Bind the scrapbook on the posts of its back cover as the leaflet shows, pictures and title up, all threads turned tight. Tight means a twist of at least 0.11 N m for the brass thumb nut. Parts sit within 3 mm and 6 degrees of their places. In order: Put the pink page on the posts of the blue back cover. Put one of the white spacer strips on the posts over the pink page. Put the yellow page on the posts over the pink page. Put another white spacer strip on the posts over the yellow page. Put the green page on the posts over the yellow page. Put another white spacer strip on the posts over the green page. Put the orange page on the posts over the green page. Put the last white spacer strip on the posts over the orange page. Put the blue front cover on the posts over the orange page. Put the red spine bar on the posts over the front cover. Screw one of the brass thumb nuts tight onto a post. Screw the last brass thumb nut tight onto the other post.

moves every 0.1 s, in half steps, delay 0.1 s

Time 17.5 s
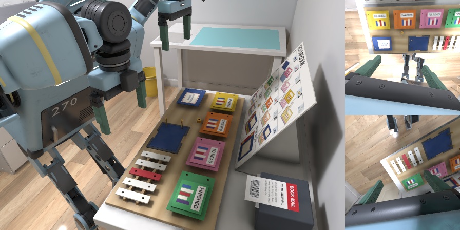C534 R470576365500600500557500582110e414535314 L502558441501600499444500417110e499515517

hold
B499500506
B498502521
B496503538
B494504550
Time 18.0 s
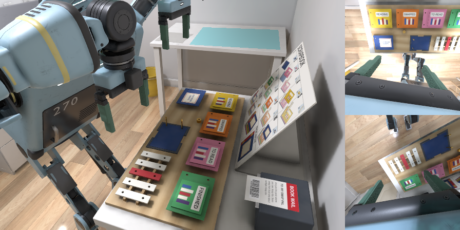C534 R473576368500600500553500585110e417535315 L501558446501600500447500415110e496515521

B494504553
B495503546
B497502531
B499501513
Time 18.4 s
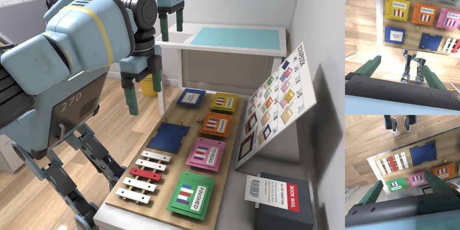C534 R481576384500600500540500592110e435535323 L498558465501600499460500408110e482515538

hold
hold
hold
hold
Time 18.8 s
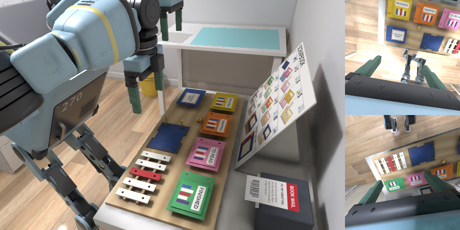C534 R482576385500600500539500592110e437535324 L498558466501600499461500408110e480515540

hold
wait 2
E490497
E467489
E442480
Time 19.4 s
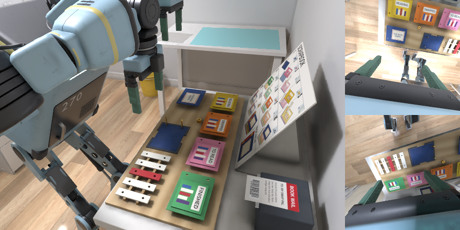C534 R482576385500600500539500592110e437535324 L498558466501600499461500408110e480515540

E429476
E439480
hold
hold
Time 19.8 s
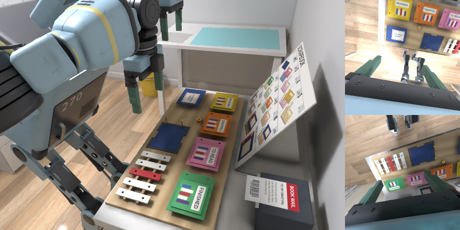C534 R482576385500600500539500592110e437535324 L498558466501600499461500408110e480515540

hold
hold
hold
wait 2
R494518487500514500500
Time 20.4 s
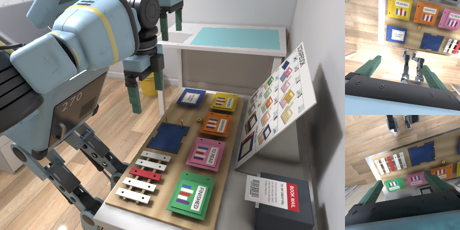C534 R482576385500600500539500592110e437535324 L498558466501600499461500408110e480515540

R488540470500530500500
R484558455500550500500
R482570447500568500500
R479576444500582500500e456522458
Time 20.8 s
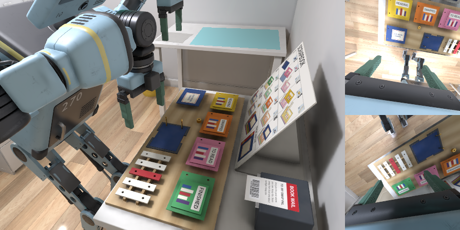C534 R479586377500600500564500577110e433538319 L498558466501600499461500408110e480515540

R477576444500590500500
R477574444500592500500
R478576442500590500500
R478576442500584500500
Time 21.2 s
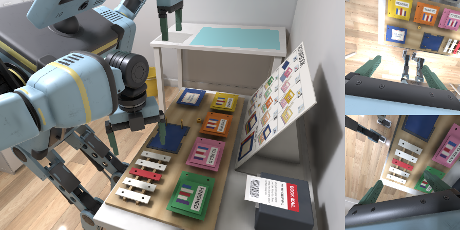C534 R474603365500600500598500519110e424545310 L498558466501600499461500408110e480515540

R479574446500574500500e457530472
R481564453498554501500
R486550462498534501500
R489534476500516500500
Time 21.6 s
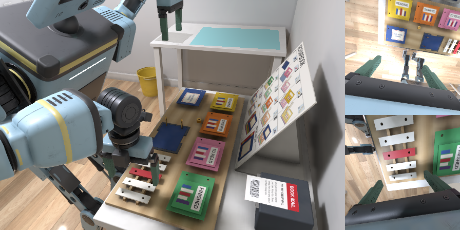C534 R470618354500600500596500471110e415552303 L498558466501600499461500408110e480514540

R494520485
R496510493
R499504496500500500500
hold
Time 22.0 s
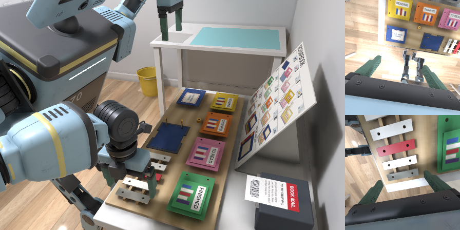C534 R469622351500600500594500467110e411555301 L498558466501600499461500408110e480514540

hold
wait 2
L503500503
L507500511499500498500
L513502519e490506515
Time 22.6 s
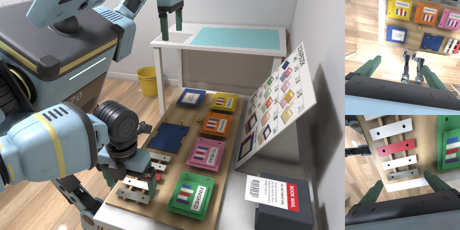C534 R469622351500600500594500466110e411555301 L499558466501600499461500408110e480515540

L518502528499500498500e487508520
R500500500 L521502534499502496500e484512527
L523506541498502494500e484516531
L526510549499502496500e480518534
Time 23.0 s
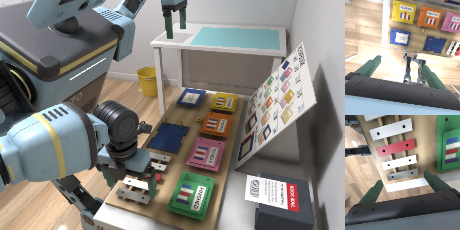C534 R469622351500600500594500467110e411555301 L503558473503600498461500408110e477517545

L527512555499502496500e479522537
L528514559499504496500e479530539
L527520561499506496500e480536541
L525526564499508498500e478540543
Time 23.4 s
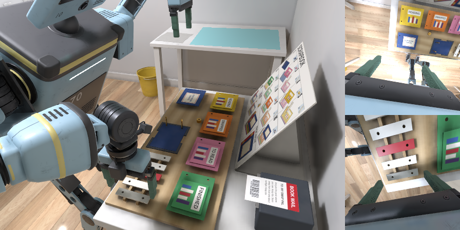C534 R469622351500600500594500466110e411555301 L509561486506600497459500409110e473522553

L523532564498510499500e480546541
L520538561498512499500e482554540
L517544557498516501500e487558537
L515552550499520502500e490562534
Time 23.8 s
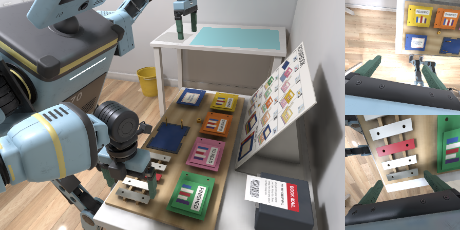C534 R469622351500600500594500466110e411555301 L514569499506600495451498413110e469533563

L515558541497522503500e497566526
L513562532497526503500e501570520
L510564520497530503500e506570515
L508568508499532502500e511568510
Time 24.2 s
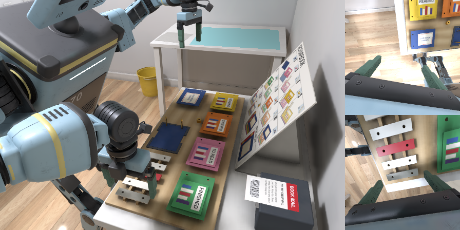C534 R469622351500600500594500466110e411555301 L517583508502600491435495424110e468548569

L508568498498534501500e517568502
L507566486498538501500
L506562476498542501500e530564488
L504560468499542502500e536562480
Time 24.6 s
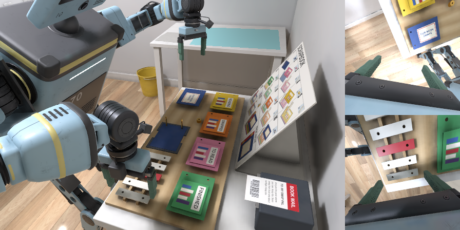C534 R469622351500600500594500466110e411555301 L518597506499599489417493445110e471563570

L504554462500544500500e537554476
L503546458501544498500e536544474
L502540454501544498500e536540472
L502536452503544497500e537534469
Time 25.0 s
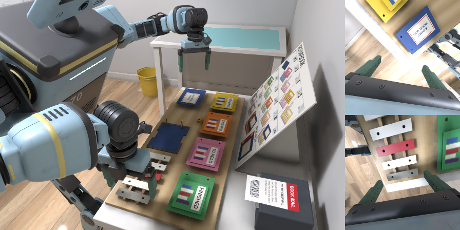C534 R469622351500600500594500467110e411555301 L519609498495599490403493476110e479575565

L502532452503542495500e538526465
L500526454503538495500e533524468
L499520459503536495500e531516469
L500516463505532495500e529510469
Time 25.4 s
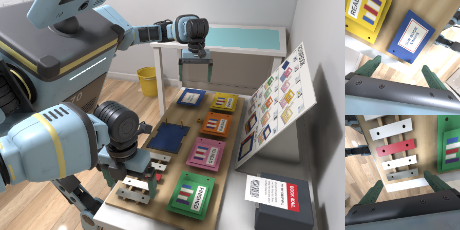C534 R469622351500600500594500466110e411555301 L520615487496600495400496507110e487582557

L501512467505528495500e526508472
L501510471503524495500e520506476
L500508477503520497500e518504481
L500504484503516497500e513500486
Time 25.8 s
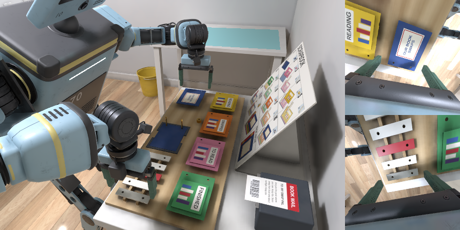C534 R469622351500600500594500467110e411555301 L520618480499600498404499527110e493584551

L499504490501510498500
L498502494501506498500
L499502498500502500500
hold
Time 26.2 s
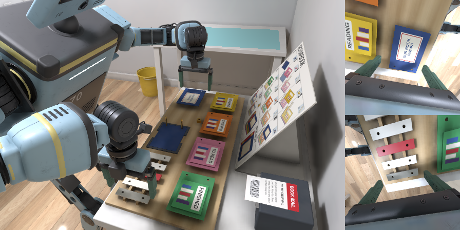C534 R469622351500600500594500466110e411555301 L520619478500600500406500534110e495584548

hold
L499500496
L499498473e519504476
L502498446e536498455
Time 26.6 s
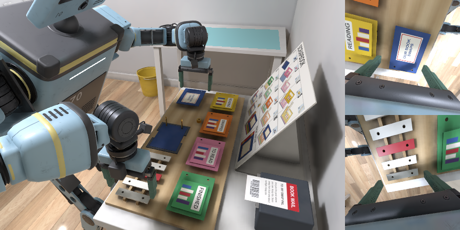C534 R469622351500600500594500467110e411555301 L520619477500600500406500534110e495584548

L503498418e549486435
L503496402e555478419
L501496396e552484407
L501496396e545482405
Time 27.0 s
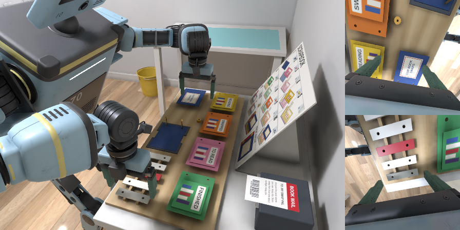C534 R469622351500600500594500466110e411555301 L520618458500600500406500534110e505582535

L503496396e537484405
L503498396e529492399
L501498394e523486399
L501498394e517474402
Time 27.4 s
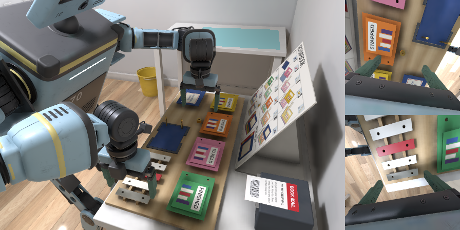C534 R469622351500600500594500467110e411555301 L521617435500600500406500534110e514579513

L503496396e510478398
L503498396
L503504396
L502512398
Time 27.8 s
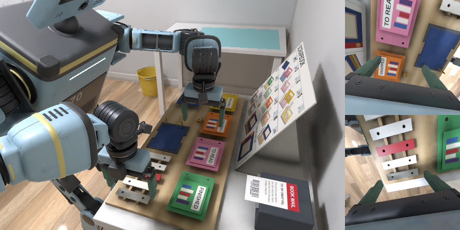C534 R469622351500600500594500466110e411555301 L521617412500600500406500534110e516575490

L502514408
L502514421
L502510444
L502506468
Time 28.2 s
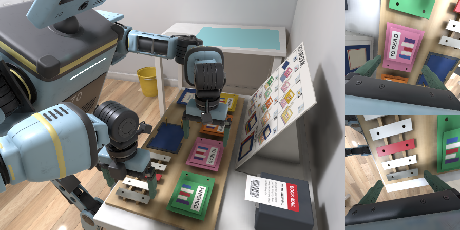C534 R469622351500600500594500467110e411555301 L521620393500600500406500534110e512575470

L503502487
L502502493
hold
hold
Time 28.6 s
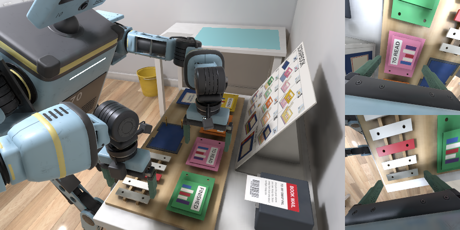C534 R469622351500600500594500467110e411555301 L522620389500600500406500534110e510575465

hold
L502514501
L503530503
L503530503
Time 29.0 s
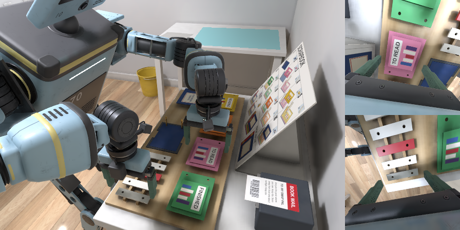C534 R469622351500600500594500467110e411555301 L522623390500600500406500534110e510576465

L501520502e501502498
L500512500
hold
hold
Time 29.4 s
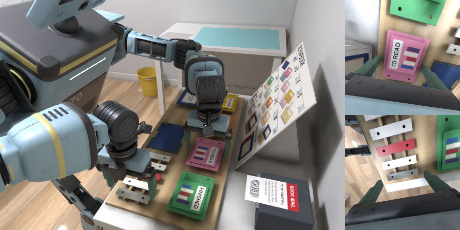C534 R469622351500600500594500466110e411555301 L523626390500600500406500534110e510578466

L500500500502500501482
hold
L500500500500500500500
hold
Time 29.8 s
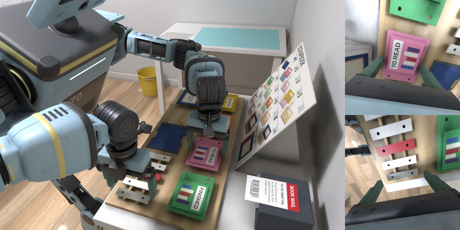C534 R469622351500600500594500466110e411555301 L522627390499600501406499534095e510578465

L500496500
L500480500500500500496
L496460501
L481446513
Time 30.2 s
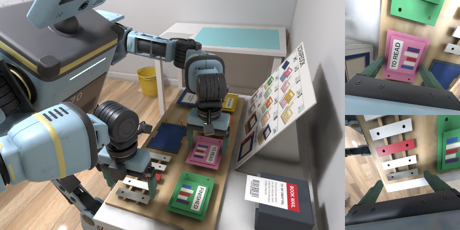C534 R469622351500600500594500466110e411555301 L522624390500600501406499534094e510577465

L462444529
L442468545
L426494555e514508552
L419508561e512514553
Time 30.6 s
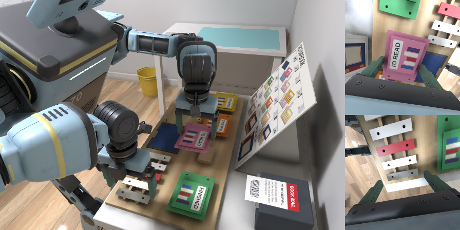C534 R469622351500600500594500467110e411555301 L512615397500600500406500534094e513574471

L420510559e510500547
L429510552e508490539
L441506543e506490529
L458506530
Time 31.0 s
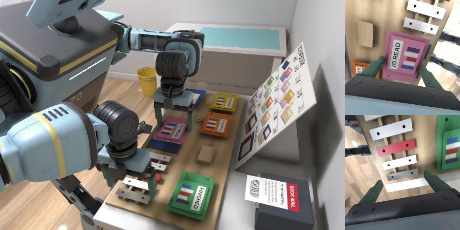C534 R469622351500600500594500467110e411555301 L496616409501600500406501534094e515574482

L477504516
L489502507
L495500503
hold
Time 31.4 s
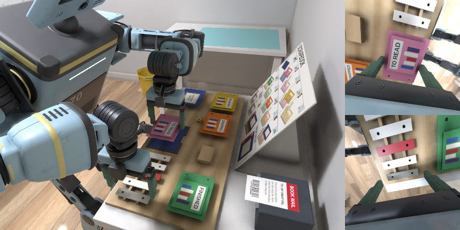C534 R469622351500600500594500466110e411555301 L492617412500600500406500534094e515574485

hold
hold
L502502508
L507504517
L507506517
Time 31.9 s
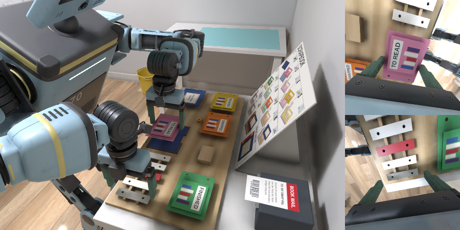C534 R469622351500600500594500467110e411555301 L492617413500600500406500534094e516574485

L505508511
L502508506
L501508502
L500510500
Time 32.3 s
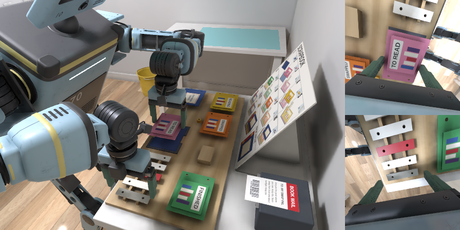C534 R469622351500600500594500467110e411555301 L493619416500600500406500534094e516575488

R500504500 L500514500
R498516501 L500520500
R499530502501500498500 L500526500
R499528502 L500526500
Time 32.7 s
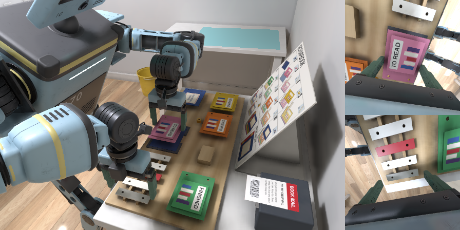C534 R469624351500600500594500467110e411556301 L493622416500600501406500534095e516577489

R500522500 L498528501
R500512500 L498526501
R500506500500500500482 L500524500
L500516500
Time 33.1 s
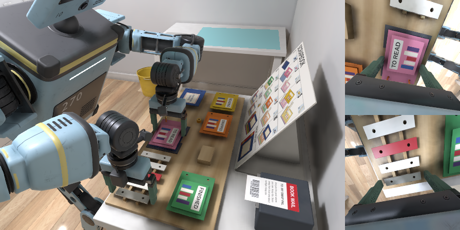C534 R469628351501600501594499466110e411558301 L493628416500600501406500534094e515580489

L500510500
hold
hold
R500500500500500500496
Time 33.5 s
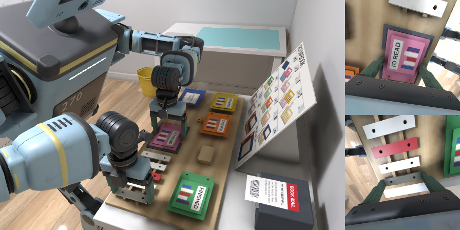C534 R469629351501600501594499466094e411558301 L493630416500600500406500534094e515582490

hold
L499502498500500500516
hold
L500500500
hold
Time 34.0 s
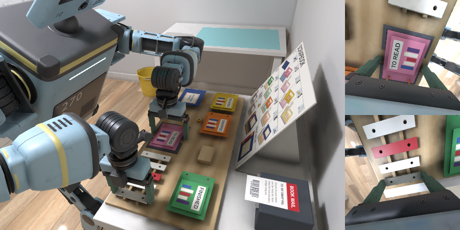C534 R469629351501600501594499466094e411558301 L493631416500600500406500534110e515582489

R500496500 L500494500
R500476500 L500474500
R501454504e497474503 L503450503
R508438523e516464512 L521440517
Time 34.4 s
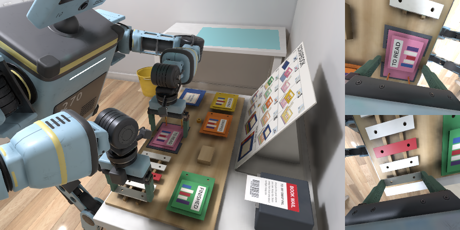C534 R469625351501600501594499466094e411558301 L493626416500600500406500534110e515581489

R516436545e536464519 L541446537e506462538
R527462571e563472533 L560470554
R533490593e585484546 L573492563
R535506600e592488556 L578506568
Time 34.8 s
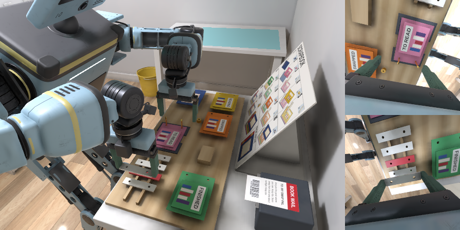C534 R473615363501600500594499466094e419550305 L503617425500600500406500534110e516574498

R535506600 L580506568
R535506600 L578506568
R535506600 L578508568
R535504600 L578506568
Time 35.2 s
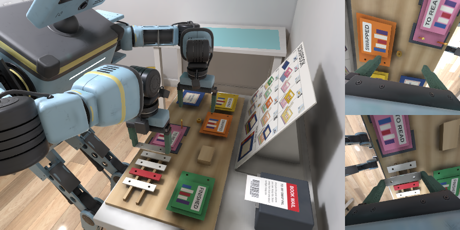C534 R481616385501600500594499466094e438549319 L520618440499600500406499534110e514574515

R535504600e565496582 L578504568
R535506600 L578504568
R537506598 L578506566
R533504591 L570506562e489492528
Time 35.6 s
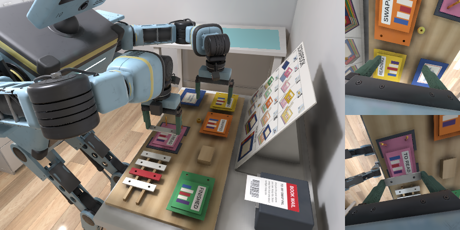C534 R489617408501600500594499466094e453549337 L538620455499600500406499534110e510574526

R527504578 L560504552
R518502553 L540502535
R510502530 L524502519
R506500513 L511500510
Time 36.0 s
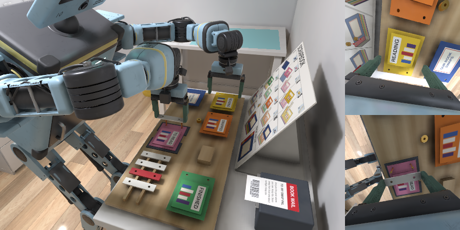C534 R494618423501600500594499466094e461550353 L549621466499600500406499534110e508573531

R503500505 L505500505
hold
L500500500502500499500
R500500500
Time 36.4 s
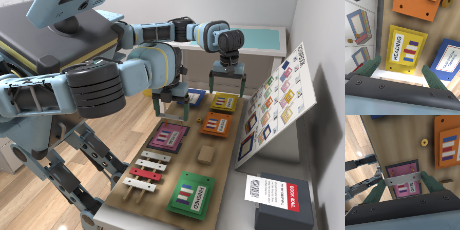C534 R495618424501600501594499466094e462551355 L550621467499600500406499534110e508573531

hold
hold
R504502507
R506502513
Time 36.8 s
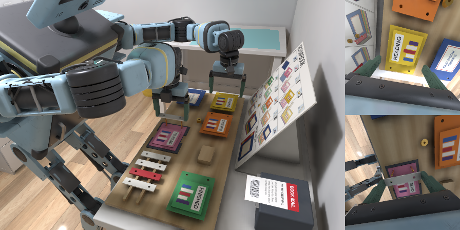C534 R495618424501600501594499466094e462551355 L550620466500600501406499534110e508573531

R506504513
R505506509
R501508504
R500508500
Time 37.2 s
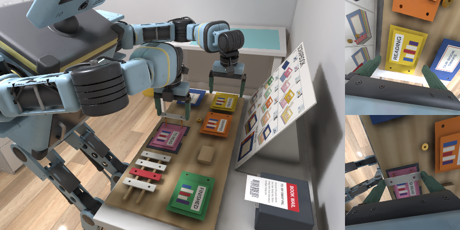C534 R496619426501600501594499467094e463552358 L550620466500600501406499534110e508573531

R500510500
R500514500 L500502500
R500520500 L501516502
R500524500 L501530502
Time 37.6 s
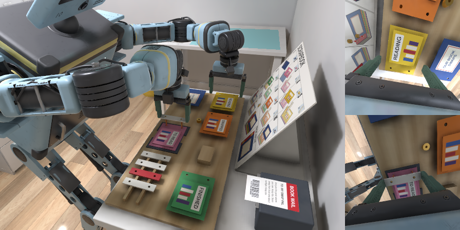C534 R496622426501600501594499466094e463553358 L550621466500600501406499534110e508573531

R500526500 L502530501
R500538500 L502522499
R500540500 L502512499
R500536500500500500507 L500504500500498500482
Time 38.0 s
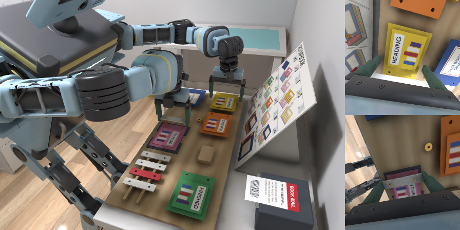C534 R496627426501600501594499466095e464555358 L550627467500600501406499534110e508575531

R500516500500500500505 L500500500
R500506500
R500502500
hold
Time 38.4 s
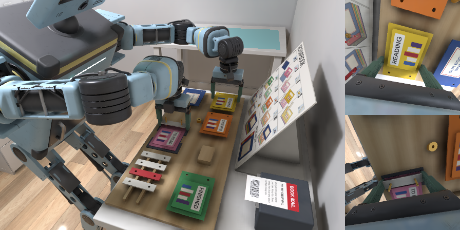C534 R496630426500600501594500466094e464558358 L550627467500600501406499533095e508576531

R500502500 L500500500500502500496
hold
hold
hold
R500502500499500498515
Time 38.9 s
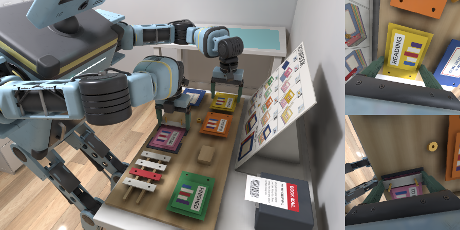C534 R496630426500600501594500466094e464558358 L550627467500600501406499534094e508576531

hold
hold
hold
R500484500 L500488500
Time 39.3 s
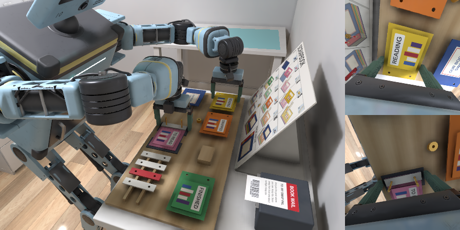C534 R496630426501600501594499466109e464558358 L550627467500600501406499534094e508576531

R500456500e498470499 L500468500
R495442483e489460480 L489450489e503478497
R483446451 L468440471e506476490
R473466422 L448452452e509482481
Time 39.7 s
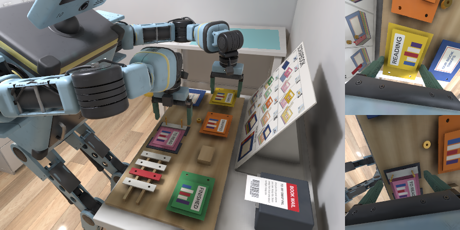C534 R495621424502600500594499466109e463553357 L548619465500600500406500534094e509573531

R466492405 L430480438e512494474
R464504398 L422498432e513502470
R462508396 L421500430e514504461
R462508398 L421502430e516504452
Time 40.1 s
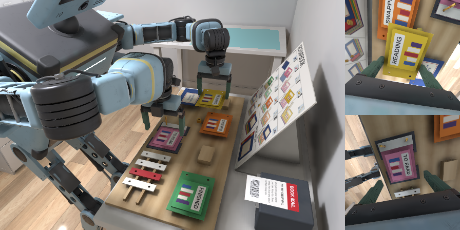C534 R488619403502600501594499466109e454549338 L533614451500600501406500534094e511571525

R464508398 L421502430e516506444
R464508396 L421500430e515504440
R462508396 L423500429e514500436
R463508402 L424502431
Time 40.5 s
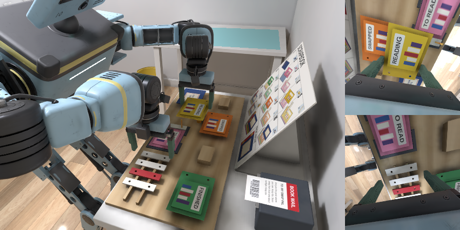C534 R479621380502600501594499467109e439550319 L516615436500600501406500534094e514572513

R467506409 L422504432
R475506428 L427506435
R483504453 L435512441
R491502475 L451512455
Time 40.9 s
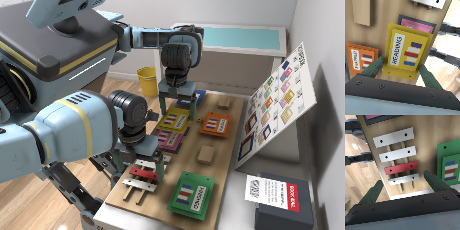C534 R473622362502600501594499466109e422553307 L499616421500600501406500534094e516573497

R497500490 L468508473
R499500496 L484504486
L492504494
L498502499
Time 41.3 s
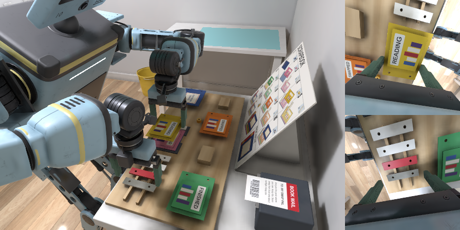C534 R472622360501600501594499467109e419554305 L493618415500600501406500534094e516575488

hold
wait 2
L503502510500498500500
L507502517
L507504517500498500500
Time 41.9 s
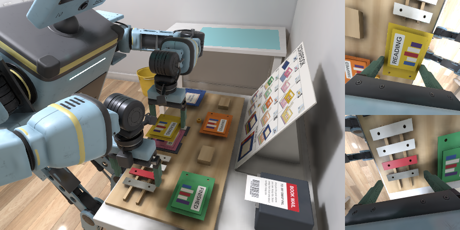C534 R472622360501600500594499466109e419554305 L493618416500600501406500533094e516575488

L503506512
L502508506
L501508502
L500510500
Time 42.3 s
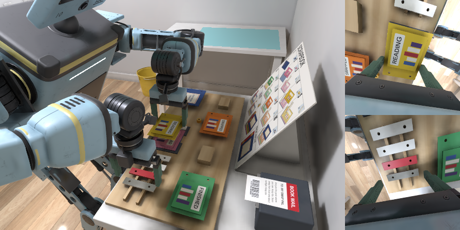C534 R472622360501600500594499466109e419554305 L494619418500600501405500532094e516576491

R500502500 L500514500e501500502
R500516500 L500518500
R500528500e507510502 L500520500
R502528499e507508502 L500520500
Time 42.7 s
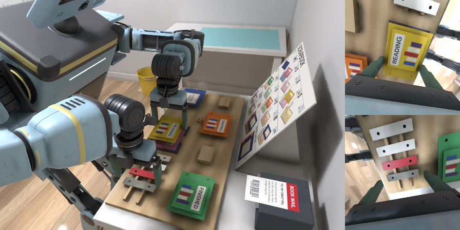C534 R472624360501600500594499466109e419555305 L494622419500600501405500533094e516576491

R500520500e504508501 L500522500
R498512501e502502501 L500522500
R500504500500500500482 L500520500
L500514500
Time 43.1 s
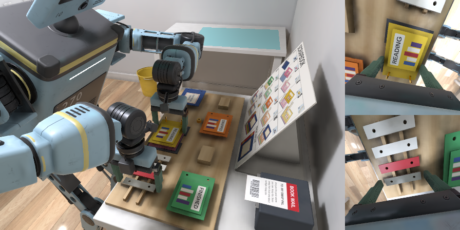C534 R472628360501600500594499466109e420556305 L494627418500600501405500533094e516579492

L500508500
hold
hold
R500500500500500500496
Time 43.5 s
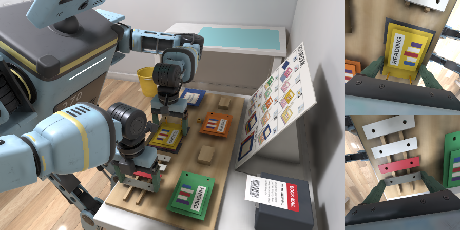C534 R472628360501600500594499466094e420556305 L494629418500600500405500533094e515580492

hold
hold
L500502500500500500516
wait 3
R500488500 L500486500
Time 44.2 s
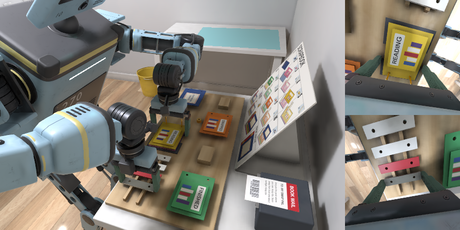C534 R472628360501600500594499466094e420556305 L494629418500600500405500533110e515580492

R500464500 L500462500
R506444513 L513446509
R514432536 L535444524
R523446562 L558462540
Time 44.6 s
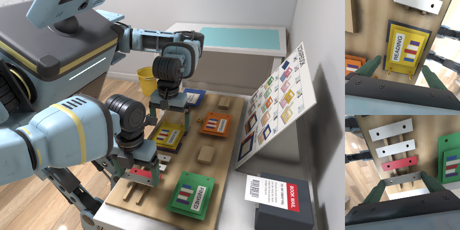C534 R472621361502600500594499466094e420553306 L495622419500600500405500533110e516577493

R531478587e574476553 L574486551
R537500600e585486564 L581504557
R538506604e583492569 L586508558
R536506602502500499500e578498576 L583506556500502500500
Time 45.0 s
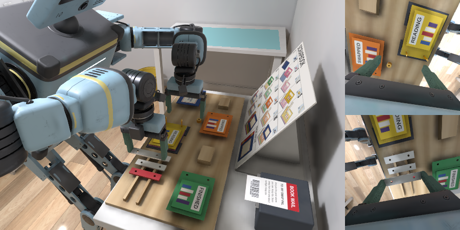C534 R479615378501600500594499466094e435547316 L510618430500600500405500533110e516574506

R536506602e570502577 L581506557
R536506602e566504584 L583506556
R536506602e558502586 L585508556
R536506596 L578506552
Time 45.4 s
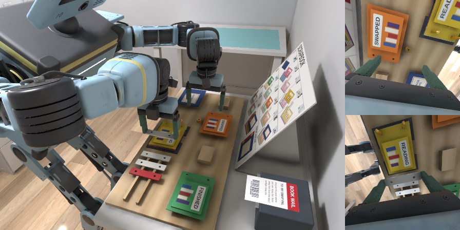C534 R487616401501600500594500466094e451547334 L528619443499600500406499533110e513574517

R532508589 L566506546501500498500
R525504570 L551502534
R516502543 L533502522
R508500523 L517500510
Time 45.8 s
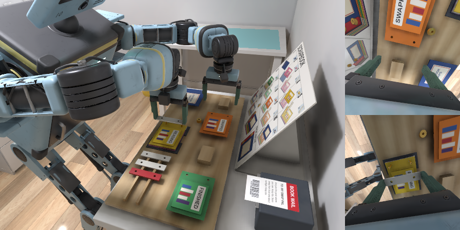C534 R494617420501600500594500466094e460549352 L543620453500600501406499534110e512574522

R505500511 L507500504
hold
L502500499500500500500
R500500500
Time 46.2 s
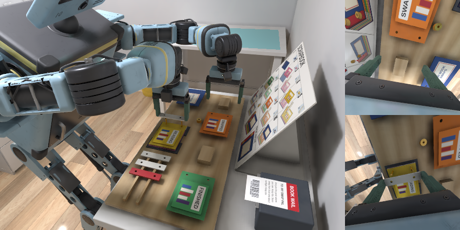C534 R495617423501600501594499466094e462550355 L545620454500600501406500534110e512574523

L500500500
hold
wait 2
R502502508
R504504514
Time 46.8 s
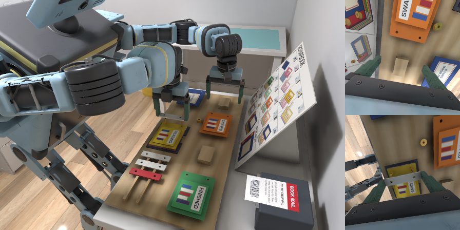C534 R495617424501600501594499466094e462550355 L546620454500600501406500534110e512574523

R504506514
R505508509
R503508503
R500508500
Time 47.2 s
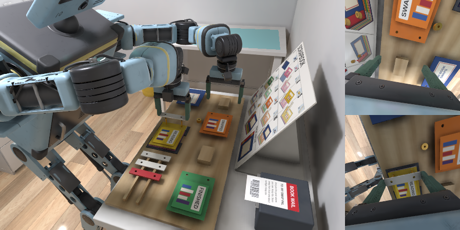C534 R496619426501600501594499466094e463551358 L546620454500600501406500534110e512574523

R500510500
R500514500
R500522500
R500528500
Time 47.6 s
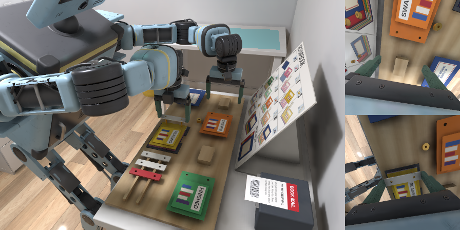C534 R496622426501600501594499466094e463552358 L546620454500600501406500534110e512574523

R500530500
R500528500
R500520500
R500508500
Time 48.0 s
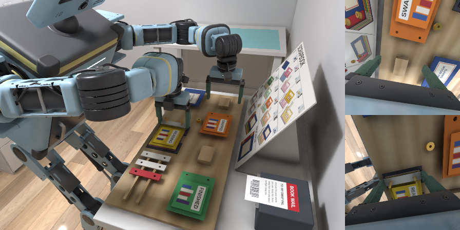C534 R496628426501600501594499466094e464555358 L546620454500600501406500534110e512574523

R500502500
hold
hold
R500502500500500500515
hold
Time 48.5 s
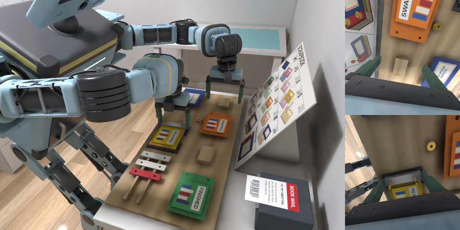C534 R496628426501600501594500466096e464556358 L546620454500600501406500534110e512574523

hold
hold
R500484500
R502456499
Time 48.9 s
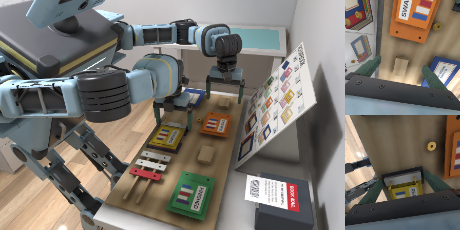C534 R496628426501600501594500466109e464556358 L546620454500600501406500534110e512574523

R504446478
R511456441
R517476410e472480433
R518494398 Le501492502
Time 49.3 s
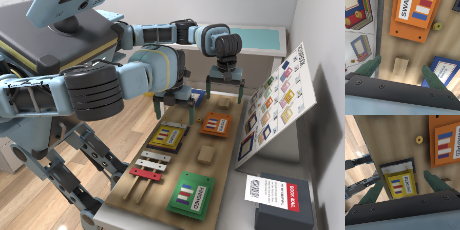C534 R498618418501600501594499466109e461551353 L546620455500600501406500534110e512574523

R519502393
R521504393
R521508393
R521508391
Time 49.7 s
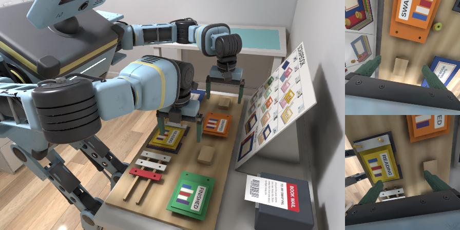C534 R502619394501600501594500466109e454551337 L546620454500600501406500534110e512573523

R521506393
R521504393
R520506397
R518506406
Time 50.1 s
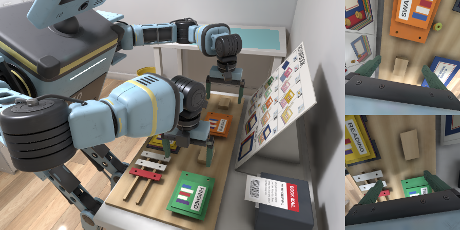C534 R506620370501600501594500466109e446554326 L546620454500600501406500534110e512573523

R513504426e480500478
R508502452
R505500474
R503500489
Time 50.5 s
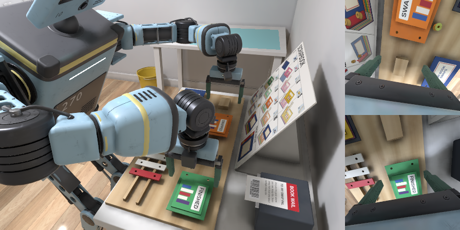C534 R509621356501600501594500466109e442555320 L546620454500600501406500534110e512572523

R503500495
hold
hold
hold
R500516500
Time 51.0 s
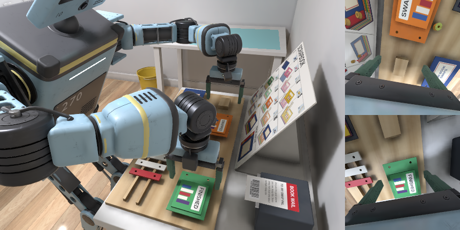C534 R509621355501600501594500466109e441555320 L546620454500600501406500534110e512572523

R499530498498500501500
R499530498
R498522501
R498512501
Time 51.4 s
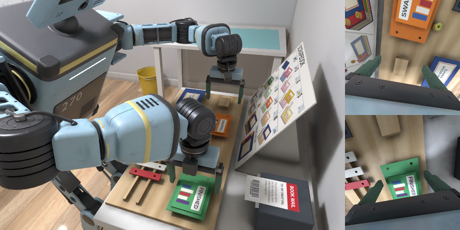C534 R509626355501600500594500466109e442557320 L546620454500600501406500534110e512572523

R500504500
hold
R500500500500500500482
R500500500
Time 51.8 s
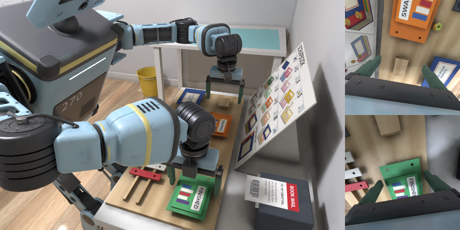C534 R509627355501600500594500466109e442558320 L546620454500600501406500534110e512572523

hold
hold
R500490500
R500470500500500500496
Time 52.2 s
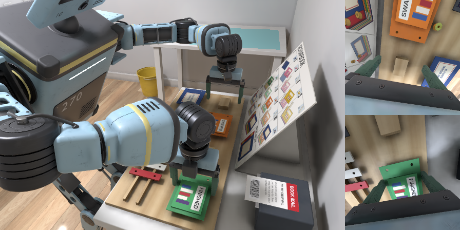C534 R509627355500600500594500466094e442558320 L546620454500600501406500534110e512572523

R497450513
R490438534
R483450560
R477480583
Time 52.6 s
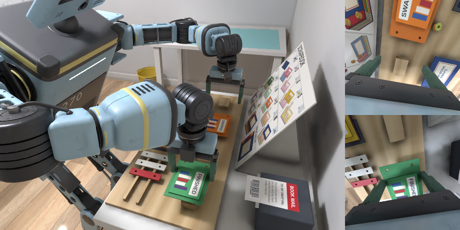C534 R508616360501600500594499466094e442554321 L546620454500600501406500534110e512572523

R471500595e522486527
R470506597e526484535
R470506597
R470506597
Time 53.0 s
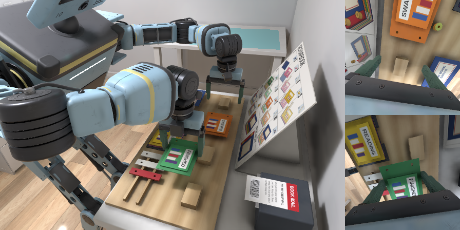C534 R502616381500600500594499466094e446550327 L546620454500600501406500534110e512573523

R472504598
R472506597
R472506590
R476506579
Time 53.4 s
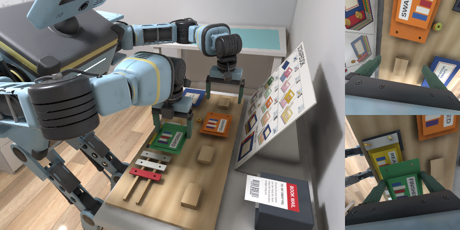C534 R495617402501600500594499466094e453549337 L546620454500600501406500534110e512573523

R483504560
R489502538
R495500520
R498500509
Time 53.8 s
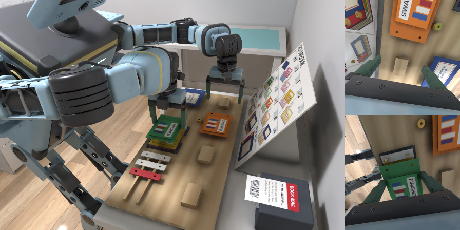C534 R492618414501600500594499466094e458549346 L546620454500600501406500534110e512573523

hold
hold
R500500500
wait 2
R503502510
R505504519
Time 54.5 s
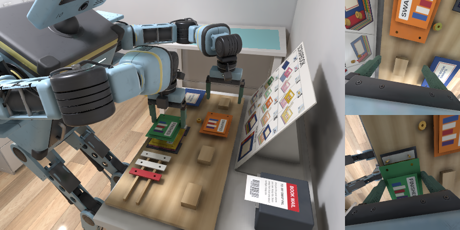C534 R492618414501600500594500466094e458549347 L546620454500600501406500534110e512573523

R505506519
R506508513
R502510506
R501508502
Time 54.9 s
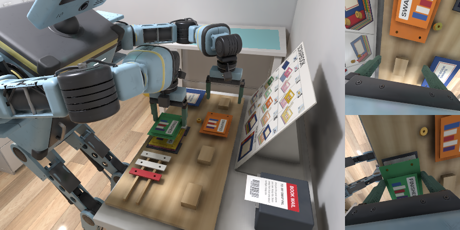C534 R493619418500600500594500466094e460550350 L546620454500600501406500534110e512573523

R500510500
R500514500
R500520500
R500524500e503506503
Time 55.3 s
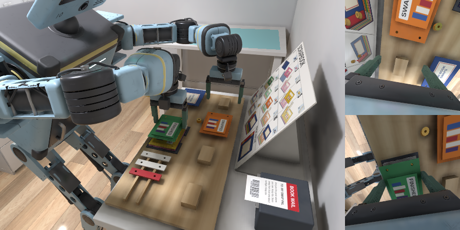C534 R493622418500600500594500466094e461552350 L546620454500600501406500534110e512573523

R500526500
R500526500
R500518500
R500508500
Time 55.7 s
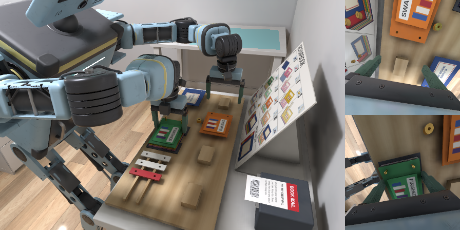C534 R493627418500600500594500466094e461554351 L546620454500600501406500534110e511572523

hold
hold
R500502500502500499516
hold
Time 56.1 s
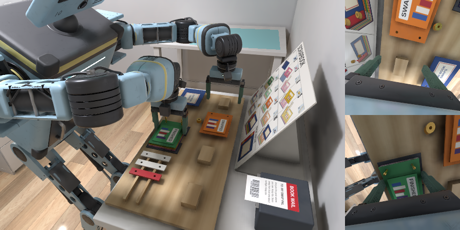C534 R493628418500600500594500466094e461554351 L546620454500600501406500534110e512572523

hold
hold
R500486500
R499460498
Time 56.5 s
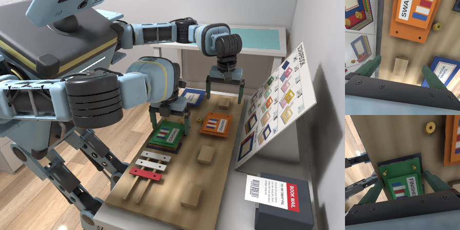C534 R493628418500600500594500466110e461554351 L546620454500600501406500534110e512572523

R494450479
R481462445
R470486417
R466504404
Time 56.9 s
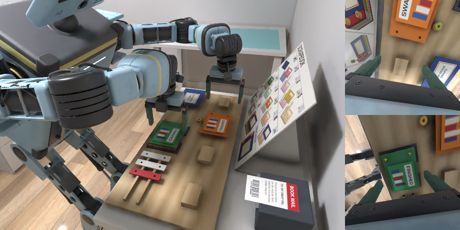C534 R490619410501600501594499466110e458550345 L546620455500600501406500534110e511572523

R467512407e448496423
R470514417
R475510436
R485506459
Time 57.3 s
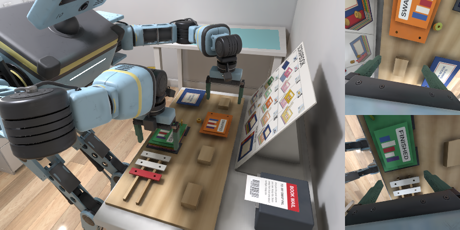C534 R483622391501600501594499466110e447549327 L546620454500600501406500534110e512573523

R492504477
R497502490
R499502496
hold
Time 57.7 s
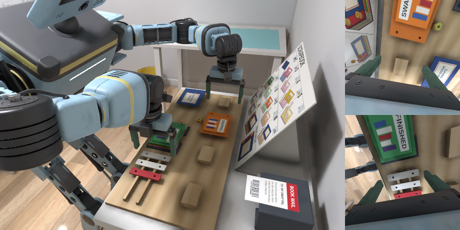C534 R481622387501600501594499466110e442550323 L546620454500600501406500534110e512573523

hold
hold
R500514500
R502528499
R502528499
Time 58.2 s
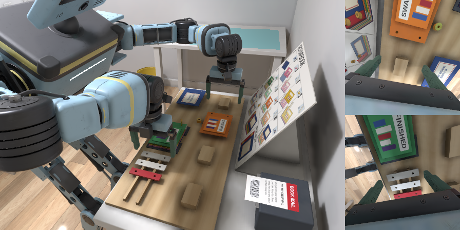C534 R481624387501600500594499466110e443551322 L546620454500600501406500534110e512573523

R501520502
R501510502
R500504500
hold
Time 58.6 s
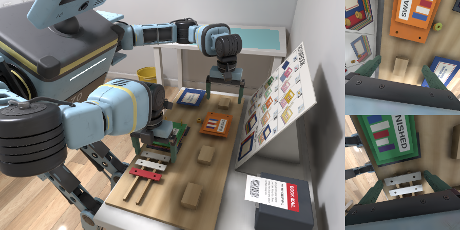C534 R482628387501600500594500466110e444554323 L546620454500600501406500534110e512573523

hold
R500500500500500500482
hold
hold
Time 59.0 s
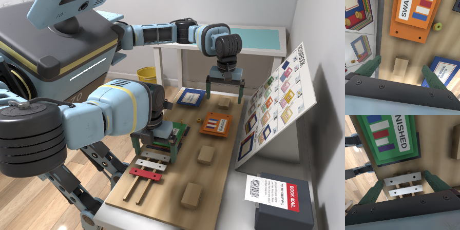C534 R482628387501600500594500466109e444554323 L546620454500600501406500534110e512573523

hold
R500496500
R500478500500500500496
R501458504
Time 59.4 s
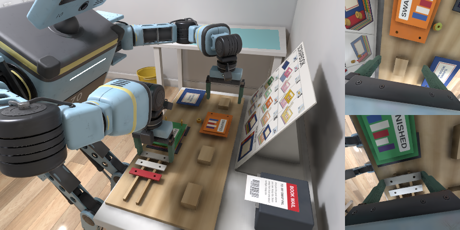C534 R482628387501600500594500466094e443554323 L546620454500600501406500534110e512573523

R507440519e504464515
R514436538e517462531
R524460566e537474552
R532492589
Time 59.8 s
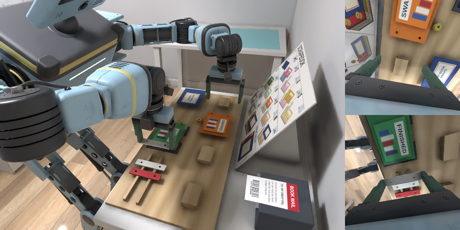C534 R483616391501600501594499466094e444547326 L546620454500600501406500534110e512573523

R535508598
R534510596
R530508587
R525508572
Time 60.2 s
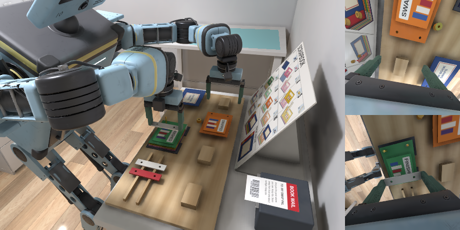C534 R490616411500600500594500466094e457547344 L546620454500600501406500534110e512572523

R517506549
R510502528
R506500513
R502500506
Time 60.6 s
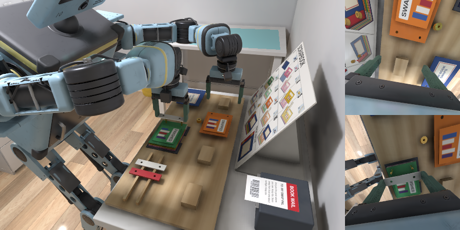C534 R494617423500600500594500466094e461549355 L546620454500600501406500534110e512572523

hold
hold
hold
R504502507
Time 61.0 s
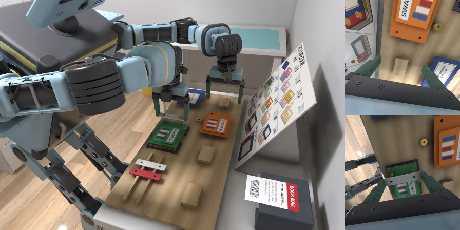C534 R495617424501600500594500466094e462549355 L546620454500600501406500534110e512572523

R508506514
R506508513
R502508508499498498500
R503508503
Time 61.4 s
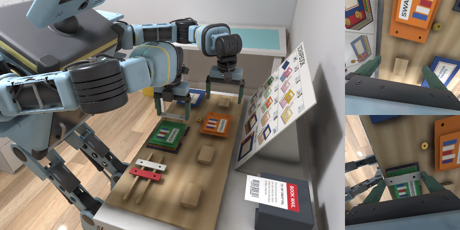C534 R496619426501600500594500466094e463550358 L546620454500600501406500534110e512572523

R501508502500500500500
R500510500e502498506
R500514500
R500518500
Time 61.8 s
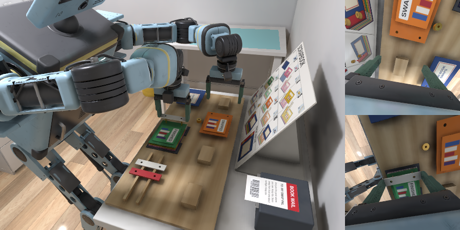C534 R496621426501600500594499467094e463551358 L546620454500600501406500534110e512572523

R500522500
R500522500
R500522500
R500516500
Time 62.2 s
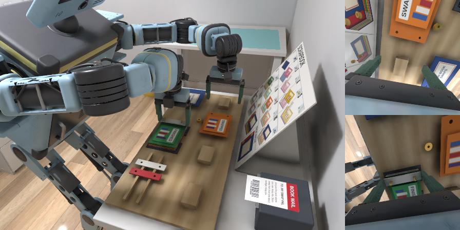C534 R496625426501600500594499467094e463553359 L546620454500600501406500534110e512572523

hold
R500502500
hold
hold
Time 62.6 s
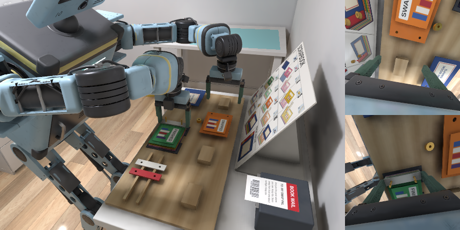C534 R496627426501600500594500467094e464554359 L546620454500600501406500534110e512572523

R500502500500500500515
hold
hold
hold
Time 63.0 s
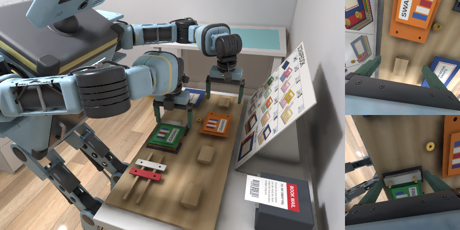C534 R496627426500600500594500467109e464554359 L546620454500600501406500534110e512572523

R500486500
R499462498
R494454477 L494500487
R481466443 L487500466
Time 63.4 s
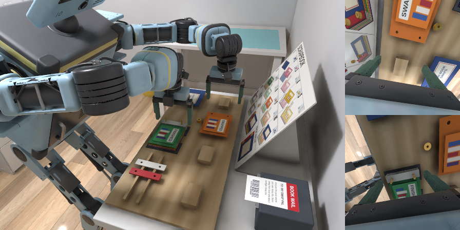C534 R496622426501600500594499467109e463552358 L546620454500600501406500534110e512572523

R471482417 L478500442
R466498405 L473500422
R465508406e454494415 L472500418
R465510406e449494418 L475500428
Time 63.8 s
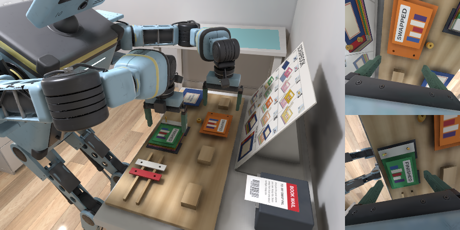C534 R489619408501600501594499467109e456549343 L541620440500600501406500534110e514573514

R466510404 L480500449
R466510404 L488498470
R466510412 L494500485
R473508422 L498500492
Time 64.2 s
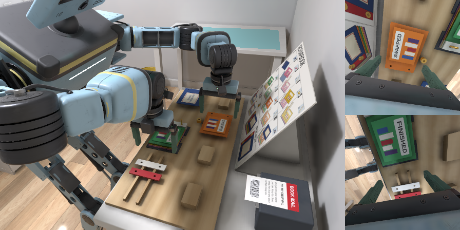C534 R481621387501600501594499467109e444549324 L537620430500600501406500534110e516574504

R480506441 L499500496
R486504462e471500477
R493502481e485494490
R497500490
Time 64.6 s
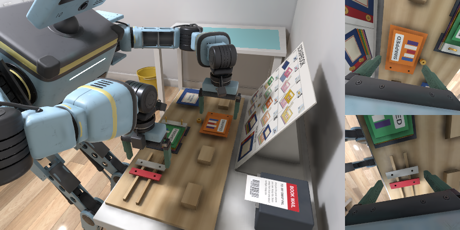C534 R477622375501600501594499467109e434550315 L537620429500600501406500534110e516574503

hold
hold
R500500500500502500500
hold
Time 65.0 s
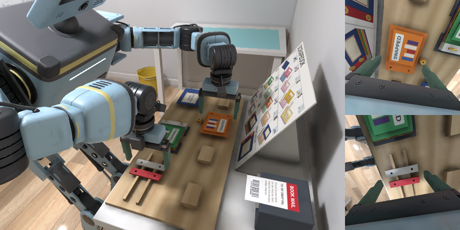C534 R477622375501600500594499467109e433550314 L537620430500600501406500534110e516574503

hold
L502518501
L502534501
L500532500
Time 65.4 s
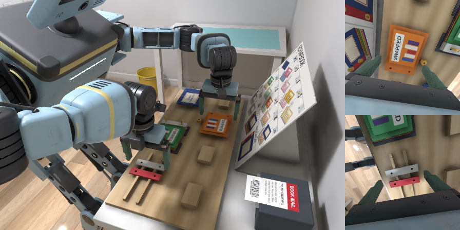C534 R477622375501600501594499466109e433550314 L537623430500600501406500534110e516575503

L500522500
L500512500
L500506500
hold
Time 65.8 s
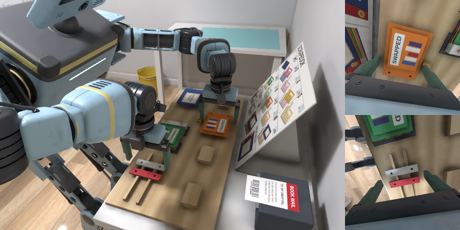C534 R477622375501600500594499466109e433550314 L537627430500600501406500534110e516577503

L500500500500500500482
hold
hold
hold
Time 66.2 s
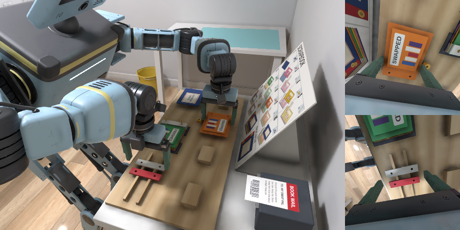C534 R477622375501600500594499466109e433550314 L537627430500600501406500534095e516577503

L500496500
L500480500500500500496
L498462499
L480446493e502472499
L459440486e503466495
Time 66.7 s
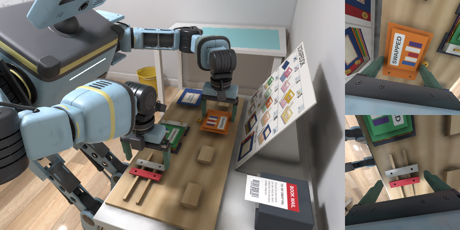C534 R477622375501600500594499466109e433550314 L537623430500600501406500534094e516576503

L434460478
L416488473
L409500470
L407502469
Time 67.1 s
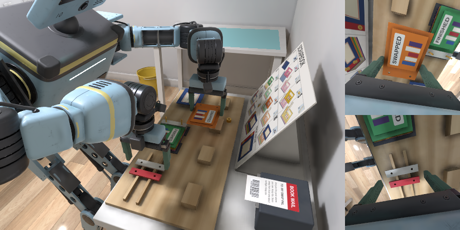C534 R477622375501600500594499466109e433550314 L523614425501600501406500534094e516571501

L407504469
L410508472
L423512475
L439512479499500502500e498504469
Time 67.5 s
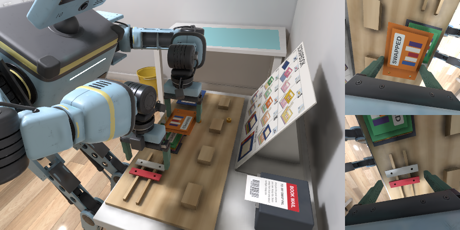C534 R477622375501600500594499466109e433550314 L503615418501600501406500534094e516573493

L459508486
L478504494
L489504497
L495502497
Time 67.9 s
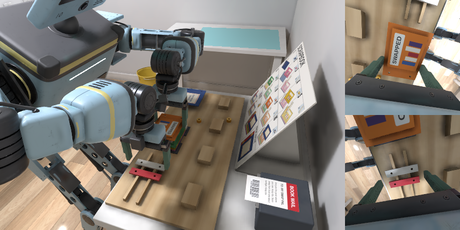C534 R477622375501600500594499466109e433550314 L493617415500600500406500533094e516574488

hold
hold
hold
L503502512
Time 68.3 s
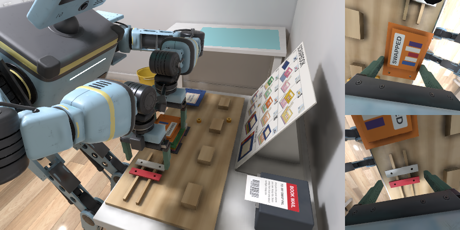C534 R477622375501600500594499466109e433550314 L493618415500600500406500534094e516574487

L506504521
L505506519
L506506513
L503508505
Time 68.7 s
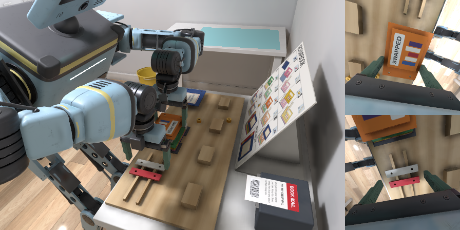C534 R477622375501600500594499466109e433550314 L494619418500600500406500534094e516575491

L500508500
L498512501
L500514500
L500516500500498500500
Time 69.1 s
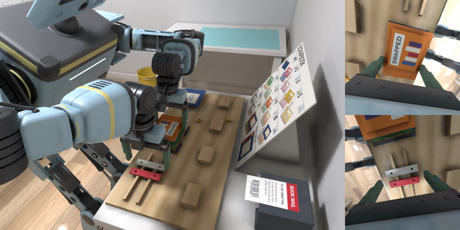C534 R477622375501600501594499466109e433550314 L494621419500600500406500534094e516576492

L500516500
L500518500
L500518500
L500512500
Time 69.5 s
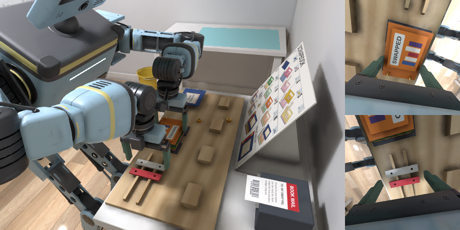C534 R477622375501600500594499466109e433550314 L494625419500600500406500533094e516578492

L500506500
hold
hold
hold
L500500500500500500516
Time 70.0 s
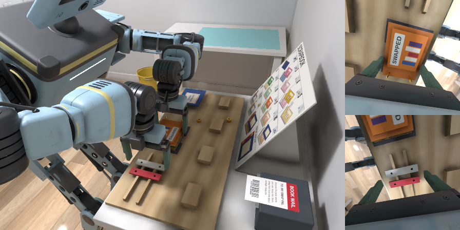C534 R477622375501600500594499466109e433550314 L494626419500600500406500533094e516579492

hold
hold
hold
L500488500
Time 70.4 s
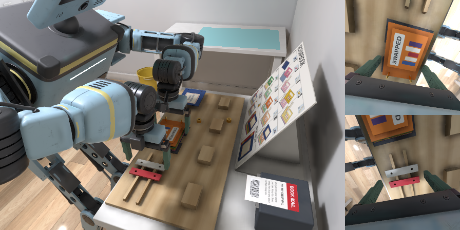C534 R477622375501600500594499466109e433550314 L494626419500600500406500533110e516579492

L501464502
L508454521
L520464553
L531480579e498484585
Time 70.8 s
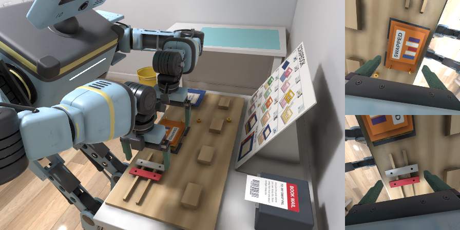C534 R477622374501600501594499466109e433550314 L495619422500600500406500533110e516576494

L536494588e491490598
L535504592e482498602
L535508592e475500600
L537506592502502499500e469500601
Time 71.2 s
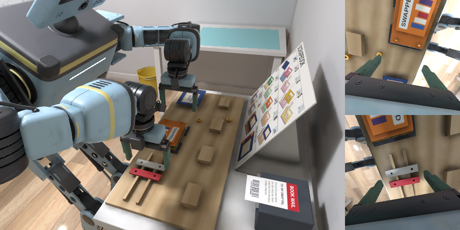C534 R477622375501600501594499466109e433550314 L503618442500600500406500533110e514574514

L537506592e463496595
L537506592
L535506592500500500500
R502506508 L533504584
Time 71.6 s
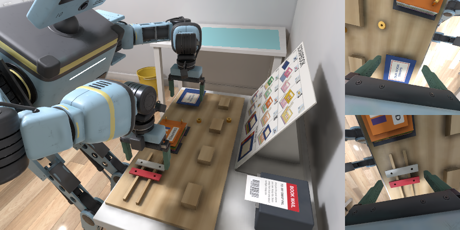C534 R477622375501600501594499466109e433550314 L511619462500600500406500534110e506574536

R507520519 L528504573
R507528519 L523504554
R505526509 L515502533
R501518502 L509500516
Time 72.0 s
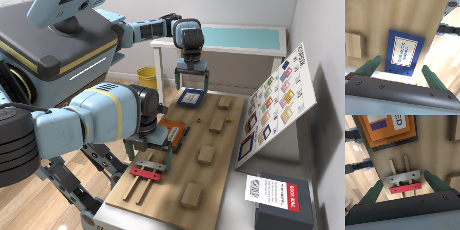C534 R478627378501600500594500466109e436552316 L516620477500600500406500534110e496573550

R500508500 L504500507
R500502500
hold
R500500500500500500482
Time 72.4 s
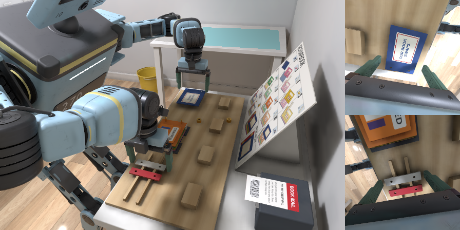C534 R478628378501600500594499466109e437553316 L517620478500600500406500534110e495572552

hold
hold
hold
R500498500
R500480500500500500496
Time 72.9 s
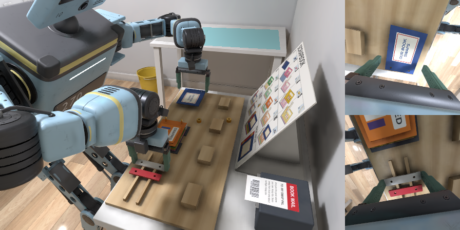C534 R478628378501600500594499466094e437553316 L517620478500600500406500534110e495572552

R501458502
R507440517
R512434536
R523458562e542472549
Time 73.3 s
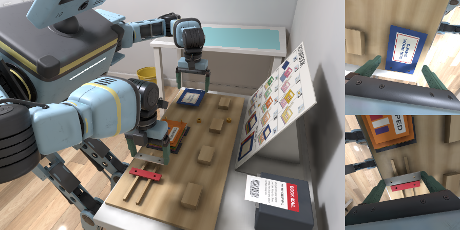C534 R479620379501600501594499466094e436549317 L517620478500600500406500534110e495572551

R531488585e562484570
R534506596e567496579 L501502502
R534508596
R534508595
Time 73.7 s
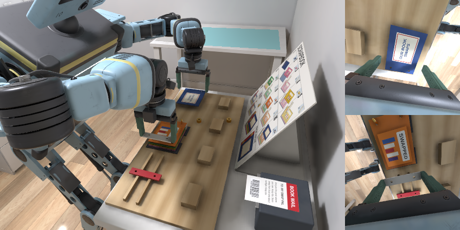C534 R485615396500600500594500466094e448545331 L517620478500600500406500534110e495572552

R533508593
R530508583
R525506570
R517504547
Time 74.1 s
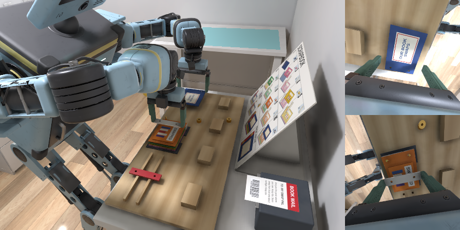C534 R492617416500600500594500466094e459548348 L517620478500600500406500534110e495572552

R509502527
R505500511
R503500505500498500500
hold
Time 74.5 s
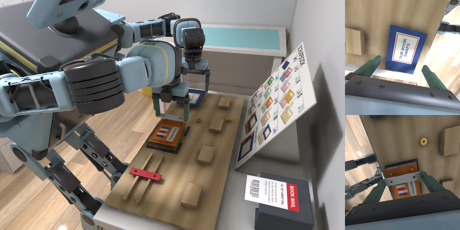C534 R495618423501600500594500466094e462549355 L517620478500600500406500534110e495572552

hold
R500500500
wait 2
R502502508
R504504514
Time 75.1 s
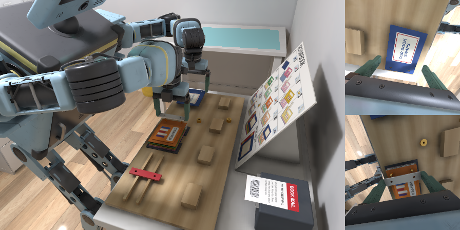C534 R495618424501600500594500467094e462549356 L517620478500600500406500534110e495572552

R504506514e504498515
R503506510
R501506504499502498500
R500510500 L500504500
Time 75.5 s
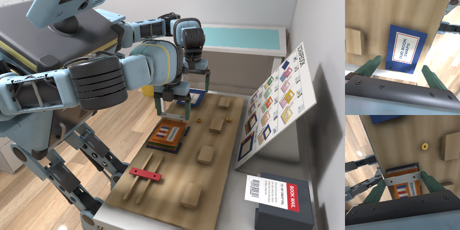C534 R496619426500600500594500467094e463549359 L517620478500600500406500534110e494572552

R500512500 L500516500
R500514500 L500530500
R500514500 L500530500
R500514500 L502522499
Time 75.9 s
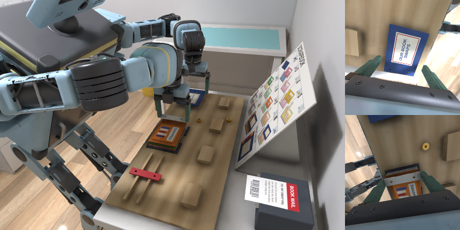C534 R496621426501600500594499466094e463550359 L517624478500600501406500534110e494573552

R500516500 L500512500
R500516500 L500504500500500500482
R500510500 L500502500
R500506500
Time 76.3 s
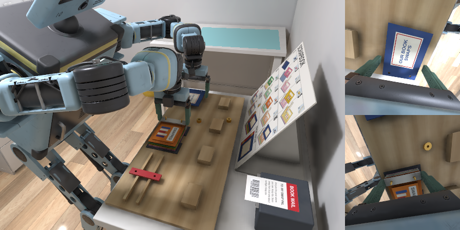C534 R496625426501600500594499466094e463552359 L517627478500600501406500534106e494574552

hold
hold
L500500500500500500496
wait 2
R500502500500500500515
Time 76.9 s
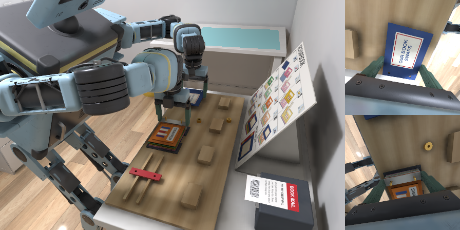C534 R496625426501600500594499466094e463552359 L517627478500600500406500534094e494574552

hold
hold
hold
R499486498 L500488500
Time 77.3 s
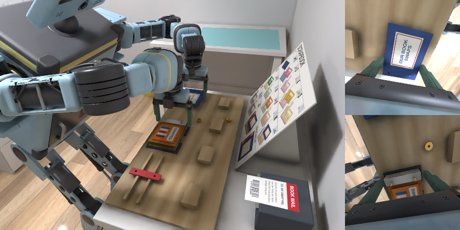C534 R496625426501600500594499466109e463553359 L517627478500600500406500534094e494574552

R498460492 L500464500
R489456468 L494446485
R475476430 L482440457e531482467
R466496405 L473454431e547486442
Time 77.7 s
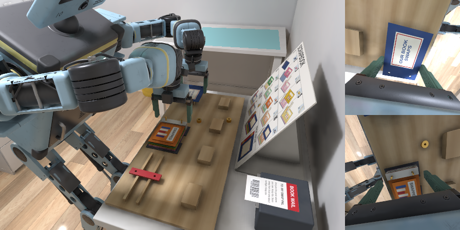C534 R495619423501600500594499466109e462549355 L517620477500600500406500534094e495573551

R464504398 L466480412e554498423
R465508400 L462498403e555506411
R465510400 L461502401e551506404
R465510400 L461502399e545506397
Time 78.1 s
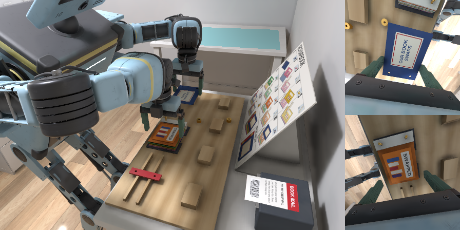C534 R487619402501600500594499466109e452548335 L510614459500600501406500534094e506572535

R462510398 L461502399e537504397
R466508404 L461502401
R469508413e433502441 L461504401
R476506434 L465506406
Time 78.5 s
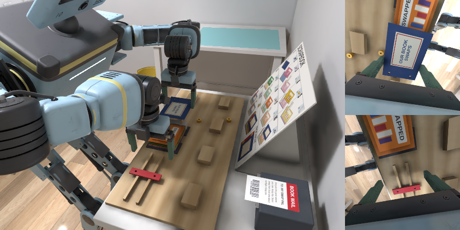C534 R479621380502600500594499466109e437549318 L501615437500600501406500534094e515572511

R485502459 L467510414
R492502477 L474512434
R497502488 L485510459
R499500496 L492506479
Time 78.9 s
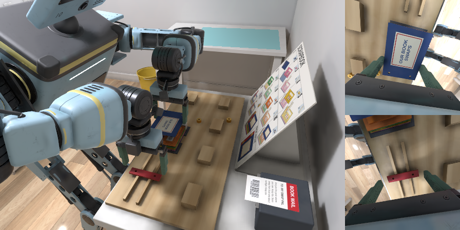C534 R475622369501600500594499466109e428550311 L494617418500600501406500534094e516574491

L495504491
L499502496
L499500498
hold
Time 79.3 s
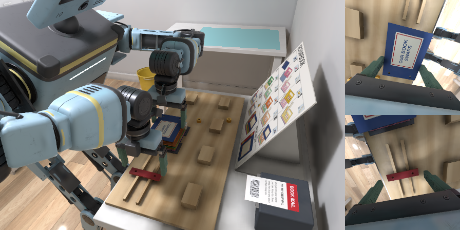C534 R475622369501600500594499466109e428550311 L493618415500600500406500534094e516575487

hold
L503500512
L506502521
L505506519
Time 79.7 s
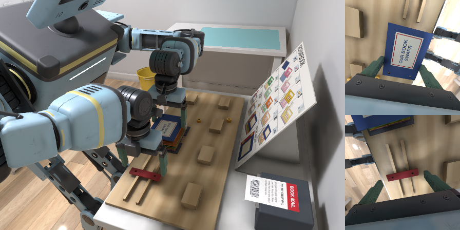C534 R475622369501600500594499466109e428550311 L493618416500600500406500534094e516575488

R500502500 L503508512
R500516500 L502508506
R500530500 L501508502
R500528500 L502510499
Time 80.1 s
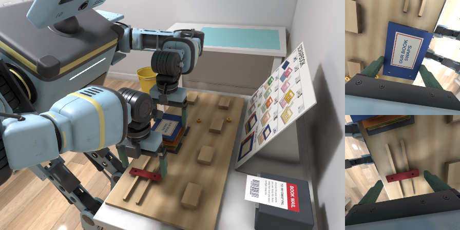C534 R475625369501600500594499466109e428550311 L494619419500600500406500534094e516576492

R500520500502498499500 L500514500
R500510500 L500518500e501500502
R500504500500500500482 L500518500e501500502
L500514500e498506501
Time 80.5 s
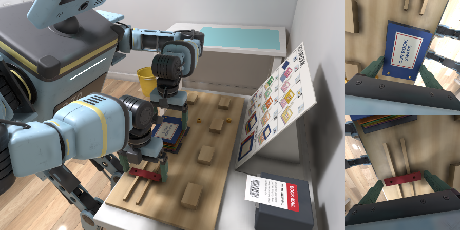C534 R475628369501600501594499467109e429553310 L494623419500600501406500534095e516576492

L500512500
hold
hold
R501500498500500500496
hold
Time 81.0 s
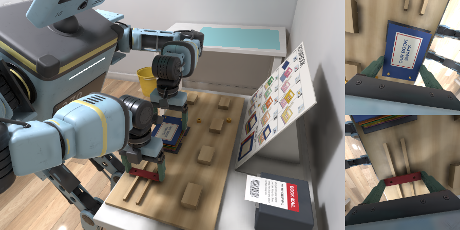C534 R475628369501600501594499466094e429553311 L494623419500600500406500534094e516577492

hold
R500500500
L500504500
L500490500
L500476500
L499466498
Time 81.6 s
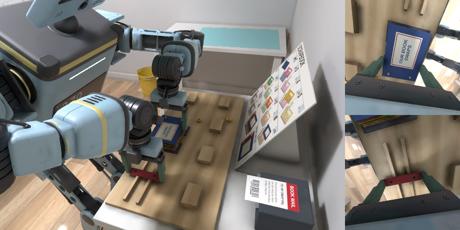C534 R475628369501600501594499466094e429553310 L494622419500600500406500534094e516576492

L498474494
L496490486
L493500483
L496502486
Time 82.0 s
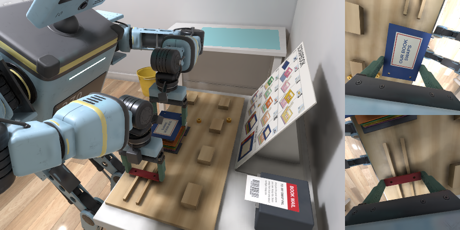C534 R475628369501600501594499466094e429553310 L493617417500600500406500534094e516574490

L497502490
hold
L499502498
hold
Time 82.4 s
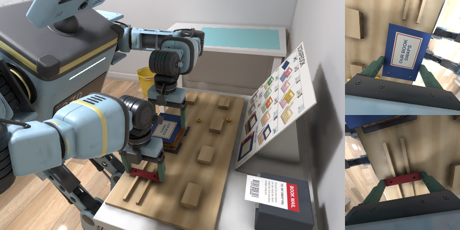C534 R475628369501600501594499466094e429553310 L493618415500600500406500534094e516574488

hold
hold
L503500510494500502500
L505502519486498504500
L507506519487498506500
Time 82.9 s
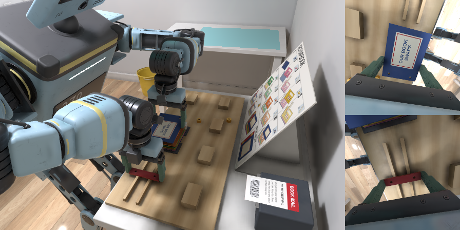C534 R475628369501600501594499466094e429553310 L493618416500600499406500534094e516575489

L505508511493500504500
L501508504
L498508501
L500510500
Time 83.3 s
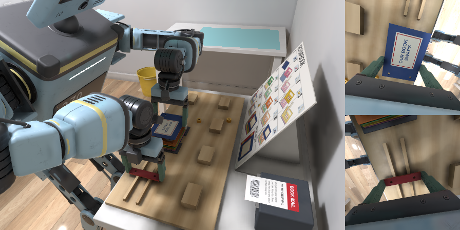C534 R475628369501600501594499466094e429553310 L494619418497600492406500533094e516577496

L500514500498500501500
L500518500
L500520500
L500516500
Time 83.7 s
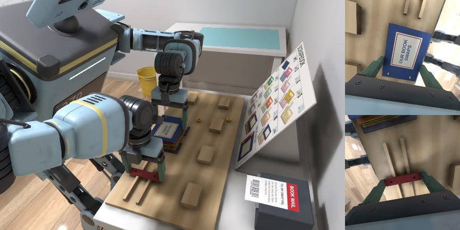C534 R475628369501600501594499466094e429553310 L494622418497600492406500533094e516579497

L500512500
hold
hold
L500498500
L500482500
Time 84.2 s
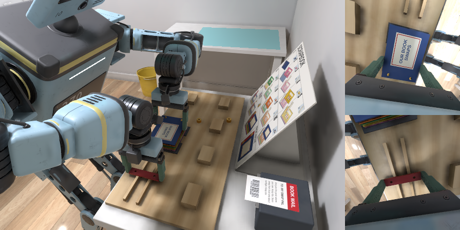C534 R475628369501600501594499466094e429553310 L494623418497600491406500533094e515579497

L500470500
L499468498502500499500
L497480490507500496500
L495496483513500494500
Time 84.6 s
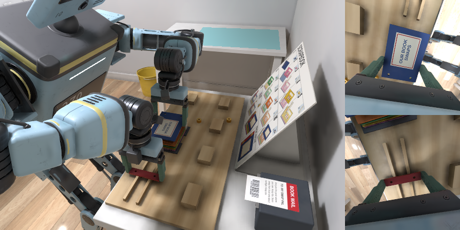C534 R475628369501600501594499466094e429553310 L494618418497600492406500533094e516577496

L495504483512500497500
L497502490506500498500
L499500496504500499500
L499500496
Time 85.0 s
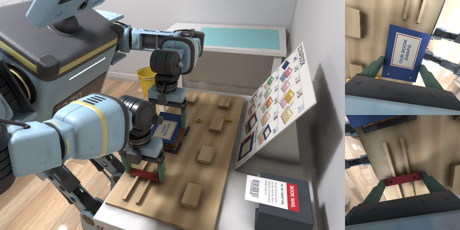C534 R475628369501600501594499466094e429553310 L493618415500600499406500533094e516575488

hold
hold
hold
L502502506490500503500e502500524
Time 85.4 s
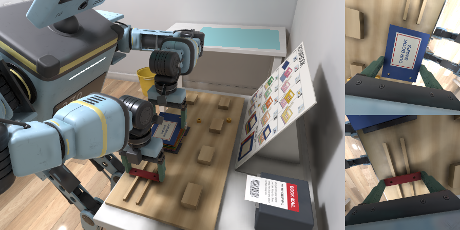C534 R475628369501600501594499466094e429553310 L493618415500600501406500533094e516575487

L503502512483500505500
L504502515481500507500
L504504514481502507500
L503506510485502506500
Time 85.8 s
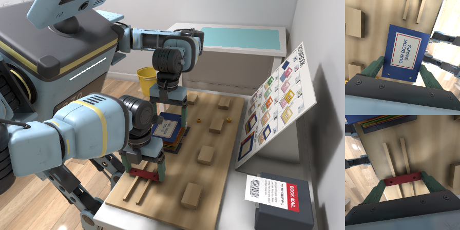C534 R475628369501600501594499466094e429553310 L493618417497600491406500533094e516576495

L502506506491500505500
L501506502
L500508500
L500510500
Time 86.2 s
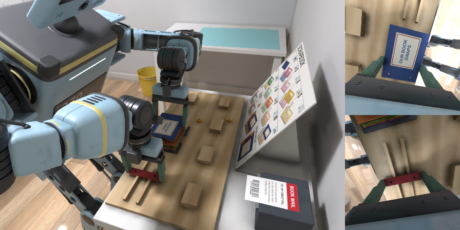C534 R475628369501600501594499466094e429553310 L494619418494598483406500534094e515579502

L500514500
L500518500
L500520500
L500514500
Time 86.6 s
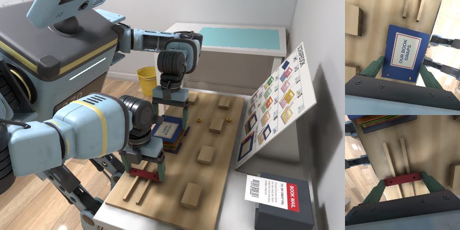C534 R475628369501600501594499466094e429553310 L494622418494598483406500534094e515581502

L500512500
hold
hold
L500504500
L500500500
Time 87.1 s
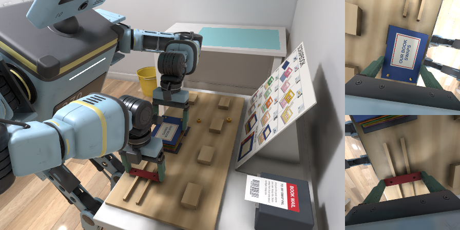C534 R475628369501600501594499466094e429553310 L494623418494598483406500534094e515581502

L501498502
hold
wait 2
L502500499
hold
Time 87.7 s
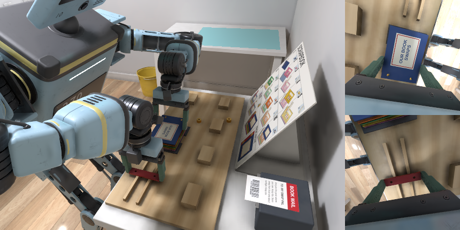C534 R475628369501600501594499466094e429553310 L494623419494598483406500534094e515581502

hold
L500502500
L500504500496500501500
L500504500494500502500
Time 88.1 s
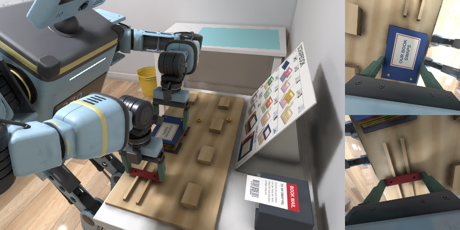C534 R475628369501600501594499466094e429553310 L494623418494598483406500534094e515581502

L500504500495500503500
L500504500493500504500
L500506500492500502500
L498504501494500502500
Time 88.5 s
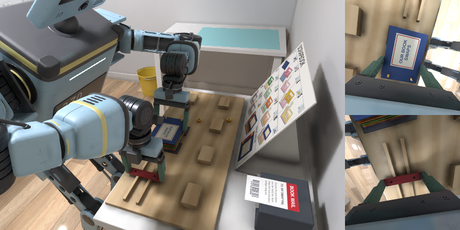C534 R475628369501600501594499466094e429553310 L494624418491597477406499534094e514583505

hold
hold
hold
L500500500500500500516
hold
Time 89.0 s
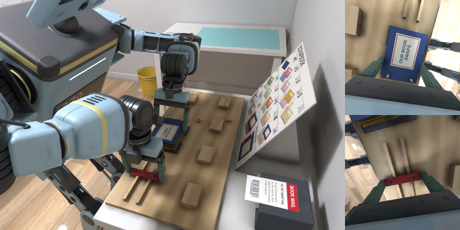C534 R475628369501600501594499466094e429553310 L494624418491597476406500534094e514584507

hold
hold
R500490500 L502488501
R500470500 L505464505
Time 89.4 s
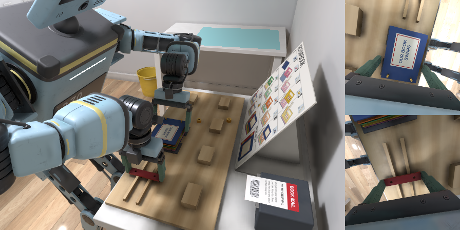C534 R475628369501600501594499466094e429553310 L494624419491597476406500534110e514584507

R503448510 L526456518500492500500
R508432523e509460516 L556472539501476504500
R519442547e532460535 L578490554502458506500
R528474575e557478549 L586502560502440506500
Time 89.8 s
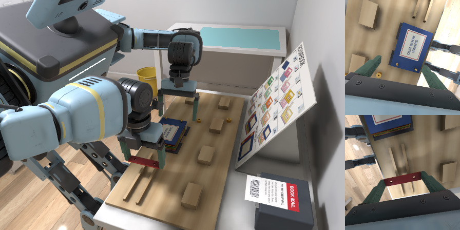C534 R476616372502600501594499466094e429548312 L503617424492596475402498522110e514580512

R533498591e573494563 L589506561504426507460
R533506593e573498572 L587504562508418508460
R533506593e568500575 L587504562510414508460
R531508593e562504579 L587506564513412509460
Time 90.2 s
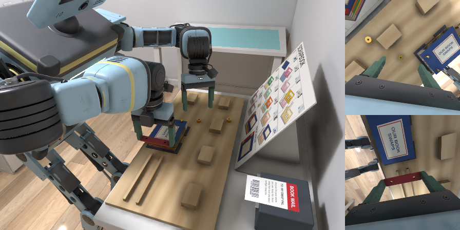C534 R484615392501600500594499466094e443545325 L522618438501597477407492465080e510579525

R534506595e557506582 L586506566515412508460
R534506595e551508584 L586506566517414510472
R531506587e542506580 L584504565517420510500
R526506574 L582506565515428510500
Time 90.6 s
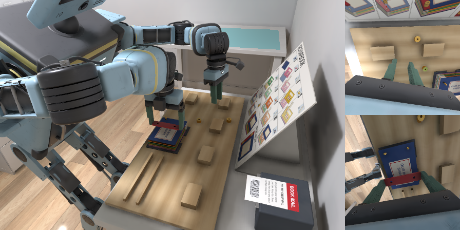C534 R491617412501600500594500466094e456546343 L541619453505599490449494414031e509577529

R518504553 L578504560513442509500
R511502532 L570502552510462506500e507486488
R507500517 L552502538507480502500
R505500509 L533502522
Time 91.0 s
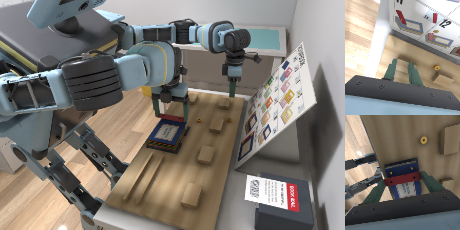C534 R495617423501600500594499466094e461547355 L557620466500600500486500401031e510575527

L518502512502498499500
L508500506
L503500503
hold
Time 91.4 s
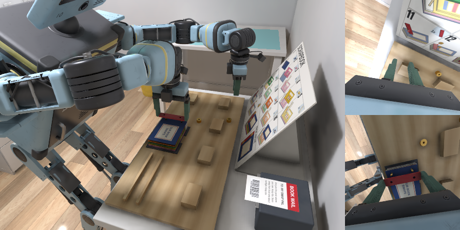C534 R495617424501600501594499466094e461547356 L560620468500600501488501401031e510574526

hold
hold
R502502508
R504504514
R504506514
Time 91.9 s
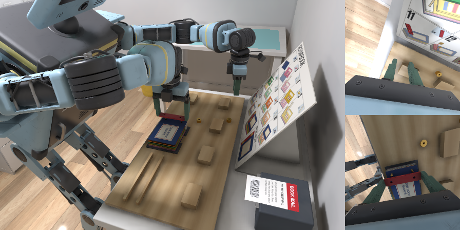C534 R495618425501600501594499466094e462548356 L560620468500600501488501401031e510574526

R505508509
R503508505
R501508502
R500510500
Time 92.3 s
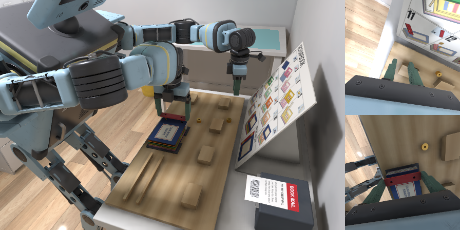C534 R496619426501600501594499466094e463549359 L560620468500600501488501401031e510574526

R500514500
R500516500
R499516498
R499512498
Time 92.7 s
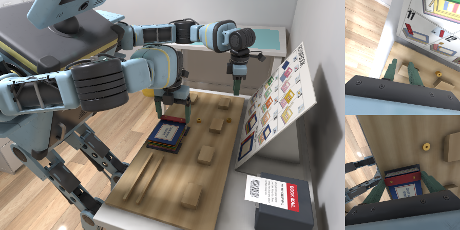C534 R496622426501600501594499466094e463550359 L560620468500600501488501401031e510574526

R500506500
hold
hold
R500502500500498500515
hold
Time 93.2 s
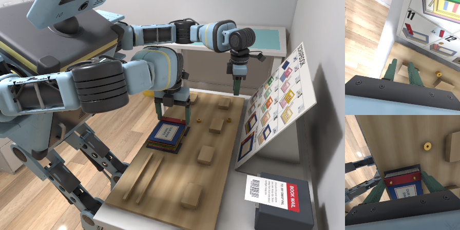C534 R496623426501600501594500466094e463551359 L560620468500600501488501401031e510574526

hold
hold
R499486498 L497502488
R498462494 L489504466
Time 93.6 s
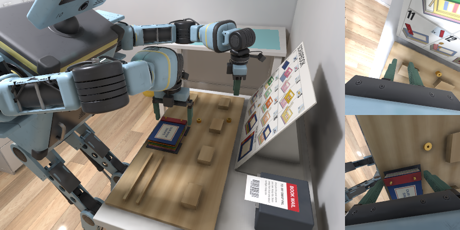C534 R496624426501600501594500467109e463551359 L560620468500600501488501401031e510574526

R490454472 L478508442
R477466438 L471510423
R470478413e461476417 L468512411
R466488405 L467512409
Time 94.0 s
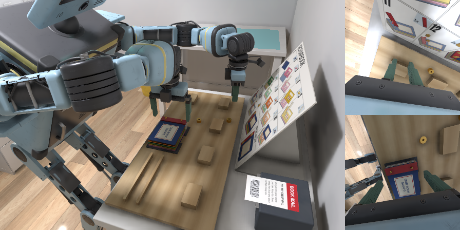C534 R493616420501600501594499467109e460547351 L556622457500600501488501401031e513576519

R466492404 L470512417
R466494404 L476510432498500501500e508502452
R466492404 L482508449
R466492405 L487502468
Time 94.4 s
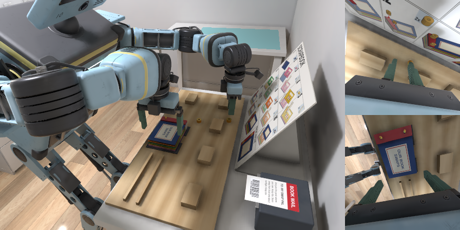C534 R486614398501600501594499467109e449544332 L550624439500600501488501401031e515578507

R468494411e435496435 L494502485
R471494423 L498502492
R478496442
R488498462
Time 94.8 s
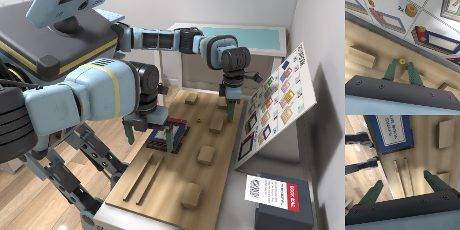C534 R479612379501600501594499467109e434544317 L548625434500600500488500401031e515578503

R495498481
R497498490
R499500496
hold
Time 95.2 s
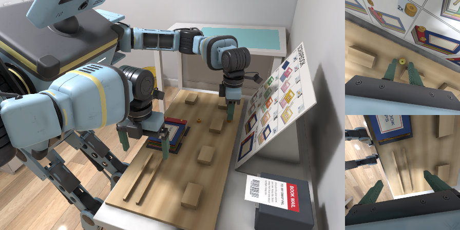C534 R477612373501600501594499467109e430545313 L548625434500600500488500401031e515578503

hold
L498512501
R500500500 L498522501
L498522501
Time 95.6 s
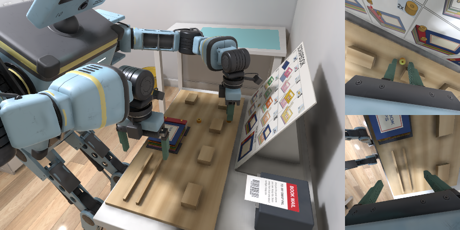C534 R477612373501600501594499467109e430545313 L548627434500600500488500401031e515578504

L500516500
L500510500
hold
hold
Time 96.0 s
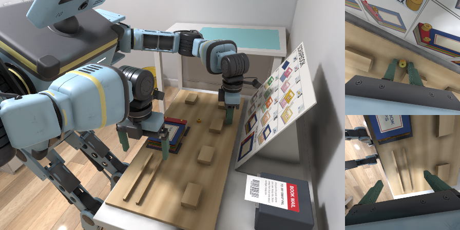C534 R477612373501600501594499467109e430545313 L548630434500600500488500401031e515580504

L500500500500500500481
hold
hold
hold
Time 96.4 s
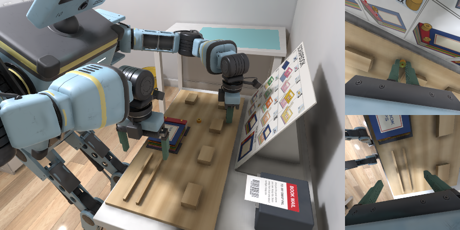C534 R477612373501600501594499467109e430545313 L548630434500600500488500401017e515580504

hold
L500500500500500500494
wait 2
L500478500
L498452499500494500500
L480430495500472500500
L457430493500448500500
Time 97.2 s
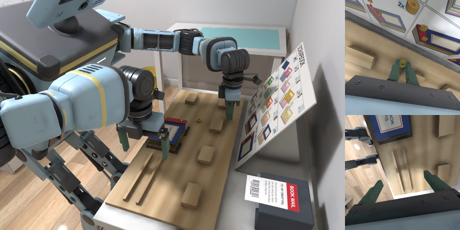C534 R477612373501600501594499467109e430545313 L548625434500600500489500401016e515578504

L431456489502434499500e502482506
L411488484501426502500
L402502483500424500500
L400506481500422500500
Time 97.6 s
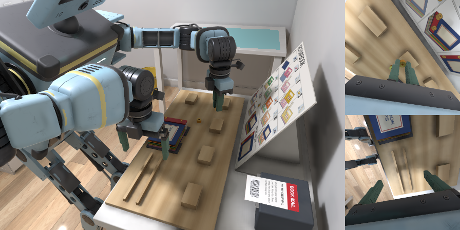C534 R477612373501600501594499467109e430545313 L534615431500600500535500406016e516575505

L404506482501430502500
L409506483501440502500e503492487
L427506489501458502500e504478491
L452502492501480502500
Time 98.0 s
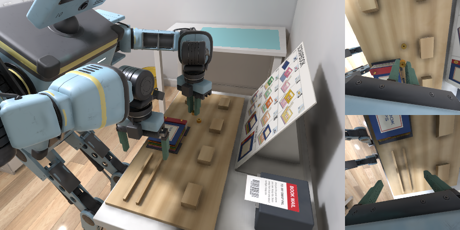C534 R477612373501600501594499467109e430545313 L513616427501600501577500436016e516577503

L476500496
L489500499
L496502499
hold
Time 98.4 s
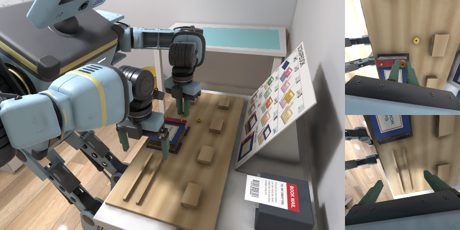C534 R477612373501600501594499467109e430545313 L506617426500600501583501444016e516575501

hold
hold
L496500493
L493502488
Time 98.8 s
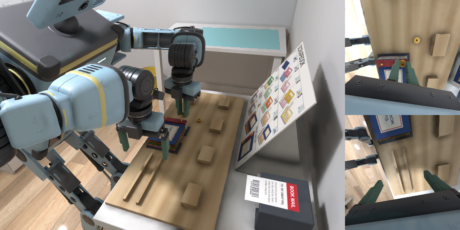C534 R477612373501600501594499467109e430545313 L505617426500600501582501443016e516575501

L493506489
L496506493
L499504496
L499506498
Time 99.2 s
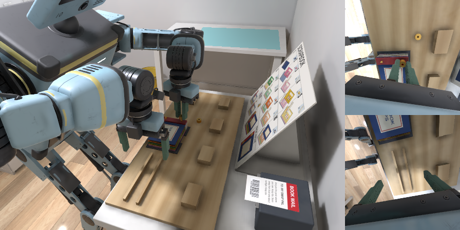C534 R477612373501600501594499467109e430545313 L504618424500600501582501443016e516576499

L500508500
L500508500
L500508500
L500510500
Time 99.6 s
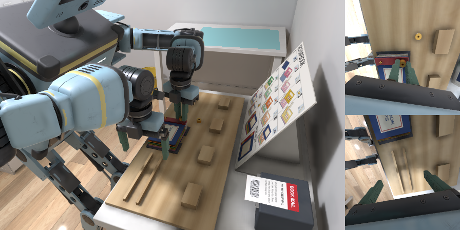C534 R477612373501600501594499467109e430545313 L504619424500600501582501443016e516577499

hold
hold
L500502500498548501500
L500502500498598501500e501492502
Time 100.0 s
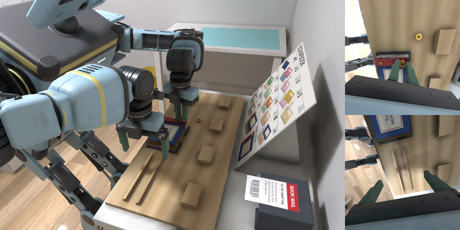C534 R477612373501600501594499467109e430545313 L504620424500600501580501440017e516577499

L500502500498616501500
L500502500500616500500
L500502500500616500500
L501502502498618501500e501492502
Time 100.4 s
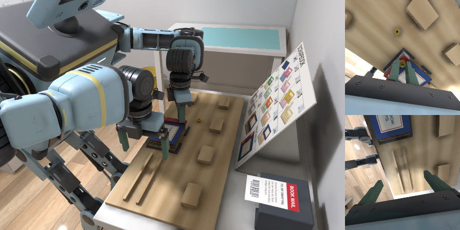C534 R477612373501600501594499467109e430545313 L504620424500600501506501400017e516576499

L501502502498618501500
L501502502500616500500
L500502500500616500500
L500502500500616500500e500494500
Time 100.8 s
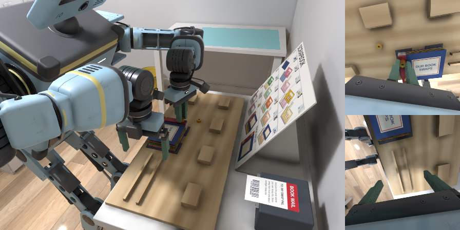C534 R477612373501600501594499467109e430545313 L504620424500600500426500432017e516575500

L500502500500616500500
L500502500498618501500
L500502500498618501500
L500502500500616500500e501496504
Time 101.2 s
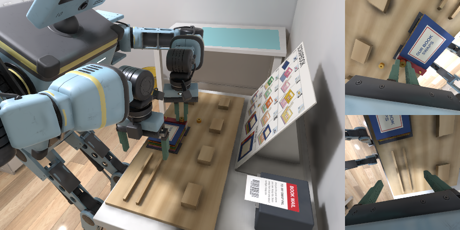C534 R477612373501600501594499467109e430545313 L504620424500600500401500514017e516575500

L500502500500616500500
L500502500500618500500
L500502500500616500500e501496502
L500502500500616500500
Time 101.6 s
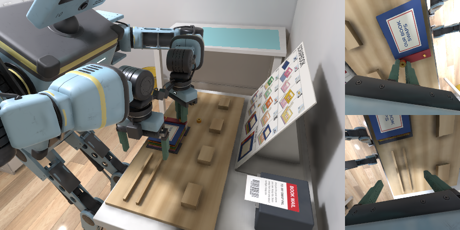C534 R477612373501600501594499467109e430545313 L504620424500600500448500586017e516574500

L500502500500618500500
L500502500498616501500e501496502
L500502500498616501500
L500502500500618500500
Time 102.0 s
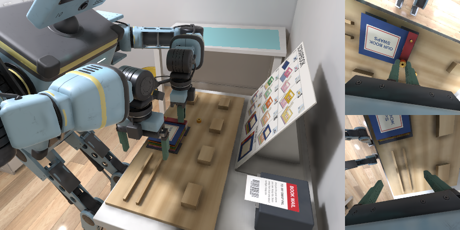C534 R477612373501600501594499467109e430545313 L504620424500600500533500594017e516573500

L500502500500618500500
L500502500500616500500e500496500
L498502501500616500500
L498502501498608501500
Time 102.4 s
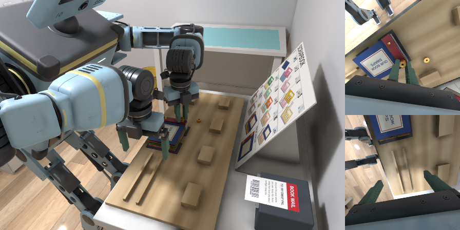C534 R477612373501600501594499467109e430545313 L504620424501600501594499534017e516573499

L500502500501568502500
L500502500501524502500
hold
hold
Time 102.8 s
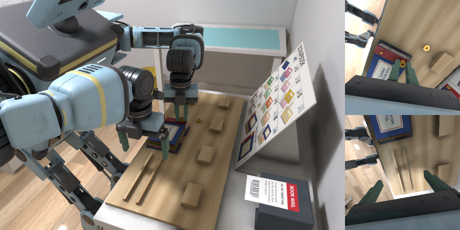C534 R477612373501600501594499467109e430545313 L504620424500600501600500492017e516573499

L500502500500452500510e501496502
L500502500500404500508
L500500500500386500500
L500500500502386499500e500500500
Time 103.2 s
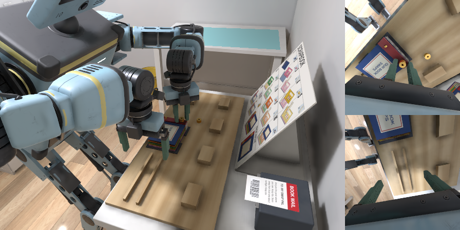C534 R477612373501600501594499467109e430545313 L504620424500600500593500538024e516573500

L500500500502388499500
L500500500500388500500
L500500500500388500500
L501500502502388499500e501500502
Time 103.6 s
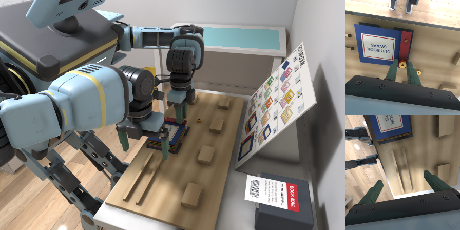C534 R477612373501600501594499467109e430545313 L504621424500600500532500595025e516574500

L500500500502388499500
L500498500500388500500
L500500500500388500500e500498500
L500500500502388499500
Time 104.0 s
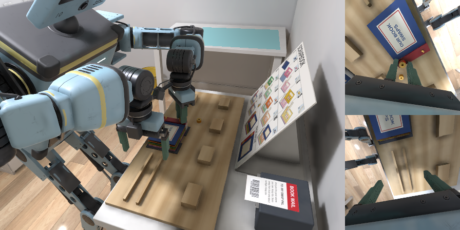C534 R477612373501600501594499467109e430545313 L504620424500600500450500587025e516574500

L500500500502388499500
L500500500500386500500
L500500500500388500500e500500500
L500500500502388499500
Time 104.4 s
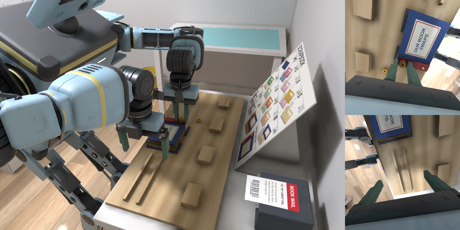C534 R477612373501600501594499467109e430545313 L504620424500600500402500519025e516575500

L500500500502388499500
L500500500500388500500
L500500500500388500500e499500498
L500500500500388500500
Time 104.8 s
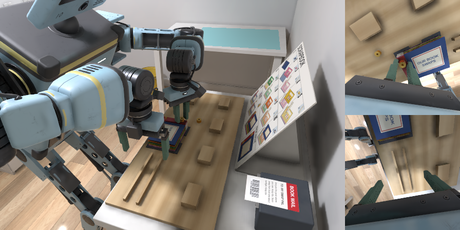C534 R477612373501600501594499467109e430545313 L504620424500600500421500439025e516576499

L500500500500388500500
L498500501500386500500
L500500500500386500500e499498498
L500500500500388500500
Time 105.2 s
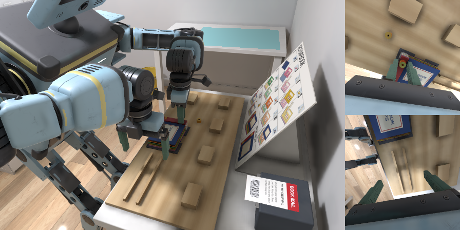C534 R477612373501600501594499467109e430545313 L504620424500600500495500400025e516577499

L500500500500394500487
L500500500500464500500
L500500500500554500500
L500500500500602500500
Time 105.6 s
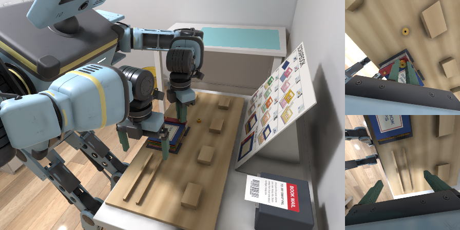C534 R477612373501600501594499467109e430545313 L504620424500600500538500407017e516577499

L500500500500612500494e501494502
L500500500500612500500
L500500500500612500500
L500500500500612500500e501492498
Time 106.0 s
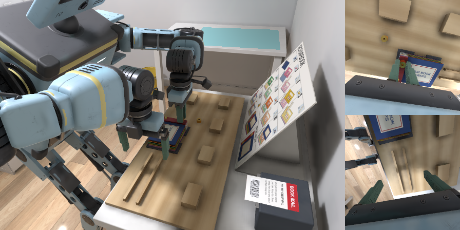C534 R477612373501600501594499467109e430545313 L504620424500600500456500410017e516576499

L500500500500612500500
L500500500498614501500
L500500500498614501500
L500500500500612500500e500492500
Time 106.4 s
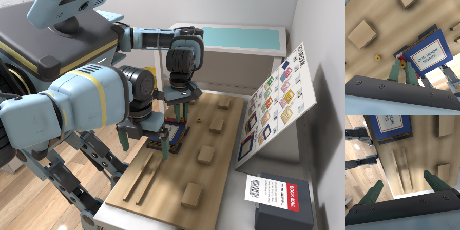C534 R477612373501600501594499467109e430545313 L504620424500600500403500474017e516575500

L500500500500612500500
L500500500500612500500
L500500500500612500500
L500500500500612500500e501496502
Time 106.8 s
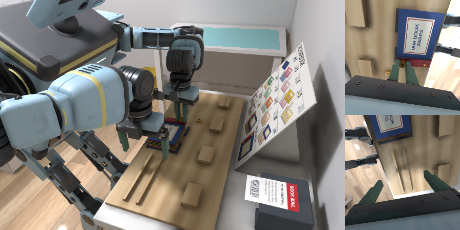C534 R477612373501600501594499467109e430545313 L504620424500600500417500556017e516575500

L500500500500612500500
L500500500500612500500
L500500500500612500500e501496504
L500500500498612501500
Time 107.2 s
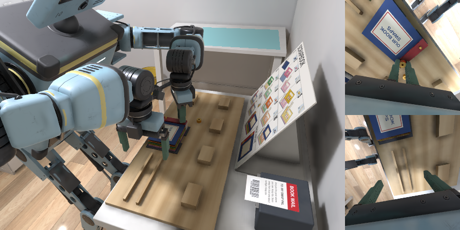C534 R477612373501600501594499467109e430545313 L504620424500600501487500599017e516574500

L498500501499614502500
L500500500500614500500e501496502
L500502500500612500500
L500502500500612500500
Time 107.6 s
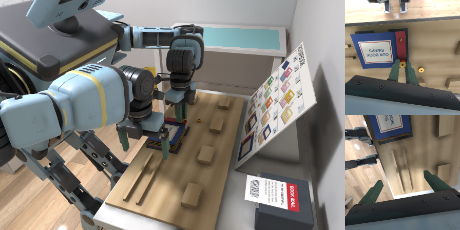C534 R477612373501600501594499467109e430545313 L504620424500600501567500574017e516573500

L500502500498612501500e501494502
L500502500498612501500
L500502500500582500500
L500502500500538500500
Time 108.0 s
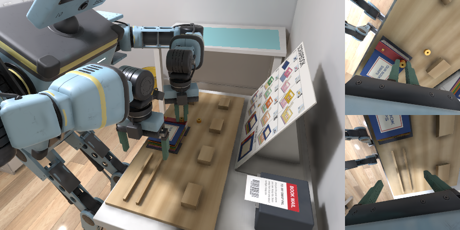C534 R477612373501600501594499467109e430545313 L504620424500600500600500502017e516572500

hold
hold
L500500500500452500510
L500500500500404500507
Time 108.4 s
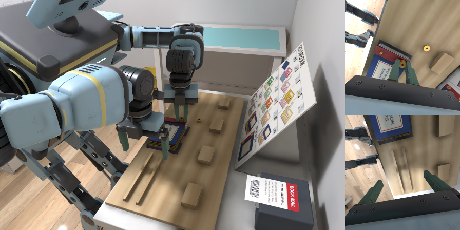C534 R477612373501600501594499467109e430545313 L504620424500600500600500497017e516573500

L500500500500388500500e500500500
L500500500500388500500
L500500500500388500500
L500500500502388499500e500502500
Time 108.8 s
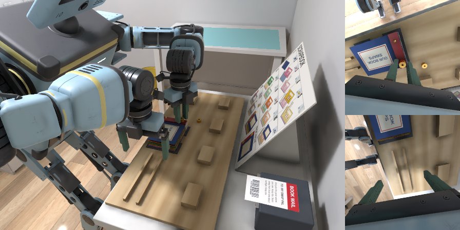C534 R477612373501600501594499467109e430545313 L504621424500600500569500572024e516573500

L500500500502388499500
L500500500500386500500e500498500
L500500500500386500500
L500500500500388500500
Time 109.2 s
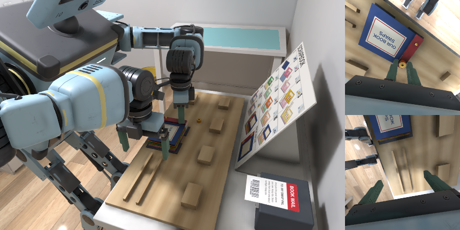C534 R477612373501600501594499467109e430545313 L504621424500600500490500599024e516574500

L500500500500388500500
L500500500502388499500e500500500
L500500500502388501500
L500500500500388500500
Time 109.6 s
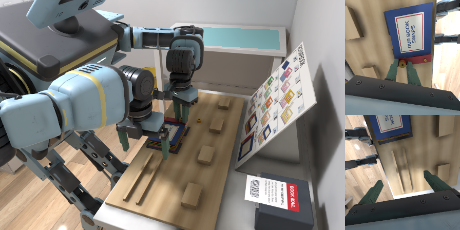C534 R477612373501600501594499467109e430545313 L504620424500600500419500558024e516574500

L500500500500388500500e500500500
L500500500500388500500
L500500500502388499500
L500500500502388499500
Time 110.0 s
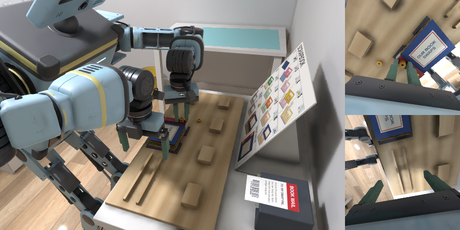C534 R477612373501600501594499467109e430545313 L504621424500600500403500477024e516575500

L499500498500388500500e500500500
L500500500500388500500
L500498500500388500500
L500500500500388500500
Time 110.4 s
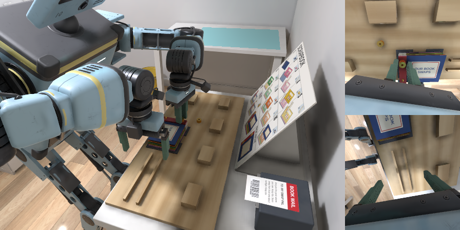C534 R477612373501600501594499467109e430545313 L504620424500600501454501411024e516576499

L500500500500388500500e500500500
L500500500500388500500
L500500500500392500488
L500500500500464500500
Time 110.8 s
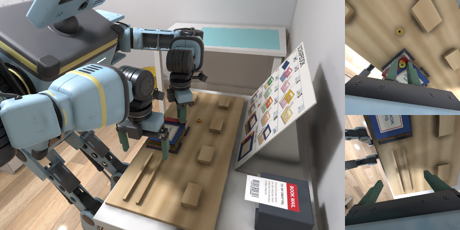C534 R477612373501600501594499467109e430545313 L504620424500600500536500407024e516576499

L500500500500554500500
L500500500500600500500e501488498
L500500500500612500500
L500500500500614500494
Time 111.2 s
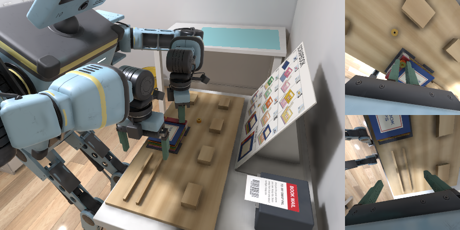C534 R477612373501600501594499467109e430545313 L504620424500600500498501400017e516576499

L500500500498612501500
L500500500498612501500
L500500500500612500500e501494502
L500500500500612500500
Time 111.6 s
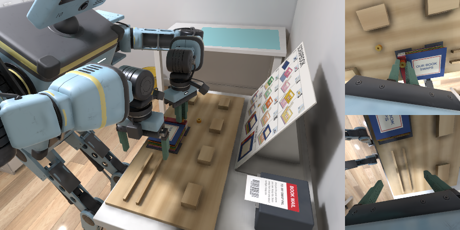C534 R477612373501600501594499467109e430545313 L504620424500600500423500436016e516576500

L500500500500612500500
L500500500500614500500e501496502
L500502500500614500500
L500502500500612500500
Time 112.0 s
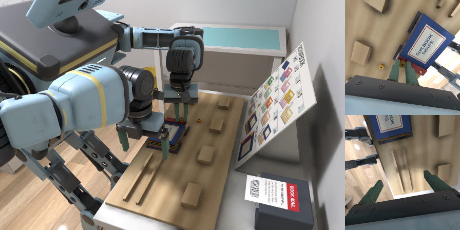C534 R477612373501600501594499467109e430545313 L504620424500600500401500517016e516575500

L500502500500612500500e501496504
L500502500499612502500
L500502500499612502500
L500502500500612500500e501496502
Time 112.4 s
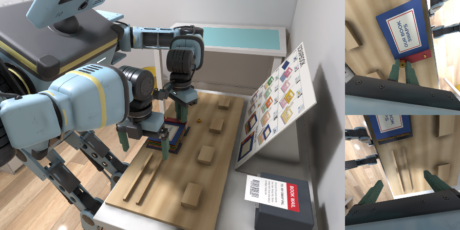C534 R477612373501600501594499467109e430545313 L504621424500600500448500585016e516574500

L500502500499612498500
L500502500500612500500
L500502500498612501500e501494502
L500502500498614501500
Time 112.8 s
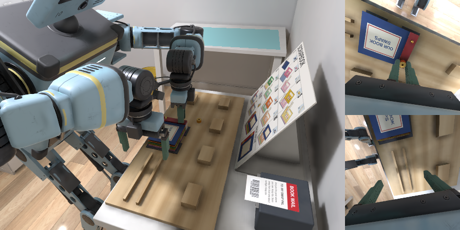C534 R477612373501600501594499467109e430545313 L504621424500600501530499596016e516574499

L500502500500612500500
L500502500500612500500
L500502500498612501500
L500502500498614501500e501494502
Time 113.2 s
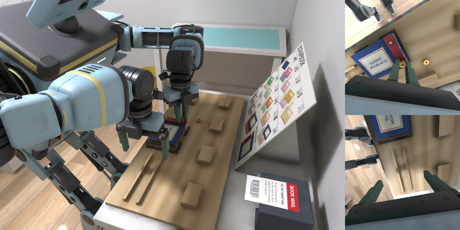C534 R477612373501600501594499467109e430545313 L504621424500600501591500541016e516573500

L500502500500584500500
L500502500500536500500
L500502500500508500500
hold
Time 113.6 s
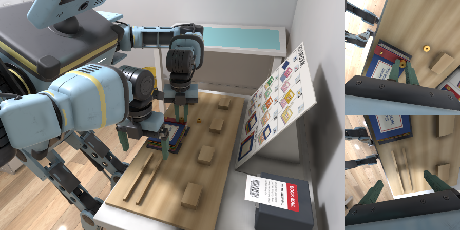C534 R477612373501600501594499467109e430545313 L504621424500600500600500493016e516572500

L500502500500500500510
L500502500500470500508
L500500500500424500500
L500500500500394500500
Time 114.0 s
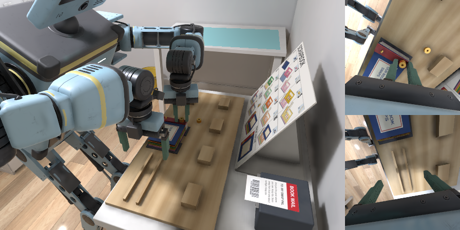C534 R477612373501600501594499467109e430545313 L504621424500600500600500509024e516573500

L500500500500388500500e500498500
L500500500500388500500
L500498500502388499500
L500500500502386499500
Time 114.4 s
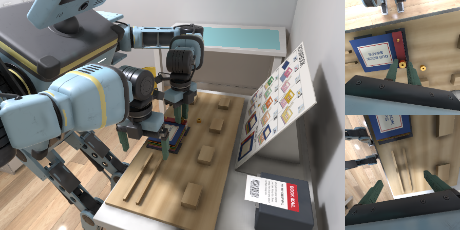C534 R477612373501600501594499467109e430545313 L504621424500600500559500581024e516573500

L500500500500386500500e499498498
L500500500500388500500
L500500500500388500500
L500500500500388500500
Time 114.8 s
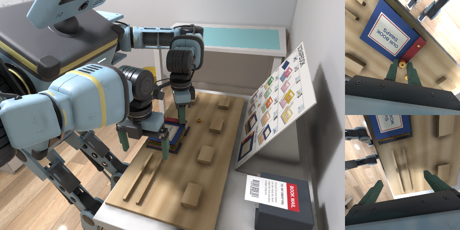C534 R477612373501600501594499467109e430545313 L504621424500600500477500597024e516573500

L500500500502388499500e500500500
L500500500502388499500
L500500500500388500500
L500500500500388500500
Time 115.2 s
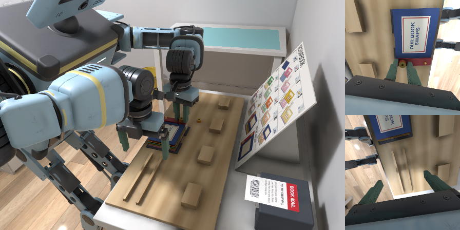C534 R477612373501600501594499467109e430545313 L504621424500600500412500547024e516574500

L500500500500388500500e500500500
L500500500500388500500
L500500500501388502500
L500500500501388502500e499502498
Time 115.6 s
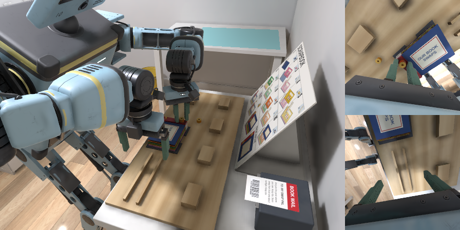C534 R477612373501600501594499467109e430545313 L504621424500600500406500465024e516575500

L500500500502388499500
L500500500502388499500
L500500500500386500500
L500500500500386500500e500500500
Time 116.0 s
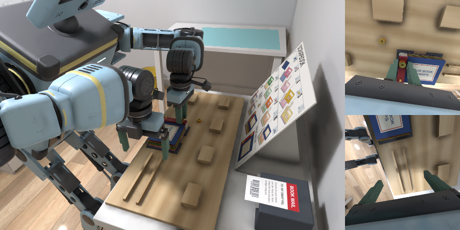C534 R477612373501600501594499467109e430545313 L504621424500600501465501406024e516576499

L500500500500388500500
L500500500500388500500
L500500500500430500487
L500500500500520500500
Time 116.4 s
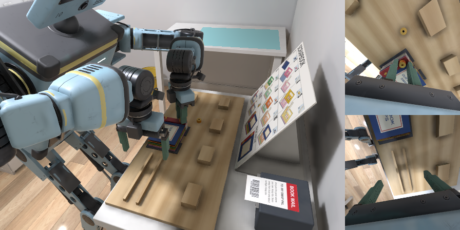C534 R477612373501600501594499467109e430545313 L504621424500600500545500410024e516577500

L500500500500588500500e501488498
L500500500500610500500
L500500500500612500500
L500500500500614500494
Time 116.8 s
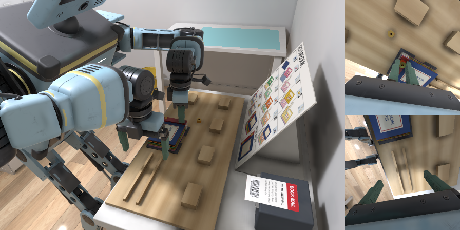C534 R477612373501600501594499467109e430545313 L504621424500600500485500401017e516576499

L500500500498614501500
L500500500498612501500e501492502
L500500500500612500500
L500500500500612500500
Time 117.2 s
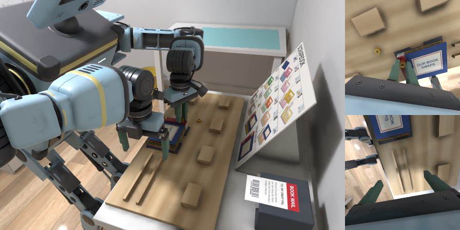C534 R477612373501600501594499467109e430545313 L504621424500600500415500447017e516576500

L500500500500612500500
L500500500498612501500e500492500
L500500500498612501500
L500500500500612500500
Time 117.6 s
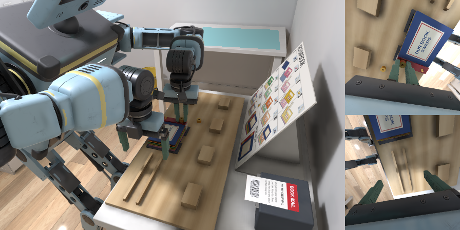C534 R477612373501600501594499467109e430545313 L504621424500600500404500529017e516575500

L500500500500612500500
L500500500500612500500e500494500
L500500500500614500500
L500500500498612501500
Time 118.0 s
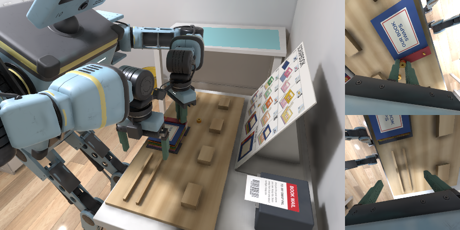C534 R477612373501600501594499467109e430545313 L504621424500600501459499591017e516574500

L500500500498612501500
L500500500500612500500e501496504
L500500500500612500500
L500500500498612501500
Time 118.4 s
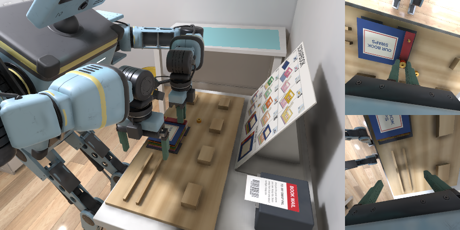C534 R477612373501600501594499467109e430545313 L504621424500600501542499591017e516574500

L500500500498612501500e501494502
L500500500500614500500
L500500500500612500500
L500502500498598501500
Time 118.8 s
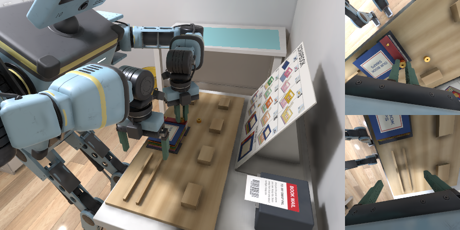C534 R477612373501600501594499467109e430545313 L504621424500600501596499528017e516573500

L500500500500556500500
L500500500500518500500
hold
hold
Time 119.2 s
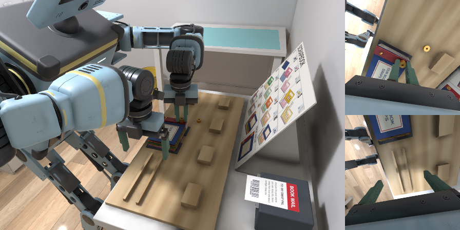C534 R477612373501600501594499467109e430545313 L504621424500600500600500493017e516573500

L500500500500452500510e500496500
L500500500500404500508
L500500500500390500500
L498502501500388500500e500500500
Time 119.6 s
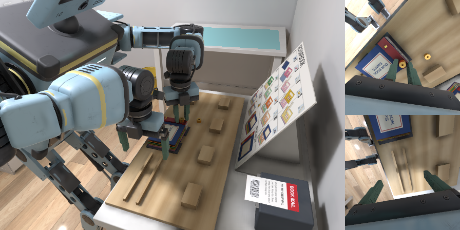C534 R477612373501600501594499467109e430545313 L504621424500600500593500538025e516573500

L500500500500388500500
L500498500502388499500
L500500500502388501500
L500500500500386500500e500500500
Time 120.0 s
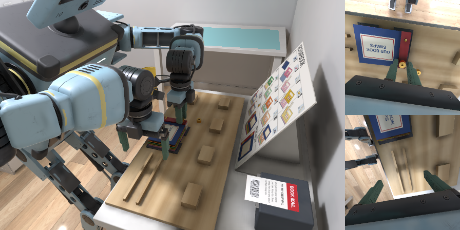C534 R477612373501600501594499467109e430545313 L504621424500600501533499594025e516573500

L500500500500386500500
L500500500500388500500
L500500500502388499500e500502500
L500500500502388499500
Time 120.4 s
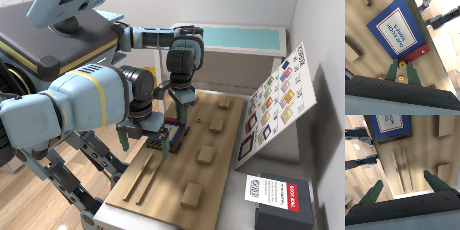C534 R477612373501600501594499467109e430545313 L504621424500600500450500587025e516574500

L500500500500388500500
L500502500500388500500e500500500
L500500500502388499500
L500498500502386499500
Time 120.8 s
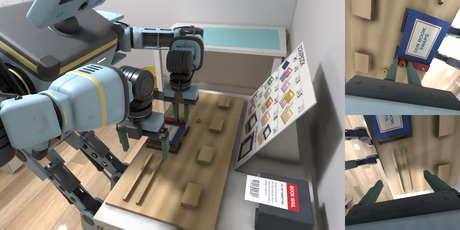C534 R477612373501600501594499467109e430545313 L504621424500600500402500519025e516575500

L500500500500388500500
L500500500500388500500e500500500
L500500500500388500500
L500500500500388500500
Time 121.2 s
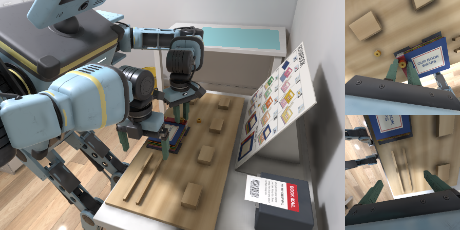C534 R477612373501600501594499467109e430545313 L504621424500600501421501438025e516575499

L500500500500388500500
L500500500500388500500e499500498
L500500500500388500500
L500500500500388500500
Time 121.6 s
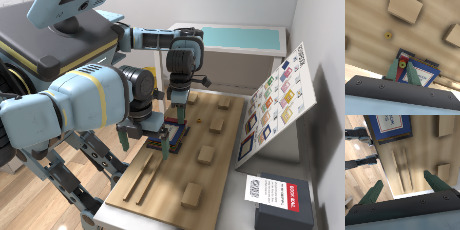C534 R477612373501600501594499467109e430545313 L504621424500600500494500400025e516576499

L500500500500392500486
L500500500500464500500
L500500500500554500500e501494502
L500500500500602500500
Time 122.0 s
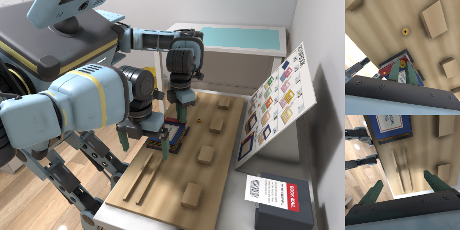C534 R477612373501600501594499467109e430545313 L504621424500600500538500407017e516578499

L500500500500612500493
L500500500500612500500e501492498
L500500500500612500500
L500500500500612500500
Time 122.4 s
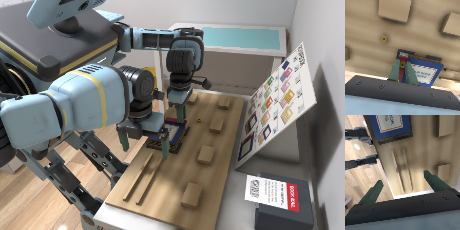C534 R477612373501600501594499467109e430545313 L504621424500600500456501410016e516576499

L500500500498612501500
L500500500498612501500e500490500
L500500500500614500500
L500500500500612500500
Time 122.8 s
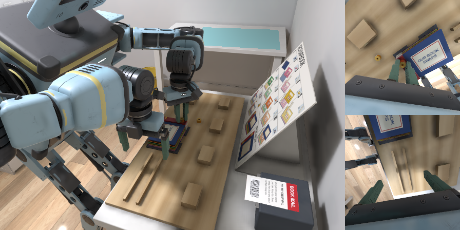C534 R477612373501600501594499467109e430545313 L504621424500600500403500474016e516575500

L500500500500612500500
L500500500500612500500
L500500500500612500500e500494500
L500500500500612500500
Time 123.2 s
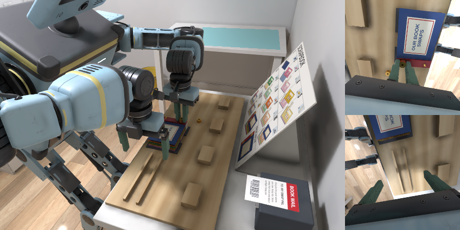C534 R477612373501600501594499467109e430545313 L504621424500600500417500556016e516575500

L500500500499612502500
L498500501499612502500e501494502
L498500501500612500500
L500500500499612498500
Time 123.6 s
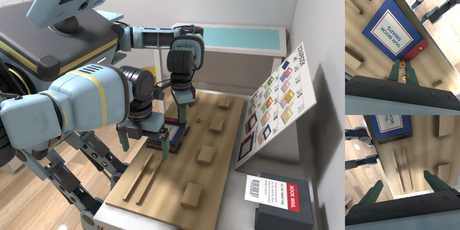C534 R477612373501600501594499467109e430545313 L504621424500600500487500599016e516574500

L500500500498614501500
L500500500498614501500e500494500
L500502500500614500500
L500502500500614500500
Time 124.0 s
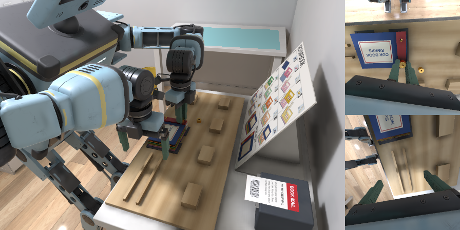C534 R477612373501600501594499467109e430545313 L504621424500600500566500575017e516573500

L500502500498610501500
L500500500498574501500
L500500500500530500500
hold
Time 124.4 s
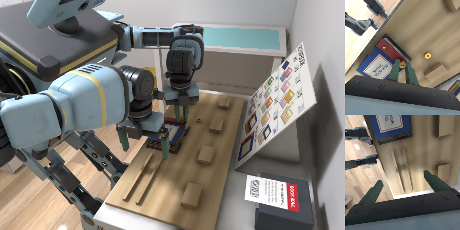C534 R477612373501600501594499467109e430545313 L504621424500600500598500520016e516573500

hold
L499500498500530500500e501494502
L499500498500554500500
L498500501501538502500
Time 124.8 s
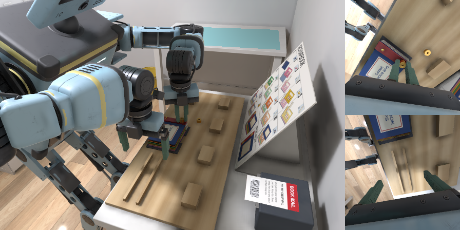C534 R477612373501600501594499467109e430545313 L504621424501600501600499504017e516573500

L498500501501514502500
hold
hold
L498500501500500500510
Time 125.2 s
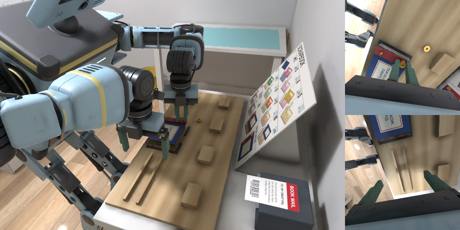C534 R477612373501600501594499467109e430545313 L504621424500600501600500493016e516573500

hold
hold
hold
L502498499500498500500
L502480501500484500500
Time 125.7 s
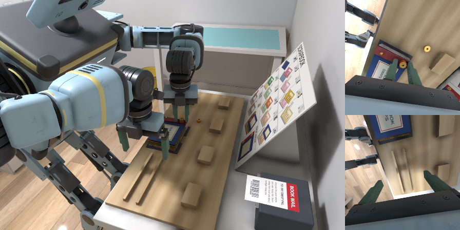C534 R477612373501600501594499467109e430545313 L504621424500600501600500493026e516573500

L505464503500466500500
L512466507500434500500
L520480511500406500504e500484515
L523492515500392500500e499488519
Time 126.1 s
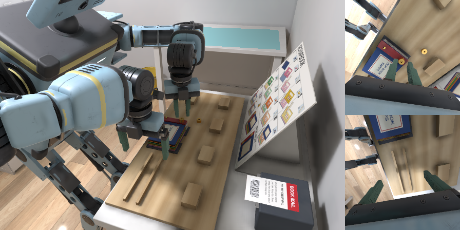C534 R477612373501600501594499467109e430545313 L505615425500600500598500521026e516570500

L523500515502390499500e499496519
L521506515502390499500e498502517
L520508513502392499500e499504519
L520506513500392500500e498502517
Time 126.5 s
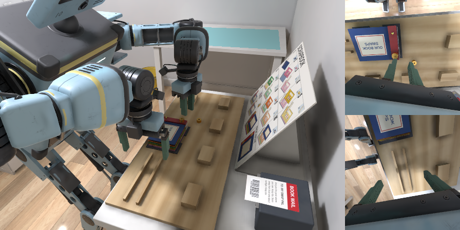C534 R477612373501600501594499467109e430545313 L510615428500600501551500586030e516569504

L518506514500390500500e498502515
L520506513502390499500e498502515
L520508511502390499500e498504509
L518512512502392499500e499506511
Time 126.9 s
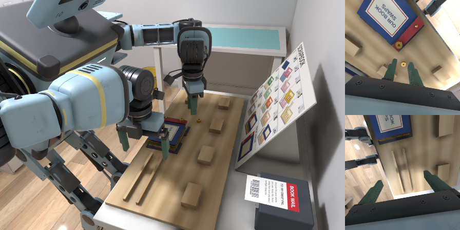C534 R477612373501600501594499467109e430545313 L514616431500600500470500596030e516569508

L518516512500392500500e498508515
L518518512499390498500e497510513
L515524510502396499500e498512507
L510526508500424500500e498512507
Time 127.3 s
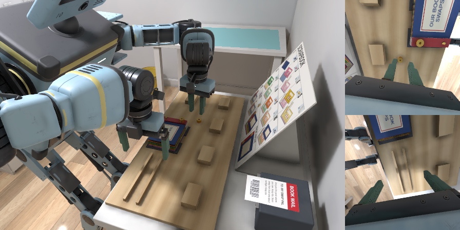C534 R477612373501600501594499467109e430545313 L518619434500600500409500542030e515571511

L507524504500456500500
L503518503500480500500
hold
L500502500
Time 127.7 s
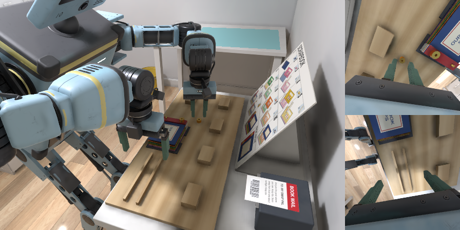C534 R477612373501600501594499467109e430545313 L520625435500600500400500504030e515574512

hold
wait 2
L500512500
L499524498
L500526500
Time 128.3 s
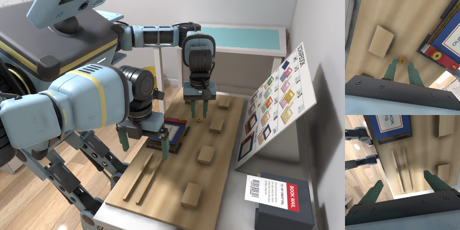C534 R477612373501600501594499467109e430545313 L520626435500600500400500504030e515574512

L502518499
L502508499
L500504500
hold
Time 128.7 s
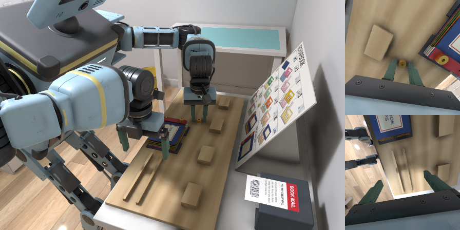C534 R477612373501600501594499467109e430545313 L520630435500600500400500504030e514576512

L500500500500500500481
hold
hold
hold
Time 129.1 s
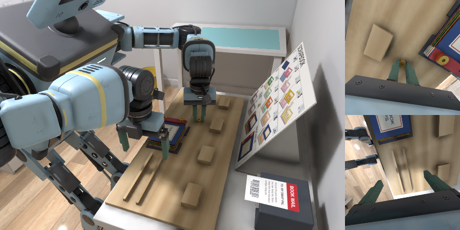C534 R477612373501600501594499467109e430545313 L520630435500600500400500504017e514576512

hold
L500500500500500500494
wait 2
L500480500500494500500
L500458500500482500500
L498444501500448500500
L494444500502416499500e503470495
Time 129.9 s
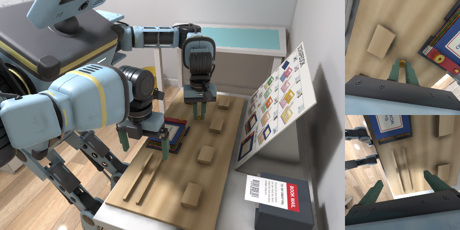C534 R477612373501600501594499467109e430545313 L520626435500600500400500498016e515575512

L481454497502402499500e503474495
L468470496500398500500e501484498
L462486496500400500500e501494496
L459494494501402502500e501498496
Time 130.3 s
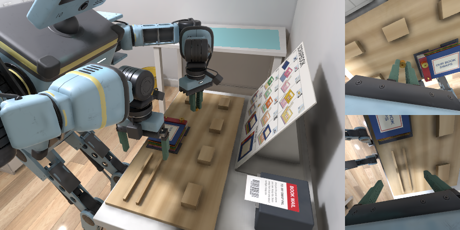C534 R477612373501600501594499467109e430545313 L516616434501600500425501434016e515570511

L459502494501402502500e501502489
L459504494500402500500e502502491
L457504493500402500500e502502491
L455502493500402500500e502500485
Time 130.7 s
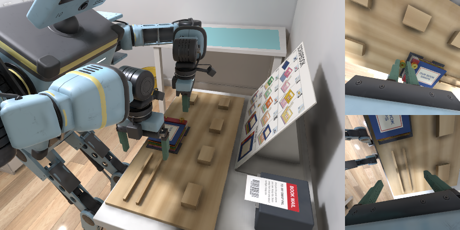C534 R477612373501600501594499467109e430545313 L507616433500600500490500401016e515570509

L451504494501402502500e502502483
L447506494501408502500e502502483
L455504493500432500500
L470504496500466500500
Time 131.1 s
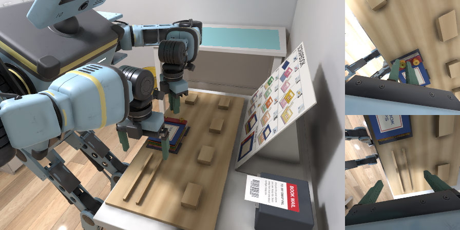C534 R477611373501600501594499467109e430545313 L496616431500600500558500419016e516570506

L483502498500488500500
L491500498
L496500499
hold
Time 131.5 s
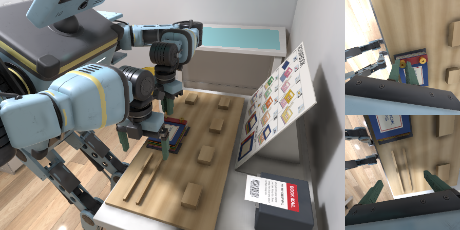C534 R477612373501600501594499467109e430545313 L492617431500600500570500429016e516570504

hold
L497502497
L494504491
L494504491
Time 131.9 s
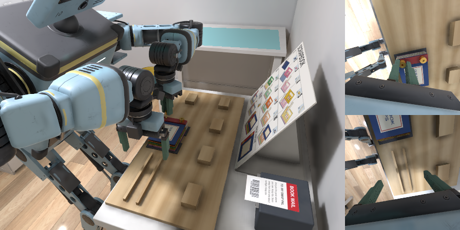C534 R477612373501600501594499467109e430545313 L491617431500600500570500429016e516570503

L494504493
L497504497
L500506500
L500508500
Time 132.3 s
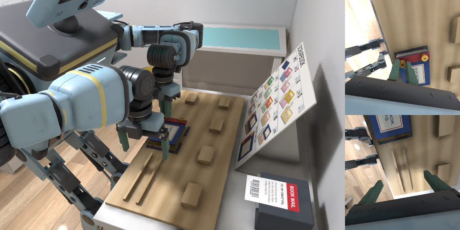C534 R477612373501600501594499467109e430545313 L490618429500600500570500429016e516571501

L500508500
L500508500
L500508500
hold
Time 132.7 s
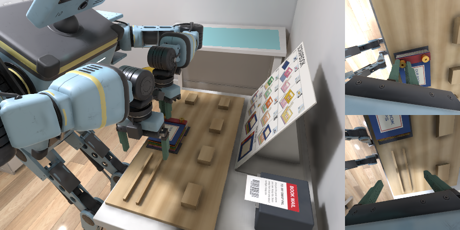C534 R477612373501600501594499467109e430545313 L490620429500600500570500429016e516572501

hold
L500500500500548500500
L500500500500598500500
L500500500500616500500
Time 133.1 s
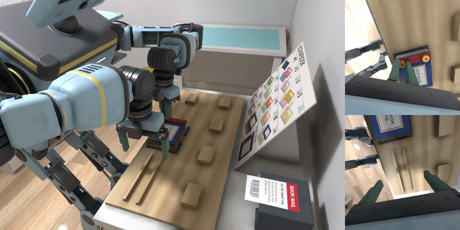C534 R477612373501600501594499467109e430545313 L490620429500600500559500419016e516572501

L500500500501616502500e502494499
L500500500501616502500
L500500500498616501500
L500500500498616501500
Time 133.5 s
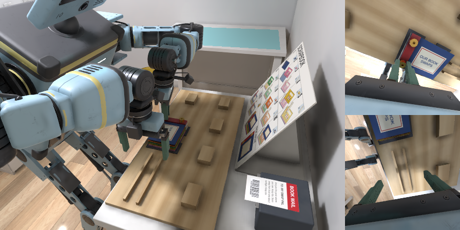C534 R477612373501600501594499467109e430545313 L490620429500600501475501403016e516572501

L500500500498616501500e501494502
L500500500498616501500
L501500502498616501500
L501500502500616500500
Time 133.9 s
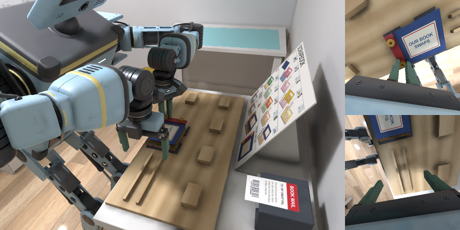C534 R477612373501600501594499467109e430545313 L490620429500600500409500457017e516572501

L500500500500616500500e499496498
L500500500500616500500
L500500500498616501500
L500500500498616501500e501498502
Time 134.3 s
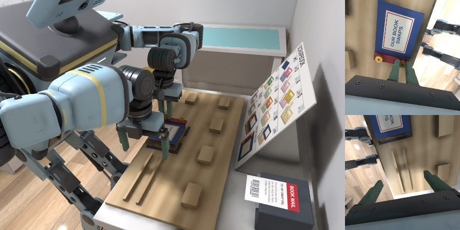C534 R477612373501600501594499467109e430545313 L490620429500600501410500543016e516572501

L500500500498616501500
L500500500498618501500
L500500500498616501500e500496500
L500500500498616501500
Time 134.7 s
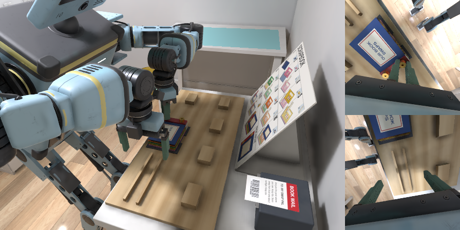C534 R477612373501600501594499467109e430545313 L490620429500600500476500597016e516572501

L500500500498618499500
L500500500498618499500
L500500500498616501500e499496502
L500500500500616500500
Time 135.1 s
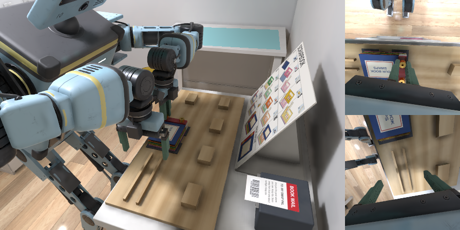C534 R477612373501600501594499467109e430545313 L490620429500600500560500580016e516572501

L500500500498616501500
L500500500498616501500
L500500500500608500500e502496499
L500500500500568500500
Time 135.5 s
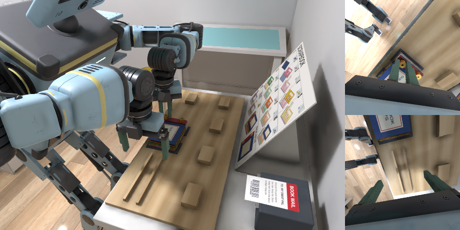C534 R477612373501600501594499467109e430545313 L490620429500600500600500504016e516572502

hold
L500500500500504500500
hold
hold
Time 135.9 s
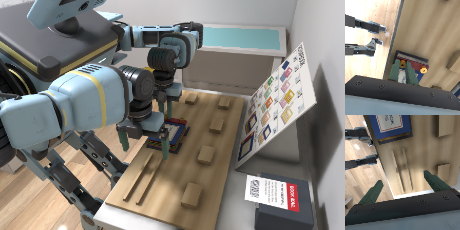C534 R477612373501600501594499467109e430545313 L490620429500600500597500474016e516571501

L500500500500452500510
L500500500500404500508
L500500500502388499500e500498500
L500500500502390499500
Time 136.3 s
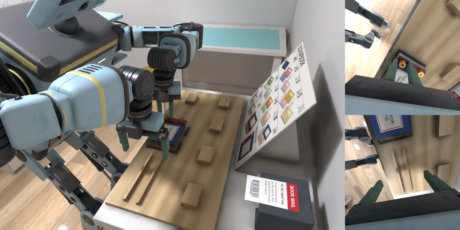C534 R477612373501600501594499467109e430545313 L490620429500600500600500510024e516572501

L500500500500390500500
L500500500500388500500e500500500
L500500500502388499500
L500500500502388499500
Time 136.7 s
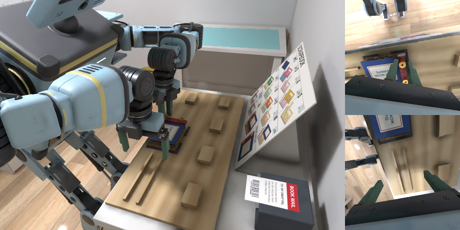C534 R477612373501600501594499467109e430545313 L490620429500600500559500581024e516571502

L500500500500386500500e500498500
L500500500500388500500
L500500500502388499500
L500500500502388499500
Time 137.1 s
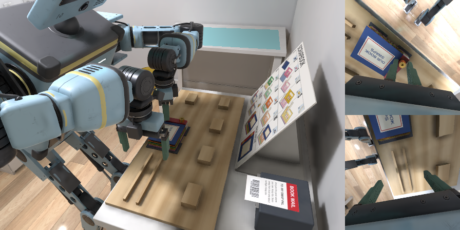C534 R477612373501600501594499467109e430545313 L490621429500600500478500598024e516571502

L500500500500388500500e498498501
L500500500500386500500
L500500500502388499500
L500502500502388499500e501500498
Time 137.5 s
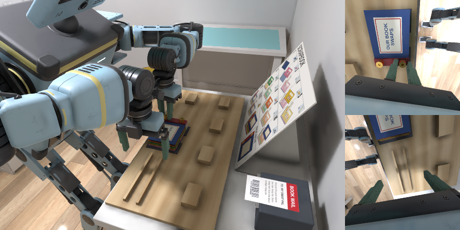C534 R477612373501600501594499467109e430544313 L490620429500600500412500547024e516572502

L500500500500388500500
L500498500500388500500
L500498500500388500500
L500500500502388499500e500496500
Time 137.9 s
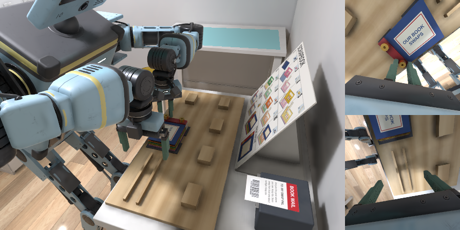C534 R477612373501600501594499467109e430545313 L490620429500600500407500464024e516572501

L500500500502388499500
L500500500500388500500
L500502500500388500500e501502502
L500500500500388500500
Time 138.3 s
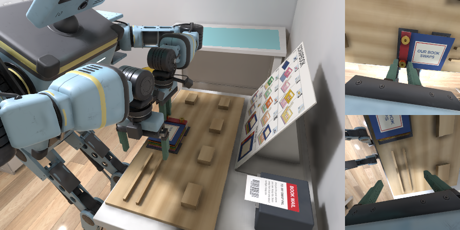C534 R477612373501600501594499467109e430545313 L490620429500600500465501406024e516572501

L500500500500392500487
L500500500500464500500
L500500500500554500500e500494500
L500500500500600500500
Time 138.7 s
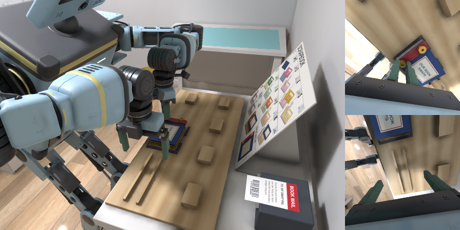C534 R477612373501600501594499467109e430545313 L490620429500600500526500403017e516573501

L500500500500612500494
L500500500498614501500
L500500500499612502500e501496502
L500500500500612500500
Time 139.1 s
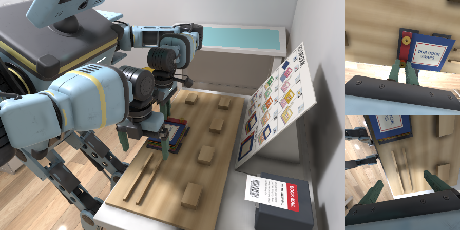C534 R477612373501600501594499467109e430545313 L490620429500600500449500414017e516572501

L500500500500614500500
L500500500498614501500
L500500500498612501500e501496502
L500500500500612500500
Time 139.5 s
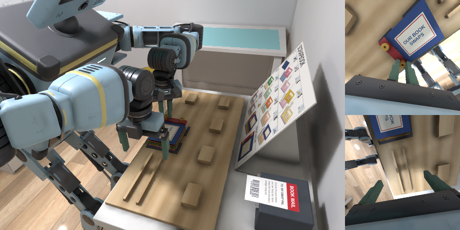C534 R477612373501600501594499467109e430545313 L490620429500600500401500483017e516572501

L500500500500612500500
L500500500498612501500
L500500500498612501500e499498502
L500500500500612500500
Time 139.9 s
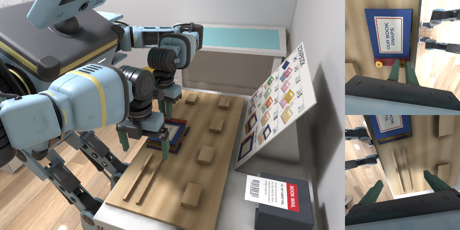C534 R477612373501600501594499467109e430545313 L490620429500600500422500563017e516572501

L500500500500612500500
L500502500498612501500e501496502
L500502500498612501500
L500502500498612501500
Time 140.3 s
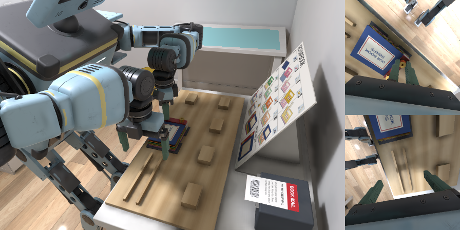C534 R477612373501600501594499467109e430545313 L490620429500600501496499600017e516571501

L500502500498612501500
L500502500498614501500
L500502500500614500500e502496499
L500502500500612500500
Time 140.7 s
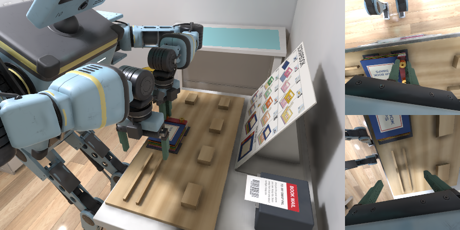C534 R477612373501600501594499467109e430545313 L490621429500600500573500568017e516572501

L500502500498612501500
L500502500498612501500e499498502
L500502500498582501500
L500502500500536500500
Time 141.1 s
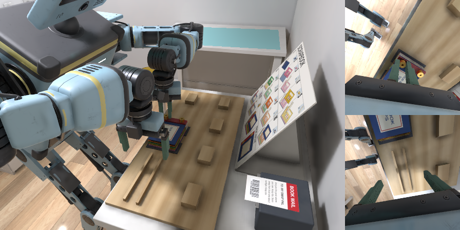C534 R477612373501600501594499467109e429545313 L490621429500600500600500490017e516571501

hold
hold
L500502500500452500510
L500502500500406500508
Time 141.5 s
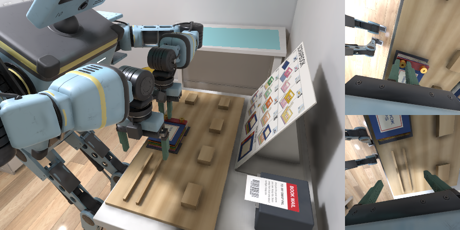C534 R477612373501600501594499467109e430545313 L490621429500600500597500474017e516571501

L500500500500388500500e500498500
L500498500502388499500
L500498500502388499500
L500500500500386500500
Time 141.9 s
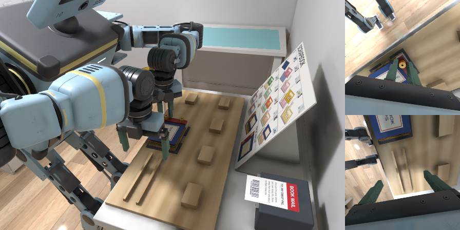C534 R477612373501600501594499467109e430545313 L490621429500600500587499549025e516571501

L500500500500388500500e501498502
L500500500500388500500
L500500500502388499500
L500500500502388499500e499498498
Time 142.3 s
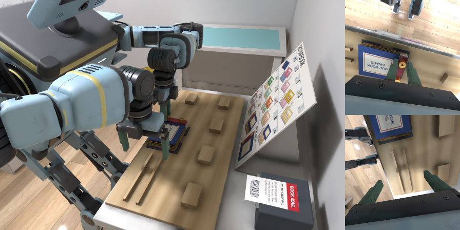C534 R477612373501600501594499467109e430545313 L490621429500600500520500598025e516572501

L500500500500388500500
L500500500500386500500
L500500500502388499500e502500499
L500500500502388499500
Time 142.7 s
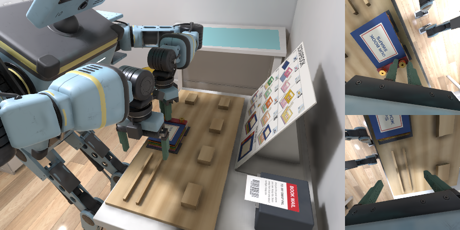C534 R477612373501600501594499467109e430545313 L490621429500600500439500579025e516572502

L500500500500388500500
L500498500500388500500e501498502
L500500500502388499500
L500500500502388499500
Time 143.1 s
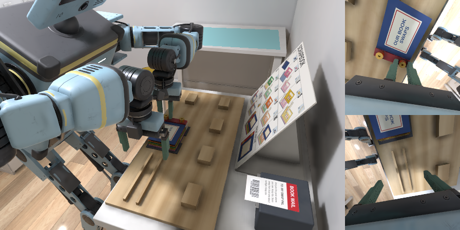C534 R477612373501600501594499467109e430545313 L490621429500600500400500506025e516572501

L500500500500388500500
L500500500500388500500e499498502
L500500500500388500500
L500500500500388500500
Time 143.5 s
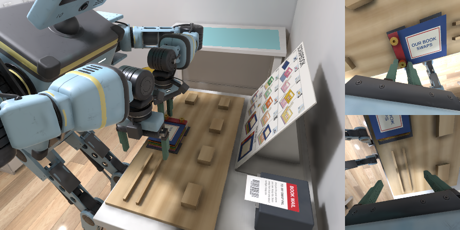C534 R477612373501600501594499467109e430545313 L490620429500600500430500429025e516572501

L500502500502388499500e502500499
L500500500502388499500
L500500500500394500487
L500498500500464500500
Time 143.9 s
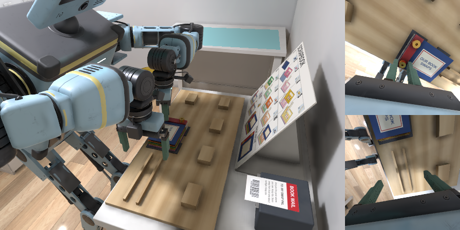C534 R477612373501600501594499467109e430545313 L490621429500600501507501400025e516572501

L500500500500554500500
L500500500498600501500e501494502
L500500500498610501494
L500500500500612500500
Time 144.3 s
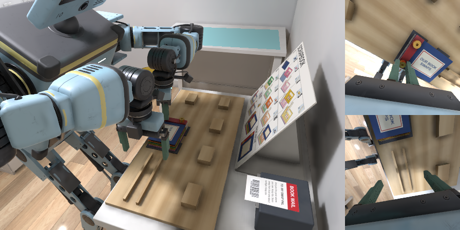C534 R477612373501600501594499467109e430545313 L490621429500600500489500401017e516572501

L500500500500614500500
L500500500498614501500e498496501
L500500500498612501500
L500500500500612500500
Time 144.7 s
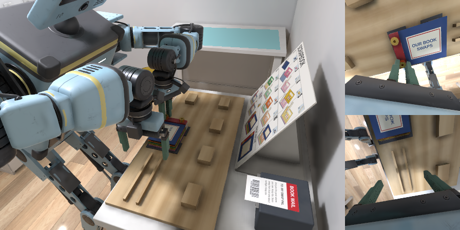C534 R477612373501600501594499467109e430545313 L490621429500600500418500443017e516572501

L500500500500612500500
L500500500500612500500e500496500
L500500500498612501500
L500500500498612501500
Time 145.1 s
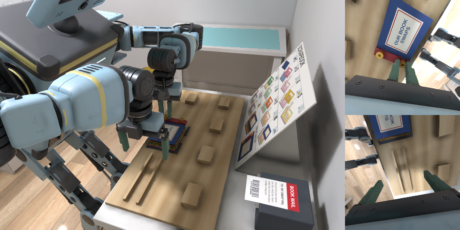C534 R477612373501600501594499467109e430545313 L490621429500600500403500525017e516572501

L500500500500614500500
L500500500500614500500e501494498
L500500500500612500500
L500500500500612500500
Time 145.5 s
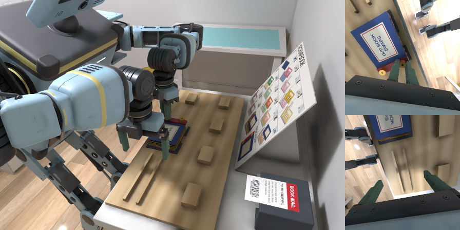C534 R477612373501600501594499467109e430545313 L490621429500600500455500589017e516572501

L500502500498612501500
L500502500498612501500e499496502
L500502500498612501500
L500502500500612500500
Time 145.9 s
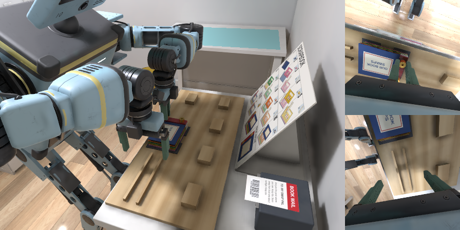C534 R477612373501600501594499467109e430545313 L490621429500600500538500593017e516572501

L500502500500612500500
L500502500498612501500
L500502500498614501500e501496502
L500502500500614500500
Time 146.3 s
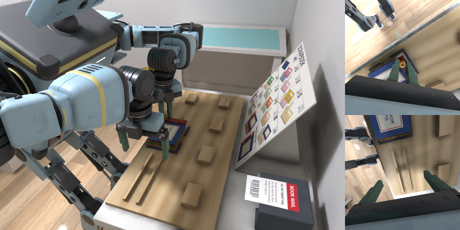C534 R477612373501600501594499467109e430545313 L490621429500600500594500533017e516572501

L500502500501582502500
L500500500501536502500
hold
hold
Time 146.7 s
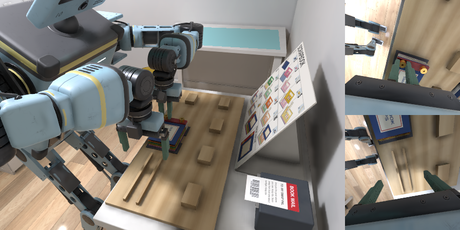C534 R477612373501600501594499467109e430545313 L490621429500600501597500474017e516571501

L500500500500452500510
L500500500500404500507
L500500500500390500500e500496500
L500500500502390499500
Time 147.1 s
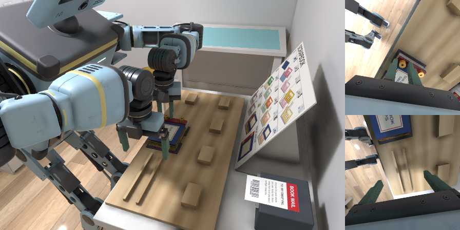C534 R477612373501600501594499467109e430545313 L490621429500600500600500509026e516572501

L500500500502386499500
L500500500502386499500
L500500500500388500500e498498501
L500500500500388500500
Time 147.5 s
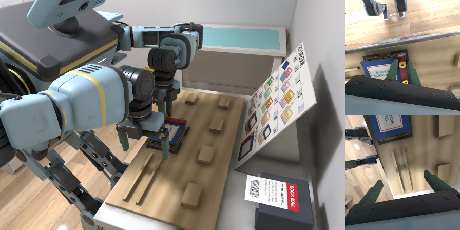C534 R477612373501600501594499467109e430545313 L490621429500600501559500581024e516572501

L500500500502388499500
L500502500502388499500e501500498
L500500500502388499500
L500500500502386499500
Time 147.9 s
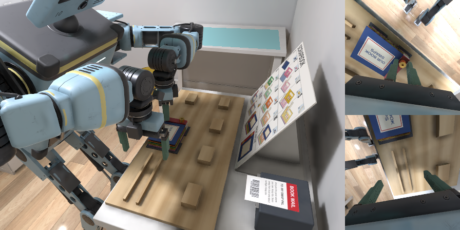C534 R477612373501600501594499467109e430545313 L490621429500600500478500598024e516572501

L500498500500388500500
L500500500500388500500e501496502
L500500500502388499500
L500500500502388499500
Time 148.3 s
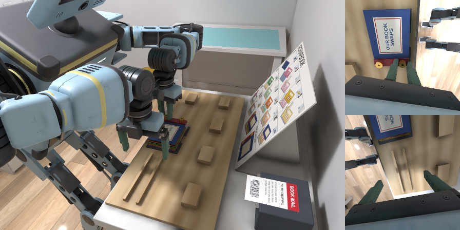C534 R477612373501600501594499467109e430545313 L490621429500600500412500547024e516572501

L500500500500388500500
L500500500500386500500e499502502
L500500500502388499500
L500500500502388499500e500500500
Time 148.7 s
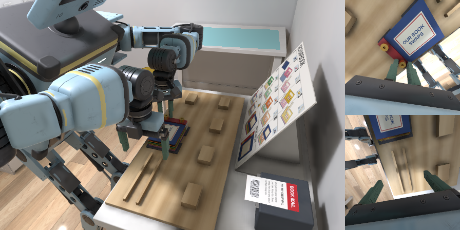C534 R477612373501600501594499467109e430545313 L490621429500600500407500464024e516572501

L500502500500386500500
L500500500500388500500e501498502
L499500502500388500500
L500498500502388499500
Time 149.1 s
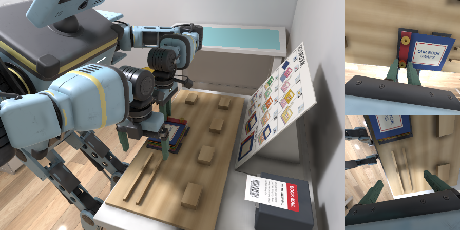C534 R477612373501600501594499467109e430545313 L490621429500600500465500406024e516572501

L500500500502394499488e501500498
L500500500500464500500
L500500500498554501500
L500500500498602501500
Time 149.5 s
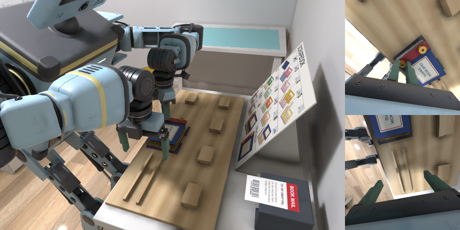C534 R477612373501600501594499467109e430545313 L490621429500600501526501404017e516573501

L500500500500612500494e500494500
L500500500500612500500
L500500500500614500500
L500500500498614501500
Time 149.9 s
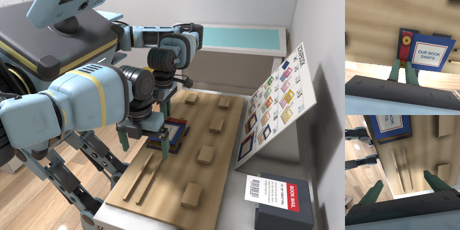C534 R477612373501600501594499467109e430545313 L490621429500600500449501414016e516572501

L500500500499612502500e501496502
L500500500500612500500
L500500500500612500500
L500500500498612501500
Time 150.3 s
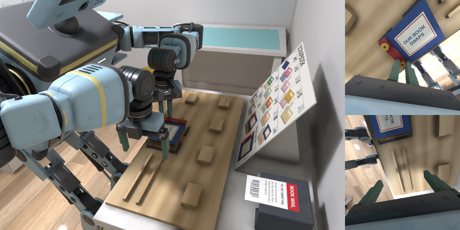C534 R477612373501600501594499467109e430545313 L490621429500600501402500482016e516572501

L500500500498612501500e499496502
L500500500500612500500
L500500500500612500500
L500502500501612502500
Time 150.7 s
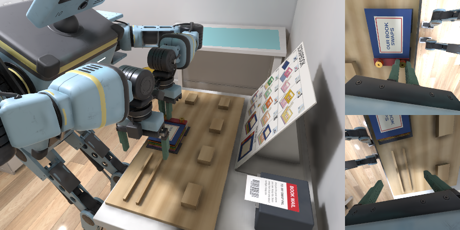C534 R477612373501600501594499467109e430544313 L490621429501600500422500563016e516572501

L500500500501614502500e502496499
L500500500498612501500
L500500500498612501500
L500500500500612500500e500496500
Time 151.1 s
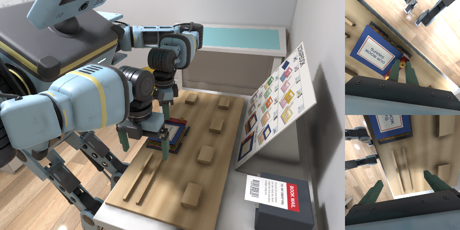C534 R477612373501600501594499467109e430545313 L490621429500600500496500600016e516572501

L500502500500612500500
L500502500498612501500
L500502500498612501500
L500502500498612501500e501496502
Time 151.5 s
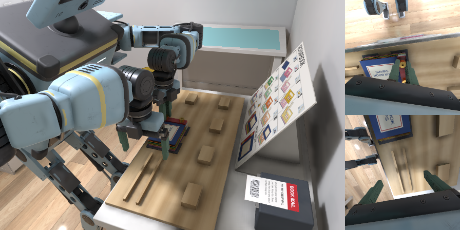C534 R477612373501600501594499467109e430545313 L490621429500600501573500569016e516572501

L500502500498614501500
L500502500498612501500
L500502500500582500500
L500502500500538500500
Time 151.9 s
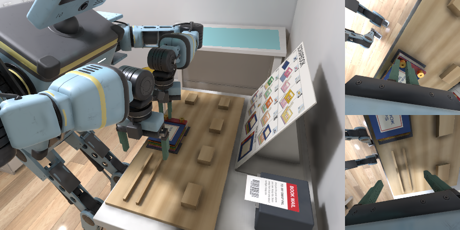C534 R477612373501600501594499467109e430545313 L490621429500600500600500490016e516571501

hold
hold
L500502500501450502510e500496500
L500502500501404502508
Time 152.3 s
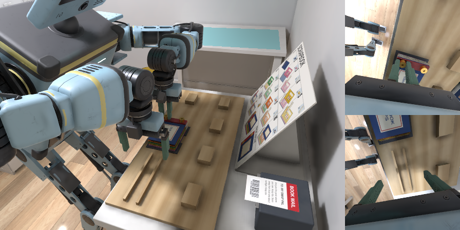C534 R477612373501600501594499467109e430545313 L490621429501600500596500473016e516572501

L500500500502388499500
L500500500502386499500
L500500500500388500500e498498501
L500500500500388500500
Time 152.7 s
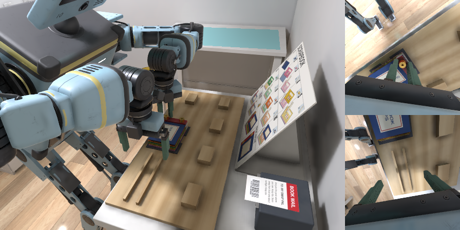C534 R477612373501600501594499467109e430545313 L490621429500600501587500549024e516572501

L500500500502386499500
L500500500502388499500
L500498500502388499500e502496499
L500500500500388500500
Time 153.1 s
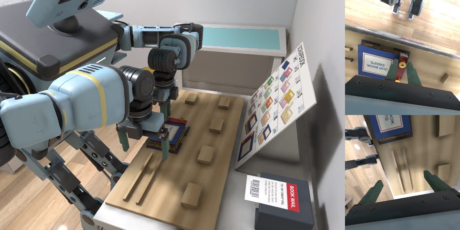C534 R477612373501600501594499467109e430545313 L490621429500600500520500598024e516572501

L500500500500388500500
L500498500502388499500
L500500500502388499500e499496498
L500500500502388499500
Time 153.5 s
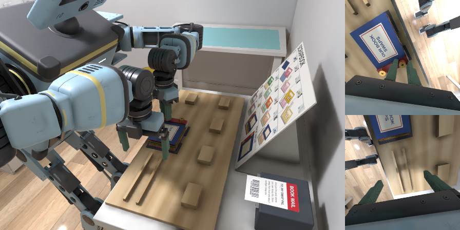C534 R477612373501600501594499467109e430545313 L490621429500600500439500580024e516572501

L500500500502388499500
L500502500500388500500
L500500500500388500500e501498502
L500500500502386499500
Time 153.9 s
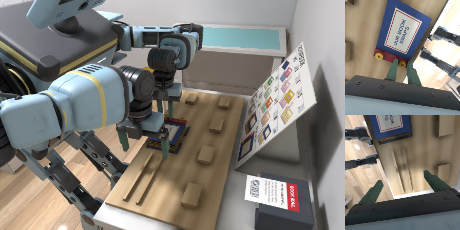C534 R477612373501600501594499467109e430545313 L490621429500600500400500507024e516573501

L500500500502386499500
L500500500500388500500
L501500502500388500500e499498502
L500500500502388499500
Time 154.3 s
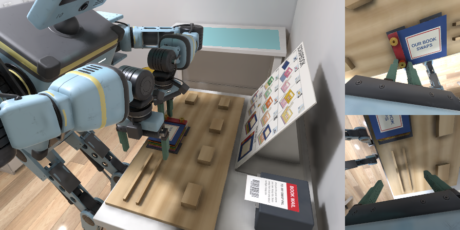C534 R477612373501600501594499467109e430545313 L490621429500600500430500429024e516573501

L500500500502388499500
L500500500500388500500
L500500500500394500486e501498502
L500500500500464500500
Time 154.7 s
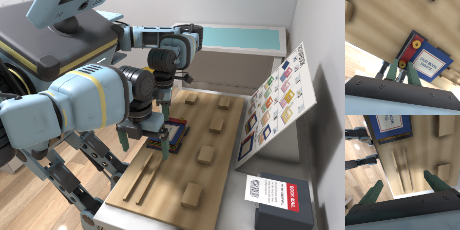C534 R477612373501600501594499467109e430545313 L490621429500600501508501400024e516573501

L500500500500554500500
L500500500498602501500
L500500500498612501500e500496500
L500500500500612500493
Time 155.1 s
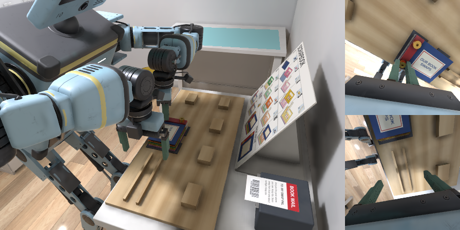C534 R477612373501600501594499467109e430545313 L490621429500600500489500401017e516573501

L500500500500612500500
L500500500498612501500
L500500500498612501500e499496502
L500500500498612501500
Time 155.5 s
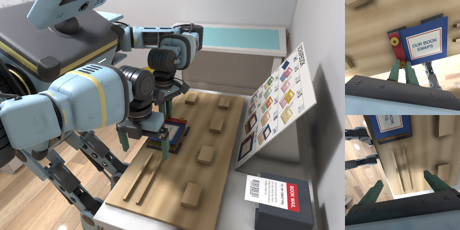C534 R477612373501600501594499467109e430545313 L490621429500600500418500443017e516573501

L500500500500612500500
L500500500500612500500
L500500500500612500500e502494499
L500500500498612501500
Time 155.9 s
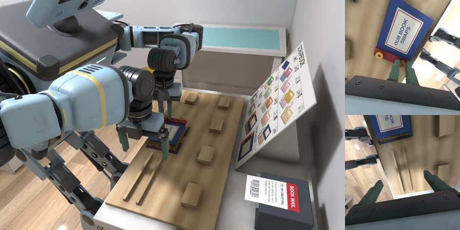C534 R477612373501600501594499467109e430545313 L490621429500600501403500524017e516573501

L500500500498612501500
L500500500498612501500
L500500500500612500500e500494500
L500500500500612500500
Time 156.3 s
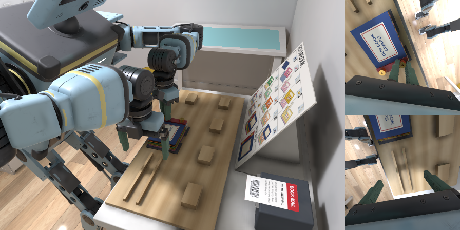C534 R477612373501600501594499467109e430545313 L490621429500600500454500589017e516572501

L500500500498612501500
L500500500498612501500
L500500500498612501500e500496500
L500500500500614500500
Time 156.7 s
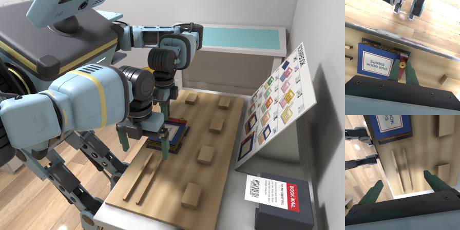C534 R477612373501600501594499467109e430545313 L490621429500600500536500593017e516572501

L500500500500614500500
L500500500498614501500
L500500500498610501500e501496502
L500500500498574501500
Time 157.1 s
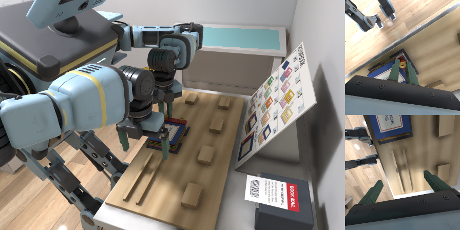C534 R477612373501600501594499467109e430545313 L490621429500600501594500533017e516572501

L500500500500530500500
hold
hold
L500500500500530500500
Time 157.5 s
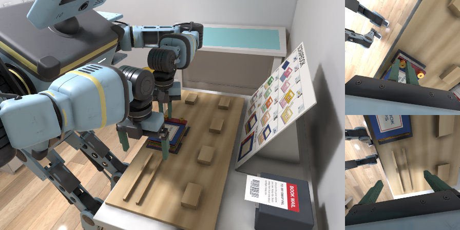C534 R477612373501600501594499467109e430545313 L490621429500600500600500501017e516571501

L500500500500554500500
L500500500500540500500
hold
hold
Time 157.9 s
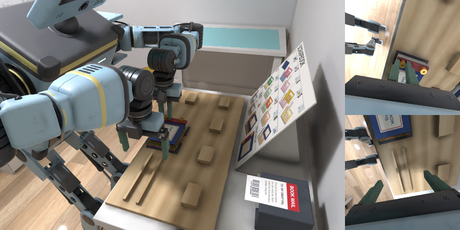C534 R477612373501600501594499467109e430545313 L490621429500600501597500476017e516571501

L500500500500500500510
hold
hold
hold
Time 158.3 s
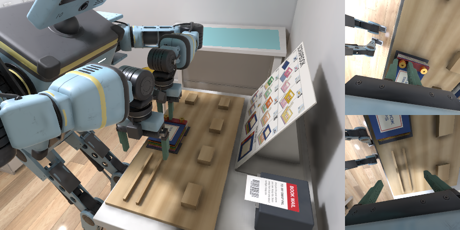C534 R477612373501600501594499467109e430545313 L490621429500600501597500475026e516572501

L500496500
L501476502500496500500
L505454509500492500500
L511454532500482500500e497472536
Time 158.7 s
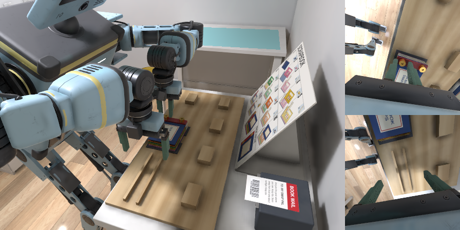C534 R477612373501600501594499467109e430545313 L490617429500600500597500477026e516570501

L518462551500470500500e493474558
L522472560501466502500e488480572
L522480560501466502500
L522482560500470500500
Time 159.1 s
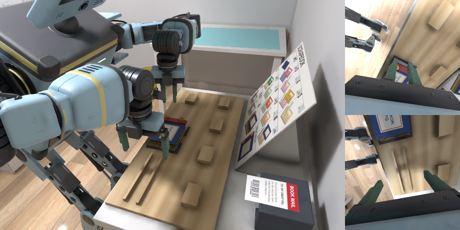C534 R477612373501600501594499467109e430545313 L494610441500600500600500498026e515565512

L521484556502474499500
L515488541502484499500
L509492525
L506496513
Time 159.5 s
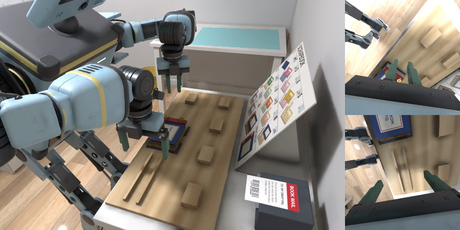C534 R477612373501600501594499467109e430545313 L498607451500600500599500514026e511564526

L502498506500500500500
L501500502
hold
hold
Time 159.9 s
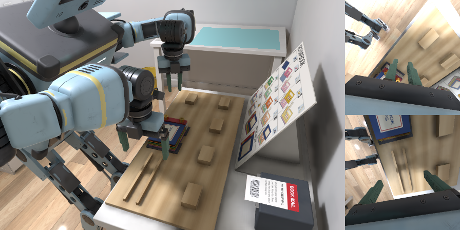C534 R477612373501600501594499467109e430545313 L499606453500600500599500514026e510564528

hold
hold
hold
hold
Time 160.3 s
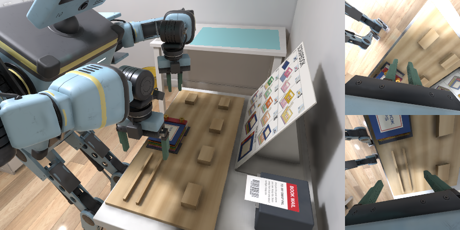C534 R477612373501600501594499467109e430545313 L499606453500600500599500514026e510564528

hold
hold
hold
hold
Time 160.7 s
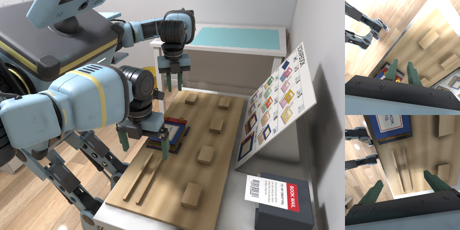C534 R477612373501600501594499467109e430545313 L499606453500600500599500514026e510564528

done
